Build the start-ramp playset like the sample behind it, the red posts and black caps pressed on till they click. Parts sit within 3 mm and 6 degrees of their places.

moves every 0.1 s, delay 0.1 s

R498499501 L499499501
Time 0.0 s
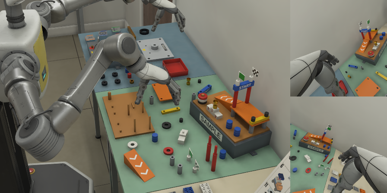C535 R505696522500600500600500508104t509490633i525612635m507613635r489613631e423685464 L521700656500600500400500492104t509510633i525388635m506387635r489387631e456682728

hold
Lr499511501
Lr499545493
Li501500500r500563468
Lr501554444
Lr502525449
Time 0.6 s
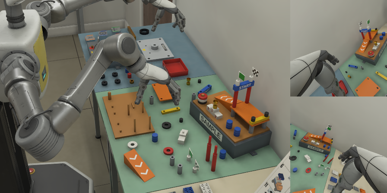C535 R505696522500600500600500508104t509490633i525612635m507613635r489613631e423685464 L521700656500600500400500492104t509510633i525388635m506387635r487431623e456682727

hold
hold
Lr500500498
hold
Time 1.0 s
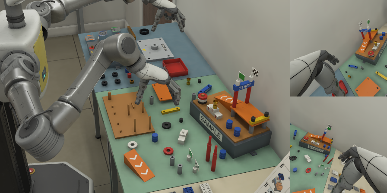C535 R505696522500600500600500508104t509490633i525612635m507613635r489613631e423685464 L521700656500600500400500492104t509510633i526388635m506387635r489456572e456682727

Rr500489501
Rr499455493
Ri501500500r499437468
Rr500446443
Rr501475449
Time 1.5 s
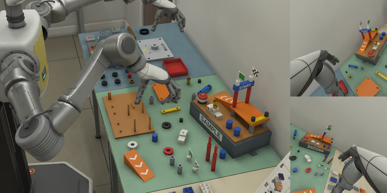C535 R505696522500600500600500508104t509490633i525612635m507613635r488557613e423685464 L521700656500600500400500492104t509510633i526388635m506387635r489456572e456682728

Rr501495472
hold
Rr501500498
R499497501 L498498501
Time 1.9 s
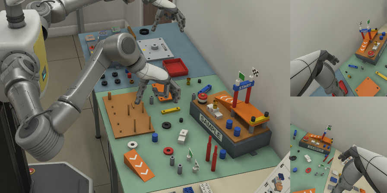C535 R505696522500600500600500508104t509490633i526612635m507613635r489543572e423685464 L521700656500600500400500492104t509510633i526388635m506387635r489456572e456682728

R499493501r500500499e503496501 L498494501e501496499
R499488501e503490501 L499488501e501489499
R498482501e502484501 L499482501e501484499
R498477501e504482501 L498478501e501481499
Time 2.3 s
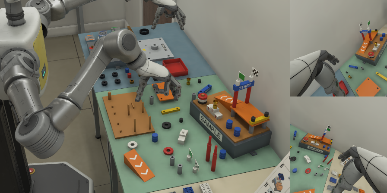C535 R505692522500600500600500508104t509490633i526612635m507613635r489543571e423683464 L521696656500600500400500492104t509510633i526388635m506387635r489456572e456679727

R498473500e505480502 L498473501e501478499
R499474501e504479502 L499474501e501477499
R499479501e503482501 L499480501e501481499
R499479501e503482501 L499479501e501481499
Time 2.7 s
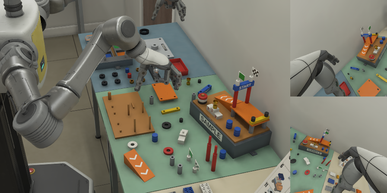C535 R505681522500600500600500508104t509490633i526612635m507613635r489543571e423673464 L521686656500600500400500492104t509510633i526388635m506387635r489456572e456669727

R498478501e503481501 L498478501e501480499
R498477501e503480501 L498478501e500480500
R498479501e503481501 L498479501e501481499
R498478501e503481501 L499478501e501480499
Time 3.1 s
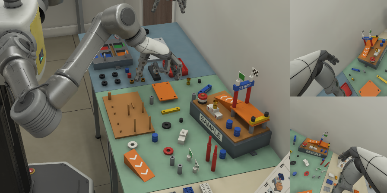C535 R505672522500600500600500508104t509490633i526612635m507613635r489543571e423664464 L521676656500600500400500492104t509510633i526388635m506387635r489456572e456660727

R499477501e503480501 L499477501e501479499
R499478501e503480501 L499478502e500480500
R498479501e503481501 L498479501e501481499
R498478501e503481501 L498479501e501480499
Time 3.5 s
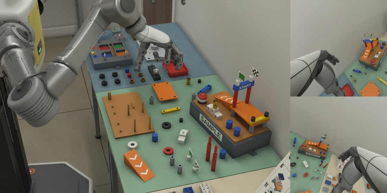C535 R505663522500600500600500508104t509490633i526612635m507613635r489543571e423655464 L521667656500600500400500492104t509510633i526388635m506387635r489456572e456651727

R498476501e503480501 L498477501e501479499
R498477501e503480501 L499477501e501479499
R499478501e503480501 L499478501e501479499
R499479501e503480501 L499480501e500480500
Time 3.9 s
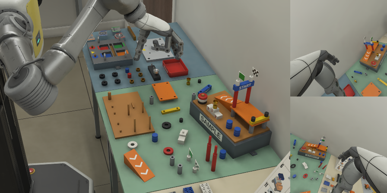C535 R505653522500600500600500508104t509490633i526612635m507613635r489543571e423645464 L521657656500600500400500492104t509510633i526388635m506387635r489456572e456642727

R498483501e502483500 L498484502e500484500
R498489501e502489500 L498489502e500490500
Le501497499
hold
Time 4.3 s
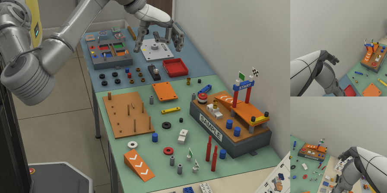C535 R505648522500600500600500508104t509490633i526612635m507613635r489543571e422637464 L521652656500600500400500492104t509510633i526388635m506387635r489456572e456634728

hold
hold
hold
B500499500
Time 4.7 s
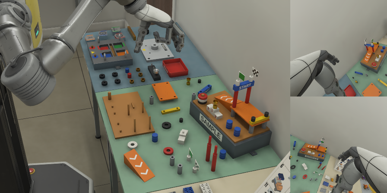C535 R505648522500600500600500508104t509490633i526612635m507613635r489543571e423637464 L521652656500600500400500492104t509510633i526388635m506387635r489456572e456634728

B502493500
B505480500
B508466500
B511456500
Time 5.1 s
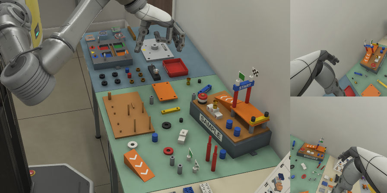C535 R506647519500600499600500508104t509490633i526612635m507613635r489543571e424637460 L522652653500600499400500492104t509510633i526388635m506387635r489456572e457634724

B513450500
B513447500
B513449500
B511456500
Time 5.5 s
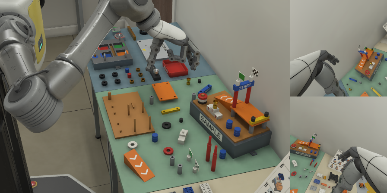C535 R514648494500600500600500508104t509490633i526612635m507613635r489543571e431638439 L531652628500600501400500492104t509510633i526388635m506387635r489456572e464634703

B509465500
B505478500
hold
hold
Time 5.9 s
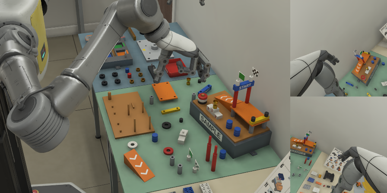C535 R519648481500600501600500508104t509490633i526612635m507613635r489543571e436637424 L535652615500600501400500492104t509510633i526388635m506387635r489456572e468634689

hold
hold
hold
hold
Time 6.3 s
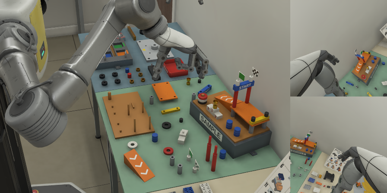C535 R518647483500600500600500508104t509490633i526612635m507613635r489543571e436637424 L534652617500600500400500492104t509510633i526388635m506387635r489456572e468634688

hold
hold
hold
hold
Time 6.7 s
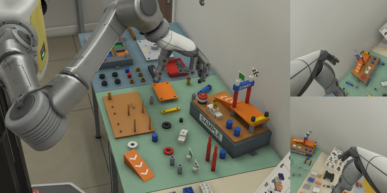C535 R518648482500600500600500508104t509490633i526612635m507613635r489543571e436637424 L534652616500600500400500492104t509510633i526388635m506387635r489456572e469634688

R498505504500499500500t501504501i500498501m500498500 L498506499500501500500t501496501i500503501m500502500
R499514506500497500500t501507501i500494501m500494500 L497516496500502500500t501493501i500506501m500506500
R500527511500494500500t502510500i500491500m500491500 L495530493500504500500t502490500i500509500m500509500
R499538517500492500500t502510500i500492499m500490500 L493541491500505500500t502490500i500510500m500510500
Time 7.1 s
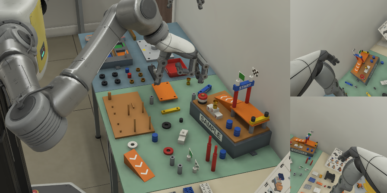C535 R518652484500600500599500511096t510495634i526606637m506609635r489543571e436639424 L534657615500600500400500494097t510505634i526393636m506391635r489456572e469636688

R499545522500490500500t502510500i500495498m500490500 L492550491500506500500t502490500i500509499m500511500
R499548524500489500500t502510500i500495499m500489500 L491554490499507499500t502490500i500510500m500511500
R499550524500489499500t502510500i500493500m500489500 L491556489499508500500t502490500i500510500m500511500
R499550523500490499500t502511500i500490500m500489500 L491555488500507500500t502489500i500511500m500511500e496533499
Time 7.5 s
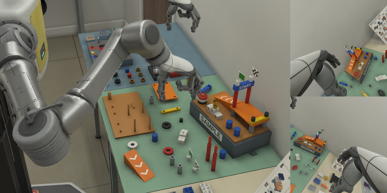C535 R518672493499600500597501526073t512508634i526598635m506595635r489543571e437650424 L531679610500600500400500504071t512492634i526405635m506405635r489456572e467650690

R499550522500489500500t502510500i500489500m500489500 L491555488500507500500t501491500i500510500m500511500e495533498
R499549522500489500500t502510500i500489500m500489500 L491555488499507500500t500496500i500502500m500502500r500500499e493535498
R499549523501490500500t501509500i500489500m500489500 L491556489499507500500t500502500i500501500m501500500e492535497
R499549523501490500500t501508500i500489500m500489500 L491555489500507499500t500499500i500502500m500502500e492534496
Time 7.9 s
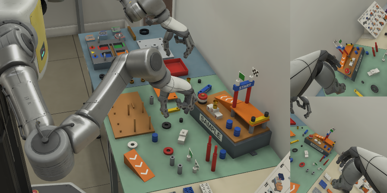C535 R519695502500600500591501541047t514520634i526585635m506582635r489543571e439665427 L527704605499600500401499515052t513483634i526414636m506414635r489456571e465664689

R500549522500489499500t501508500i500489500m500495500 L491555489500507499500t500498500i500502500m500502500
R500549522500489499500t500502500i500495500m500495500 L491555489499507500500t501490499i500505499m500505499r500500498
R499549523500489500500t500502500i500495500 L491555489499507500500t500499500i500501500m500501500r501500500
R499549523500490500500i500499500m500499500 L491555489500507500500t500496500i500503500m500503500e490530491
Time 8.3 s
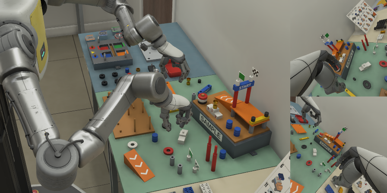C535 R519717512500600500583500556030t515527634i526574635m506573635r489543571e440680432 L524729599500600500403500526045t514479634i526418635m507417635r489456570e461679687

R499549523500490499500t500506499i500496500m500497499r500500499 L492555489500507499500t499503500i500499500m500500501e490528490
R499550523500489499500t500501500i500499500m501500500r501500500 L492555488499507499500r500500501e489529488
R500549522501489499500t500503500i500498500m500498500 L491554489499507500500i500499500m500499500e489529487
R500549522501490500500t500499500i500501500m500501500r500500501 L492552490499507500500e490527487
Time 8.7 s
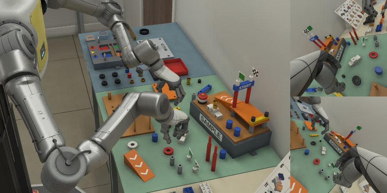C535 R520739522500600500573500569024t515530634i526571635m507571635r490543571e441693440 L520753594500600500407500536047t514481634i526418635m507418636r490456571e456692683

R499548522500490500500 L494542492499505499500e492521488
R499546521500490499500t500499500m500501500 L495530494500503499500
R500537517500492499500 L497515497500502499500
R499526512500494499500 L498506499
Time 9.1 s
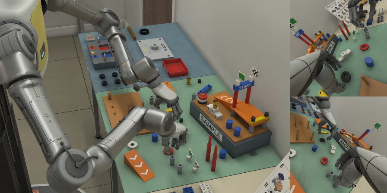C535 R520761531500600500561500579026t515530634i526572635m507572635r489543572e443703449 L518770590500600500410500543048t513481634i526418635m507417635r490456571e453702678

R499513507
R499504503500499500500
R499500501
hold
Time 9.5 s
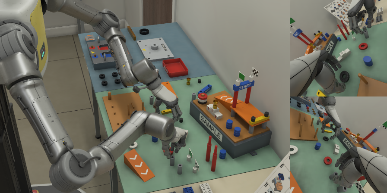C535 R520766534500600500558500582026t515530634i526572635m507572635r489543572e444706452 L518771590500600500410500543048t513481634i526418635m507417635r490456571e452703677

R499499500
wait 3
L498498500
R498498501
hold
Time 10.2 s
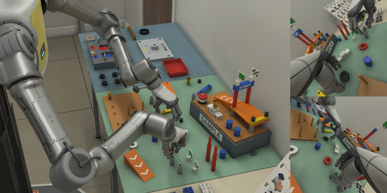C535 R520766534500600500558500581026t515530634i526572635m507572635r489543572e444706452 L518770590500600500410500543048t513481634i526418635m507417635r490456571e452703677

hold
L499499501
hold
L500499500
L501499498500500501500
L501503497t500497500i500503500m500504500
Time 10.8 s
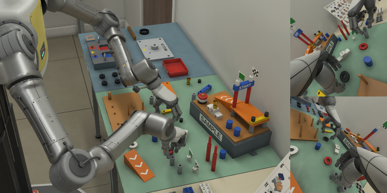C535 R520766534500600500558500581026t515530634i526572635m507572635r489543572e444706452 L518770590500600500410500543048t513481634i526418635m507417635r490456571e452703677

L500510498t501495500i500505500m500505500
R499499500 L499515500m500505500
L499516501t501496500i500505500m500505500
L499511500i500505500m500505500
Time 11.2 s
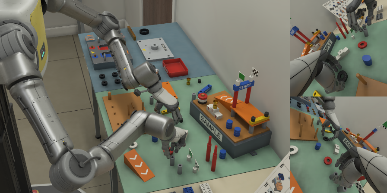C535 R520766534500600500558500581026t515530634i526572635m507572635r489543572e444706452 L519775589499600500410499543038t514477634i526422635m507423635r490456571e452704675

Lt500497500m500505500
Lt500502500i500502500m500505500
L499500501t500497500m500501500
Lt501489498i499504499m500503498r500500497
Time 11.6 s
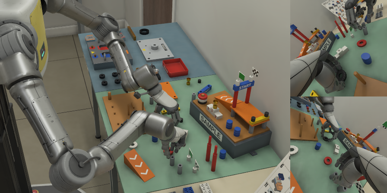C535 R520766533500600500558500581026t515530634i526572635m507572635r489543572e444706452 L519777589499600500410499543035t514477634i526426635m507427636r490456571e451706674

Lt502481496i499507498m500505497
L498495501t501483496m500506497r500500497
L497488502t501484497i499509498m500508498r500500497
L491476507500502500500t501484497r500500497
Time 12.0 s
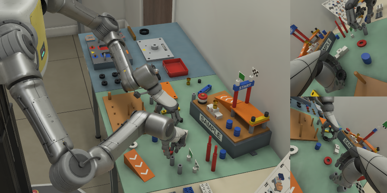C535 R520766534500600500558500581026t515530634i526572635m507572635r489543572e444706452 L518776589499600500410499543032t515474634i526426635m507427635r490456568e451706675

L480462514500505500500t501484497r500500497e499476529
L469457522500507500500t501484496r500500497e493469540
L459460530500510500500t501484496r500499497e484467546
L453472534500511500500t501484496r500499497e475470547
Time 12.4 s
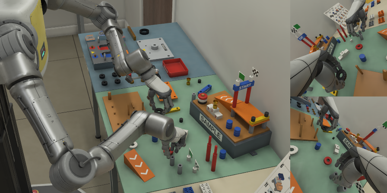C535 R520766533500600500558500581026t515530634i526572635m507572635r489543572e444706452 L509761597500600500413500550031t515474634i526426635m507427635r490456564e449697686

L451485535500511501500t501484496e469473543
L451494535500512501500t501484496r499499498e465475539
L451499535500512501500t501484496e462474536
L450501535500511501500t501484496r500499499e461472533
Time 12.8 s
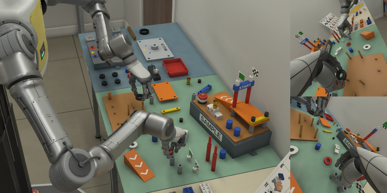C535 R520766534500600500558500581026t515530634i526572635m507572635r489543572e444706452 L488755612501600500423501564031t515474634i526426635m507427635r489455561e436686705

L451502535500511501500t501484496r500499499e460471529
L451507534500512501500t501484496e460473525
L452512533500511501500t501484496e462475520
L457515530500510501500t501484496
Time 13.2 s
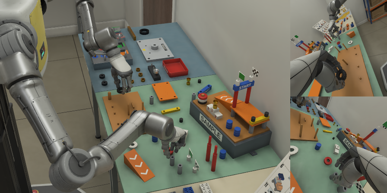C535 R520766534500600500558500581026t515530634i526572635m507572635r489543572e444706452 L468757627501600500435500576031t515474634i526426635m507427635r489454560e418675718

L468513523499508501500t501484496
L479510515500505501500t501484496
L489505507t501484496
L496501502500501500500t501484496
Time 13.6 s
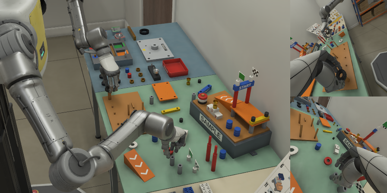C535 R520766534500600500558500581026t515530634i526572635m507572635r489543572e444706452 L456762636500600500443500582031t515474634i526426635m507427635r489454560e406668723

Lt501484496
Lt501484496
Lt501484496
Lt501484496
Lt500484496
Lt500484496
L499500498t500484496
Lt500484496
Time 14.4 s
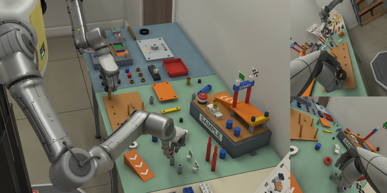C535 R520766534500600500558500581026t515530634i526572635m507572635r489543572e444706452 L455762637500600500444500583031t515474634i526426635m507427635r489454560e405668723

Lt500484496
Lt500484496
Lt500484496
Lt500484496
L500501500t500484496
L501502500500500499500t500484496
L500504500t500484496
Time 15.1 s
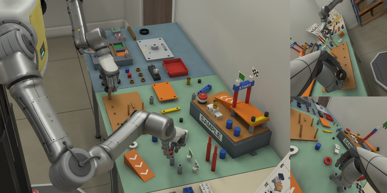C535 R520766534500600500558500581026t515530634i526572635m507572635r489543572e444706452 L456763636500600500444500583031t515474634i526426635m507427635r489454560e405668723

L499506500t500484496
L499506499t500484496
L499504499t500484496
L499502499t500484496
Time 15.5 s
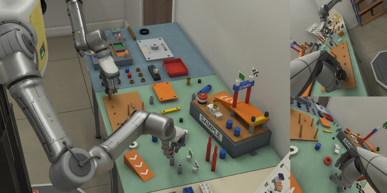C535 R520766534500600500558500581026t515530634i526572635m507572635r489543572e444706452 L456765637501600500444501583031t515474634i526426635m507427635r489454560e405671723

Lt500484496
Lt500484496
Lt500484496
L499500500t500484496
R502499497501500500500 L499503500t500484496
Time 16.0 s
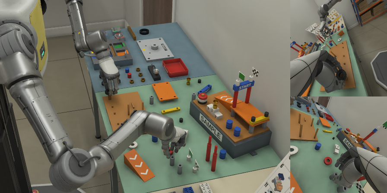C535 R520766534500600500558500581026t515530634i526572635m507572635r489543572e444706452 L456766636501600500444501583031t515474634i526426635m507427635r489454560e405671723

R504500495t500501500i500498500m500499500 L499507500t500488497i499507499m500506498
R502507496t501504500i500495500m500495500 L499513500t500496499i500502499m500502499
R500515498 L499517499t500501500i500500499m500499500
R499519500i500495500m500495500 L499515499i500499500
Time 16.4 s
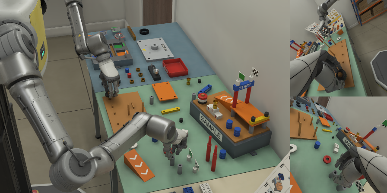C535 R521768532500600500558500581021t516532634i526569635m507569635r489543572e444705452 L456771636501600500444501583033t514475634i526425635m507426635r489454560e405674722

R499518500t500503501i500495500m500495500 L499510500t500501500m500499500
R499511500i500495500m500495500 L499506500i500499500m500499500
R499504499t501503500i500495500m500495500 L499503500t500503500i500497500m500497500
R499500499t501506500i500495500m500495500 Lt499506500i500493500m500492500r500501503
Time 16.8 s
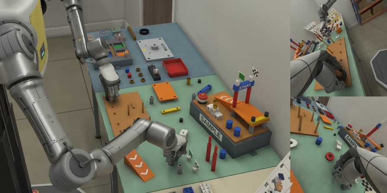C535 R521774533500600500558500581012t516535635i526563636m507563635r489543572e443708454 L456775637501600500444501583036t514476634i526424635m507425635r489454560e404678721

R499498500t500502500i500498500m500499500 L499498499t499507500r500502506
R499495500t501508497i499497498m500498498r500500499 L499491499t499504500r500503507
R498492500t502515495i498494497m500495496r500500497 L500484500t501497500i500503500m500503500r500502508
R495485504t502519494i498492497m500492496 L501474500t501492500i500507500m500508500
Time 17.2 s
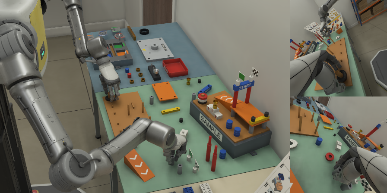C535 R521773533500600500558500581010t516536634i526562635m507562635r489543571e443708454 L456773636501600500444501583049t513482634i526417635m507417636r489456567e404677721

R489479512t501517495r500500497 L504468499t502489500i500510500m500510500
R480475523501500500500t501516495i498491497r500500497 L514474498t501496500i500505500m500506500
R472473534t501515494r500500497 L526485497t500497500i500504500m500504500
R467473540501500500500t501515494r500500497 L539493495t500498500
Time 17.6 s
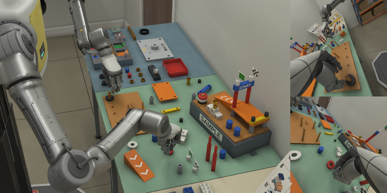C535 R515764540500600501558499581008t516538634i526562636m507562635r489544567e443708454 L460762636501600500444501583030t515473634i526426635m507427636r489457571e407669723

R464474544502500500500t501515494r500501497 L548497495t500498500i499502500m500502500
R464476544t501515495r500501497 L551499495t500492498i499505499m500505498r500499498
R464479543502500501500t501515495m499492496r500501497 L551499494t500499500i500501500m500500499r500500501e547492484
R463486543t501515495r500501497 L551499494500500500500m500499500r500500501e546491482
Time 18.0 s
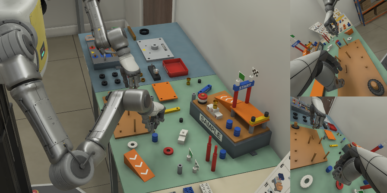C535 R500753559501600503558497581008t516538634i526562636m507562635r489544563e441715461 L481761634501600499444501583022t515469633i525430635m507431635r489456570e423667719

R465493541t501515495 L549501495m500497501e542493481
R471500534501499500500t501515495r500501498 L539508495i500499500
R479505524t501515495r500501499 L528514496501499500500
R488504513t501515495 L515511498
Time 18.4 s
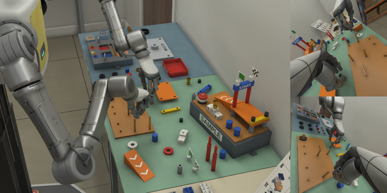C535 R487751576500600504558496581008t516538634i526562636m507562635r489546560e440724474 L501764632500600499444500583026t515471634i526429635m507429635r489457572e441664711

R494502505501500501500t501515495 L505504499
Rt501515495 L500500499
Rt500515496
Rt500515496
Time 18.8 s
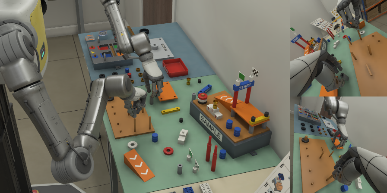C535 R485753579499600505558496581008t516538634i526562636m507562635r489546560e439726477 L504766631500600500443500582026t515471634i526429635m507428635r489457572e444666708

Rt500516495
Rt500516495
Rt500516495
R499499498t500516495
Rt500516495
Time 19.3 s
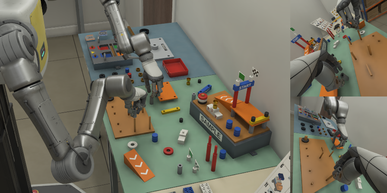C535 R485753579499600505558496581008t516537634i526561636m507562635r489546560e439726477 L504766631500600500443500582026t515471634i526429635m507428635r489457572e444666708

Rt500516495
Rt500516495
Rt500516495
Rt500516495
R500501499t500516495
R500503499500500499500t500516495
R499505499t500515495
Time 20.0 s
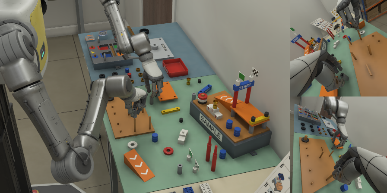C535 R485753578499600505558496581008t516537634i526561636m507562635r489546560e439726477 L504766631500600500443500582026t515471634i526429635m507428635r489457572e444666708

R499506499t500515495m500493497
R499506499500500500500t500516495
R499505499t500516495
R499504499t499515495
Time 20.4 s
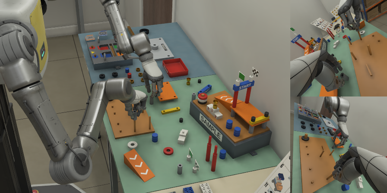C535 R485756578500600505558496581008t516537634i526561636m507562635r489546560e437727477 L504766631500600500443500582026t515471634i526429635m507428635r489457572e444666708

Rt499515495
Rt499515495
Rt499515495
Rt499515495
R499501499t499515495 L499503498t500497500i500503500m500503500
R499505499t499515495 L499511497500501500500t501495500i500505500m500505500
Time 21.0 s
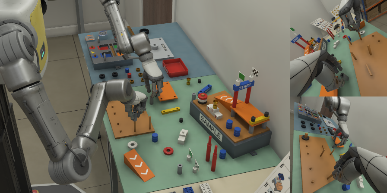C535 R485757578500600505558496581008t516537634i526561636m507562635r489546560e437727477 L504766631500600500443500582026t515471634i526429635m507428635r489457572e444666708

R499511500t499515495 L499517497
R499519500t499515495 L499518498t501496500i500505500m500505500
R499524499t499508498i499496499m500496499 L499514499t500497500i500505500m500505500
R499525499t500501500i500499500m500499500 L499506500t500497500i500505500m500505500
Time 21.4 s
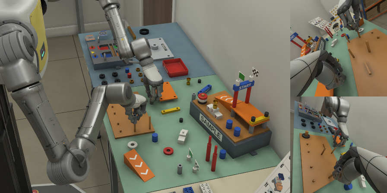C535 R485762578499600505558496581008t516537634i526561636m507562635r489546560e435728477 L504773630500600500444500583016t516466634i526434635m507434635r489457572e445671706

R499521499t500499500i500501500m500501500 Lt501497500i500505500m500505500
R499514499 Li500501499m500501499
R499508499t500500499i500501499m500501499 L499495498t501491497i499503498m499503498r500500498
R499504499t500499500i500501500m500501500 L498488497500499500500t501484494i498506497m499506496r500500497
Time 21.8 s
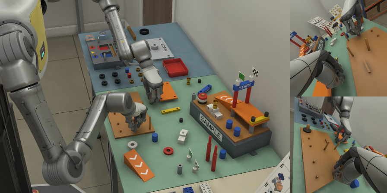C535 R485771578499600505558496581011t516535635i526563636m507563635r489546560e431730477 L504775631500600500444500583011t516465635i526438636m507438636r489457572e445673706

R499502499t499495500i500506500m500506500 L495476492499496500500t501484494i498507497r500500497
R499500499t499493500i500510500m500510500r500498505 L490462483498491500500t501485495i498508497m500508496r500500497
R499494499t499495500i500508500m500508500r500499506 L485457472498487500500t501486496i499509497m500508497r500500497
R499487499t500498500i500503500m500503500r500499506 L481460465498483500500t501486496m500507497r500500497
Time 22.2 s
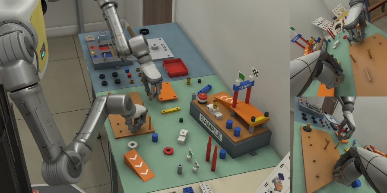C535 R485773578499600505558496581021t515531634i526568636m507569635r489546561e431730477 L502765627500600498438501579008t517462633i525437635m506438635r489457568e441671709

R500477499r500499506 L482473465498482499500t501486495r500499497
R500465499t499497500i500503500m500503500r500499505 L486493471498485499500t501486495i498507498r500499497
R499462498t499493500i500507500m500507500r500499504 L490504480498491500500t500486495r500499497
R499467495t498490500i500510500m500510500 L494505490499496500500t500486495r500499497
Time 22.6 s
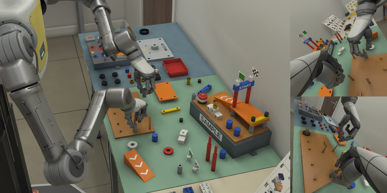C535 R485763578500600505558496581027t515529634i526572636m507572635r489544569e434728477 L495754613501600496421503561008t517462633i526438635m507438635r489456564e435683708

R498478489499500500500 Lt500487495i498508497
R497490481498500500500 Lt500487495r500499498
R497499476498500500500 Lt500487496r500499499
R496505473498500500500 Lt500486495r500499499
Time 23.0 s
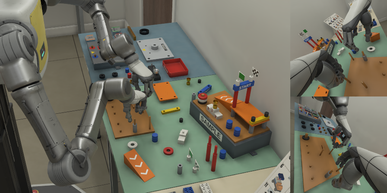C535 R485753573500600504558497581046t513520634i526582636m507582635r489543571e437725473 L493755611501600495419504558008t517462633i526438635m507438635r489455561e434686706

R496515473498500500500 Lt500486495
R497529475498500500500 Lt500486495
R498535481 Lt500486495
R498532488 Lt500486495
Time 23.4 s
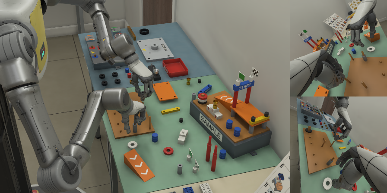C535 R484760562500600501558499581047t513519634i526582636m507582635r489543571e430723464 L493755611501600495419504558008t517462633i526438635m507438635r489454560e434686706

R498523494 Lt500486495
R499511498 Lt500486495
R499503499 Lt499486495
Lt499486495
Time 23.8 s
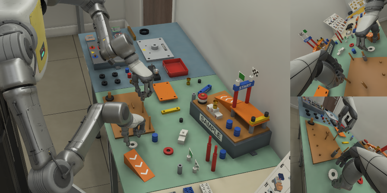C535 R483771559500600501558500581047t513519634i526582636m507582635r489543571e425724462 L493755611501600495419504558008t517462633i526438635m507438635r489454560e435686706

R499499500 Lt499486495
Lt499486495
Lt499486495
Lt499486495
L499500499500499500500t499486495
L499502499t499487495
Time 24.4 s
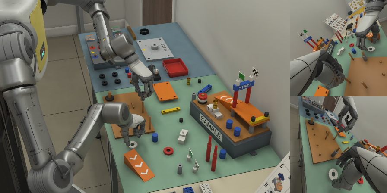C535 R483771559500600500558500581047t513519634i526582636m507582635r489543571e425724462 L493755611501600495419504558008t517462633i526438635m507438635r489454560e435686706

L500503500499500501500t499487495
L500504500499500501500t499486495
L499505500t499486496
L499506500t499486496e501501498
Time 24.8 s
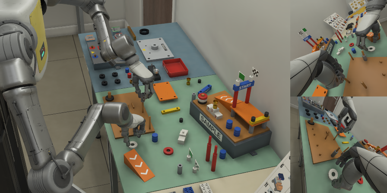C535 R483771559500600500558500581047t513519634i526582636m507582635r489543571e425724462 L494757611500600494418504558008t517462633i526438635m507438635r489454560e434687706

L499505500t499486496
Lt499486495
L498501499t498486495
Lt498486495
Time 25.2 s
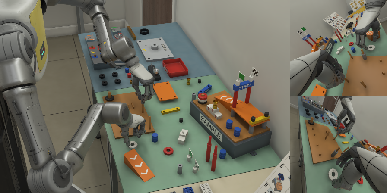C535 R483771559500600500558500581047t513519634i526582636m507582635r489543571e425724462 L494759611500600494418504558008t517462633i526438635m507438635r489454560e434688705

Lt498486495
R499500499t501504500i500498500m500499500 L499500500t498486495
R499506500t501507500i500494500m500495500 L499504500t498486495
R499512500499500500500 L499511499t498490497i499506498m500505498
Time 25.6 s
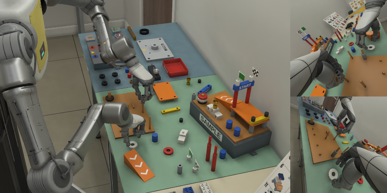C535 R483771559500600500558500581045t514521634i526581636m507582635r489543571e425724462 L493760611500600494418504558008t517462633i526438635m507438635r489454560e434688705

R499515500t501506500i500494500m500495500 L499520499t499497499i500502499m500502499
R499515499t501505500i500494500m500495500 L499527500t500501500i500499500m500499500
R499508499t501504500i500494500m500495500 L499523500
Rt500501499i499498499m499500500 L499515500i499499500m500499500
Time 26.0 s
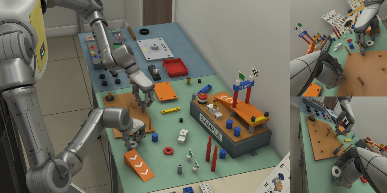C535 R483777559500600500558501581034t514526635i526575636m507576635r489543571e423725464 L493769611500600494418503558010t516464634i526437635m507437635r489454560e432693703

Rt501509498i499496499m500499499r500500499 L499508500t500501500i500499500m500499500
R499501500t502516496i499493498m500496498r500500497 L500504499t500503500i500497500m500497500
R499500500t502520495i499490498m500493498 L500500499t499507500i500492500m500492500r500501503
R499498500t502518495r500500497 L499497500m500492500r500502506
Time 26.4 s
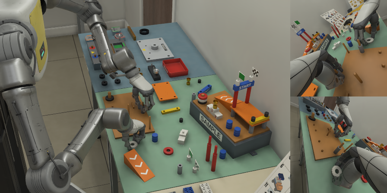C535 R483777559500600500558500581032t515527634i526575636m507575635r489543569e423725464 L494773611500600494418504558015t516465634i526435635m506435635r489454560e431696702

R499492500t501518496r500500497 L499491500t499504500m500495500r500503507
R499483500t501517496i498489497r500500497 L499484500t500501500i500499500r500502507
R498469501t501517496m500493498r500500497 L499473500r500501505e509482507
R497457505500499500500t501517496r500501497 L500466500
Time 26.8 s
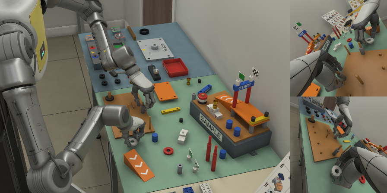C535 R483773559500600500558500581031t515528634i526575636m507575635r489543566e424725463 L493768611500600494418504558026t515470634i526428635m507428635r489457569e432695703

R494455516500497500500t501517496r500501497 L506472502
R489462530500496500500t501517496r500501497 L515483506r500500501
R483475544500494500500t501517496 L530492513501500500500
R480487553500493500500t501518496r500501498 L543497520502500500500
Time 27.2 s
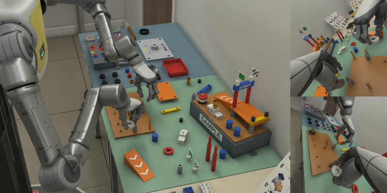C535 R480755568501600500554500584031t515527634i526575635m507575635r489545562e432724466 L499758613500600494418504558026t515470634i526429635m507428635r489457571e436686705

R479495556500493500500t501518496 L551499523502500500500
R478498556500493500500t501518496r500502499 L555499523502500500500e529477490
R478499556500492500500t501518495 L555498523e531476487
R477500556501492500500t501518495 L556498524502500499500e531477484
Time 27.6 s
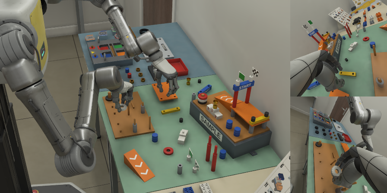C535 R471753593500600499545501589031t515527634i526575635m507575635r489546560e439729487 L522758623499600497419501558026t515470634i526429635m507428635r489457571e446677703

R478503556501493500500t501518495 L555503523502500499500e533481478
R478507556501493500500t501517496 L552509522502500500500
R478513555501492500500t501517496 L542516517
R479517552501493500500t501517496 L531520512502500499500
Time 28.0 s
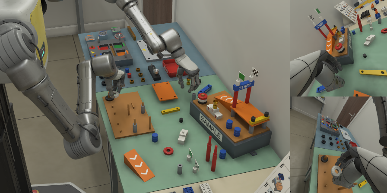C535 R462756618500600499534501594031t515527634i526575635m507575635r489547560e442731510 L545761633499600498419500558026t515470634i526429635m507428635r489457571e460668693

R483515542501495500500t501517495 L516515507
R487511530502496500500t501517495 L505505502
R492507516t501517495 L499501499
R497503505501499500500t500517496
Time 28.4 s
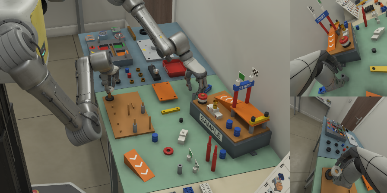C535 R456762636500600499527501596031t515527634i526575635m507575635r489547560e441731526 L552766636499600499419500558026t515470634i526429635m507428635r489457571e467667686

Rt500517496
Rt500517496
Rt500518496i499490498
Rt500518496
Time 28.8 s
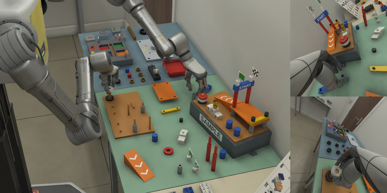C535 R456763636500600500527500596031t515527634i526575635m507574635r489547560e441731527 L552766636500600500419500558026t515470634i526429635m507428635r489457571e467668685

Rt500518496
Rt500517496
Rt500517496 L497498498
Rt500517496
Rt500517496
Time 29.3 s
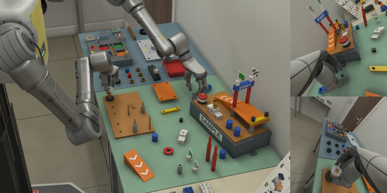C535 R456763636500600500527500596031t515527634i526575636m507575635r489547560e441731527 L552766636500600500419500558026t515470634i526429635m507428635r489457571e467668686

Rt500517496
Rt500517496
Rt500517496
R499500498t500517496
R500501497t500517496
R500503498501500500500t500517496 L498499498
R500505499t500517496
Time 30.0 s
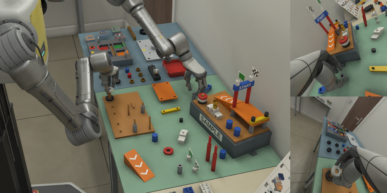C535 R456763636500600500527500596031t515527634i526575636m507575635r489547560e441731526 L552766636500600500419500558026t515470634i526429635m507428635r489457571e467668686

R499506499t500517496
R499506499t500517496
R499504498t500517496
Rt500518496
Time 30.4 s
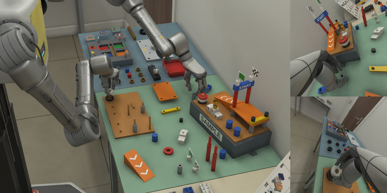C535 R456766636500600501527499596031t515527634i526575636m507575635r489547560e440732526 L552766635500600500419500558026t515470634i526429635m507428635r489457571e467668686

Rt500517496
Rt500517496
Rt500517495
R500502499t500509498i499495499m500497499
R500507499t500500501i500499500m500499500
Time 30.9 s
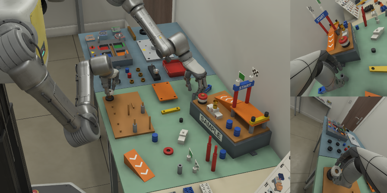C535 R456766636500600501527499596031t515527634i526575636m507575635r489547560e440732525 L552766635500600500419500558026t515470634i526429635m507428635r489457571e467668686

R499510499t500499500i500501500m500501500
R499512499i500501500
R499510499t500500499i500501500m500501500 L499503498t500498500i500503500m500502500
R499505499t500499500i500501500m500501500 L499510498t500497500i500504500m500504500
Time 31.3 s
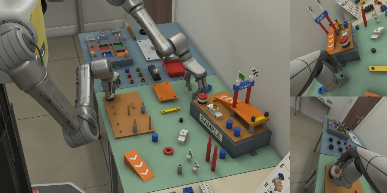C535 R456771636500600501527499596035t514525635i526577636m507576635r489547560e439732525 L552766635500600500419500558026t515470634i526429635m507428635r489457571e467668686

Rt499495500i500505500m500505500 L499516499i500504500
Rt499493500i500507500m500508500r500498505 L499517498500499499500t500497500i500505500m500504500
R499495499i499505500m500506500r500497507e506498500 L499513498i500505500m500504500
R499488499t500498500m500502500r500498508 L498507499t500497500i500505500m500504500
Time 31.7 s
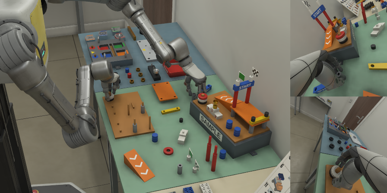C535 R456772636500600501527499596046t513520634i526582636m507582635r489545563e438733525 L552774635500600500418500558017t516467634i526434635m506433635r489457571e467673683

R500476498t501507500i499493500m500495500r500499507 Li500505500m500504500
R501463497t501507500i500494500 L498498499t500497500i500505500m500504500
R506458490500501500500t501506500i500494500m500495500 L498496499t500502501i499506500m500504501
R514462479t500501500m500499500 L499493499i499500499m500502500
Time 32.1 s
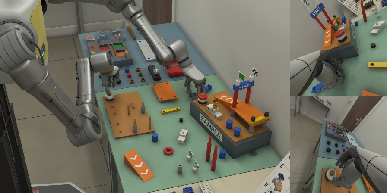C535 R457760635500600501527499596037t514524634i525577636m507579635r489544571e442731525 L552774635500600500418500558011t516466634i526439636m506438635r489457571e466675683

R523474467499502500500t500505499i500496499m500498499 L495488497500501500500t501493499i499503499m500501499r500499499
R531486456499503500500t500501500i500498500m500499500 L487480493500503500500t502484495i499504498m500503497r500500497
R535495450500504500500t500502499i500498499 L474475489500505500500t502480494i499508498m500505497
R536498449500504500500t500506498i500497499m500497499r500500498 L459473483499508500500t501484495i498509497m500507497r500500497
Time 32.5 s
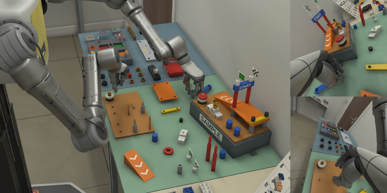C535 R468751619500600501530499595032t515527634i525574636m507577635r489544571e448729515 L549768634501600500420500560009t516463634i526440636m507438635r489457569e465672686

R536499449499504500500t500499500i500501500m500498500r500499500 L447472479499510500500t501485495i497511496m500509496r500500497
R536500449499504500500 L441472477499512500500t501485495r500500497
R537500449500504500500r500500501 L439474476498513501500t501485495r500499497e482482522
R537500448500504500500 L439474475498513502500t501484495i498510496r500499497e485482518
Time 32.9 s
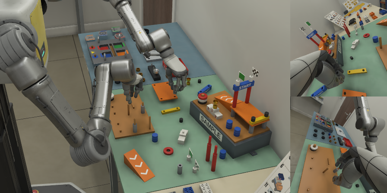C535 R484751597500600501536499593031t515527634i525574635m507575635r489543571e450725495 L526756625502600499430502572008t516463634i526440636m507438635r489457566e454668699

R536501448499503500500 L438479474498513502500t501484495r500499497e485488515
R536505450499503500500 L438488474498513501500t501484495m499508497r500499497e486495512
R532515457500503500500 L439498475498512501500t501484495
R525529465500503500500 L439509476499512502500t501484495r500499498
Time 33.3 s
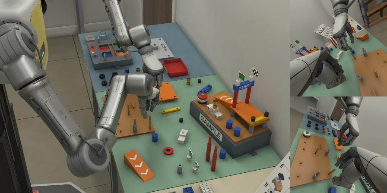C535 R500752575500600500541500591032t515526634i525575635m507575635r489543571e451718477 L500749615501600497445503583008t516463634i526440636m507439635r489455562e446664707

R515534477 L446514479499511502500t501484495r500499499
R506532490 L459513484499509501500t501484495r500499499
R501523497 L473509489499506501500t501484495
R500511500500501499500 L486505495t501484495i498509497
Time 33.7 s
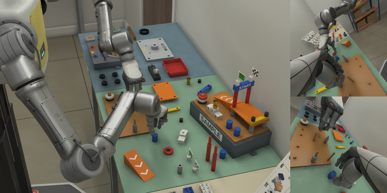C535 R506767567499600500542500591032t515526634i525575635m507575635r489543571e447718471 L480754607499600496457504590008t516463634i526441636m507439635r489454560e441672709

R499503500 L495502498t501484495
Lt501484495
Lt501484494
Lt501484494
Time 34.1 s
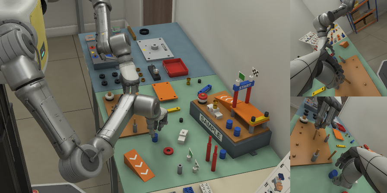C535 R506768567500600500543500590032t515526634i525575635m507575635r489543571e446719472 L478755607498600495458504591008t516463634i526441636m507439635r489454560e440674708

Lt501484494
Lt501484495
Lt501484495
L500499500t501484495
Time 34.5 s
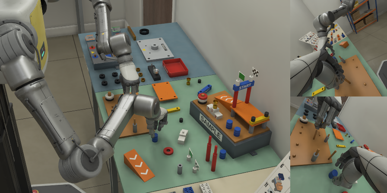C535 R506768567500600500543500590032t515526634i525575635m507575635r489543571e446719472 L478755607498600495458504591008t516463634i526440636m507439635r489454560e440673708

Lt501484495
L499500500t501484495
L499500500t501484495
Lt500484495
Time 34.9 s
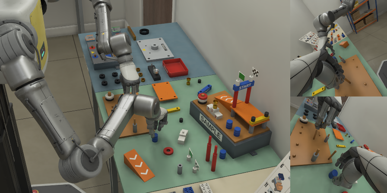C535 R506768567500600500543500590032t515526634i525575635m507575635r489543571e446719472 L478755607498600495458504591008t516463634i526441636m507439635r489454560e440673708

Lt500484495
L499501499499500500500t500484494
L499504499498501501500t500484494
L499506500t500484494
L499506500t500484495
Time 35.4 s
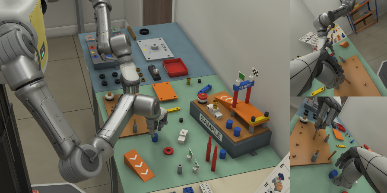C535 R506768567500600500543500590032t515526634i525575635m507575635r489543571e446719472 L478756607498600494459505591008t516463634i526440636m507439635r489454560e440674708

L499506499t500485495
L499504499t500485495
L499502500t500484495
Lt500484495
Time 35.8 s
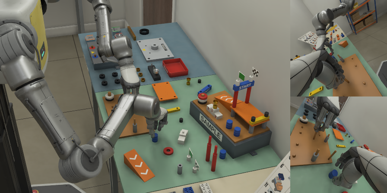C535 R506768567500600500543500590032t515526634i525575635m507575635r489543571e446719472 L478759607497600493459505591008t516463634i526441636m507439635r489454560e440675708

Lt500484495
Lt500484495
L499500499t500484495
L499505499t500484495
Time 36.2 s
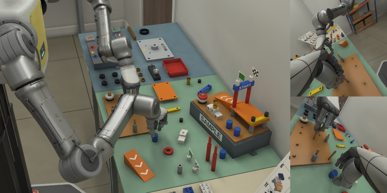C535 R506768567500600500543500590032t515526634i525575635m507575635r489543571e446719472 L478759607497600493459505591008t516463634i526441636m507439635r489454560e440675708

R499501499t500502500i500498500m500499500 L499511500t500488496i498507497m500506497
R499507500t501505500i500495500m500495500 L499520500t500496499i499502499m500502499
R499513500i500495500 L499527499t500501500i500499500m500499500
R500515500t501504500i500495500m500495500 L499524499
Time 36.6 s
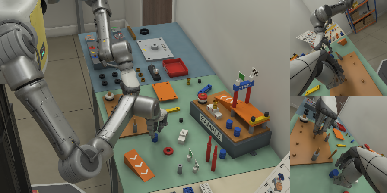C535 R506771567500600500543500590026t515529634i526572636m507572635r489543571e446719472 L478766607497600493459505591009t516464634i526440636m507438635r489454560e439679707

R500514500499500500500t501503500i500495500m500495500 L499515500i500499500m500499500
R499509500t500503500i500495500m500495500 L499508500t500501500m500499500
Rt500501500i500494500m500495500 L499504500t500503500i500497500m500497500
Rt500503499i500498499m500499499 Lt499507500i500492500m500492500r500501503
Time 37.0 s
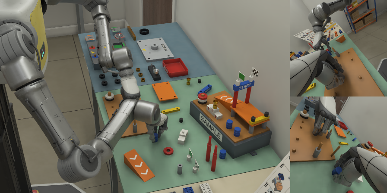C535 R506776567500600499543501590019t515532634i526567636m507567635r489543571e445721474 L478773607497600493459505591012t516466634i527438636m507436635r489454560e438684705

R499498499t501510497i499496498m500498498r500500498 L499497499i499488499m500491500r500502506
R497492499t502517495i499494497m500495497r500500497 L499491499t499504500i499492499m500494500r500503507
R493483499t502517495i498492498r500500497 L499483500t500499500i499498500m500499500r500502507
R482469499501500500500t501516496m499493498r500500497 L499474500t500502500i500498500m500498500
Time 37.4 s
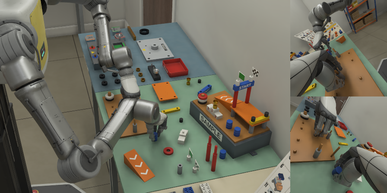C535 R505774567500600499543501590016t516534634i526566635m507566634r489544569e445721473 L478770607497600493459505591028t515472634i526428635m507428635r489457567e438684705

R469458499t501515495i498491497r500500497 L499468499t499505500i500495500m500495500r500500503
R457459500t501515496r500500497 L504473500t499509500i500491500m500491500
R450466505t501515495m500493497r500500497 L509484501501502500500t498511500i500490500m500490500r500500501
R451480514t501515495r500501497 L519494505502505499500t498511500i500489500m500489500e525474493
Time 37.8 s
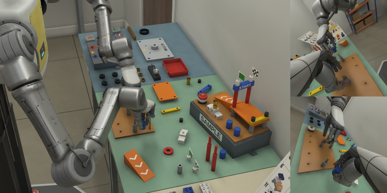C535 R491757567501600500543499590016t516534634i525566635m506566635r489544565e441720468 L480759607498600494459505591040t514477634i526421635m507421635r489457571e440676708

R456496524501500501500t501515495r500501497 L529498507502507499500t499509500i500491500m500491500
R463515533t501515495r500501497 L534499507503508499500t499505500
R469527539t501515495r500501498 L534499507503508499500
R476530536t501515495 L528499506503506499500
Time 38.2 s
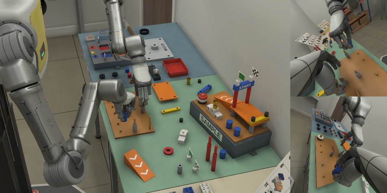C535 R473759579500600501543499590016t516534634i525566635m507566635r489545562e433728475 L492759610499600497469502595060t512487634i526411635m507411635r489457571e452663703

R482527529501499500500t501515495r500502499 L521498505502504499500
R490517516t500515495 L511498502501503499500
R496506505t500515495
Rt500515495 L499499499
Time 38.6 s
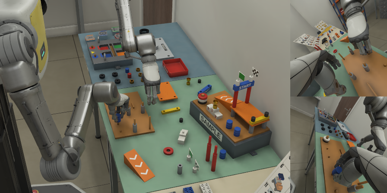C535 R467768590500600501543499590016t516534633i525566635m507566635r489547560e427734486 L501758612500600499475501597061t512488634i526411635m507411635r489457571e462653696

R499500499t500515496
Rt500515496
Rt500515496 L499500499
Rt500515495
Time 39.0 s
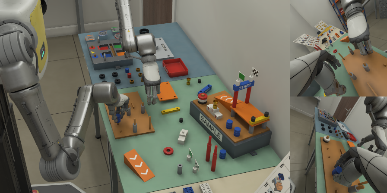C535 R467769590500600502543498590016t516534634i525566635m507565635r489547560e427734486 L500758612500600499475501597061t512488634i526411635m507411635r489457571e462652696

R500501499501501500500t500516495
R500504499502501501500t500515495
R499505499t500515495
R499505499t500515495
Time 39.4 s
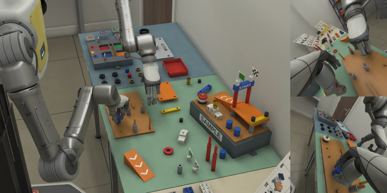C535 R468770590499600503543497590016t516534634i525566635m507566635r489547560e426734485 L501758612500600499475501597061t512488634i526411635m507411635r489457571e462652695

R499506499t500515495
R499505499t500515496m500494498
R499502500t500515496
Rt500515496
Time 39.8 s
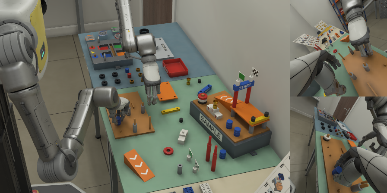C535 R467772590499600503543497590016t516534634i525566635m507566635r489547560e425735485 L501759612500600499475501597061t512488634i526411635m507411635r489457571e462652695

Rt500515495
Rt500515495
R499500499t500512497i499494498m500495498
R499501499t500504499i500498499m500498499
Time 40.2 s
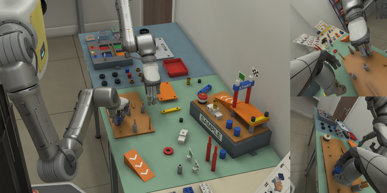C535 R467772590499600504543497590016t516534634i525566635m507566635r489547560e425735485 L501758612500600499475501597061t512488634i526411635m507411635r489457571e462652695

R499502499t500499500i500501500m500501500
hold
R500501499t500499500i500501500m500501500
R500501499i500501500m500501500
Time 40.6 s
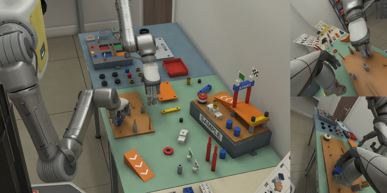C535 R467773590499600504543497590019t515532634i526568635m507567635r489547560e425735485 L501758612500600499475501597061t512488634i526411635m507411635r489457571e462652695

R499501499t500497500i500503500m500503500
R499500500t499494500i500507500m500507500r500499503
R499498500t499495500r500499505
R499494499t500498500i500504500r500499506
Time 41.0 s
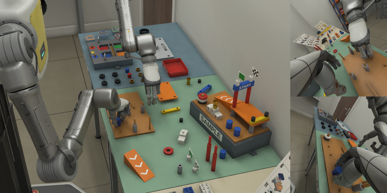C535 R468774590499600504543497590028t515528634i526572635m507572635r489546562e425735485 L501759612500600499475501597061t512488634i526411635m507411635r489457571e462652695

R499488499r500499506
R501479498r500499505
R503471495t500502500i500498500m500499500r500498505
R511467486500499500500i500499500
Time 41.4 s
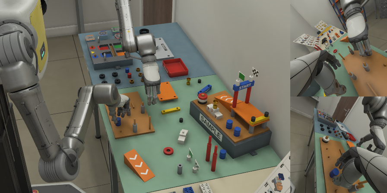C535 R468767589499600504543497590031t515527634i526575635m507574635r489545569e426734485 L500758612500600499475501597061t512488634i526411635m507411635r489457571e462652695

R521467476500498500500t500507499i499497499m500497499r500499500
R531474464500497500500t500501500i500498500m500498500r500500501 L499499499
R535482460499497500500t500504500i500497500m500498500r500500499
R523490473t500498501i500501501m500500501r500500501 Le497506502
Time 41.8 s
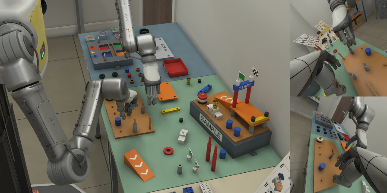C535 R478755577499600503540497591025t515531634i525572635m507572635r489543571e436727476 L501759612500600499475501597061t512488634i526411635m507411635r489457571e462652695

R507496490500499500500t500501500i500499500m500499500 Le492514506
Rt500498500i500501500m500500501 Le488521508
Ri500499500 Le487524507
Le486524507
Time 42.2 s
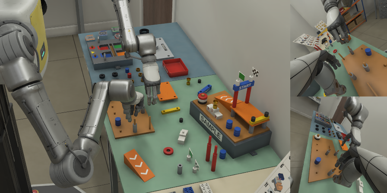C535 R482753573499600503539497592025t515531634i525572635m507571636r489543572e439722469 L500758612500600499475500597061t512488634i526411635m507411635r489457571e459658698

Rm500500499 Le485526506
Rm500500499 Le483530505
R504500494 L499497497501501500500e486527502
R520500476499498500500 L497492490501503500500
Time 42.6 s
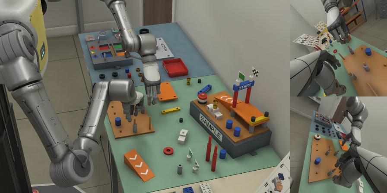C535 R483753573499600503539497592025t515530634i525571636m507571635r489543572e439722470 L500758612499600500475500597061t512488634i526411635m507411635r489457571e451669702

R535500459499497500500 L496488479500508499500
R542503452500497500500 L495490463500514499500
R542506451500497499500 L492494450500520500500
R541510452499497499500 L491497443500523500500
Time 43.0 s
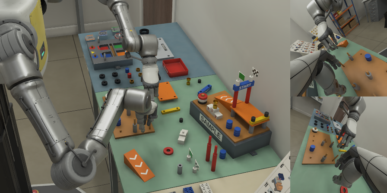C535 R498755556499600502535498594025t515530634i525571636m507572635r489543572e443712458 L499755600500600500491500600061t512488634i526411635m507411635r489457571e455672697

R541512453499497499500 L489498440500524500500
R541513453499497500500 L489498440500525500500
R539513455499497500500 L490498441500525500500
R536513459499497499500 L490499440500524500500
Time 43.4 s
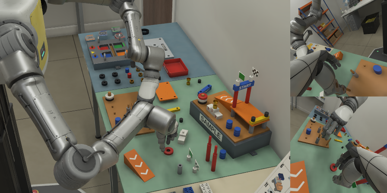C535 R516760535499600501530500595025t515530634i525571636m507572635r489543572e448699449 L494754574500600500528500596061t512488634i526411635m507411635r489457571e471673677

R529513466499497499500 L489499439500524500500
R519510478 L489501440500525500500e518506428
R509506489 L489505442500524500500e511508426
R503502497 L490513447499522500500e502513428
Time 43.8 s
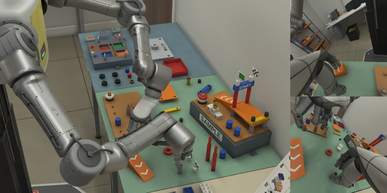C535 R527766521500600500527500596025t515530634i525571636m507572635r489543572e452695449 L490755548500600501562500579061t512488634i526411635m507411635r489457571e481676647

L492519457499518499500
L494519472500512499500
L496516485500506499500
L498508495
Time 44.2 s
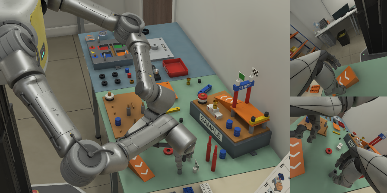C535 R528766521500600500527500596025t515530634i525571636m507572635r489543572e452695449 L487763531499600501578500562061t512488634i526411635m507411635r489457571e480682621

L499502501
L499500502
hold
L499499500500501500500
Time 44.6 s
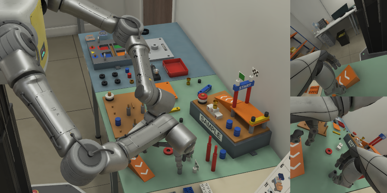C535 R528766521500600500527500596025t515530634i525571636m507572635r489543572e452695449 L487765530500600500579500562061t512488634i526411635m507411635r489457571e478683618

hold
hold
hold
hold
R498498502 L499499503
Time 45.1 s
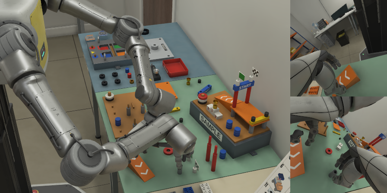C535 R528766521500600500527500596025t515530634i525571636m507572635r489543572e452695449 L487765530500600500579500561061t512488634i526411635m507411635r489457571e478683618

hold
R499499502 L498498502
hold
L499499501
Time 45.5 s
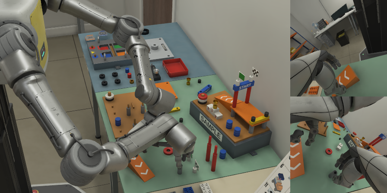C535 R527766521500600500527500596025t515530634i525571636m507572635r489543572e452695449 L487765531500600500579500561061t512488634i526411635m507411635r489457571e478683618

hold
L499502501
L498506501t500498500
L498514500t501495500i500504500m500504500
L498521499500499499500t501494500i500505500m500505500
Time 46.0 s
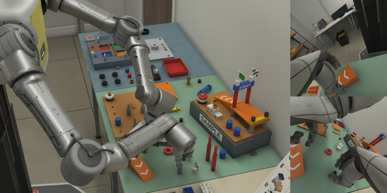C535 R528766521500600500527500596025t515530634i525571636m507572635r489543572e453695449 L487766531500600500579500561061t512487634i526411635m507411635r489457571e478684618

L498521500t501495500i500505500m500505500
L498515500t501496500i500505500m500505500
L499508501t501496500i500505500m500505500
L499504502t500501500i500505500m500505500
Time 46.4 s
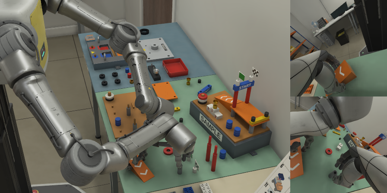C535 R528766521500600500527500596025t515530634i525571636m507572635r489543572e453695449 L487775530500600500579500562049t513482634i526416635m507416635r489457571e475689615

Lt500497500i500501500m500502500
L499499501t501489498i499503499m500504498r500499498
L499496501t501481497i499505499m500506498r500500497
L499493501t501481497i499507499m500507498r500500497e503495499
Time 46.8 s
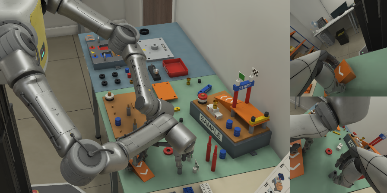C535 R527766521500600500527500596025t515530634i525571636m507572635r489543572e453695450 L487776530500600500579499562047t513482634i526419635m507419635r489457571e475690615

L499487503499498500500t501482497i500509499m500509498r500500497e506492507
L498481508499494500500t501483497r500500497e508490519
L498476517500487500500t501483497m499510498r500500497
L498473526500479500500t501483497r500499497
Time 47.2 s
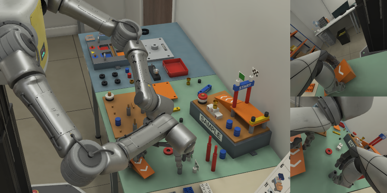C535 R528766521500600500527500596025t515530634i525571636m507572635r489543572e453695449 L486771531501600500576500565045t514480634i526419635m507418635r489456566e477687620

L497473533500474500500t501483497r500499497
L497473536500471500500t501483497r500499497
L496474537499469501500t501483497r500499497
L496477536499469501500t501483497
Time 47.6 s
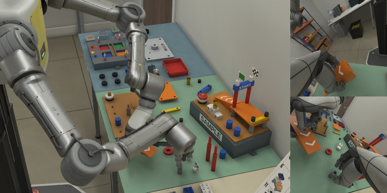C535 R528766522500600500527500596025t515530634i525571636m507572635r489543572e453695449 L486760544501600501548499588045t514480634i526419635m507419636r489456563e480679644

L496484536499470501500t501483497r500499499
L496492537500469501500t501483497r500498499
L496497537500469500500t501483497
L497500537500469500500t501483497
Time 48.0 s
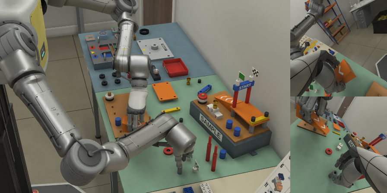C535 R527766521500600500527500596025t515530634i525571636m507572635r489543572e452695449 L485752560500600500503500600045t514480634i526419635m507419636r489454560e471682669

L497501537500469500500t501483497
L497501537501469500500t501483497
L498502538501469500500t501483497
L498502537501469500500t501483497
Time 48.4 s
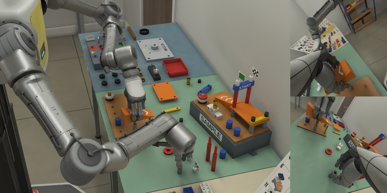C535 R527766521500600500527500596025t515530634i525571636m507572635r489543572e452695449 L484751576500600499457501590045t514480634i526419635m507419636r489453560e452696684

L497502537501468500500t501483497
L497502538501468500500t501483497
L497502537501469500500t501483497
L498502538502469500500t501483497
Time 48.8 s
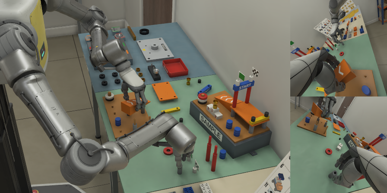C535 R527766522500600500527500596025t515530634i525571636m507572635r489543572e453695449 L484751592500600499421501561045t514480634i526419635m507419636r489453560e434706692

R499499500 L498502537502469500500t501483497
L497502537502469500500t501483497e475514499
L497502537502469500500t501483497e478513498
L497502537501469500500t501483497e480512496
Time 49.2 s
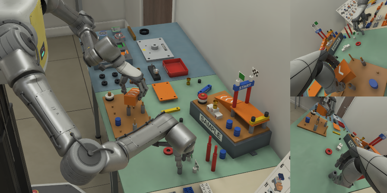C535 R527766521500600500527500596025t515530634i525571636m507572635r489543572e453695450 L483751607500600499402500520045t514480634i526419635m507419636r489453560e421712693

L497504532501473501500t501483497
L498507525502479501500t501483497
L498517515502487501500t501483497
L498530507501494500500t501483497
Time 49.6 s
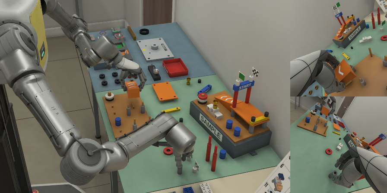C535 R527766521500600500527500596025t515530634i525571636m507572635r489543572e453695449 L483753621501600499402500481045t514480634i526419635m507419636r489453560e413717692

L499535503501498500500t501483497e491507495
L499533501t501483497e494505496
L499523500t501483497
L498511500t500483497i499509499
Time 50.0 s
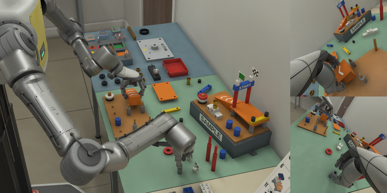C535 R527766521500600500527500596025t515530634i525571636m507572635r489543572e453695449 L483766623500600500403500475045t514480634i526419635m507419636r489453560e408720690

Lt500483497
L499500501t500483497
Lt500482496
Lt500482496i499509498
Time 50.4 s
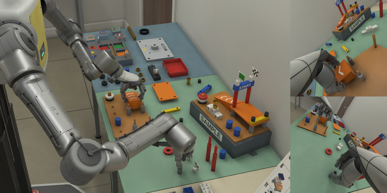C535 R527766521500600500527500596025t515530634i525571636m507572635r489543572e453695450 L482769623500600500403500475045t514480634i526419636m507419636r489453560e407720690

Lt500482496
Lt500482497m500509498
Lt500482497
L499499499t500482497
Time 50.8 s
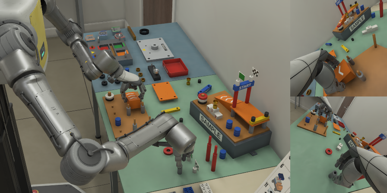C535 R527766521500600500527500596025t515530634i525571636m507572635r489543572e453695450 L482769623500600500403500475045t514480634i526419635m507419636r489453560e407720690

Lt500482497
Lt500482497i499508499
Lt500482497
Lt500482497
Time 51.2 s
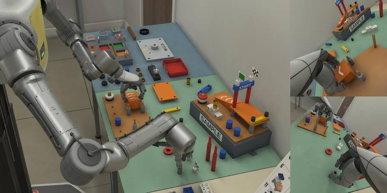C535 R527766521500600500527500596025t515530634i525571636m507572635r489543572e453695450 L482769622500600500403500475045t514480634i526419635m507419636r489453560e407720690

L499500500t500482497
L499502501500499500500t500482497
L498504501t500482496
L498505501500499500500t500482496
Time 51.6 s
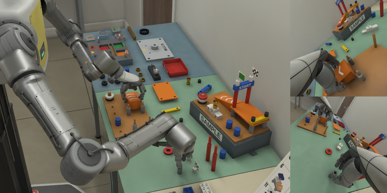C535 R527766521500600500527500596025t515530634i525571636m507572635r489543572e453695450 L482770623500600500403500475045t514480634i526419635m507419636r489453560e407721689

L499506500t500482496
L499505500t500483497
L499504501t500483497
L499502501t500483497
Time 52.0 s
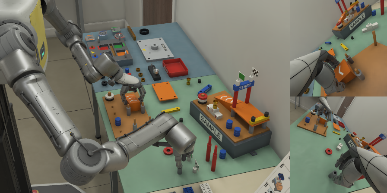C535 R527766521500600500527500596025t515530634i525571636m507572635r489543572e453695450 L482772623500600500403500474045t514480634i526419636m507419636r489453560e406721689

Lt500482497
Lt500482497
Lt500482497
R499501500t500501500i500497500m500498500 L499500500t500488498i499506499m500506498
R499508500500499500500t501504500i500494500m500496500 Lt500496500i500502500m500502500
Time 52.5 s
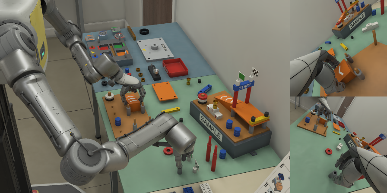C535 R527766521500600500527500596025t515530634i525571636m507572635r489543572e453695450 L482773623500600500403500474045t514480634i526419636m507419636r489453560e406721689

R499515500m500496500 L499501500t500501500i500499500m500499500
R499517500t501504500i500494499m500495500 L500501500
R499516500t500503500i500494499m500495500 L499501500i500499500m500499500
R499510500t500503500i500495500m500495500 L499501500t500501500i500499500m500499500
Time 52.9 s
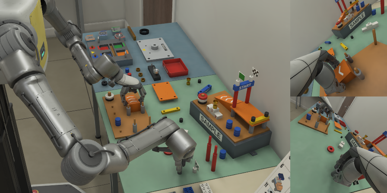C535 R527773521500600500526500596015t516534634i525564635m507566635r489543572e453697452 L482773623500600500403500474049t513482634i526418636m507417636r489453560e406722689

Rt500503500m500495500 Lt500503500i500496500m500496500
Rt500499500i500500501m500499500 Lt499507500i500493500m500493500r500502504
R499497501t500506499i499498499m500498499r500500499 L499497500t499505500i500494500r500503507
R498491502t501513496i499495497m500495497r500500497 L499491500i500497500m500497500r500503507
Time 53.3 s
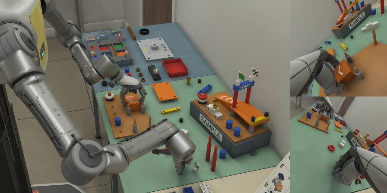C535 R527775521500600500526500596012t516534634i526561636m507563636r489543572e453699452 L482774623500600500403500474058t513486634i526412636m507412636r489454562e406722688

R496481506t502518494i499493496m499493496 L500484501r500501506e507495504
R491467517500502500500t501516494i499493497r500500497 L501476502t500503500i500497500m500497500r500501505e510493505
R486457529501503500500t501516495i498492498m499491497r500500497 L504474504t499506500i500493500m500493500e511493505
R480456541501503500500t501514496r500500497 L513483511t499509500i500490500m500490500e512491507
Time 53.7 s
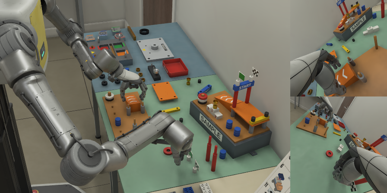C535 R525764527500600500528500596008t517538633i526561635m506563635r489543568e452696450 L483766623500600500403500474064t512489634i526409636m507409636r489457570e408720690

R476463550501504501500t501514496i498491497r500500497 L524493519t498511500i500489500m500489500e514488510
R475477554502504501500t501515495m500492496r500500497 L535497528t498511500i500489500m500489500e516484512
R475489555502504501500t501515495r500501497e503525527 L542499533t499508499m500492499e518482513
R475496553501505501500t501516495i498493497r500501497 L544499534500501500500e519481511
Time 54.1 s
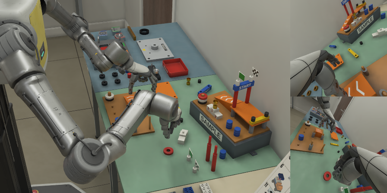C535 R516751548500600502534498594008t516537634i526560635m506562635r489544564e454698454 L496763632500600500403500474091t510502634i526395636m507395636r489457571e414715694

R474499553501505501500t501516495 L544500533e519483508
R474499552502504500500t501516495m500493497r500501498 L540504532t500501500e517487504
R476500549502504500500t501515495 L534510527e514493500
R480503539501503500500t500515495r500501499 L523514518e509499497
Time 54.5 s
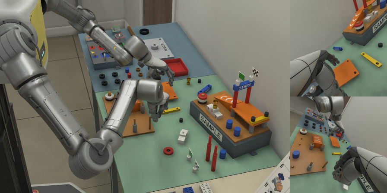C535 R505751572499600504540497591008t516537634i525560635m506562635r489545561e455710468 L514765646499600500403499475096t510505633i526393636m507393635r489457571e421707698

R486505528501502500500t500515495r500502499 L512514509
R492504514t500515495 L504509502
R496502504t500515495 L500503499
Rt500515495
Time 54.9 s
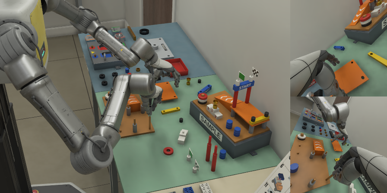C535 R501752582498600505543496590008t516537634i525560635m506562635r489547560e454717479 L520770650499600500403499475096t510505634i526393636m507393635r489457571e424707697

Rt500515495
Rt500515495
Rt500515495
Rt500515495
Rt500515495
R499500498t500515495 L499499499
R499500497t500515495m500492496
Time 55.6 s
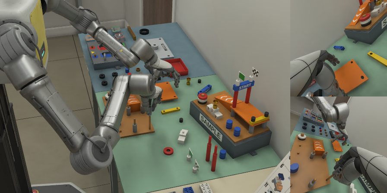C535 R500753582498600505543496590008t516537634i525560635m506562635r489547560e453718479 L520770650500600500403500475096t509505634i526393636m507393635r489457571e424708696

Rt499515495
Rt499515495
Rt499515495
Rt499515495
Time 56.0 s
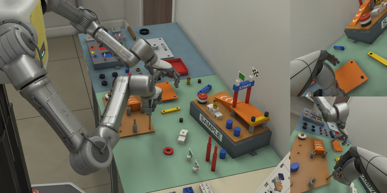C535 R500753582498600505543496590008t516537634i525560635m507562635r489547560e453717478 L520770650500600500403500475096t509505634i526393636m507393635r489457571e424708696

R499500500t499515495i499493498
R500501500500501499500t499515495
R500503500t499515495
R499505499t499515495
R499506499t499515495
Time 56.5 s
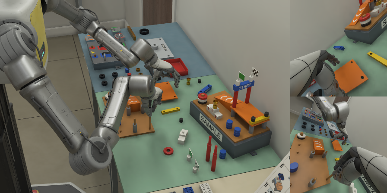C535 R501754582499600505543496590008t516537634i526560635m507562635r489547560e453718479 L520770650500600500403500475096t510505634i526393636m507393635r489457571e424708696

R499506499t499515495
R499504499t499515495
Rt499515495
Rt499515495
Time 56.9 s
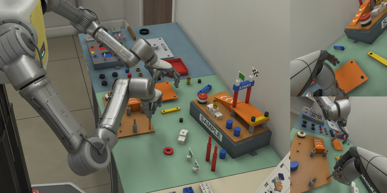C535 R501756582499600505543496590008t516537634i526560635m507562635r489547560e452719479 L520770650500600500403500475096t510505634i526393636m507393635r489457571e424708696

Rt499515495
Rt499515495
R499501499t499515495
R499505499t499515495
R499512499t499515495
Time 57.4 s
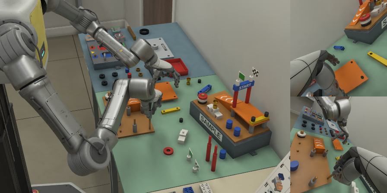C535 R501757582499600505543496590008t516537634i526560635m507562635r489547560e452719479 L520770650500600500403500475096t510505634i526393636m507393635r489457571e424708696

R499519499t499515495
R499524499t499508498i499496499m500496498 L499502499
R499525499t500499500i500499500m500499500 L499509498
R499522499i500500499m500501500 L499514498t501496500i500502499m500504500
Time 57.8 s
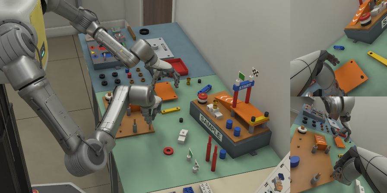C535 R501766582499600505543496590009t516537634i526561636m507563635r489547560e449721480 L520771650500600500403500475096t510505634i526393636m507393635r489457571e424708696

R499515499t500499500i500501500 L499514499t501495500i500504499m500506500
R499508499t500499500 L499510499500500499500t501495500i500504500
R500504499i499501500m500501500 Lt501495500i500506500m500506500
Rt499495500i499505500m500505500 Lt501494500i500507500m500505500
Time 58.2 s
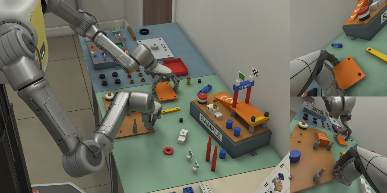C535 R501772582499600505543496590012t516535634i526562636m507565636r489547560e447723481 L519777650500600500403500475086t510500634i526397635m507398635r489457571e423711694

R499499499t499493500i500511499m500509499r500498505 L499499499t500499500m500501500
R499495499t499495500i500511499m500506500 Lt500494501i500501501m500502501
R499488499t500498500i500505500r500499506 Lt501486501i500503501m499505500r500499498
R499477499t500499500i500501500m500501500r500499506 L499495500t501479501i499507501m499508500r500500497
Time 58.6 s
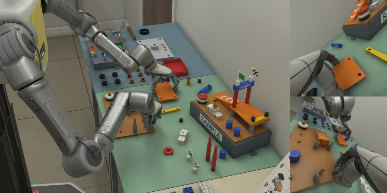C535 R501771582499600505544496590027t515529634i526573635m507572635r489545565e447723481 L519777649500600500403500475083t510499634i526400635m507400635r489457571e422711694

R499465500t500498500i500501500m500503500r500499505 L499491500t501480500i499509500m500509499r500500497
R502463498500502500500i500502500r500498504 L498483496t501482500m500510499r500500497
R506471496500505500500t500498500r500499502 L494474489t500482500i499510501r500500497e506492505
R514481491500512500500 L488467477t500482500r500500497
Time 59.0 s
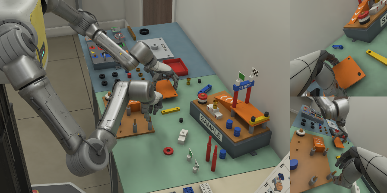C535 R502757581500600505546496589031t515528634i526574635m507575635r489544570e450720479 L519772648501600500403500475081t511497634i526400635m507400635r489456567e423710695

R523492486500521500500 L481464463t500481500r500499497
R530498482499527500500 L475468453t500481500r500499497
R534499480499530500500 L471475447t500481500r500499497e512513479
R535500479499531500500 L470485444t500481500r500499497e513517473
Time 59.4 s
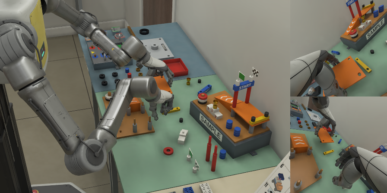C535 R513754575500600504572497569032t515527634i526575635m507575635r489543571e449722482 L510758632501600500403501475081t511497634i525400636m507400635r489456563e425710693

R536500479499532499500 L471493443t500481500
R537500479499533499500 L471498443t500481500r500499499
R536500479498532500500 L471499444t500481500r500499499e509521460
R536500479498532500500 L474502451t500481500
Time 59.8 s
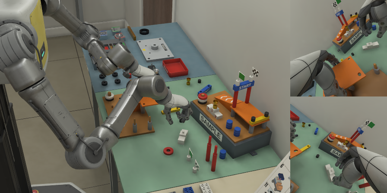C535 R529754566501600503596498528032t515527634i526575635m507575635r489543571e447726491 L497755608501600500403501475081t511497634i525400636m507400635r489454561e428720680

R537499480499532499500 L479506463t500481500
R537499480499532499500 L486507476t500481500
R536499480498532500500e523488528 L493504489t500481500
R536500481498532501500e532478519 Lt500481500
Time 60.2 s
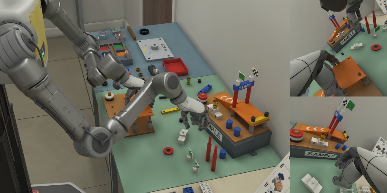C535 R545754556501600502598499481032t515527634i526575635m507575635r489543571e452725503 L490757594501600500403501475081t511497634i525400636m507400635r489454560e429726667

R537499481499532500500e538470514 L499500500t499481500
R537499479499532500500e535469520 Lt499481500
R536500478499532500500e531470531 Lt499481500
R531507482500527500500e525472535 Lt499481500
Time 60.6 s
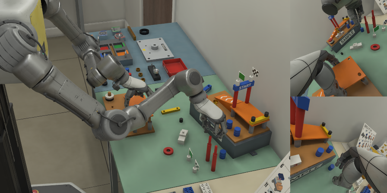C535 R561755547500600500578500437032t515527634i526575635m507575635r489543571e466714511 L490758594500600500403500475081t511497634i525400636m507400635r489454560e429726666

R523518487500521499500e519475533 L499499500t499481500
R514526491499514499500 Lt499481500
R506528495 Lt499481500
R500522498500501499500 Lt499481500
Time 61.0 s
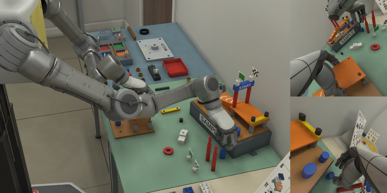C535 R571764542500600500557500418032t515527634i526575635m507575635r489543571e475704524 L490758594500600500403500475081t511497634i525400636m507400635r489454560e429727666

R498511499 Lt499481500
R498503500500500500500 Lt499481500
Lt499481500
Lt499481500
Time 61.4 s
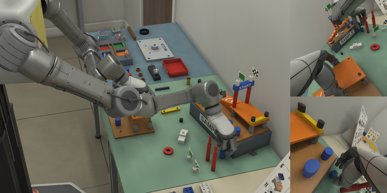C535 R571768542500600500557500418032t515527634i526575635m507575635r489543571e475703528 L490758594500600500403500475081t511497634i525400636m507400635r489454560e428727666

Lt499481500
Lt499481500i500509501
Lt498481500
Lt498481500
Lt498481499
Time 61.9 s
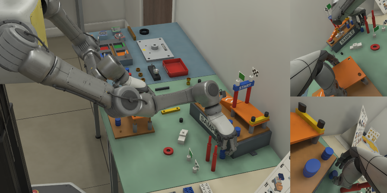C535 R571768542500600500557500418032t515527634i526575635m507575635r489543571e475703528 L490758594500600500403500475081t511497634i526400636m507400635r489454560e428727666

R498498499 Lt498481500i499509500
Lt498481500
Lt498481500
Lt498481500m500509500
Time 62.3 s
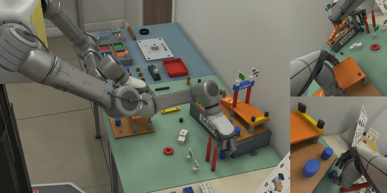C535 R571768542500600500557500418032t515527634i526575635m507575635r489543571e475703528 L490758594500600500403500475081t511498634i526401636m507400635r489454560e428727666

Lt498481500
R498499500 L499500500498501500500t498481500
L498502501495501499500t498481500
L498504502t498481500
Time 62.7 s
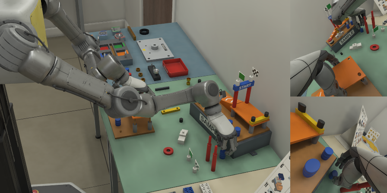C535 R571768542500600500557500418032t515527634i526575635m507575635r489543571e475703528 L490758594500600498403500476081t511498634i526401636m507400635r489454560e428726667

L498506501t498481500
L499505499t498481500
L499504499t498481500
Lt498481500
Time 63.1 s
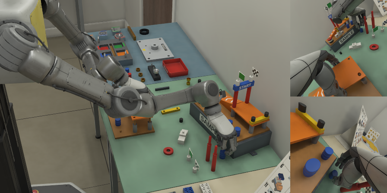C535 R571768542500600500557500418032t515527634i526575635m507575635r489543571e475703528 L489761594501600495403500476081t511498634i526401636m507400635r489454560e426727668

L499500500t498481500
Lt498481500
Lt498481500
L499500499t498481500
L499503499t498481500e503498501
L499505500t498481500
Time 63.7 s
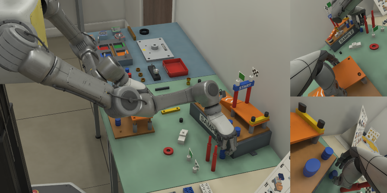C535 R571768542500600500557500418032t515527634i526575635m507575635r489543571e475703528 L489761594501600495403500476081t511498634i526401636m507400635r489454560e425727668

L499505500t498481500
L499504500t498481500
Lt498481499
Lt498481499
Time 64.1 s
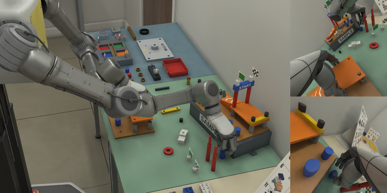C535 R571768542500600500557500418032t515527634i526575635m507575635r489543571e475703528 L489764594501600495403500476081t511498634i526400635m507400636r489454560e425727669

Lt498481500
Lt498481500
R498500499t500501500i500499500m500498500 Lt498486500i500506500m500507499
R497506500t501505500i500495500m500495500 L499502500t499495500i500502500m500502500
R496512501m500495500 L499505499t500501500i500499500m500499500
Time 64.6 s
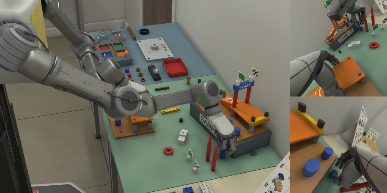C535 R571768542500600500557500418032t515527634i526575635m507575635r489543571e475703528 L489764594501600495403500476081t511498634i526400635m507400635r489454560e425727669

R497514501500500499500i500495500m500495500 L499506499
R498514500t500503500i500495500m500495500 L499505500t500501500i500499500m500499500
R498509499t500503500i500495500m500495500 L499504500i500499500m500499500
R498502499i500495500m500495500 Lt500502500i500497500m500497500
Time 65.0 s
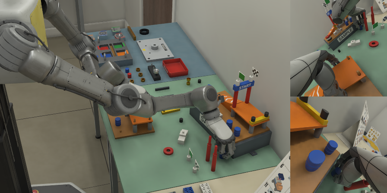C535 R570775542500600500557500418021t515532634i526568635m507568635r489543571e475703531 L489766594501600495403500476085t510500633i526399635m507399635r489454560e424727669

Ri500499499m500499499 L499500499t499507500i500494500m500494500r500501503
R498497500t501509498i499497499m499497498r500500498 L499499499t499506500r500502506
R498491499t501516495i499494498m499494497r500500497 L499497499t499503500r500503507
R498483499t501517495i498492498m499493497r500500497 L499494500r500502507
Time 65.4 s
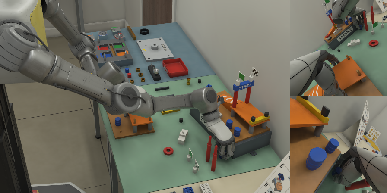C535 R570776542500600500557500418018t516532634i526567635m507566635r489543571e475703532 L489767594501600495403500476096t509506633i526393635m507393636r489455563e424728669

R498469499t501516495i498490497m500491497r500500497 L500491500r500500505
R497456500t501515496r500500497 L500488502500501500500m499500500
R491447502500499500500t501515495m500492497r500500497 L502485507500503500500r500500502
R482445506500497501500t501516495r500500497e499505482 L505484513501505500500t500498500i500503500m500501500e508487518
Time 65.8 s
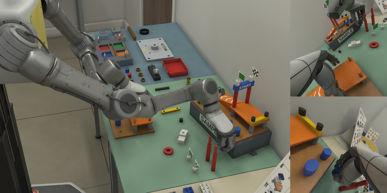C535 R570763542501600500557500418016t516534634i525566636m507565635r489543567e474705525 L490764595501600495403500476097t509505634i526392635m507393635r489456570e424727669

R467452510500495501500t501516495r500501497e492512482 L507484520501508500500t501494500i500506500m500505500e508482526
R453463516499493501500t501516495r500501497e484520486 L508485524501509500500t501491500i500509500m500508500e505479530
R444478518499492500500t501516495e476525490 L509488526501510500500t502490500i500510500m500510500
R440490520500492501500t501516495m500493497r500501498e472526494 L509490526501510500500t502490500i500510500m500511500
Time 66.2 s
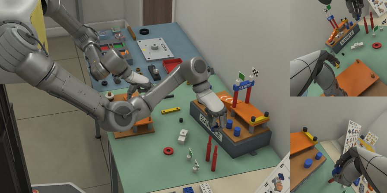C535 R557743547501600500562499422016t516534634i525566636m507565635r489544563e469712517 L493757603501600496401500487086t510500634i526399635m507397635r489457571e427720679

R438497521500491501500t501516495e471525496 L510494526500510500500t502489500i500510500m500511500
R438499521500491501500t500516495r500501499e465527506 L510497526501510500500t502489500i500511500m500511500
R438501521499491501500t500516495r499502499e452532524 L510499526501510500500t502489500i500511500m500511500
R438501521499491501500t500516495e443531534 L509500526501510500500t502490500i500511500m500511500
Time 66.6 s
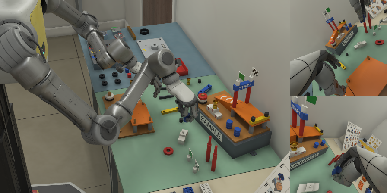C535 R531740556503600500572498431016t516534634i525566636m507565635r489545561e455724515 L498755614500600498400500502060t512487634i526412635m507411636r489457571e427710692

R438503521500491501500t500516495e444525528 L509502527501510500500t501492501i500505500m500505500
R439507521500491501500t500516495e449519516 L509503526500510499500t500498500i500504500m500505500
R439515520499491501500t500516495e454516503 L510505524500510499500t500498500
R439521520500491501500t500516495e458514493 L509505523501509500500i499502500
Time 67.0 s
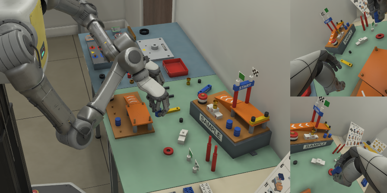C535 R505742566503600500581498441016t516534634i525566636m507565635r488547560e431736526 L502756626500600499402500518040t514477634i526421635m507420636r489457571e424700703

R440526519500491501500t500516495e458512489 L507504519501507500500t500492499i499505500m500504499r500499498
R442528519500491501500t500516495e453510493 L505502514501505500500t500499500i500501500m500501500r500499500
R452528516500493501500t500516495m500496499e457507495 L502501508500503500500i500499500
R464527512500495500500t500516495 Lm500498500r500500501
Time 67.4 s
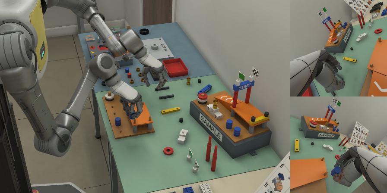C535 R480752574503600500588498452015t516534634i526567636m507563634r488547560e411741522 L506758635500600500404500529032t515473634i525425635m507424635r489456570e424693708

R480527506t500516495 L500499499
R492527501501498501500t500516495m500496498
R498522499t500516495i498489496
R499515499t500516495
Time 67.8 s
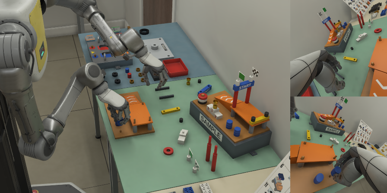C535 R470764578503600500590497457015t516534634i526567636m507563635r488547560e401742519 L506758636500600500405500530037t514476634i525423635m507423635r489456571e424692708

R499507499t499516495
R499502499t499516495
Rt499516495
Rt499516495
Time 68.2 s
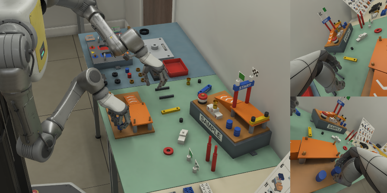C535 R470768578502600500590498457015t516534634i526567635m507563634r488547560e400742518 L506758636500600500405500530037t514476634i525423635m507423635r489456571e424692708

Rt499516495
Rt499516495
Rt499516495m500497499
Rt499516495
Rt499516495
R500500499t499516495
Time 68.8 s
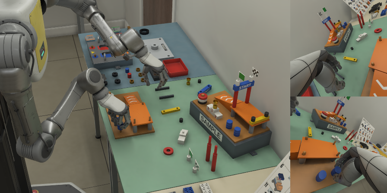C535 R470768578502600500590498457015t516534634i526567635m507563635r488547560e400742518 L506758636500600500405500530037t514476634i525423635m507423635r489456571e424692708

Rt499516495
Rt499516495
Rt499516495
Rt499516495
R499499499501500502500t499516495
R500499497504500505500t499516495
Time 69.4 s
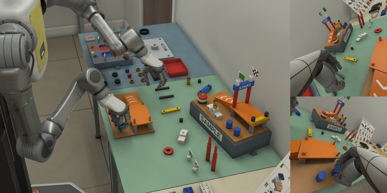C535 R470769578502600500590499457015t516534634i526567635m507563635r488547560e400742518 L506758636500600500405500530037t514476634i525423635m507423635r489456571e424692708

R500499497504501505500t498516495e502500499
R499501497t498516495
R499503498t498516495
R499505499t498516495
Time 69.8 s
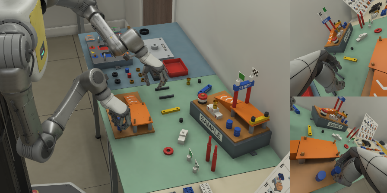C535 R470769577497600504590505457015t516534634i526567635m507563635r488547560e400742517 L506758636500600500405500530037t514476634i525423635m507423635r489456571e424692708

R499506500t498516495
R499506499t498516495
R499506499t498516495
Rt498516495m500498500
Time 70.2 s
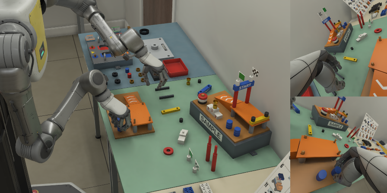C535 R470770578497600505590505457015t516533634i525566635m507563634r488547560e400742517 L506758636500600500405500530037t514476634i525423635m507423635r489456571e424692708

Rt498517495
Rt498517495m500499500
Rt498517495
R499503498t498517495
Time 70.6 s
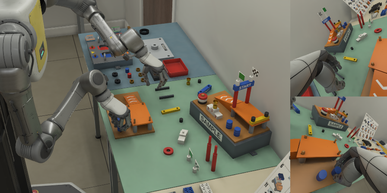C535 R470771578497600505590505457015t516533634i525566635m507563634r488547560e400742517 L506758636500600500405500530037t514476634i525423635m507423635r489456571e424692708

R499500498t498517495
R499496498t498517494i499490497
R499493499t498517494
R499493499t498516495m500497499
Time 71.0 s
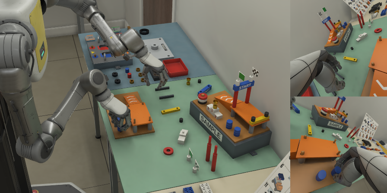C535 R470770577497600504590505457015t516534634i526567635m507564635r488547560e400742517 L506758636500600500405500530037t514476634i525423635m507423635r489456571e424692708

R499495499t497515495
Rt497515495
Rt497515495
Rt497515495
Rt497515495
Rt497515495
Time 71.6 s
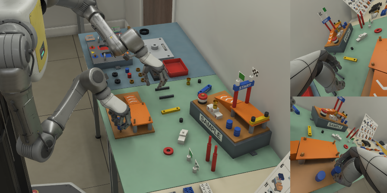C535 R470768577497600504590505457015t516534633i527567635m507564635r488547560e400742518 L506758636500600500405500530037t514476634i525423635m507423635r489456571e424692708

R498501499501499499500t497515495
R497503498502499497500t497515495i497488496
R497504498501500497500t497515495
R498505498t497515495 L499499499
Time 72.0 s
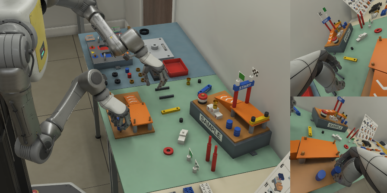C535 R470769577499600506590503457015t516534633i526567635m507564635r488547560e399742516 L506758636500600500405500530037t514476634i525423635m507423635r489456571e424692708

R499506499500500499500t497515495
R500506499t497515495
R499505499t497516495
Rt497516495
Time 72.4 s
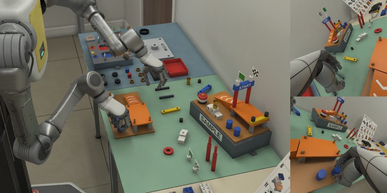C535 R470771577501600506590502457015t516534633i526567635m507564635r488547560e398742515 L506758636500600500405500530037t514476634i525423635m507423635r489456571e424692708

Rt497516495
R499500499t497516495
Rt497516495
R499500499t498508498i499494499m500499500
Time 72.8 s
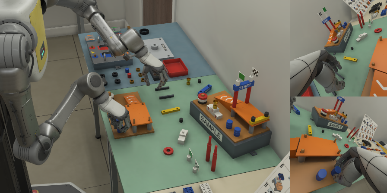C535 R470772577500600505590502457015t516534633i526567635m507564635r488547560e398743515 L506758636500600500405500530037t514476634i525423635m507423635r489456571e424692708

R499501499t500501500i500499500m500499500
R499502499t500499500i500501500m500501500
hold
R499501499t500499500i500501500m500502500
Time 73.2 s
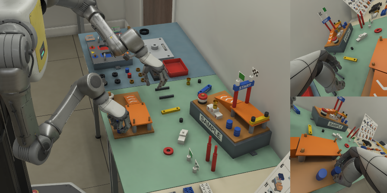C535 R470773577500600505590502457018t516532634i526568636m507565635r488547560e397743515 L506758636500600500405500530037t514476634i525423635m507423635r489456571e424692708

Ri500501500m500502500
Rt499495500i500505500m500506500 L501499496
Rt499494500i499506500m500508500r500498505 L504499489
R500495499m500507500r500499505 L509499478
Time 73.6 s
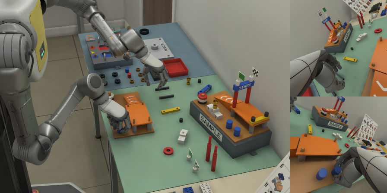C535 R469773577500600505590502457025t515529634i526571636m507569635r488547560e397743515 L507758635500600500405500530037t514476634i525423635m507423635r489456571e424692708

R500488499t500498500r501499506e505500501 L514499464
R501477496500498500500r501499506e509500500 L519499453
R505465490500495500500e513500497 L522499449
R513461480500488500500t500498500i500503499m500504500r500498504e520499485 L522499446
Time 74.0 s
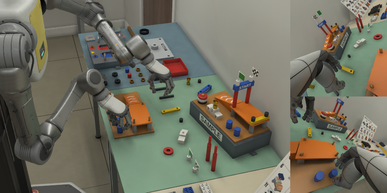C535 R470766576500600505591502459033t515526634i525575636m507574635r489545568e399743515 L514759618499600500405499530037t514476634i525423635m507423635r489456571e434699698

R521467468499481500500t499494500i500506500m500507500e527497466 L522498446
R527479459498475500500t499493500i500507500m500508500e529493448 L523500446
R531492454498472500500m500505500e526487433 L523503445
R532501452499471499500e522480425 L522507446
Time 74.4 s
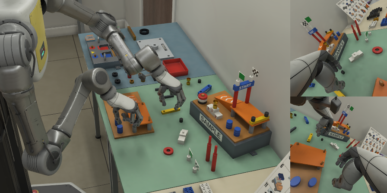C535 R480754562499600503599502489045t514520634i525581636m507582635r489543571e409741501 L524759595499600500405499530037t514476634i525423635m507423635r489456571e449705679

R532505452499471499500e519472422 L522513448
R531507453499471499500e518464425 L519515454
R531507453500471499500e518457429 L514512465
R527505458500475499500e516457441 L509508478
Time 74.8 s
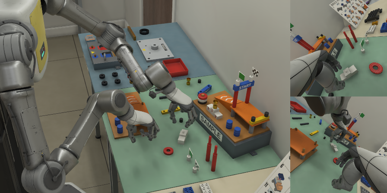C535 R494757541499600500594501534047t513519634i525582636m507583635r489543571e418729468 L533765573499600500405499530037t514476634i525423635m507422635r489456571e458708657

R521503468500481498500e513463458 L503504491
R513502480500488499500e509475475 L500501500
R506501491500495500500 L499500502500500499500
R502500497
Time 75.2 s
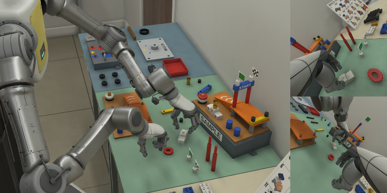C535 R502758528500600499583501556047t513519634i525582636m507583635r489543571e423714449 L535767569499600500405499530037t514476634i525423635m507422635r489456571e460709650

hold
R499500500500500500500
hold
hold
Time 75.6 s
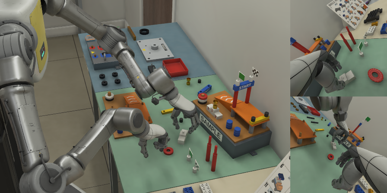C535 R503758528500600500582500557047t513519634i525582636m507583635r489543571e423713448 L535767569500600500405500530037t514476634i525423635m507422635r489456571e460709650

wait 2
R498499503 L498499502
L498499503
hold
L499499501
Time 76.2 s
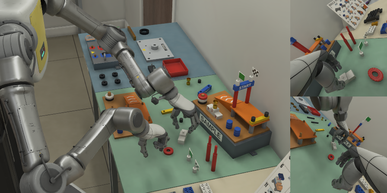C535 R502758528500600500582500557047t513519634i525582636m507583635r489543571e423713448 L535767570500600500405500530037t514476634i525423635m507422635r489456571e460709650

hold
L499500500t500499500i500501500m500501500
L499506501500501500500t501495500i500505500m500504500
L499514502499502500500
L499517501i500505500m500505500
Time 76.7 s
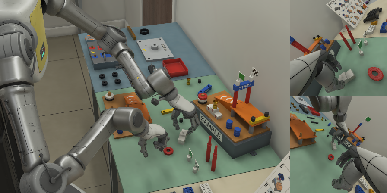C535 R502758528500600500582500557047t513519634i525582636m507583635r489543571e423713448 L535769570500600500405500531032t515473634i525426635m507425635r489456571e460709650

L499517501t501497500i500505500m500505500
L499511501t500497500i500505500
L499504501i500505500m500505500
Lt500501500i500499500m500505500
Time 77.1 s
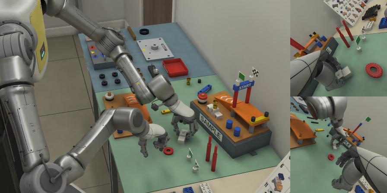C535 R502758528500600500582500557047t513519634i525582636m507583635r489543571e424713448 L535775570500600500405500532024t515470634i525431636m507430635r489456571e458712649

L499498501t500497499i500502499m500501499
L498493502500501500500t501490497i499505498m500502498r500500498
R500499502 L497484503500503500500t502482495i499508497m500505497r500500497
R503499506 L491470506500509499500t502482496i499509498m500507498r500500497
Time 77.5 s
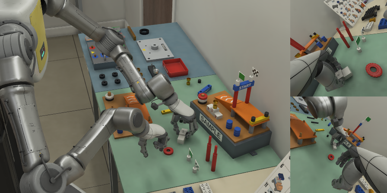C535 R503758528500600500582500557047t513519634i525582636m507583635r489543571e424713448 L534773570500600500406500533022t515470634i525431635m507431635r489456570e458711649

R507500512 L483458510500516499500t501484496r500500497e510475535
R515502524 L476455515500523500500t501485496r500500497
R523506535 L470461518500528501500t501485496m499508497r500500497
R526515539 L467474520500532501500t501485496r500499497
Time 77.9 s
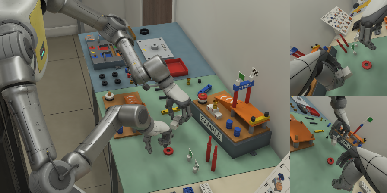C535 R508760536500600500582500557047t513519634i525582636m507583635r489543571e428716453 L527756575501600500418501557021t515468634i526431636m507431635r489456566e461702663

R525522536500500499500 L467486520500533501500t501485496r500499497
R518522526 L466494519500532501500t501485496r500499497
R509518515 L466498519499532501500t501484495m500507497r500499497
R503511506 L466499519499532502500t501484495
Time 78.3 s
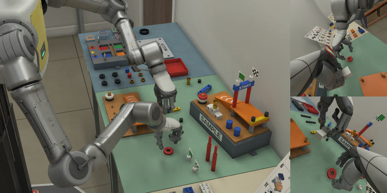C535 R518768549499600500582501557047t513519634i525582636m507583635r489543571e438721468 L513752583502600500453501588021t515469634i526432636m507431635r489455562e461687681

R500504501 L467499519500532502500t501485495r500499498
R499501499 L468499519500532501500t501485496
L468499519500532501500t501485496
L467498519500532501500t501484496
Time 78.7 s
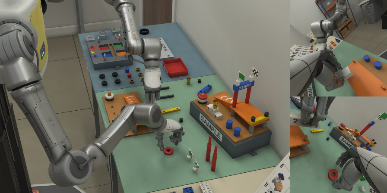C535 R518771550500600500582500557047t513519634i525582636m507583635r489543571e438723470 L499752592501600499500501600021t515469634i526432636m507431635r489454560e464669689

L466498518500532501500t501484495
L466499519501532502500t501484495
L467499519501533502500t501484495
L467499518500533501500t501484496
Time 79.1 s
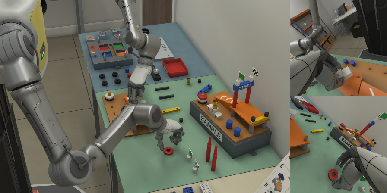C535 R518771550500600500582500557047t513519634i525582636m507583635r489543571e438723470 L485751600500600499546501589021t515469634i526432636m507431635r489454560e464662691

L467500518500532501500t501484496
L466502519501532501500t501484496e504499496
L467506519501532501500t501484495e506500493
L470518517501530501500t501484495e506509490
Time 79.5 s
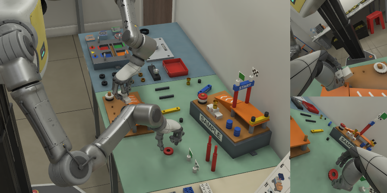C535 R518771550500600500582500557047t513519634i525582636m507583635r489543571e438723470 L471752609500600499582501557021t515469634i526432636m507431635r489454560e464662692

L473530515501526501500t501484495e505518488
L480533511501519501500t501484495e504521487
L489529506501511501500t501485496
L494518502500505500500t501485496
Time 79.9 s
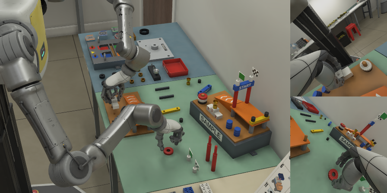C535 R518771550500600500582500557047t513519634i525582636m507583635r489543571e438723470 L462764614498600499596502527021t515469634i526432636m507431635r489454560e465667688

L497507501t501485496
Lt501484496
L499499500t501484495
Lt501484495
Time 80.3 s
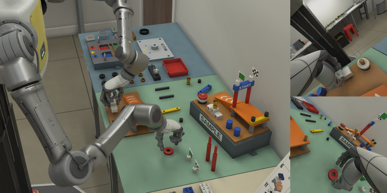C535 R518771550500600500582500557047t513519634i525582636m507583635r489543571e438723470 L461768615498600499597502524021t515469634i526432636m507431635r489454560e465671687

Lt501484495
Lt501485496
Lt501485496
L499500499t501485496
R499499499 Lt501484496
Lt501484496
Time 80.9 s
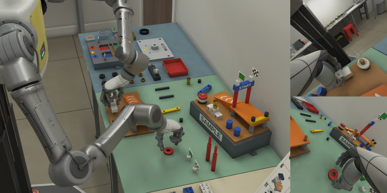C535 R518771550500600500582500557047t513519634i525582636m507583635r489543571e438723470 L461768615498600499597502524021t515469634i526432636m507431635r489454560e465671686

Lt501484496
Lt501484495
Lt502484495
L499500499502499500500t502484495
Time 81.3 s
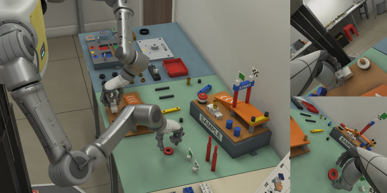C535 R518771550500600500582500557047t513519634i525582636m507583635r489543571e438723470 L461768615498600499597502524021t515469634i526432636m507431635r489454560e465671686

L499501498505498500500t501485496i499509497
L498503498506498499500t501485496
L498505499t502485496
L499505500t502484495
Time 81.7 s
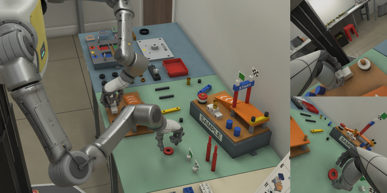C535 R518771550500600500582500557047t513519634i525582636m507583635r489543571e438723470 L461769614499600506596499527021t515469634i526432635m507431635r489454560e467671684

L499505501t502484495
L499504501t502484495
L499502500t502484495
Lt502484496
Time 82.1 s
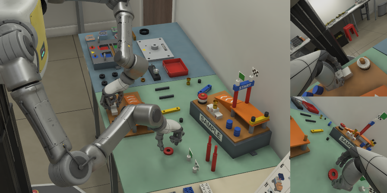C535 R518771550500600500582500557047t513519634i525582636m507583635r489543571e438723470 L461772614499600506596500527021t515469634i526432635m507431635r489454560e466673684

hold
hold
R499506500t500503500i500496500m500497500 L499500500500499500500t501491498i499505499m499504499
R500512500t501505500i500495500m500495500 L499501500t500499500i500501500m500501500
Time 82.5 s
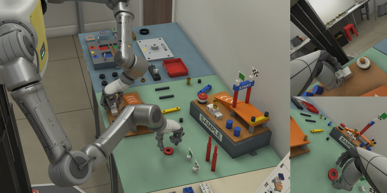C535 R518771550500600500582500557047t513519634i525582636m507583635r489543571e438723470 L461772614499600506596499527021t515469634i526432635m507431635r489454560e466673684

R499515500i500495500m500495500 L499502500500500500500t500501500i500499500m500499500
R499514500t501504500i500494500m500495500
R499507500t500503500i500494500m500495500 L499501500i500499500m500499500
Rt500503500i500494500m500495500 Lt500500499i500499500m500499500
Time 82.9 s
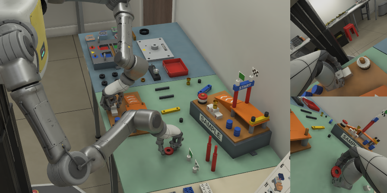C535 R519777550500600500582500557036t514524634i525576636m507576635r489543571e437724472 L461772614499600506596500527025t515471634i526431636m507430635r489454560e466674683

Rt500499500i500500499m500495500 Lt499504500i500495500m500495500
R499500500t500504499i500497499m500499499 L499498500t499507500i500492500m500493500r500502505
Rt501511498i499495498m500497498r500501498 L499491500t499505500
R499498500t501514498i499493499m500496498r500500497 L500483500t500502500r500500507
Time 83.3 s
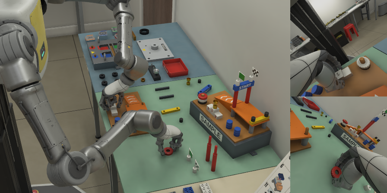C535 R519777550500600500582500557034t514523634i526573635m507574635r489543571e436725472 L460772614499600506596500527035t514476634i526425636m507424635r489455562e466674683

R499495500t501513498r500500497 L505471500500496500500r500501506
R499491500t501512498r500500497 L511461500500491500500t500497500i499503500m500502500r500501506e501473511
R497485501t501511498r500500497 L520463500499484500500t500498500i499502500m500501500e499472512
R494479504500499500500t501511498r500500497 L529472500499478500500t500493499i499504499m499503499r500500501e495482512
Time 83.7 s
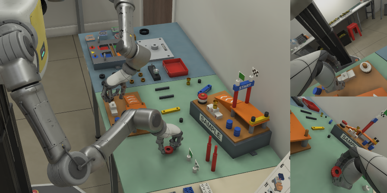C535 R518775550500600500582500557033t514525634i525574636m507574635r489544567e437724471 L464759614499600505593499536035t514475634i526424636m507424635r489456570e466666687

R485475511500496500500t501511498r500501497 L536484501499473500500t500498500i500502500m500502500r500500501e492492512
R474473520500494500500t501511498r500501497 L539494502499471500500t500497500i500503500m500502500e493498509
R463472529500492500500t501512497i499492498r500501497 L540499502499470499500t500493498i500505499m500504499r500500498e494500507
R455473536500490500500t501514497m499494498r500501497 L540500501499470499500t500501500i500501500m499500500r501500500e495501505
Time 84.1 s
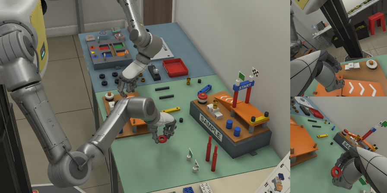C535 R510764556501600500579500562033t514525634i525573636m507574635r489545563e437723470 L481753614497600503571500570029t515472634i525427635m507426635r489456571e464660692

R452475539500489501500t501516497i499491498m499493498 L540500501499470498500i500498500m500500501r500500501
R453478541500488501500t501516497i499490498r500501499 L539500501500470498500r500500501
R455485543500488501500t501516496m500493498r500501499 L540501501500470498500
R458491544500488501500t501516496 L540504501499470498500e501501499
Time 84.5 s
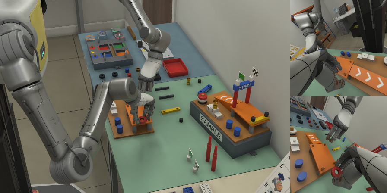C535 R491754573501600500567500574032t514525634i526573636m506573635r489546561e438726476 L499753614497600502533499595030t515472634i525426635m507426636r489456571e462660694

R461496546500488500500t501516496 L540511500499470498500
R463498548500489500500t501516496i499490497 L539519500500470498500
R465500549500489501500t501516496e508505538 L536527500500472498500
R467501551501488501500t501516496e510502540 L531532500500476497500
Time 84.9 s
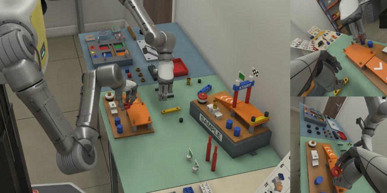C535 R474753594501600499554500584032t514525634i526573636m507573635r489546560e440730491 L516759615498600500488500599030t515473634i525426635m507427636r489456571e463662692

R471504553501488500500t501517496m500494498 L520528500501483498500
R473508554501489500500t501517496 L510521499501491498500
R474514555501489500500t501517496 L504512498500496498500
R477517552501490500500t501517496
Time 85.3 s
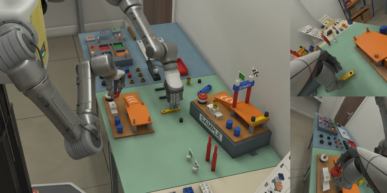C535 R462756618500600499538500592032t514525634i526573635m507573635r489546560e443731510 L525770615499600500467500594030t515473634i525426635m507427636r489456571e465669687

R482515543501492500500t501517496 L498500499
R487512531501494500500t501517496 L498500499
R493507517501496501500t501517496
R498502505t501517496
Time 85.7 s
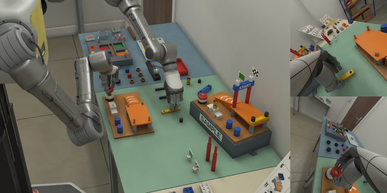C535 R455762636500600499527501596032t514525634i526573635m507573635r489546560e443730525 L525771615500600500466500594030t515473634i525426635m507427636r489456571e465670687

Rt500514497i498492498m500495499
R499499499t500511498i499493498m500497499
Rt500511498
Rt500511498
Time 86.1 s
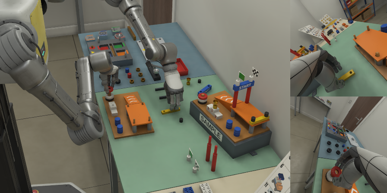C535 R455762636500600500527500596032t514525634i526573635m507574635r489546560e443730527 L525771615500600500467500594030t515473634i525426635m507427636r489456571e465670687

Rt500512498
Rt500512498
R500500498t500512498 L499499498
Rt500512497 L498499497
R499499498t500512497
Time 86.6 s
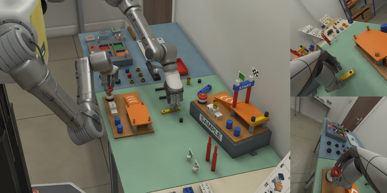C535 R455763636500600500527500596033t514525634i526573635m507574635r489546560e443730527 L525771615500600500467500594030t515473634i525426635m507427636r489456571e465670687

R499499498t500512497
Rt500511498 L499498499
Rt500511498
R500500499t500511498
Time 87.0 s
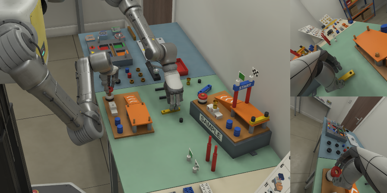C535 R455763636500600500527500596033t514525634i526573635m507574635r489546560e443730526 L525771614500600500467500594030t515473634i525426635m507427636r489456571e465670687

R500501500t500512498
R500503500t500512498
R499505499t500512498
R499505499t500512497
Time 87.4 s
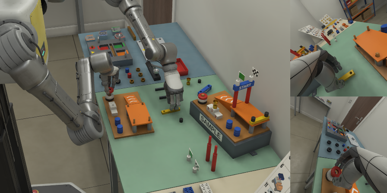C535 R456764636500600500527500596033t514525634i526573635m507574635r489546560e443730526 L525771615500600500467500594030t515473634i525426635m507427636r489456571e465670687

R499505499t500512497
R499504499t500512497
Rt500511498i498493498
Rt500511498
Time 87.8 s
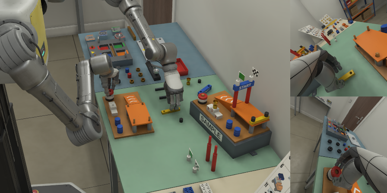C535 R456766636500600500527500596032t514525634i526573635m507574635r489546560e442731526 L525771615500600500467500594030t515473634i525426635m507427636r489456571e465670687

Rt500511498
Rt500511498
R499500499t500506499i500496499m500498499
R499502499t500501500i501500500m500499500
R499504499t500499500i500501500m500501500
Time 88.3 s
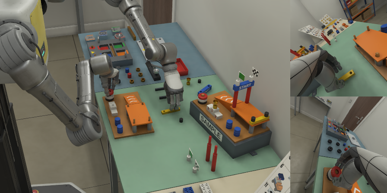C535 R456766636500600500527500596033t514525634i525573635m507574635r489546560e442731526 L525771615500600500467500594030t515473634i525426635m507427636r489456571e465670687

R500505499m500501500
R500504499t500499500i499501500m500501500
R499503499t500499500i500501500m500502500
Rt499495500i500506500m500505500r500500501
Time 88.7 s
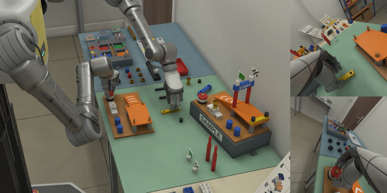C535 R456769636500600500527500596036t514523634i525575635m507575635r489546560e441731526 L525771614500600500467500594030t515473634i525426635m507427636r489456571e465670687

R499499499t499495500i500507500m500507500r500498505
R499496499t499497500r500497507
R499492499r500497507
R502485496500499500500r500499506
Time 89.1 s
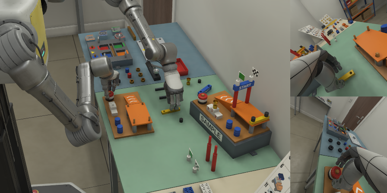C535 R456769636500600500527500596047t513518634i525582635m507582635r489544564e441731526 L525771614500600500467500594030t515473634i525426635m507427636r489456571e465670687

R508476491500498500500r500500504
R519474483500496500500t501505500i500497500m500496500r500501503 L499503498t500498500i500503500m500505499
R532479473500494500500t501508500i500493500m500493500 L499510498501500500500t501496500i500504500m500506499
R541486464500493500500t502511500i500490500m500490500r500500501 L499514498i500504500
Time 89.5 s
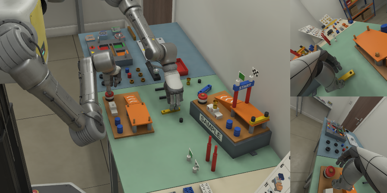C535 R460760633500600500524500597046t513519634i525582635m507582635r489543571e447729523 L525771614500600500467500594029t515473634i525427635m507427636r489456571e465670687

R546493460500492500500t501506500i500495500m500495500 L499515499t500497500i500504500m500505500
R548497459500491500500i500495500m500495500 L498510499t500497500i500504500m500504500
R548499459500491500500t500503500i500497500m500497500 Li500504500m500504500
R548499459500491500500t500503499m500497499r500500499 L499499499t500497500i500505500m500505500
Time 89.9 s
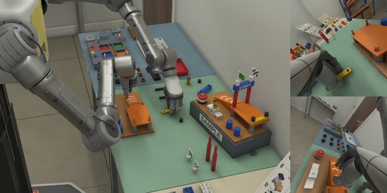C535 R480757616500600500512500599029t515528634i525573635m507573635r489543572e460720507 L525778614500600500467500594019t516468634i525432635m507435635r489456571e465675685

R549499458500491500500t500499500m500499500r500500499 L499500499t500497500i500505500
R549498458500491500500t500499500r500500499 Lt500501500i500505500m500499500
R549499459500491501500t500506499i500497499m500497499 L498499500i500505500m500499500
R549499459500492501500t500500501i500499500m499500500r500500501 L498496500t500497499i500501499m500502499e502496499
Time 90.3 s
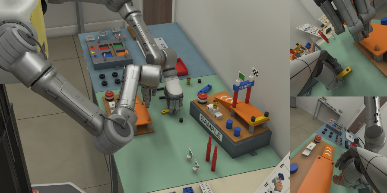C535 R501756598501600500498500600025t515529634i525571635m507571635r489543571e470707492 L525778614500600500467500594014t516467634i526437636m507437635r489456571e465675684

R548499459499492500500t500501500m500499500 L498492500t501489497i499503498m500506498r500500498e503493500
R548500459499491499500i500501501m500502501 L496483496t502482496i499505498m499509497r500500497
R546501460500491500500i500501500 L491474491t502482495i499507498m499508497r500500497
R540502465500492500500m500501500 L483465482500501500500t501484495i499508497r500500497
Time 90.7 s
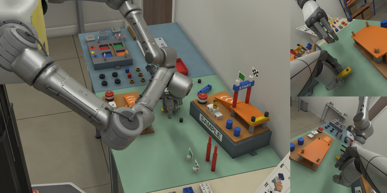C535 R522757580500600500484500599022t515531634i525570635m507570635r489543571e477696486 L524774614500600500467500594012t516466634i525438635m507438635r489456569e466671686

R531502473500494500500 L472462471499503500500t501485495m500509496r500500497
R519501482500496499500 L464464462499503500500t501485495r500500497
R508500491 L459470457499503500500t501484495r500499497
R502500497 L458478456499504500500t501484495m499509496r500499497
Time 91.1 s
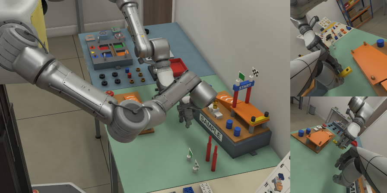C535 R537758567500600501475499597023t515531634i525570635m507570635r489543572e481691488 L514759603500600500469500595011t516465634i526438635m507438635r489456566e464666690

R500500500499500500500 L459488456499504500500t501484495r500499497
L464498462499503500500t501484495r500499497
L472505470499503500500t501484495
R498499500 L481507480t501484495r500499498
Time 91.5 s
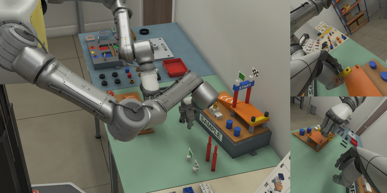C535 R538758567500600500475500597023t515531634i525570635m507571635r489543572e481691488 L497753585501600499474501597011t516465634i526438635m507438635r489455562e462676688

L491505491499501501500t501484495r500499499
L496502498t501484495
Lt501484495
L499500500t501484495i498507498
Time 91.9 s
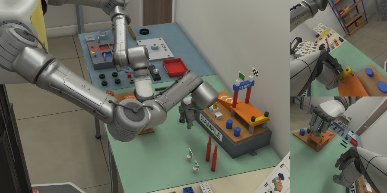C535 R537758567500600500475500597023t515531634i525570635m507571635r489543572e481691488 L492755580500600498476502597011t516465634i526438635m507438635r489454560e462680685

Lt501484495
Lt501484495
Lt501484495
Lt501484495
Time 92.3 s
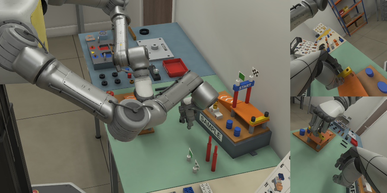C535 R537758567500600500475500597023t515531634i525570635m507571635r489543572e481691488 L493756580500600498476502597011t516465634i525438635m507438635r489454560e462680685

R498498501 L499499501t501484495
Lt501484495
Lt501484495
Lt501484495
Lt501484495
L499500500500500499500t501484495
L499502500501501497500t501484495
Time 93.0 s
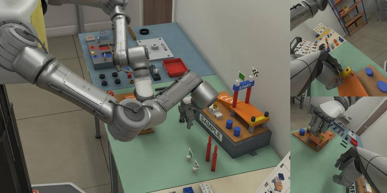C535 R537758567500600500475500597023t515531634i525570635m507571635r489543572e481691488 L493756580500600498476502597011t516465634i525438635m507438635r489454560e462680686

L498503499501502496500t501484495
L498505499501502497500t501484495
L499506500t501484495
L499506500t501484495m499509495
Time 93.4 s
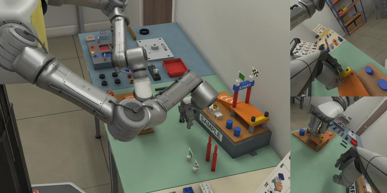C535 R537758567500600500475500597023t515531634i525570635m507571635r489543572e481691488 L493757580504600499478502598011t516465634i525438635m507438635r489454560e461682685

L499504499t501484495
L498502500t501484495
Lt501484495m499509496
L499500500t501484495
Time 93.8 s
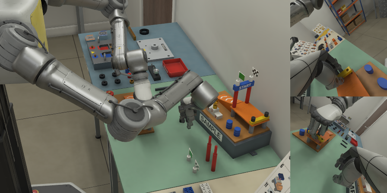C535 R537758567500600500475500597023t515531634i525570635m507571635r489543572e481691488 L493759580505600499478502598011t516465634i525438635m507439635r489454560e461684685

Lt501484495
Lt501488497i499506498m500507497
L499503500t500496499i500502499m500502499
L499506500t500501500i500499500m500499500
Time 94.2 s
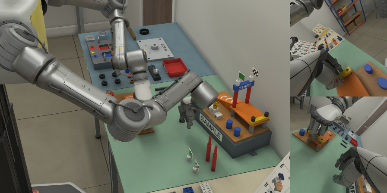C535 R537758567500600500475500597023t515531634i525570635m507571635r489543572e481691488 L493760580505600499478502598011t516465634i525438635m507438635r489454560e461684685

L498508500
L499507500i500499500m500499500
L499505500t500501500i500499500
L499503500t500503500i500497500m500497500
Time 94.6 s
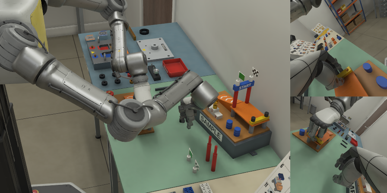C535 R537758567500600500475500597023t515531634i525570635m507571635r489543572e481691488 L493763580504600499478502598015t516467634i525436636m507437635r489454560e460686684

Lt499507500i500492500m500491500r500501503
L499499500t498509500i500491500m500491500r500501506
L499492500t498510500m500493500r500501506
L500484501t499506500i500499500m500499500r500501506
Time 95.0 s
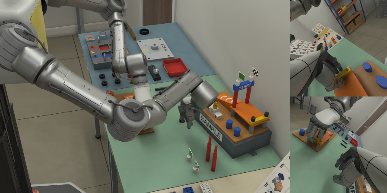C535 R537758567500600500475500597023t515531634i525570635m507571635r489543572e481691488 L493764580504600499478502598026t515472634i525429635m507429635r489455563e460686684

L503476507499499500500t500499500i500501500m500500499r500501505
L508473515500496500500t501495501i500501500m500501500r500501504
L516480528500493501500
L524490540500491501500t501496500r500501501
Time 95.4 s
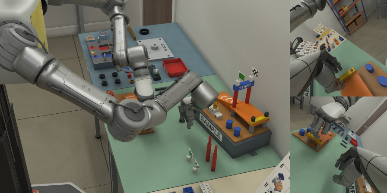C535 R537758567500600500475500597023t515531634i525570635m507571635r489543572e481691488 L495755583505600499476502597031t514475634i525428635m507428635r489456570e460680688

L529497548500489501500
R499499501 L531499552500488501500
R498499508 L532499553500487500500e491479516
R497499517 L532499553501487500500e493480513
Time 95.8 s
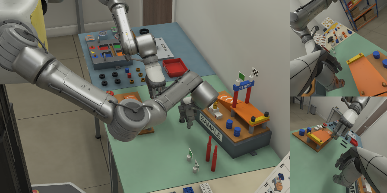C535 R537758567500600500475500597023t515531634i525570635m507571635r489543572e481691488 L507752603503600499461502592027t515471634i525428635m507428635r489457571e455671698

R496502533 L532499553501488500500
R495506546 L532500553500488500500
R494514552 L532499553500487501500
R494521548 L532500553501487501500
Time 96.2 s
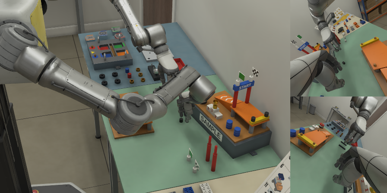C535 R536760581500600500475500597023t515531634i525570635m507571635r489543572e483692499 L522752626502600500444501583027t515471634i525428635m507428635r489457571e452663703

R495522534 L532506552501487500500
R496518518 L532513551500488500500
R498510506 L531522550501488500500
R499503500 L530527548501488500500
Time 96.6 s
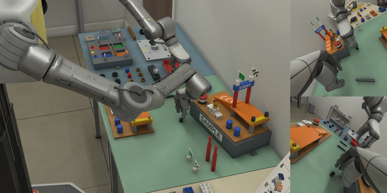C535 R535769597499600500475500597023t515531634i525570635m507571635r489543572e482695516 L537756650501600499429501570027t515471634i525428635m507428635r489457571e453660703

L524526539501490500500
L517520528501493500500
R498499499 L508511515501496500500
L501504504
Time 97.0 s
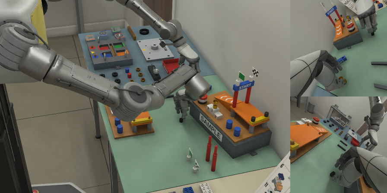C535 R535770597500600500475500597023t515531634i525570635m507571635r489543572e482695517 L549766668500600499419500559027t515471634i525428635m507428635r489457571e456668698

L499500499
hold
hold
hold
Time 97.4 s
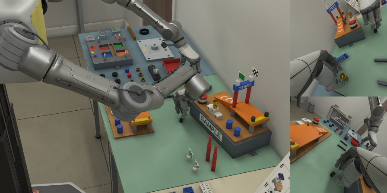C535 R535770597500600500475500597023t515531634i525570635m507571635r489543572e482695517 L549768669500600500419500558027t515471634i525428635m507428635r489457571e456670697

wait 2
R498498498 L498498498
L498498497
L498498497
hold
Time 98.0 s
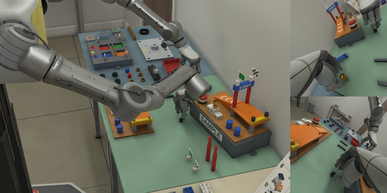C535 R535770597500600500475500597023t515531634i525570635m507571635r489543572e482695517 L549768669500600500419500558027t515471634i525428635m507428635r489457571e456670697

hold
R499505499i500499500m500498500
R499512499t501504500i500496500m500495500
R498515499
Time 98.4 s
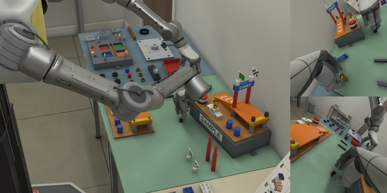C535 R535772597500600500475500597022t515531634i525570635m507570635r489543572e482695518 L549768669500600500419500558027t515471634i525428635m507428635r489457571e456670697

R498514499i500495500m500495500
Rt500503500i500495500m500495500
Ri500495500m500495500
R499499499t500503501i500495500m500495500
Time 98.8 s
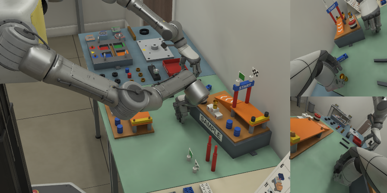C535 R535777597500600500475500597012t516536634i525564635m507563635r489543572e481697521 L549768669500600500419500558027t515471634i525428635m507428635r489457571e456670697

Rt500498500i500495500m500499500
Rt500502499i500499499m500498499
R498497499t501510497i499497499m500496498r500500498
R498493499t502517495i499496498m499494497r500500497
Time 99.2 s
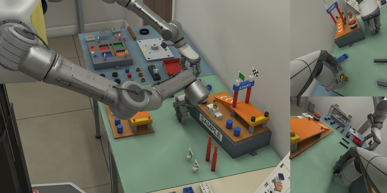C535 R535777597500600500475500597010t516534634i526561635m507561635r489543572e481697522 L549768669500600500419500558027t515471634i525428635m507428635r489457571e456670697

R497488498t501513496r500500497
R493478496500502500500t501511497i499494498r500500497e504495480
R486469493500506500500t500510497m500494497r500500497e504496464
R473464488501511501500t500510497i498492497r500500497
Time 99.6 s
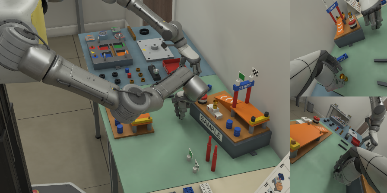C535 R533770597500600500477500597007t517538634i526562636m506560635r489544568e481696516 L549768669500600500419500558027t515471634i525428635m507428635r489457571e456670697

R460462483502515501500t501512496i498492497m500494497r500500497
R453466480502517501500t501514495i498491496m500493497r500501497
R450473480502519502500t501515495i498491497r500501497
R449485480502520502500t501515495r500501497
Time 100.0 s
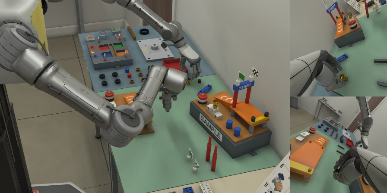C535 R517755590500600502500498600006t517538634i526561635m506560635r489544564e477698490 L549768669500600500419500558027t515471634i525428635m507428635r489457571e456670697

R449494480502520502500t501515495
R450499481502519502500t501515495r500501498e454534475
R453502481502518501500t501515495
R461506484501515501500t501515495r500502499
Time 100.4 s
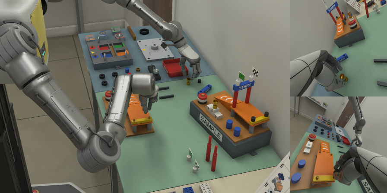C535 R495752582499600505529495596007t517538634i526561636m507560635r489545561e460710475 L549768669500600500419500558027t515471634i525428635m507428635r489457571e456670697

R471508488500512501500t501515495
R484506494500507500500t501515495
R494503498t500515495
Rt500515495
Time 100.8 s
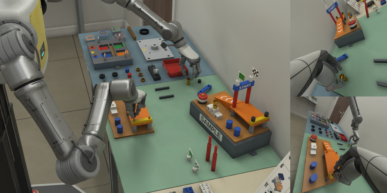C535 R485754578500600506543494590007t517538634i526561636m507560635r489547560e444720471 L549768669500600500419500558027t515471634i525428635m507428635r489457571e457670697

R499500499t500515495
Rt500515495
Rt500515495
Rt500515495
Rt500515495
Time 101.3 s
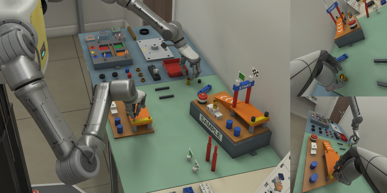C535 R484755578500600506543495590007t517538634i526561636m507560635r489547560e444720471 L549768669500600500419500558027t515471634i525428635m507428635r489457571e457670697

R500500499t500515495i498490496
R500501500t500515495
Rt500515495
Rt500515495
Rt500515495
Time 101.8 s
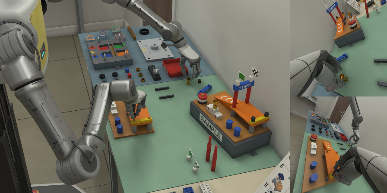C535 R485755578500600506543495590006t516538634i526561635m507560635r489547560e444720471 L549768669500600500419500558027t515471634i525428635m507428635r489457571e457670697

Rt500515495m500494498
R499500498t500515495
R500502498501500501500t500515495
R500504499t500515495
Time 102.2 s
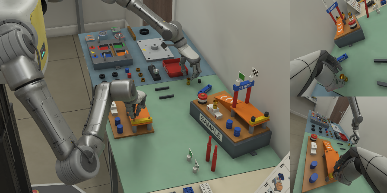C535 R485755578499600506543495590007t516538634i526561635m507560635r489547560e444720471 L549768669500600500419500558027t515471634i525428635m507428635r489457571e456670697

R499505499t500515495m499493497
R499505499t500515495
R499505499t500515495
R499504499t500515495
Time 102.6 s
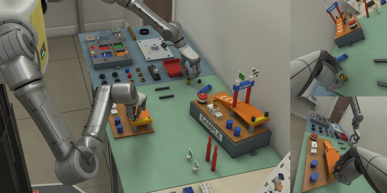C535 R485758578499600507543494590006t516538634i526561635m506560635r489547560e443720471 L549768669500600500419500558027t515471634i525428635m507428635r489457571e456670697

Rt500515495
Rt500515495
Rt500515495
Rt500515495
R499500500t500508498i498495499m500497499
Rt500501500i500499500m500499500
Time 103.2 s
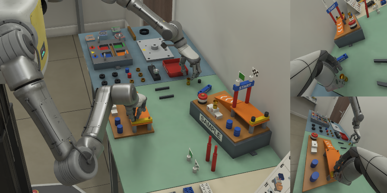C535 R485759578499600507543494590006t516538634i526560635m506560635r489547560e442721471 L549768669500600500419500558027t515471634i525428635m507428635r489457571e457670697

R499501499t500499500i500501500m500501500
hold
R499501499t500500499i500501499m500501499
R499501499t500499500i500501500m500501500
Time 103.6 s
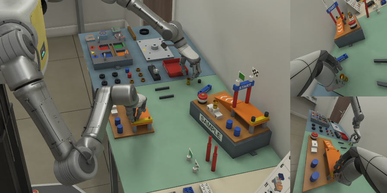C535 R485759578499600507543494590010t516536634i527562636m506561636r489547560e442721471 L549768669500600500419500558027t515471634i525428635m507428635r489457571e457670697

Rt499496500i500504500m500505500
R499499499i500505500m500505500
R499495499t500498500r500499501
R499490499m500503500r500498505
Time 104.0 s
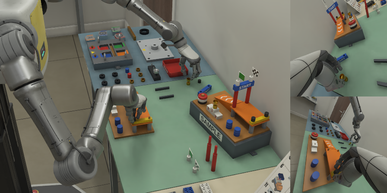C535 R485759578499600507543494590018t516532634i527566635m506566635r489547560e442721471 L549768669500600500419500558027t515471634i525428635m507428635r489457571e456670697

R499489499t501504500i499495500m501496500r500497511
R499491500t501505500i499495500
R499495500i499495500m500495500
Rt501503500i500495500m500495500
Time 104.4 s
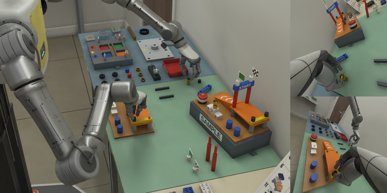C535 R485756578499600507543494590011t516536634i526563635m507563635r489544571e444720471 L549768669500600500419500558027t515471634i525428635m507428635r489457571e457670697

R499500499t500503500i500495500m500495500
Ri500495500m500495500
R499501499t500503501i500495500m500495500
R500501499t500503501
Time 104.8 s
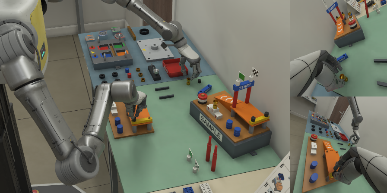C535 R485756578499600507543494590002t517539634i526558636m507557635r489544571e444720471 L549768669500600500419500558027t515471634i525428635m507428635r489457571e457670697

R500501499t501504501
R499501499t501506500
R498503499t501506498i499497499m500498499
R498507499t501509496i499496498m499497498r500500498
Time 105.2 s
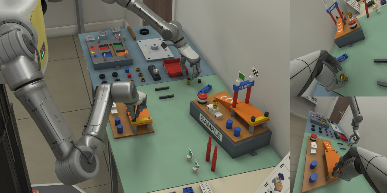C535 R485756578499600507543494590000t517543635i526555636m507554635r489544571e443720471 L549768669500600500419500558027t515471634i525428635m507428635r489457571e457670697

R499510499t501511496i498494498m499496498r500500497
R499511499t502518493i498492497m499494497r500500497
R499513499t502517494r500500497
R499514499t502517494r500500497
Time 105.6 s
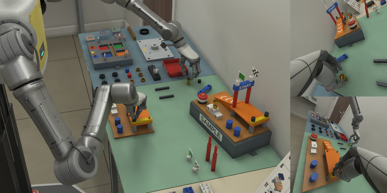C535 R485757578499600507543494590000t518545634i526553635m506551633r489544568e443720471 L549767669500600500419500558027t515471634i525428635m507428635r489457571e457670697

R499515499t502516494r500500497
Rt502516494r500500497
Rt501516494r500501497
Rt501516494r500501497
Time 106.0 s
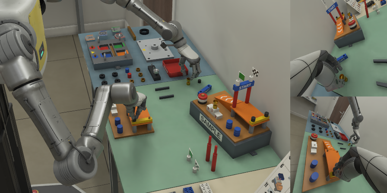C535 R485757578499600507543494590000t518545634i526554635m506551633r489544564e443720471 L549767668500600500419500558027t515471634i525428635m507428635r489457571e457670696

Rt501516494r500501497
R499511500t501516494r500501498 L500501500
R499505500t501516494 L500506500
R499500500t501516494r500502499 L500513501t500498500i500504500m500504500
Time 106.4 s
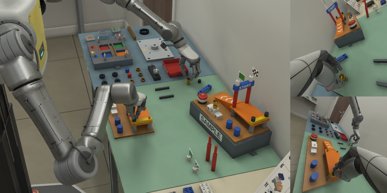C535 R485757578499600507543494590000t518545634i526554635m506551633r489545561e443720471 L549768669500600500419500558027t515471634i525428635m507428635r489457571e457670696

R499495500t501516494 L500519501t501496500i500505500m500505500
R502492497500501500500t501516494 L499519500i500505500m500505500
R508490492t501516494i497491497m500493498 L498514499t501496500i500505500m500505500e504512489
R519488485500501500500t501513495i497493497m500496498r500499501 L498506499t500497500i500505500m500505500
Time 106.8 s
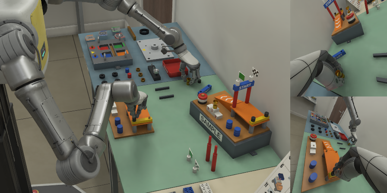C535 R486755577498600506544495590000t518546634i526554635m506551633r489547560e444720471 L549777669500600500419500558018t516467634i526433636m507433635r489457571e457677693

R532484476499502500500t499501498i499501499m501505500r500498504 Lt500497501i500506500m500505500
R542480468499503500500t498490500i501512500m501516501r500496508 Lt501497501i500506500m500505500
R548478465499503499500t498487500i501517500m501518502r500498507 L499500498t500501500i500501500m500506500
R550479464499504499500t498488501i501514500m500515502r500499506 Lt501496499i500502499m500501499
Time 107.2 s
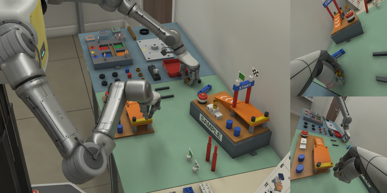C535 R501748566499600505547496588002t517541633i526558636m507560634r489544566e450711464 L549777669500600500419500558012t516466635i526438636m507438636r489457571e458678692

R550484463498504500500i499509500r500500504 L498500499t501489497i499505498m500503498r500500499
R550489464498503500500i499503500 L498497499t502482495i498508497m499504497r500500497
R550494464499503499500 L498492499t502480493i498509496m499508496
R550498463499504499500 L496483497500498500500t502482494i498510496r500500497
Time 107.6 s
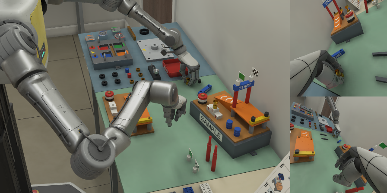C535 R524742550499600503551498586023t515531634i525570636m507570635r489543571e458698457 L549777669500600500419500558009t516464634i526438636m507439635r489457569e458677692

R550499463498504499500 L490473494500496500500t501483494i498511496r500500497
R543498469499503499500 L483473490500494500500t501484495r500500497
R532498476499502499500 L477480486500492500500t501484495r500500497e482487520
R524499481499502499500 L474485483499492500500t501484495r500499497e470513521
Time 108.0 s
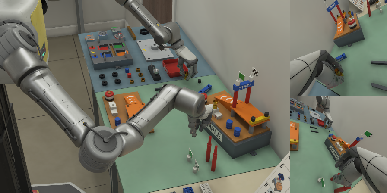C535 R544742535499600502555499584023t515531634i525570635m507571635r489543571e463690456 L545767666500600501415499553008t516463634i526438635m506439635r489457565e456666699

R521499484499502499500 L475486485499491500500t501483495r500499497e468523517
R522501484499502499500 L472487484500489500500t501483495r500499497
R524507483499502499500 L460491475500485500500t501483495r500499498
R520511485499502500500 L450494468500481500500t501483494
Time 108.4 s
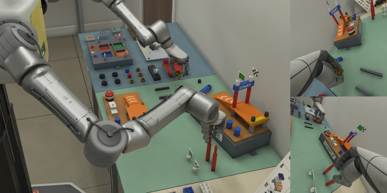C535 R554743527500600501557499582023t515531634i525570635m507571635r489543571e467687458 L533761659500600501408499539008t516463634i526438635m506439635r489456562e442673708

R511507491 L447496467500479499500t501483494r500498499
R503502496 L447499467500478499500t501483494
L446500467500478500500t501484494e477536491
L446501467500479501500t501484494e482535487
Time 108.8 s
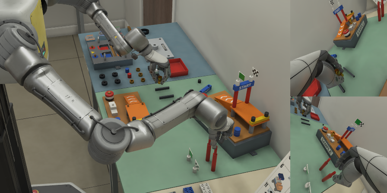C535 R559745524500600500558500581023t515531634i525570635m507571635r489543571e469687461 L510760644501600500400501508008t516463634i526438635m506439635r489454560e425688710

L447501466500479501500t501484494e484539481
L446501466500478501500t500484495e485543474
L446501467501479501500t500484495e486545468
L446502466501479501500t500484495e486547461
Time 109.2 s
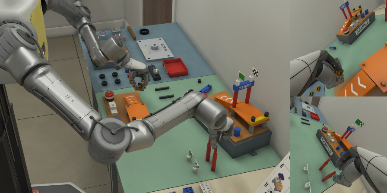C535 R559746524500600500558500581023t515531634i525570635m507571635r489543571e469687461 L487760630501600499403501477008t516463634i526438635m506439635r489453560e417704703

L447502467501479501500t500483495e485546456
L451503470501481501500t500483495e484541455
L460506476501485502500t500483495e484531461
L472509484501489502500t500483495e488521471
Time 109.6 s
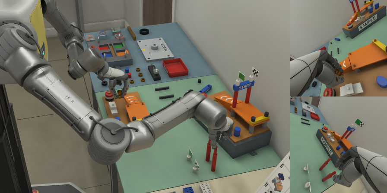C535 R559746524500600500558500581023t515531634i525570635m507571635r489543571e469687461 L466760617502600499413501450008t516463634i526439635m506439635r489453560e409723686

L485508492t500483494
L494504498501498501500t500483494
Lt500483494
Lt500483494
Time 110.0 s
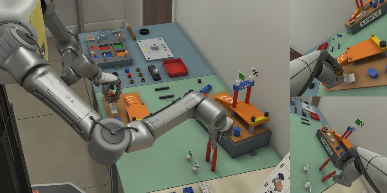C535 R559746524500600500558500581023t515531634i525570635m507571635r489543571e469687461 L461763614501600500418501443008t516463634i526439635m506439635r489453560e405729678

Lt500483494
Lt500483494
Lt500483494
Lt500483494i497511496
L500500501t500483494
R498498501 L500501502t499483494
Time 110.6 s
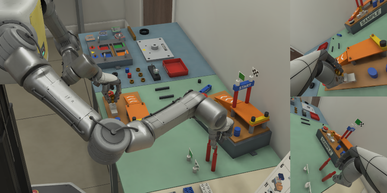C535 R559746524500600500558500581023t515531634i525570635m507571635r489543571e469687461 L461763614500600500418500443008t516463634i526438635m506439635r489453560e405729678

Lt499483494m500507497
Lt499483494
R499499501 Lt499483494
Lt499483494
L499500501t499484494
L498502501t499484494
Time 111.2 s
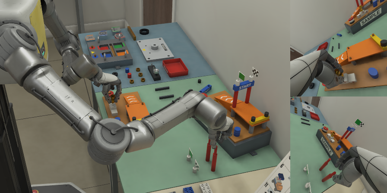C535 R559745524500600500558500581023t515531634i525570635m507571635r489543571e469687461 L461763614500600501418500443008t516463634i526438636m506439635r489453560e405728679

L498503500t499483495
L498505500t499483495
L499506500t499483495
L499506500t499483494
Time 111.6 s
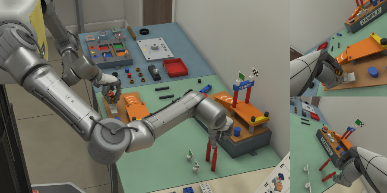C535 R559745524500600500558500581023t515531634i525570635m507571635r489543571e469687461 L460765614500600501418500443008t516463634i526439635m506439635r489453560e404729679

L499504500t499483494
L499502500499500500500t498483494
Lt498483494
L499499501t498483494
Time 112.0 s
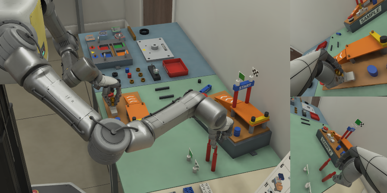C535 R559745524500600500558500581023t515531634i525570635m507571635r489543571e469687461 L460767614500600500418500443008t516463634i526439635m506439635r489453560e403729679

Lt498483494
Lt498483494
Lt498486496i498509497m500505498
R499503500 L499500500t499495499i499503499m500502499
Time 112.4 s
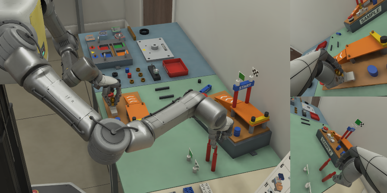C535 R559745524500600500558500581023t515531634i525570635m507571635r489543571e469687461 L460767614500600500418500443008t516463634i526439636m506439635r489453560e403729679

R499509500 Lt500501500i500499500m500499500
R499520501 L499501500
R499528501t500502500i500499500m500498500 Lm500499500
R499532500t501506500i500495500m500495500 L499501500t500500499i500499500m500499500
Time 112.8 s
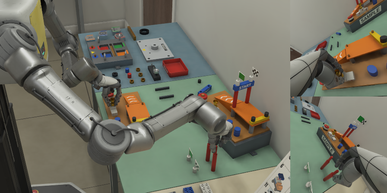C535 R559752524500600500558500581023t515531634i525570635m507571635r489543571e469689462 L460767614500600500418500443012t516465635i526437636m506438635r489453560e403729679

R499532500m500495500 L499501500t500502500i500498500m500497500
R498525500t501505500i500495500m500495500 Lt499506500i500492500m500492500r500501503
R498515501t501504500i500495500m500495500 L499499501t499508500i500489499m500488500r500502506
R499506500t501504500i500495500m500495500 L499498501t499505500i499492499m500488500r500503507
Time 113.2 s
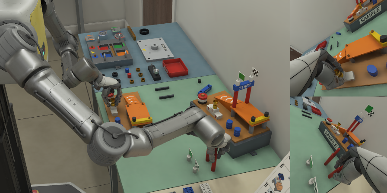C535 R559764524500600500558500581012t516537634i525565636m507565636r489543571e468695467 L460768614500600500418500443020t515469634i526432636m506433635r489454562e403729679

R499502501t500499500i500494500m500499500 L499497500t500501500i500497500m500495500r500502507
Rt501506498i499498499m500498499 L499492500i500501500m500501500r500501505
R499500500t501513495i499496497m499495497r500500497 L500485500
R499495500t502520493i498494497m499493496 L501477501i500501500e511497500
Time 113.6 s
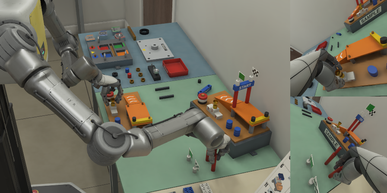C535 R559765524500600500558500581009t516537634i526562636m507563635r489543571e468695468 L460765614500600500418500443029t515471634i526427635m506426635r489457570e403729679

R499489500t502518494r500500497 L504471503500501500500t500498500r500500501e506501496
R499478500t501516495m500492497r500500497 L513477509500505500500t500499500e504498502
R498469501t501515495i499491497r500500497 L524487516501508500500t500494499i500502500m500502500r500500499e510488516
R497463502t501515495r500500497 L538495524501511499500t500499500i500501500m500501500r500500501e518476530
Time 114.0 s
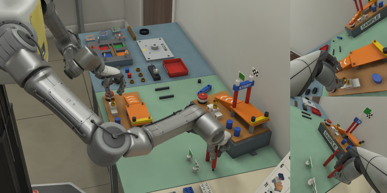C535 R559759524500600500558500581007t517540634i525563636m506563635r489543567e468694466 L465755617500600500415500447027t515470634i526427635m506427635r489457571e405728679

R495463505t501515495r500501497 L549498529500514499500t500499500r500500501e520467538
R487468513500499500500t501515495r500501497 L553499532499516500500t500494498i499504499m500503499r500500499e519463538
R477474522500498500500t501515495r500501497 L553498533499516500500t500501500i499500500m501500500r500500499e518462535
R465484532501498500500t501515495r500501497 L552498533500516499500t500496499i500502499m500502499e518464530
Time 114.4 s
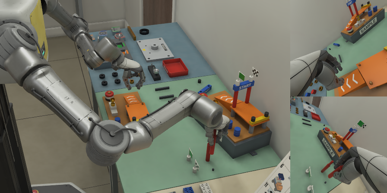C535 R555745528501600500557500582007t517540634i526562635m507563635r489544563e468688461 L486755629499600500406499467020t516466633i525430635m506429635r489457571e414715693

R456492541501498500500t501515495 L552498532500516498500t500493498i500503499m500504499r500500497e518465524
R453498544501497500500t501515495r500501499 L552499532499516499500t501489497i500505499m500505498e518467519
R453499545501497500500t501515495r500502499 L553499533499516499500t500492498r500500497e520469514
R453500546501497501500t501515495 L554499533499516499500t498509503i501497502m500497502r500500503e522472509
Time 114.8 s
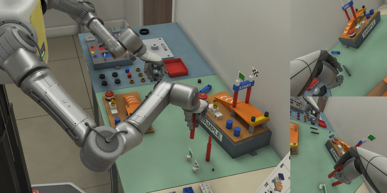C535 R537742546501600501555499584007t517539634i526562635m507563635r489546561e464692459 L510755642499600500400499491009t517458631i525434634m507433633r489457568e422700704

R453500545501497501500t501515495 L554499533500516499500t498512503e525474504
R453500545501496500500t501515495 L553499532500515499500i500496501e529474500
R453500545501497500500t501515495 L553500531499515499500
R453500544501497500500t501515495 L553506532499516499500
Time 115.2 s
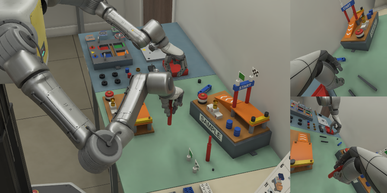C535 R517742567501600502551498586007t517539634i526562635m507563635r489547560e462702466 L534755656499600500401499515022t515468634i526430636m507430636r489457571e433688706

R453499544501497500500t501515495 L553513532500516499500
R454500543501497501500t501515495 L549520529500514499500
R455500542502497501500t501515495 L543525526501512498500
R455502542502497500500t501515495 L531524518501508498500
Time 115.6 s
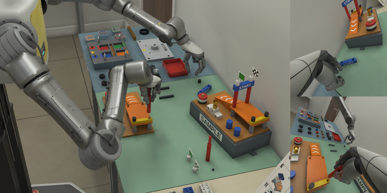C535 R498742586501600503547497588007t517539634i526562635m507563635r489547560e460712479 L556762669498600499407499537023t515469634i525430635m507430636r489457571e451679698

R455504542501497500500t501515495 L517520510501505499500
R461507535501497500500t500515495 L506512504
R470509526t500515495 L500504500
R483507515501499500500t500515495 L498500499
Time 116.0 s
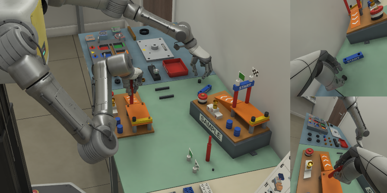C535 R480745603501600505544496590007t517539634i526562635m507563635r489547560e457720494 L564770673500600499410500543023t515469634i525430635m507430636r489457571e461683684

R493503505t500515495
Rt500515495 L499499498
R499500498t500515495
Rt500515495
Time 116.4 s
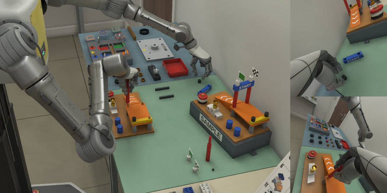C535 R478746606501600505543495590007t517539634i526562635m507563635r489547560e455723498 L564770673500600500410500543023t515469634i525430635m507430636r489457571e462683684

Rt500515495
Rt500515495
Rt500515495
Rt500515495 L498498498
R500499498t500515495 L498497497
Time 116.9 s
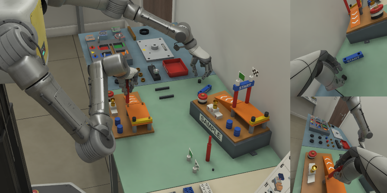C535 R477746606501600505543495590007t517539634i526562635m507563635r489547560e455723498 L563770673500600500410500543023t515469634i525430635m507430636r489457571e462683684

Rt500515495 L498497497
Rt500515495
Rt500515495 L498497498
Rt500515495
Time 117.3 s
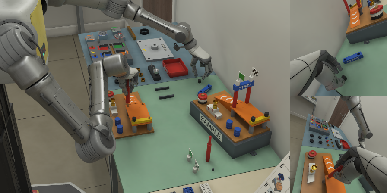C535 R478746606501600505543495590007t517539634i526562635m507563635r489547560e455723497 L563770673500600500410500543023t515469634i525430635m507430636r489457571e461683684

R499500499499500500500t500515495m500492496
R499501499498500499500t500515495i497491497
R499502499497500498500t500515495
R499504498t500515495
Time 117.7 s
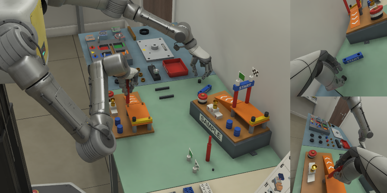C535 R478747606501600504543496590007t517539634i526562635m507563635r489547560e455722498 L563770673500600500410500543023t515469634i525430635m507430636r489457571e461683684

R499505498t500515495
R499505499t500515495
R499505499t500515495
R499503499t500515495
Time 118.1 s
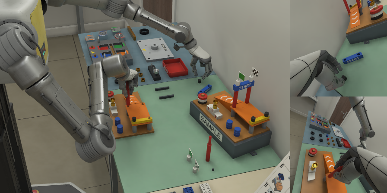C535 R478749606502600502543497590007t517539634i525562636m507562635r489547560e455723498 L563770673500600500410500543023t515469634i525430635m507430636r489457571e461683685

Rt500515495
Rt500515495
Rt500515495
Rt500519493i499490496m499491496
R499502499t501523491i498488495m499489495
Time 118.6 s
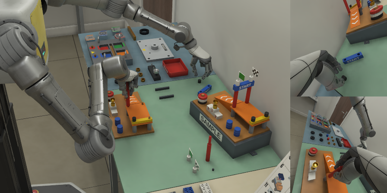C535 R478750606502600502543497590007t517539634i525562636m507562635r489547560e454723498 L563770673500600500410500543023t515469634i525430635m507430636r489457571e461683684

R499505499t501523491
R499507499t501523491
R499508499t501523491
R499510498t501523491i498488495
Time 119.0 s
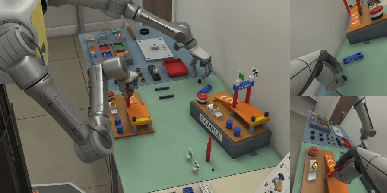C535 R478751606502600502543497590006t517539634i525562635m507562635r489547560e453724498 L563770673500600500410500543023t515469634i525430635m507430636r489457571e461683684

R499513498t502524490i498489496m499489495
R500515498t502524490
R500515498t502523491
Rt502523491
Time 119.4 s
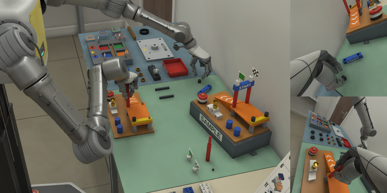C535 R478752606503600503543496590005t517540633i526561635m506562634r489547560e453724498 L563770673500600500410500543023t515469634i525430635m507430636r489457571e461683684

R499514498t502523491
Rt502523491
Rt502523491
R500512498t502518494i498492497m500492497 L499500500t500499500i500502500m500502500
R500508498t500506498i499497499m500497499 L499506501t501495500i500505500m500506500
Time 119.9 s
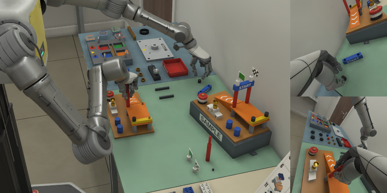C535 R478752606503600503543496590005t517540633i526562635m506562634r489547560e453724498 L563770673500600500410500543023t515469634i525430635m507430636r489457571e462683684

R499504498t500499500i500501500m500501500 L500513501500501500500
R499503498 L500516500i500505500m500506500
R499501498i500501500m500501500 L499514500t501497501i500505500m500506500
R499499499t500500499m500501500 L498506499t500497501i500505500m500506500
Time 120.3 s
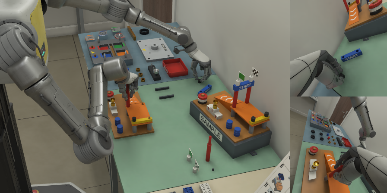C535 R478753606502600502543497590009t517538634i526563635m506563634r489547560e453724498 L564776673500600500410500544012t516464634i525435636m507437636r489457571e463686680

R499498499t500498500i500502500m500503500 Lt500501500i500501500m500506500
R499497499t499494500i500506500m500507500r500498503 L497498499t501495498i500502499m500502499
R499496499t499494501i499507500m501508501r500497507 Lt501488496i499505498m500504497r500500498
R499491499i499505500m501504501r500497507 Lt502485496i499506498r500500497
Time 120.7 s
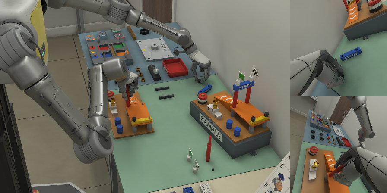C535 R478752606502600502543497590017t516534634i526567635m506568634r489546561e453724498 L564777674500600500410500544009t516464634i526438635m507441636r489457571e464687677

R499483499i500501500r500498507 L498497498t501487496m500504497r500500497
R499470499r500499505 L498494498t501488496i499507497m500505497r500500497
R499459499 L497490498t501488496r500500497
R498459499 L497483497t501488496i498508497r500500497
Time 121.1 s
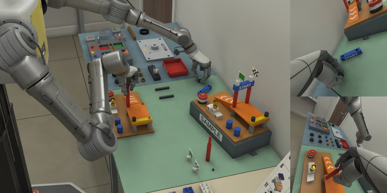C535 R478743606502600502543497590023t515531634i526570635m507570635r489543570e456722499 L564776673500600500410500543007t516462634i526438635m507441635r489457567e464687678

R499466499e519486506 L495477494t501487496m499505498r500500497
R502480497 L488473484500500499500t501486496m499506498r500499497
R508491492 L480473472t501485495i498509497r500499497e483482531
R518497482 L471473459499500500500t501484495i498510497m500507497e480486528
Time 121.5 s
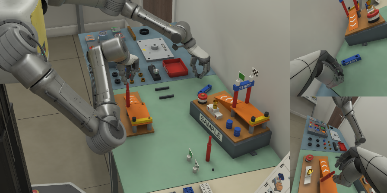C535 R479731605502600502543497590023t515531634i526570635m507570635r489543571e463717501 L561767669500600501410500543007t517462634i525437635m507441635r489456563e459682688

R530499471 L465473450498500500500t501484495r500499498
R540500463500500501500 L463476447t501484495
R546500459 L463479447498500500500t501484495r500499499
R548499458 L464486447t501484494r500498499
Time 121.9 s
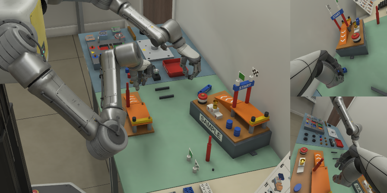C535 R493730592501600502543498590023t515531634i526570635m507570635r489543571e465712490 L546756648501600499410501543007t517462634i525437636m507441635r489455561e449679699

R548499458 L464492447498500500500t501484494
R548499458499500500500 L464497447t501484494
R547500458 L464499448499500500500t501484495
R548504457 L464500447t501484495
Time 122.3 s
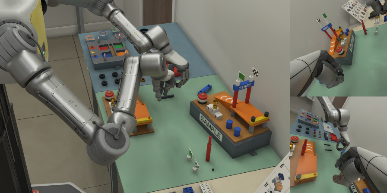C535 R514730574501600501543499590023t515531634i526570635m507570635r489543571e467702475 L530753626502600498410503543006t517462634i525437636m507441635r489453560e443687700

R548509457 L464500448499501499500t501484495
R548514458 L464500448t501484495e501525480
R547518459 L465500449499500500500t501484494e503524477
R547521459499501500500 L465501450499500500500t501484494e503525473
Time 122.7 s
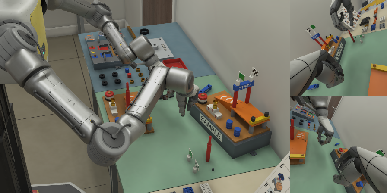C535 R535735555501600501543499590023t515531634i526570635m507570635r489543571e468694466 L515753604503600496410504543006t517462634i525437636m507441635r489453560e442699692

R545522461 L466501451t501484494e502525471
R535517469 L472503460499500500500t501484495e501522474
R525512477 L480505472t501484495
R513506488 L487504485t501484495
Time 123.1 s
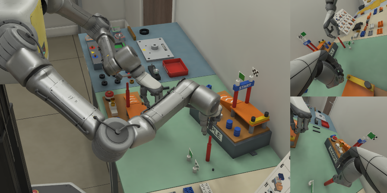C535 R553744539500600501543500590023t515531634i526570635m507570635r489543571e471690467 L502754585504600495410505543006t517462634i525437636m507441635r489453560e442709681

R504501497 L494501495t501484494
R500499501 Lt501484494
R499499501 L499500501t501484494
Lt501484495
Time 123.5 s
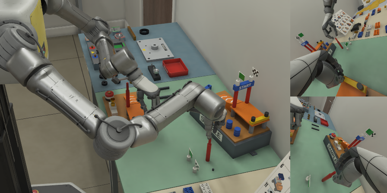C535 R556745537500600500543500590023t515531634i526570635m507570635r489543571e472690468 L500755582503600495410505543006t517461634i525437636m507441635r489453560e442712678

Lt501484495
Lt501484495m499506497
Lt501484494
R498499501 L499500501t501484494
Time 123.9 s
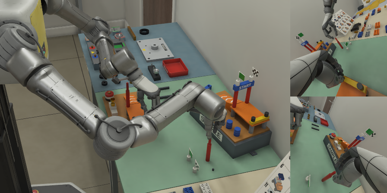C535 R556745537500600500543500590023t515531634i526570635m507570635r489543571e472690468 L500755582503600495410505543006t517461634i525437636m507441635r489453560e441712678

R498499502 L500500502t501484494
Lt501485495
Lt500485495
Lt500485495
Lt500485495
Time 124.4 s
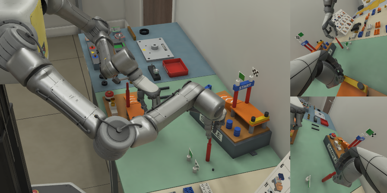C535 R556746538500600500543500590023t515531634i526570635m507570635r489543571e472690468 L500755583503600495410505543006t517461634i525437636m507441635r489453560e441712678

L499500500t500485495
L499502501t500485495
L499504501t500485495
L499505501t500485495
L499505501t500485495
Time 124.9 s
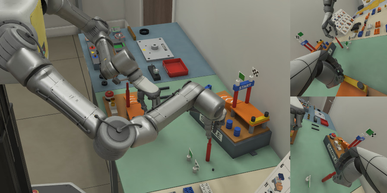C535 R556746538500600500543500590023t515531634i526570635m507570635r489543571e472690468 L500756583503600495410505543006t517461634i525437636m507441635r489453560e441712678

L499505501t500485495
L499504500t500485495
Lt500485495i498511496
L499500500t500485495
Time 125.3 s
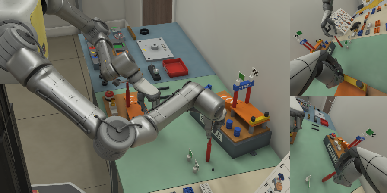C535 R556746538500600500543500590023t515531634i526570635m507570635r489543571e472690468 L500759583503600495410505543006t517461634i525437636m507441635r489453560e440713678

Lt500485495
Lt500485495
Lt500491498i499506498m500503499
L499500500t500499500i500501500m500501500
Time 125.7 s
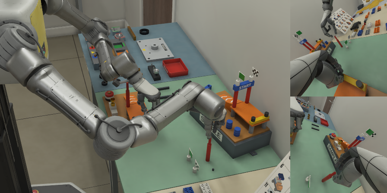C535 R556746538500600500543500590023t515531634i526570635m507570635r489543571e472690468 L500759583503600495410505543006t517461634i525437636m507441635r489453560e440713678

Lt500501500i500499500m500499500
L499501500
Lt500500499i500499499m500499499
L499501501i500499500m500498500
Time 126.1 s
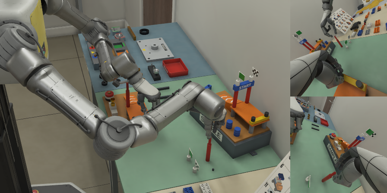C535 R556746538500600500543500590023t515531634i526570635m507570635r489543571e472690468 L500759583503600495410505543010t516464634i526436636m507440635r489453560e440714678

Lt499504500i500495500m500495500
Lt499505500i500495500m500491500r500502505
L499496500t499504500r500503507
L499490500t500501500i500499500m500496500r500503507
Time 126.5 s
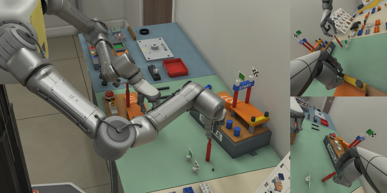C535 R556746538500600500543500590023t515531634i526570635m507570635r489543571e472690468 L500760583503600495410505543017t516467634i526432636m507435635r489454561e440714678

L499488500t501496501i500505500m500504501r500502507
L499490500m500504501
Lt501495500i500506500m500505500r500500503
Lt501494500i500506500m500506500
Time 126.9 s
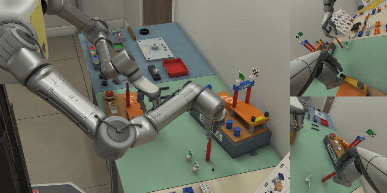C535 R556746538500600500543500590023t515531634i526570635m507570635r489543571e472690468 L500756583503600495410505543015t516465635i526434636m507434636r489457570e441713678

Lt501494500i500506500m500506500
L499500501i500506500m500505500
L499501501t501495500i500506500m500506500
L499501500i500503500m500502500
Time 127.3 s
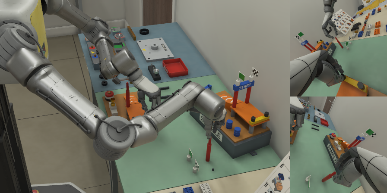C535 R556746538500600500543500590023t515531634i526570635m507570635r489543571e472690468 L500756583503600495410505543002t517459635i526441636m507441636r489457571e441713678

L498501500t501494498i499504498m500503498r500500499
Lt501488496i498506497m500506497r500500497
L499502500t502483493i498509496m499509496r500500497
L499505500t501490497i499506498m500504499r500500497
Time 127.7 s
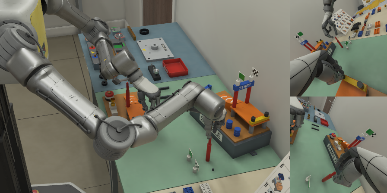C535 R556746538500600500543500590023t515531634i526570635m507570635r489543571e472690468 L500756583503600495410505543000t518455634i526445635m507445634r489457570e440713678

L499508501t500495499i499504499m500501500r500500497
L499511501t501489496i498507498m500502499r500500497
L499512501t502484494i497509497m499504498r500500497
L499514501500500501500t502484493r500499497e499501500
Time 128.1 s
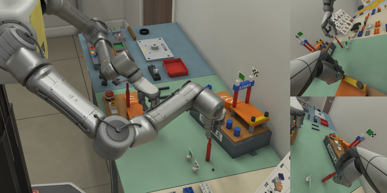C535 R555745538501600500543500590023t515531634i526570635m507570635r489543571e472690468 L500757583504600495410506543000t518454634i526445636m506448633r489457566e440713678

L500514501t501484494r500499497
L500514501t501485494r500499497
Lt501484494
Lt501485494r500499498
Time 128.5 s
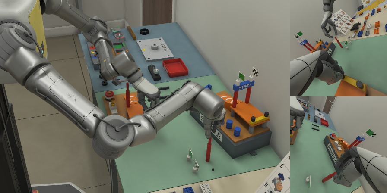C535 R555745538501600500543500590023t515531634i526570635m507570635r489543571e472690468 L500757583504600494410506543000t518453634i526445636m506449633r489456562e440713678

Lt501484494
R500502500 L500511501t501484494r500498499
R500506500 L500505501t501484494
R501514500 L500500501t501485494
R501524500500499501500 L499495501t501485494
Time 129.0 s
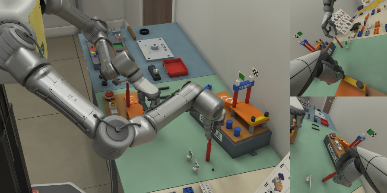C535 R555747538500600500543500590023t515531634i526570635m507570635r489543571e472691469 L500757583503600494410505543000t518453634i526445636m506449633r489454560e441712678

R499531500t501503500i500497500m500497500 L501492503t501485494
R498533500t501505500i500496500m500495500 L506490508500501499500t501485494
R497528500i500495500m500495500 L514492517500502500500t501487495i497507497m500502499
R498519500t501504500i500495500m500495500 L525494529501503500500t499499498i499498499m501493501r500502504
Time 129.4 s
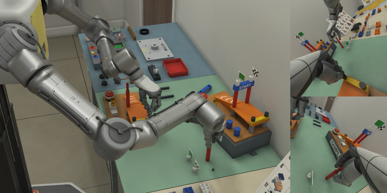C535 R556760538499600500543500591018t516534634i526568635m507568635r489543571e472696473 L502755584503600495410505544000t518453634i526445636m506448633r489453560e442711679

R499511500t501504500i500495500m500495500 L534495537501504500500t498513500i500488500m501483502r500501507
R499505500t501504500i500495500m500495500 L539497542500505501500t497519501i501488499m501481502r500502509e512466523
Rt500500499i499500500m500499500 L542498544500505501500i500485500m501485501r500502507e513464521
Rt500506498i499498499m500498499 L542499545501505500500
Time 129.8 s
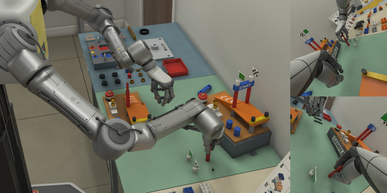C535 R556766538499600500543500591009t516537635i526563636m507562636r489543571e471698475 L516753599502600496413504549012t516463634i526436635m507434635r489455567e445699689

R499496500t501513496i498495498m499495497r500500497 L541499544501505500500r500501502
R499489500t502518494i498492497m499493496 L541499544501505500500
R498477501t501516494r500500497 L541498544501505500500
R497464502t501516495i499491497m500493497r500500497 L541499544501505500500
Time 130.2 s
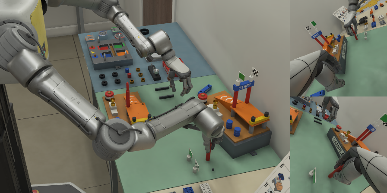C535 R556764538500600500543500590007t517539634i525563635m506562635r489543569e471697474 L535753618500600497417502556029t515472634i526427635m507427635r489457571e451685694

R492458507t501515495r500500497 L541503544502504499500
R483461517t501515495r500500497 L541511545502505500500
R475472527t501515495r500501497 L538519542502505500500
R468486535501500500500t501515495r500501497 L535524536501504499500
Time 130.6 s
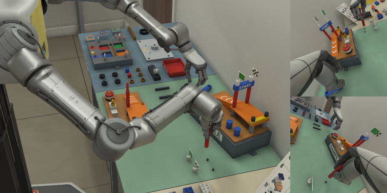C535 R552748542500600500543500590007t517539634i526562635m507562635r489543565e471693469 L554756638500600499422501562029t515472634i526427635m507427635r489457571e460674691

R463495540t500515495r500501497 L527528529501503500500
R460499543t500515495r500501498 L516524518501502500500
R458500545501500500500t500515495 L506518508
R457499546502500500500t500515495r500502499 L500510502501501500500
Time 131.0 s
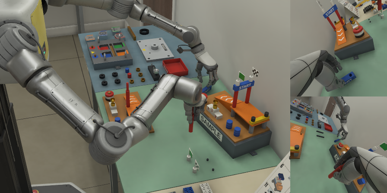C535 R538744559500600501543499590007t517539634i526562635m507562635r489544561e468698471 L567767651500600499425501566029t515472634i526427635m507427635r489457571e469680675

R457499546t500515495 L497504500
R458499546t500515495
R459500545501500500500t500515495
R459500545t500515495
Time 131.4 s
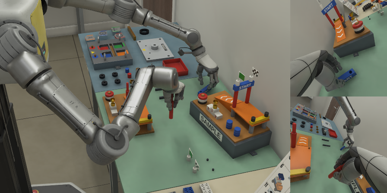C535 R520744579500600502543498590007t517539634i526562635m507562635r489546560e466707480 L568770652500600499425500566029t515472634i526427635m507427635r489457571e471683669

R459500545502500500500t500515495
R459500544t500515495
R462501540t500515495
R469503533t500515495
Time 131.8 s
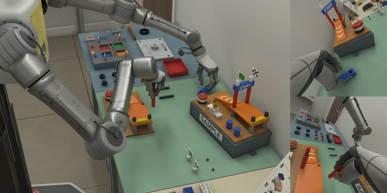C535 R503744599500600504543496590007t517539634i526562635m507562635r489546560e463716494 L568770652500600500425500566029t515472634i526427635m507427635r489457571e471683669

R478504522501499500500t500515495
R489503511t500515495
R496502502t500515495
R498500499t500515495
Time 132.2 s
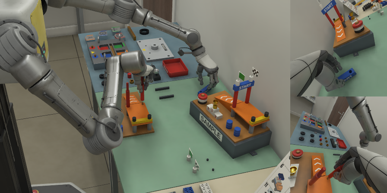C535 R493746610501600505543496590007t517539634i526562635m507562635r489546560e460720503 L568770652500600500425500566029t515472634i526427635m507427635r489457571e471683669

Rt500515495
Rt500515495
Rt500515495
Rt500514495
Rt499514495
R500499498t499514495 L497497497
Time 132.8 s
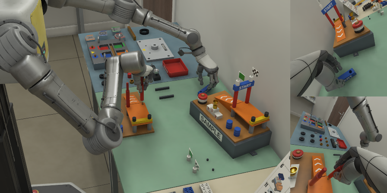C535 R493746610500600505543495590007t517539634i526562635m507562635r489546560e460720503 L568770652500600500425500566029t515472634i526427635m507427635r489457571e471683669

R500500497t499515495 L496496496
Rt499515495
Rt499515495
Rt499514495
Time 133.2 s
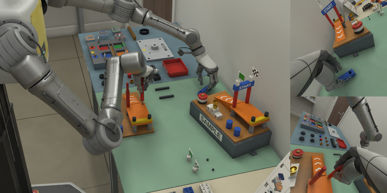C535 R493746610500600505543495590007t517539634i526562635m507562635r489546560e460720503 L567769651500600500425500566029t515472634i526427635m507427635r489457571e470682671

Rt499514495
Rt499514495
R500501498499501499500t499514495
R500503498498501499500t499514495i498491497
R499505499t499515495
R499506499t499515495
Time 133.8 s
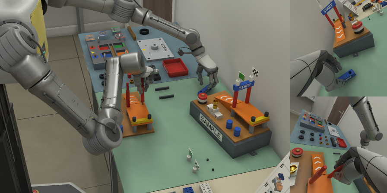C535 R493748610501600503543497590007t517539634i526562635m507562635r489546560e460720503 L567770651500600500425500566029t515472634i526427635m507427635r489457571e470682671

R499505499t499515495
R499503499t499515495
Rt499515495
R499500499t499515495
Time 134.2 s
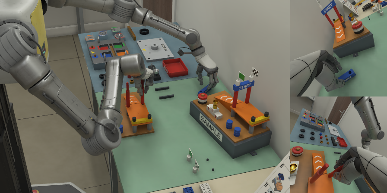C535 R493750610501600503543497590007t517539634i526562635m507562635r489546560e459721503 L567770651500600500425500566029t515472634i526427635m507427635r489457571e470682671

Rt499515495
Rt499515495
R499500499t500521492i497488495m499490495
R499503499t500522491i497487495m499489495
R499506499t500523491
R499507499t500523491
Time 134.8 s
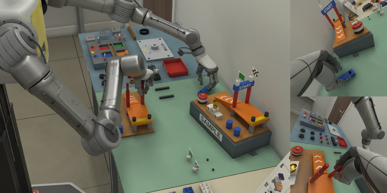C535 R493751610501600503543497590006t517539634i526562635m506561635r489546560e458721503 L567770651500600500425500566029t515472634i526427635m507427635r489457571e470682671

R498508499t500523491i497487495
R498511498t500523491
R499513498t499522491
R500515498t502523491i497488496m500489495
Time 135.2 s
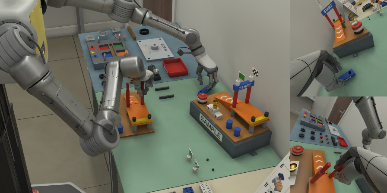C535 R493752610502600504543496590005t517540633i526562635m506561635r489546560e458721503 L567769651500600500425500566029t515472634i526427635m507427635r489457571e470682670

Rt502523491
R499514498t502524491
Rt502523491i497488495
Rt502524491
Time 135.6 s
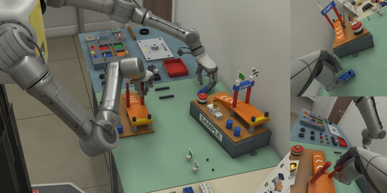C535 R493752610502600504543495590005t517540633i526562635m507561634r489546560e457721503 L567769651500600500425500567029t515472634i526427635m507427635r489457571e470682670

Rt502524491
R499512498t501513496i499493498m500494498 L500502501t501495500i500503500m500503500
R499507498t500501500i500499500m500499500 L501508501t501493500i500505500m500504500
R499504498t500499500i500501500m500501500 L501513501i500505500m500504500
L502510500501501499500t501495500i500505500m500505500
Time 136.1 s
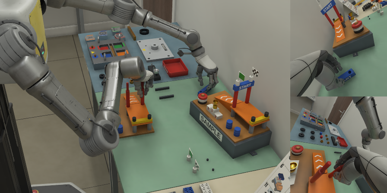C535 R493752610502600504543496590007t517539634i527562635m507561634r489546560e458721503 L567771651500600499425500566023t515468634i526429635m507429635r489457571e471684667

R498501499t500500499i499501500m500501500 L500507499t501496500i500505500m500504500e511504460
R498498499t500500499m500501500 L494506497501500500500t500501500i500505500m500505500e508505468
R498497498t499497500i500504500m500505500 L490506496t500498499i500501500m500501500e502504484
R498497499t499494500i500507499m500508500r500498505 Lt501490497i499503499m499503499r500499499e498503498
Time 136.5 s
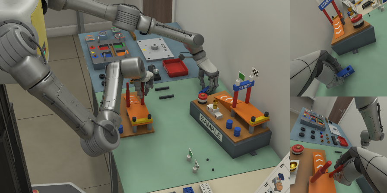C535 R493753610501600503543497590010t516537633i526564636m507563635r489546560e458722503 L569776652501600500426501567016t516465635i526434636m507433635r489457571e475686653

R499497500t499494501i499507499m500509500r500497507 L495497499t502483495i499505498m499504498r500500497e497504506
R499492500t499497501i499504500m500505501r500497507 L497493499t502481494i499508497m499507497e493506514
R499485499i500500501m500501501r500499506 L497490499t501483495r500500497e488509522
R499473499m500498500 L492483497500501500500t501483495i498509497m500508497r500500497
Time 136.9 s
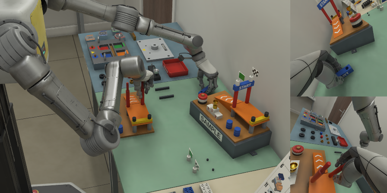C535 R493751610501600503543497590025t515531634i525572635m507572635r489543567e458721503 L568776652500600500426500567013t516463634i526434636m507433635r489457569e474687656

R499460500 L485476493500502500500t501483495i498509497r500500497
R499451499m500499500r500500501 L474471487499504500500t501484494r500500497
R500446496t500501500i500498500r500500501 L463468480499507499500t501484494r500499497
R506452486500503500500i500499500 L455467475499509499500t501484494m499508496r500499497
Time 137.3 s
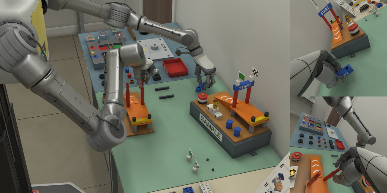C535 R493735610501600503543496590023t515531634i526570636m507570635r489543571e464716505 L563767649500600501428499569013t516463634i525434635m507434635r489457565e462691676

R513462474500507501500t501506499i500496499m500498499r500501500 L451468472499510500500t501484495r500499497
R520478461499510501500t500502500i500498500m500498500r500501500 L451469471499511501500t501484495
R526493451499512500500t500504499i500497499m500498499r500500499 L451468471499511501500t501484495r500499498
R529507446499513500500t500498500i500501500m500501500r500499500 L451468472499511501500t501483494m500507497
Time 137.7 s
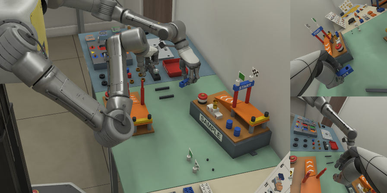C535 R499719600501600503551497586017t516535634i526567635m507569635r489544571e470710499 L542754639501600501438500579013t516463634i525434635m506434635r489455562e448691693

R530517445499514500500i500501500m500499500 L450468472499511501500t501483494r500498499e485487519
R530524445499514500500t500499501i500501501m500499501r500500501 L451468472499511501500t501483494
R529527445499514500500 L451469473499511501500t500484495
R529529445499514500500 L451470472499511501500t500484495
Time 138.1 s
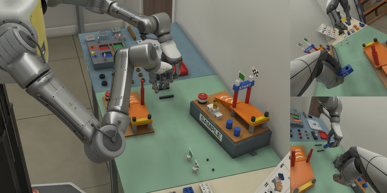C535 R512726576501600502568498573018t516534634i526568635m507568635r489543571e462711482 L521740627502600500451501587013t516463634i525434635m507434635r489453560e440686703

R529530445499514500500 L451471472499511501500t500484495
R529530445499514500500 L452476472499511501500t500484495
R529530446500514500500 L453483473499510501500t500483495
R530530445500514499500 L460494477499509501500t500483495
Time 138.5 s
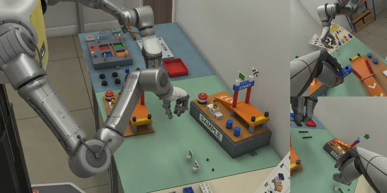C535 R524738552500600501582499558017t516534635i526567636m507567635r489543572e452713469 L499729616502600499466501594013t516463634i525434635m507434635r489453560e436682707

R530529446499514499500 L470504483499507501500t500484494
R528529450499514500500 L482506489499505501500t500484494
R525529455499512500500 L491504495t500484494
R518524467499509499500 Lt500484495
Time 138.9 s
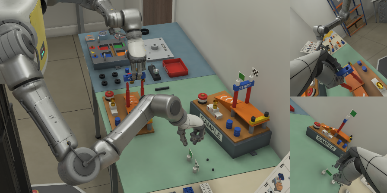C535 R537752528499600501592500539017t516534635i526567636m507567635r489543572e446714463 L485728608501600498475502597013t516463634i525434635m507434635r489453560e434685707

R510518480499506499500 Lt500484495
R504511491 Lt500484495
R500504498 Lt500484495
Lt499484495
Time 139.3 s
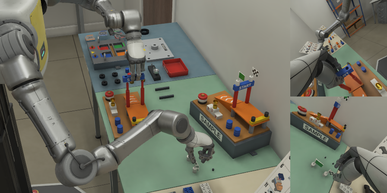C535 R543760518500600500595500531017t516534635i526567636m507567635r489543572e444715463 L485729608500600498476502597013t516463634i525434635m507434635r489453560e433685707

Lt499484495
Lt499484495
Lt499484495
Lt499484495
Lt499484495
L499500500t499484494
R499499501 L500501501t499484494
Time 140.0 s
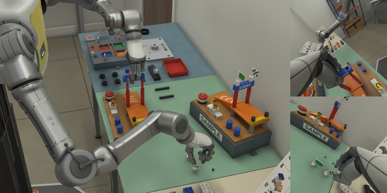C535 R543760518500600500595500531017t516534635i526567636m507567635r489543572e444715463 L485729608500600498476502597013t516463634i525434635m507434635r489453560e434685707

Lt499484495
R499499501 Lt499484495
Lt499484495
Lt499484495
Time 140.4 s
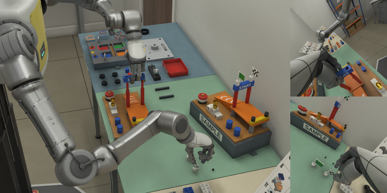C535 R543760518500600500595500531017t516534635i526567636m507567635r489543572e444715463 L485729608500600498476502597013t516463634i525434635m507434635r489453560e433685707

Lt499484495
L501501500502502500500t498484495
L502504501503503500500t498484495
L501505501t498484495
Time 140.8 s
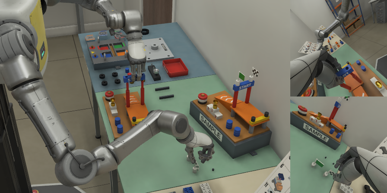C535 R543760518500600500595500531017t516534635i526567636m507567635r489543572e444715463 L486730608500600500478500598013t516463634i525434635m507434635r489453560e434685707

L499506500500501499500t498484495
L499506500t498484495
L499505500t498484495
Lt498484494
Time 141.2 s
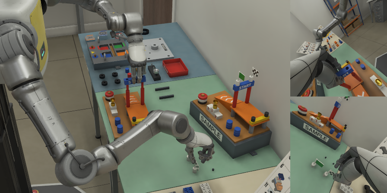C535 R543760518500600500595500531017t516534635i526567636m507567635r489543572e444715463 L486733609501600500479500598013t516463634i525434635m507434635r489453560e434686706

Lt498484495
Lt498484495
Lt498484495
R499500500t500503500i500497500m500498500 L499500500t498484495
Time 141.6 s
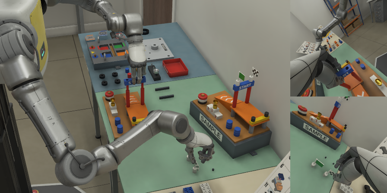C535 R543760518500600500595500531017t516534635i526567636m507567635r489543572e444715463 L486733609501600500479500598013t516464634i525434635m507434635r489453560e434686706

R499506500501501500500t501506500i500493500m500495500 L499503500t498484495
R499512499t501506500m500495500 L499506500t498488496i499507498m500505498
R499515499t501506500i500493500m500494500 L499512499t499496499i500502499m500502499
R498514499t501505500i500493500m500494500 L499516499t500501500i500499500m500499500
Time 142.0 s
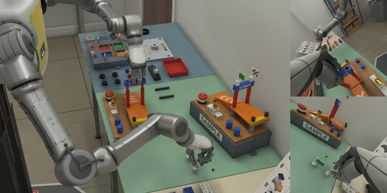C535 R543764518500600500595500530006t517540635i526561636m507563636r489543572e443716464 L486735609501600500479500598014t516464634i525434635m507434635r489453560e434687706

R499508500t501505500m500494500 L499513500
R499502500t500502500i499497499m500499500 L498509500i500499500m500499500
Rt501508497i498495498m500498498r500500499 L499505500t500501500i500499500m500499500
Rt502515494i498493497m499495497r500500497 L499502500t500503500i500497500m500497500
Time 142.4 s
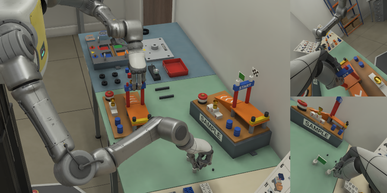C535 R543767518500600500595500530000t517542635i526556636m507558636r489543572e442717465 L486741609501600500479500598017t516466634i525432635m507433635r489453560e432690705

Rt502520492i499494497m499493496 Lt499507500i500494500m500494500r500501503
R499498500t502519492i499495497r500500497 L499498500t499506500i500495500r500501505
R499493500t502519492i499495497r500500497 L499491500m500497500r500501506
R499487500t502518493r500500497 L499483500t500501500r500501506
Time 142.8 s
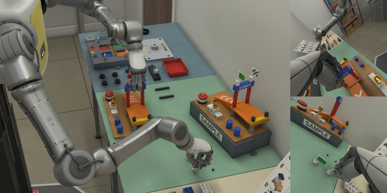C535 R543767518500600500595500530000t517543635i525554636m506557635r489544568e442717465 L486741609501600500479500598029t515472634i525427635m507427635r489454564e432690705

R499477499t502518493r500500497 L499471501r500501505
R498467500t501518493r500500497 L498463506r500502504
R495461506t501518493r500501497 L497467518
R491458514t501518493r500501497e512490496 L496477532500500501500
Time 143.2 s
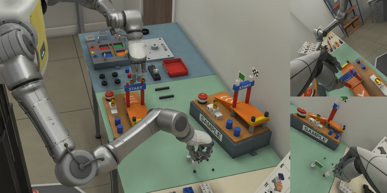C535 R542756518500600501595500530000t517543634i526554636m506557635r489544564e444715463 L486728611502600500479500598029t515472634i525427635m507427635r489456570e434683708

R485457527500500499500t501518493e513493502 L495487547r500500501
R478457538t501518493i498496497r500501498 L494495555
R473457546t501518493m500495497 L494499549
R472458548500500500500t501518493i498494497r500501499 L496500536
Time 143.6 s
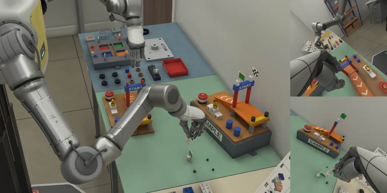C535 R535737531502600501596498530000t517544634i526556636m506557635r489545561e448712463 L484724631501600500479500598029t515472634i525427635m507427635r489456571e423669718

R472461549500500499500t501516494i498491497r500501499 L498500519
R472465549501499499500t500515494i498490496 L500500507
R472475549t500515494
R471485549t500515494
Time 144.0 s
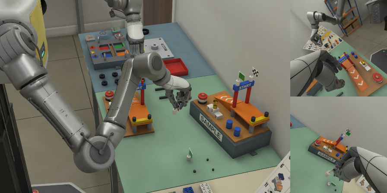C535 R524722553504600501595496530000t518545634i526557636m507558634r489546560e456713475 L484724639501600500479500598029t515472634i525427635m507427635r489456571e417663722

R470493549500500499500t500515494
R471497549t500515494 L498499499
R471499548501499499500t500515494e506505540
R471499548t500515494e505503540
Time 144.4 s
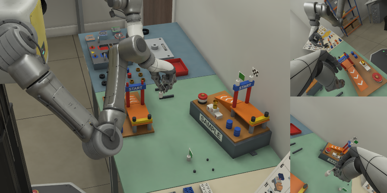C535 R512719575505600501595495530000t518545634i526557636m507558634r489546560e461717493 L484724639501600500479500598029t515472634i525427635m507427635r489456571e417663722

R471500547t500515494
R472500547501500499500t500515494e507497539
R474499543t500515494e519484527
R477499537500499499500t500515494e525476520
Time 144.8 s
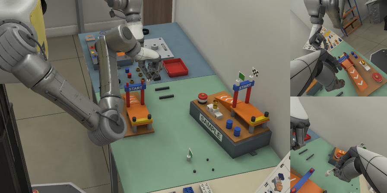C535 R500719596507600502595493530000t518545634i526557636m507558634r489546560e463717511 L484724639500600500479500598029t515472634i525427635m507427635r489456571e417663722

R484500524t500515494e519480513
R491501513t499515494e511488507
R496501504t499515494e507492501
R498501500501500500500t499515494e506494497
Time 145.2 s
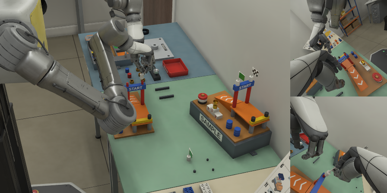C535 R494720606507600502595493531000t518545634i526557636m507558634r489546560e471709517 L484724639500600500479500598029t515472634i525427635m507427635r489456571e417663722

Rt499515494e504496497
Rt499515494
Rt499515494
Rt499515494
Rt499515494
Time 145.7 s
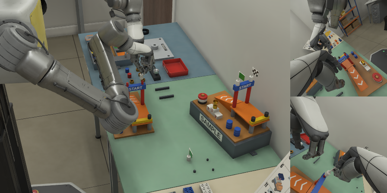C535 R494720606507600502595492531000t518545634i526557636m507558634r489546560e473708516 L484724639501600500479500598029t515472634i525427635m507427635r489456571e417663722

Rt499515494
R499499498t499515494 L499498498
R499499497t499515494
Rt499515494 L499499498
Rt499515494
Rt499515494m500494498
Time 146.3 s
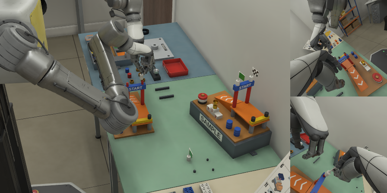C535 R494720606507600502595492531000t518545634i526557636m507558634r489546560e473708516 L484724638501600500479500598029t515472634i525427635m507427635r489456571e417663722

Rt499515494
R499501499500501499500t499515494
R498503499500504497500t498515494m499494497e503496502
R498504500500504497500t498515494e505493501
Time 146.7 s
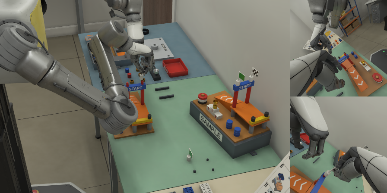C535 R494721606508600502595491530000t518545634i526557636m507558635r489546560e473708516 L484724638501600500479500598029t515472634i525427635m507427635r489456571e417663722

R498505499500502498500t498515494e506493499
R499506499t498515494e504496497
R499505499t498515494e501499498
R499504499t498515494
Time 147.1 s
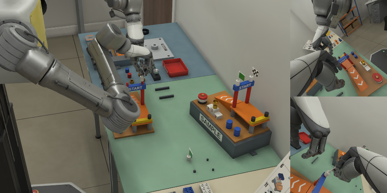C535 R494723606511599502596489526000t518544634i526557635m507558635r489546560e475706515 L484724638501600500479500598029t515472634i525427635m507427635r489456571e417663722

R499504499t498516494
Rt498516494i498492497
Rt498516494
Rt498515494
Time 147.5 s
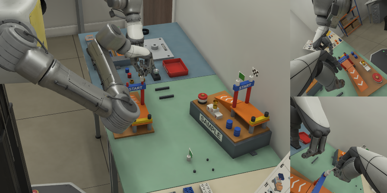C535 R494723606511599502596489526000t518544634i526556635m507558635r489546560e475706515 L484724638501600500479500598029t515472634i525427635m507427635r489456571e417663722

R499501500t498515494
R499498500t498515494
R499495500t498515495
R499492499t498515494
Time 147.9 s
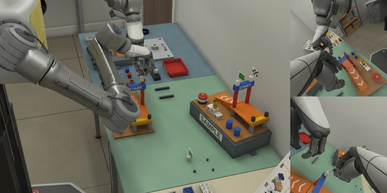C535 R494723606511599502596489527000t518544634i526557636m507558635r489546560e475705515 L484724639500600500479500598029t515472634i525427635m507427635r489456571e417663722

R498492498t498515494
R498495498t498515494
Rt498515494i497491496
Rt498515494
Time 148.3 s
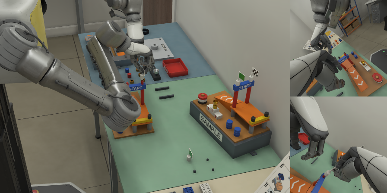C535 R494720606511599502596489527000t518545634i526557636m507558635r489546560e475705516 L484724638501600500479500598029t515472634i525427635m507427635r489456571e417663722

Rt498515494
Rt498515494
Rt497515494
R498500500499501499500t497515494e503496503
R497502501498502498500t497515494e505493506
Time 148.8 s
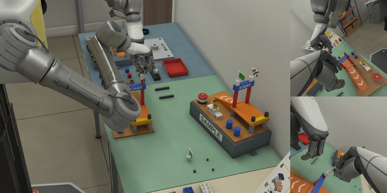C535 R494720606511599502596489527000t518545634i525557636m507558635r489546560e475705516 L484724639501600500479500598029t515472634i525427635m507427635r489456571e417663722

R497504502498502498500t497515494e506492505
R498505500t497515494e506492501
R500506499t497515494e504494498
R500505498500500500500t497515494
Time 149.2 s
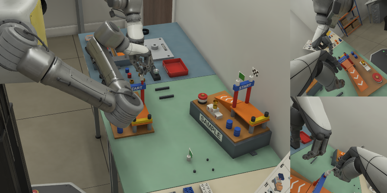C535 R494722607513599499596488525000t518545634i525557636m507558635r489546560e478702518 L484724639501600500479500598029t515472634i525427635m507427635r489456571e417663722

R499504498t497515495i498491497
R499504499t497515495
Rt497515495
Rt496515494
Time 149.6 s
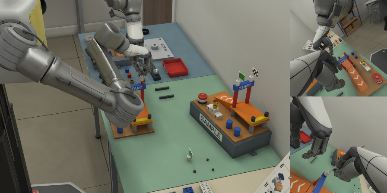C535 R494723606513599499596487525000t518545634i526557636m507558635r489546560e478701517 L484724638501600500479500598029t515472634i525427635m507427635r489456571e417663722

Rt496514494
R499501499t496514494
R499497499t496514494
R500494499t496515494
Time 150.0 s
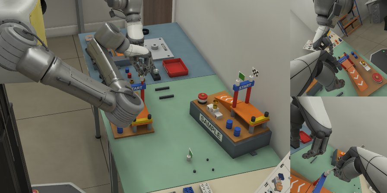C535 R494723606513599499596487525000t518545634i526557636m507558635r489546560e478701517 L484724638501600500479500598029t515472634i525427635m507427635r489456571e417663722

R501495499t496515494
R501498499t496515494
R500503499t496515494
R499505499t496515494
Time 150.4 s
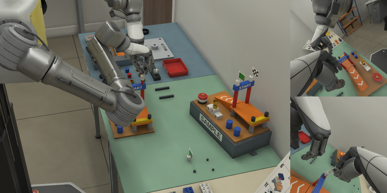C535 R494722607513599499596488525000t518545634i526557636m507558635r489546560e478701517 L484724639501600500479500598029t515472634i525427635m507427635r489456571e417663722

R499505499t496515494
R499504499t496515494
R499504499t496514494
Rt495514494
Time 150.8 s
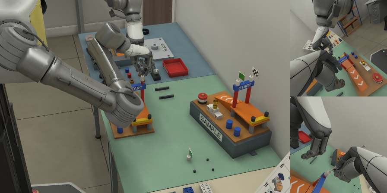C535 R495723606513599499596487525000t518545633i526557636m507558635r489546560e478701517 L484724638501600500479500598029t515472634i525427635m507427635r489456571e417663722

Rt495514495
Rt495514495
R498501499t495514495
R498498499t495514495
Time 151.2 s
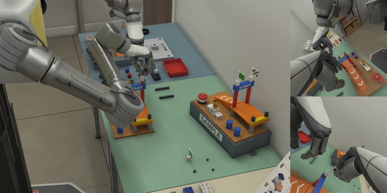C535 R495723606513599499596487525000t518545633i526557636m507558635r489546560e478701517 L484724638501600500479500598029t515472634i525427635m507427635r489456571e417663722

R499495500t495514495
R499492499t495514494
R499492499t495514494
R498495498t495514494
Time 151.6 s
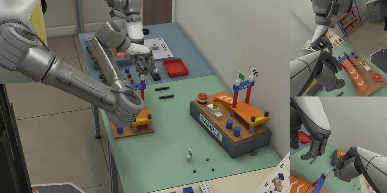C535 R495721607513599499596488525000t518545634i526557636m507558635r489546560e478701517 L484724639500600500479500598029t515472634i525427635m507427635r489456571e417663722

Rt495514495
R499499499t495514495
Rt495514495
Rt495514495
Rt495514494
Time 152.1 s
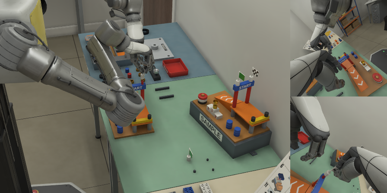C535 R495720606513599499596488525000t518544634i526557636m507558635r489546560e478701518 L484724639501600500479500598029t515472634i525427635m507427635r489456571e417663722

R499500498t494514494
R499502497t494514494
R499504496t494514495
R499506497t494514495
R499506499t494514495
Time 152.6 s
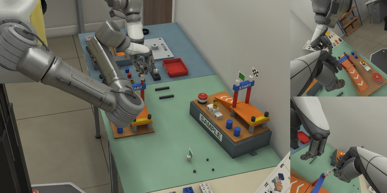C535 R495722606513599499596488525000t518544633i526557636m507558635r489546560e478701517 L484724638501600500479500598029t515472634i525427635m507427635r489456571e417663722

R499505499t494514495m500495498e501499499
R499503499t494514495
Rt494514494
Rt494514494
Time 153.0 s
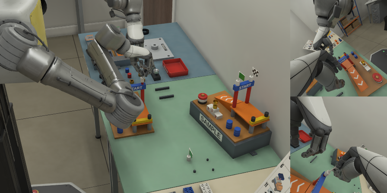C535 R494724606513599498596488525000t518544634i526557636m507558635r489546560e478702516 L484724639501600500479500598029t515472634i525427635m507427635r489456571e417663722

Rt494514494
Rt494514494
R499502499t497507498i499495499m499497499
R499506499t500500501i500500501m500500501
R499506498t500499500m500501500
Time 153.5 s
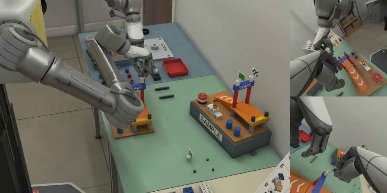C535 R495725606513599499596488525000t517544634i526557636m507558635r489546560e478702516 L484724638501600500479500598029t515472634i525427635m507427635r489456571e417663722

R499504498i500501499
Rt500500499i500503500m500501499
R499501499t500499499i500503499m500501499
Rt499495500i500505500m500505500r500500501
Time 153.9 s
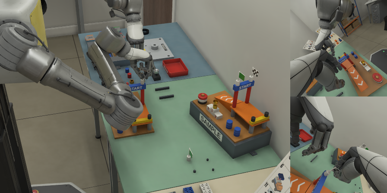C535 R495727606513599499596488525001t517543634i526560636m507560635r489546560e477703515 L484724638501600500479500598029t515472634i525427635m507427635r489456571e417663722

R499499499t499492500i500508499m500507500r500498505
R499494499t499493501i500507500r500499506
R499487499r500499506
R500481496i500501500r500499506
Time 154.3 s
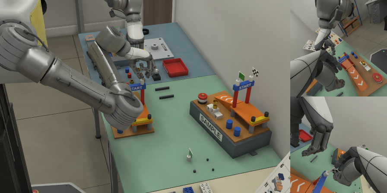C535 R495725606513599499596488525015t516535634i526567636m507566635r489545565e477703516 L484724638501600500479500598029t515472634i525427635m507427635r489456571e417663722

R504476490r500499505
R511481481500500501500e509488484
R518494469500499502500
R524507459500499502500
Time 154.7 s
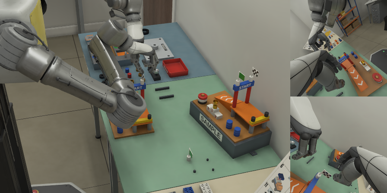C535 R498718600512599499596489525017t516534634i526567636m507567635r489544571e480699513 L484724639501600500479500598029t515472634i525427635m507427635r489456571e417663722

R527517455500500502500
R528524454500500502500e490499446
R528528454501499502500e487497447
R528529453501499502500e483497450
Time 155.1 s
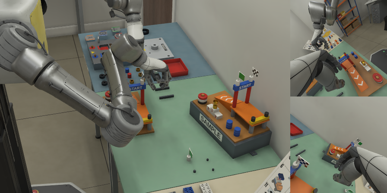C535 R510726581509600499596492526017t516534634i526567636m507567635r489544571e477699491 L484724638501600500479500598029t515472634i525427635m507427635r489456571e417663722

R527529453500500502500e482497455
R528529453500500502500e483495460
R528529454501499502500e484494464
R528529454501499502500e484493469
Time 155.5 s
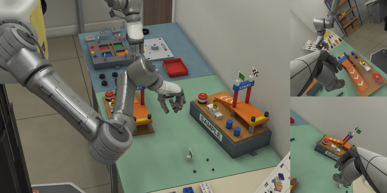C535 R522740561505600499596496527017t516534634i526567636m507567635r489544571e469697471 L484724638501600500479500598029t515472634i525427635m507427635r489456571e417663722

R528529453501500502500e486493474
R526529456500500502500
R524529460500500502500
R519524469
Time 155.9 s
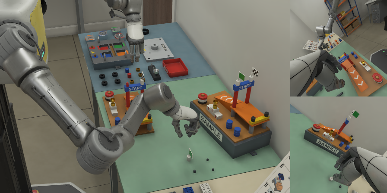C535 R534753541501600499596500528017t516534634i526567636m507567635r489544571e463694459 L484724638501600500479500598029t515472634i525427635m507427635r489456571e417663722

R511519480
R505512490500500500500
R501505497
hold
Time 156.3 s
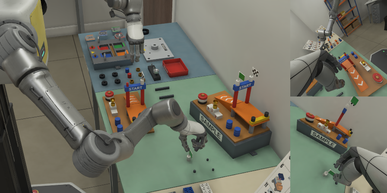C535 R539760533499600500596501528017t516534634i526567636m507567635r489544571e461694457 L484724638501600500479500598029t515472634i525427635m507427635r489456571e417663722

hold
hold
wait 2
R499499501
hold
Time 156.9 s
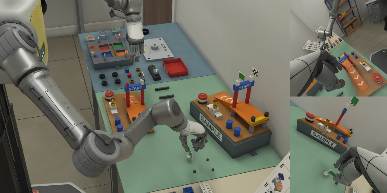C535 R539761534500600500596500528017t516534634i526567636m507567635r489544571e461695457 L484724638501600500479500598029t515472634i525427635m507427635r489456571e417663722

hold
hold
R499506500t501503500i500496500m500497500
R499513500501501499500t501505500i500495500m500495500
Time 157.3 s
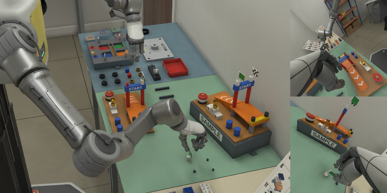C535 R539761534500600500596500528017t516534634i526567636m507567635r489544571e461695457 L484724638501600500479500598029t515472634i525427635m507427635r489456571e417663722

R498516499i500494500
R498514499500500500500t501504500i500494500m499495500
R499508500t501504500i500494500m499495500
Rt501504500i500494500m500495500
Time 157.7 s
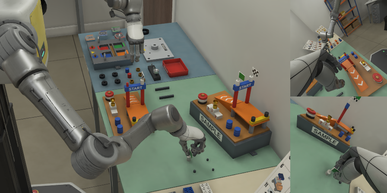C535 R538767534500600500596500527005t517540634i526560636m507561635r489544571e459698459 L484724638501600500479500598029t515472634i525427635m507427635r489456571e417663722

Rt501504500m500495500
Rt500500499i499498499m501500500
Rt501507497i499496498m500498498r500500499
R499498499t501513495i498494497m499495497r500500497
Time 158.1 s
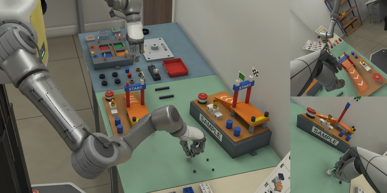C535 R538767534500600500596500527000t517541634i526556636m507557636r489544571e459699459 L484724638501600500479500598029t515472634i525427635m507427635r489456571e417663722

R499495499t502517494i498492497m499493496
R499490499t501516495r500500497e504493498
R499483500t501515495r500500497e506489496
R498476501t501515495r500500497e506487495
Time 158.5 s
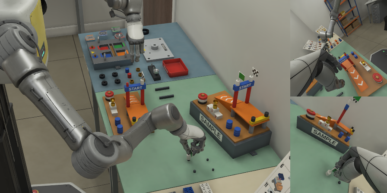C535 R539764534500600500596500527000t517544634i526556636m507557634r489544567e459697458 L484724638501600500479500598029t515472634i525427635m507427635r489456571e417663722

R494472505t501514494i498491496r500500497e506488496
R488469512t501514494r500501497e506490498
R477468524500500499500t501514494r500501497e506496504
R467469535500499499500t501515495i497492497r500501497e507502510
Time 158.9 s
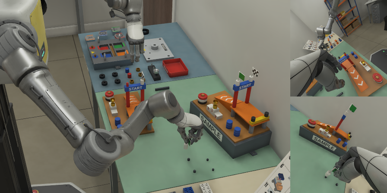C535 R535752538501600500596499527000t517543633i526556635m507557634r489545563e461693456 L484724638500600500479500598029t515472634i525427635m507427635r489456571e417663722

R461469542500499499500t501515495e510506517
R459469545500499499500t501515495r500501498e513508523
R457469547t501514494e516508530
R456469547500499500500t501514494r500501499e518509536
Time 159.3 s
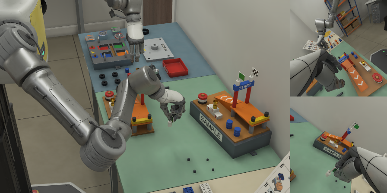C535 R519739557503600501596497528000t517544634i525557636m507557634r489546561e465695462 L484724638500600500479500598029t515472634i525427635m507427635r489456571e417663722

R457469547501499499500t501514494e519509542
R457470547501499499500t500514495e519508549
R457470546500499499500t500514495e518507555
R457473546500499499500t500514495e515506560
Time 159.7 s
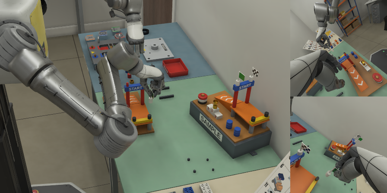C535 R501726577505600502595495529000t517544633i525556636m507557634r489546560e473699480 L484724638500600500479500598029t515472634i525427635m507427635r489456571e417663722

R457481546500499499500t500514495e510507562
R459489543t500514495e504508560
R466497535500499500500t500514495e499507547
R475503525t500514495
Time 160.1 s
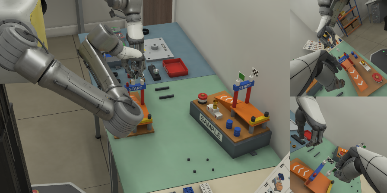C535 R484719597506600502595493530000t517543634i525556636m507557634r489546560e477702506 L484724639500600500479500598029t515472634i525427635m507427635r489456571e417663722

R486504512t500514495
R494502504501500500500t500514495
Rt500514495
Rt500514495
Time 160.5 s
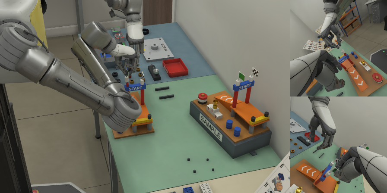C535 R479720602507600502595493530000t517544634i525556636m507557634r489546560e476704515 L484724638500600500479500598029t515472634i525427635m507427635r489456571e417663722

Rt500514495
Rt500514495
Rt500514495
Rt499514495
R499499498t499514495m499495498
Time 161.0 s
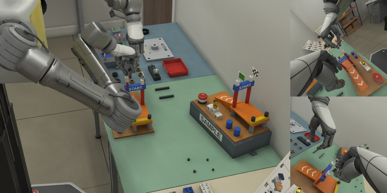C535 R479720602507600502595493531000t517544634i525556636m507557634r489546560e476704515 L484724639501600500479500598029t515472634i525427635m507427635r489456571e417663722

R499500497t499514495
Rt499514495
R499499499t499514495m500494497
Rt499514495
Rt499514495
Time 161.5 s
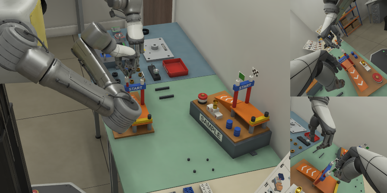C535 R479720602507600502595493531000t517544634i525556636m506557635r489546560e476704514 L484724638501600500479500598029t515472634i525427635m507427635r489456571e417663722

R499500499500501499500t499514495
R499502500501503498500t499514495
R499504500502503498500t499514495
R499506500t499514495
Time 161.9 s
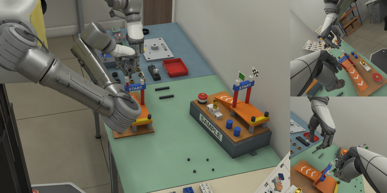C535 R479721602508600503595491529000t517544634i525556636m507557635r489546560e475705515 L484724638501600500479500598029t515472634i525427635m507427635r489456571e417663722

R499506499t498514495
R499505498t498514495
R499504498t498514495
Rt498514495
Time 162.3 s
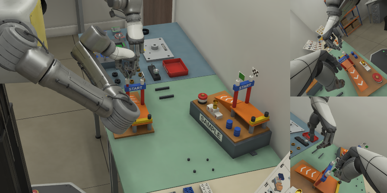C535 R479723602509600504596490527000t517544634i525556636m507557635r489546560e474706514 L484724638501600500479500598029t515472634i525427635m507427635r489456571e417663722

Rt498514495
Rt498514495
Rt498514495
R499501499t499507497i499496498m500497498 L498499502
R499505499t500500499i500499500m500499500 L498499509
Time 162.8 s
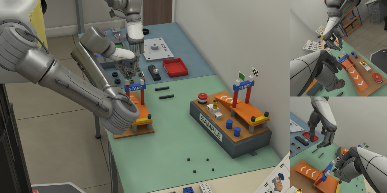C535 R479724602509600504596490527000t517544634i525556636m507557635r489546560e474706514 L484724639501600500479500598029t515472634i525427635m507427635r489456571e417663722

R499507499t500499500i500501500m500501500 L497499517
L497499522
R498501499t500499500i500501500m500502500 L497499519500500501500
R499501499i500502500 L498499510
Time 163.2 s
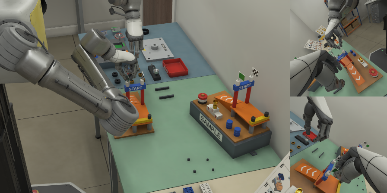C535 R479726602509600504596490527000t517542634i525558636m507558635r489546560e473707513 L483724647501600500479500598029t515472634i525427635m507427635r489456571e413659724

Rt499495500i500505500m500505500r500500501
R499499498t499493500i500509500m500508500r500498505 L500499499
R499494499r500499506
R499488499r500499506e505494505
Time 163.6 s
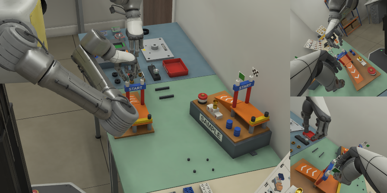C535 R479727602509600504596490527012t516536634i525564636m507565635r489545563e473707513 L483724648500600500479500598029t515472634i525427635m507427635r489456571e412658724

R501480497r500499506e508491504
R506472492500500501500r500499505e511486501
R515474483499500502500e513483488
R525485473498500503500e510485471
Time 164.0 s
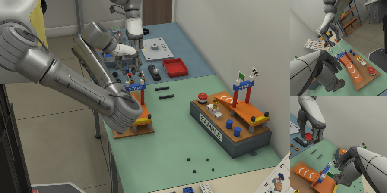C535 R481717600508600504596491527017t516534634i525567636m507567635r489544570e476704514 L483724649500600500479500598029t515472634i525427635m507427635r489456571e412658724

R532498465498500504500e505489458
R535505462499500504500e500491452
R532508465499500503500e498491456
R524507473499501502500
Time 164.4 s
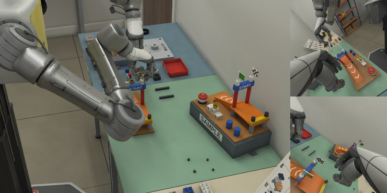C535 R495717585502600501596498528017t516534634i525567636m507567635r489544571e479698497 L483724648500600500479500598029t515472634i525427635m507427635r489456571e412658724

R515504482499501501500 L498499500
R507501492
R502500497
hold
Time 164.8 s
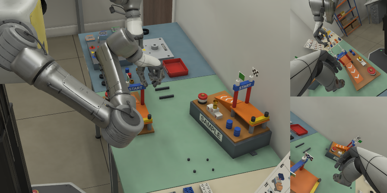C535 R501719579500600500596500527017t516534634i525567636m507567635r489544571e477696488 L483724648500600500479500598029t515472634i525427635m507427635r489456571e411657724

hold
hold
hold
hold
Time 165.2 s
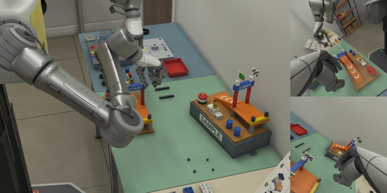C535 R501719579500600500596500527017t516534634i525567636m507567635r489544571e477696487 L483724648500600500479500598029t515472634i525427635m507427635r489456571e411657724

hold
hold
hold
hold
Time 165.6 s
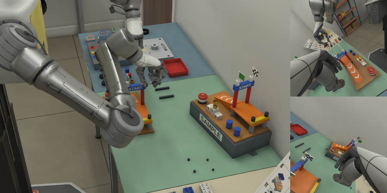C535 R501719579500600500596500527017t516534634i525567636m507567635r489544571e477696487 L483724648500600500479500598029t515472634i525427635m507427635r489456571e411657724

done
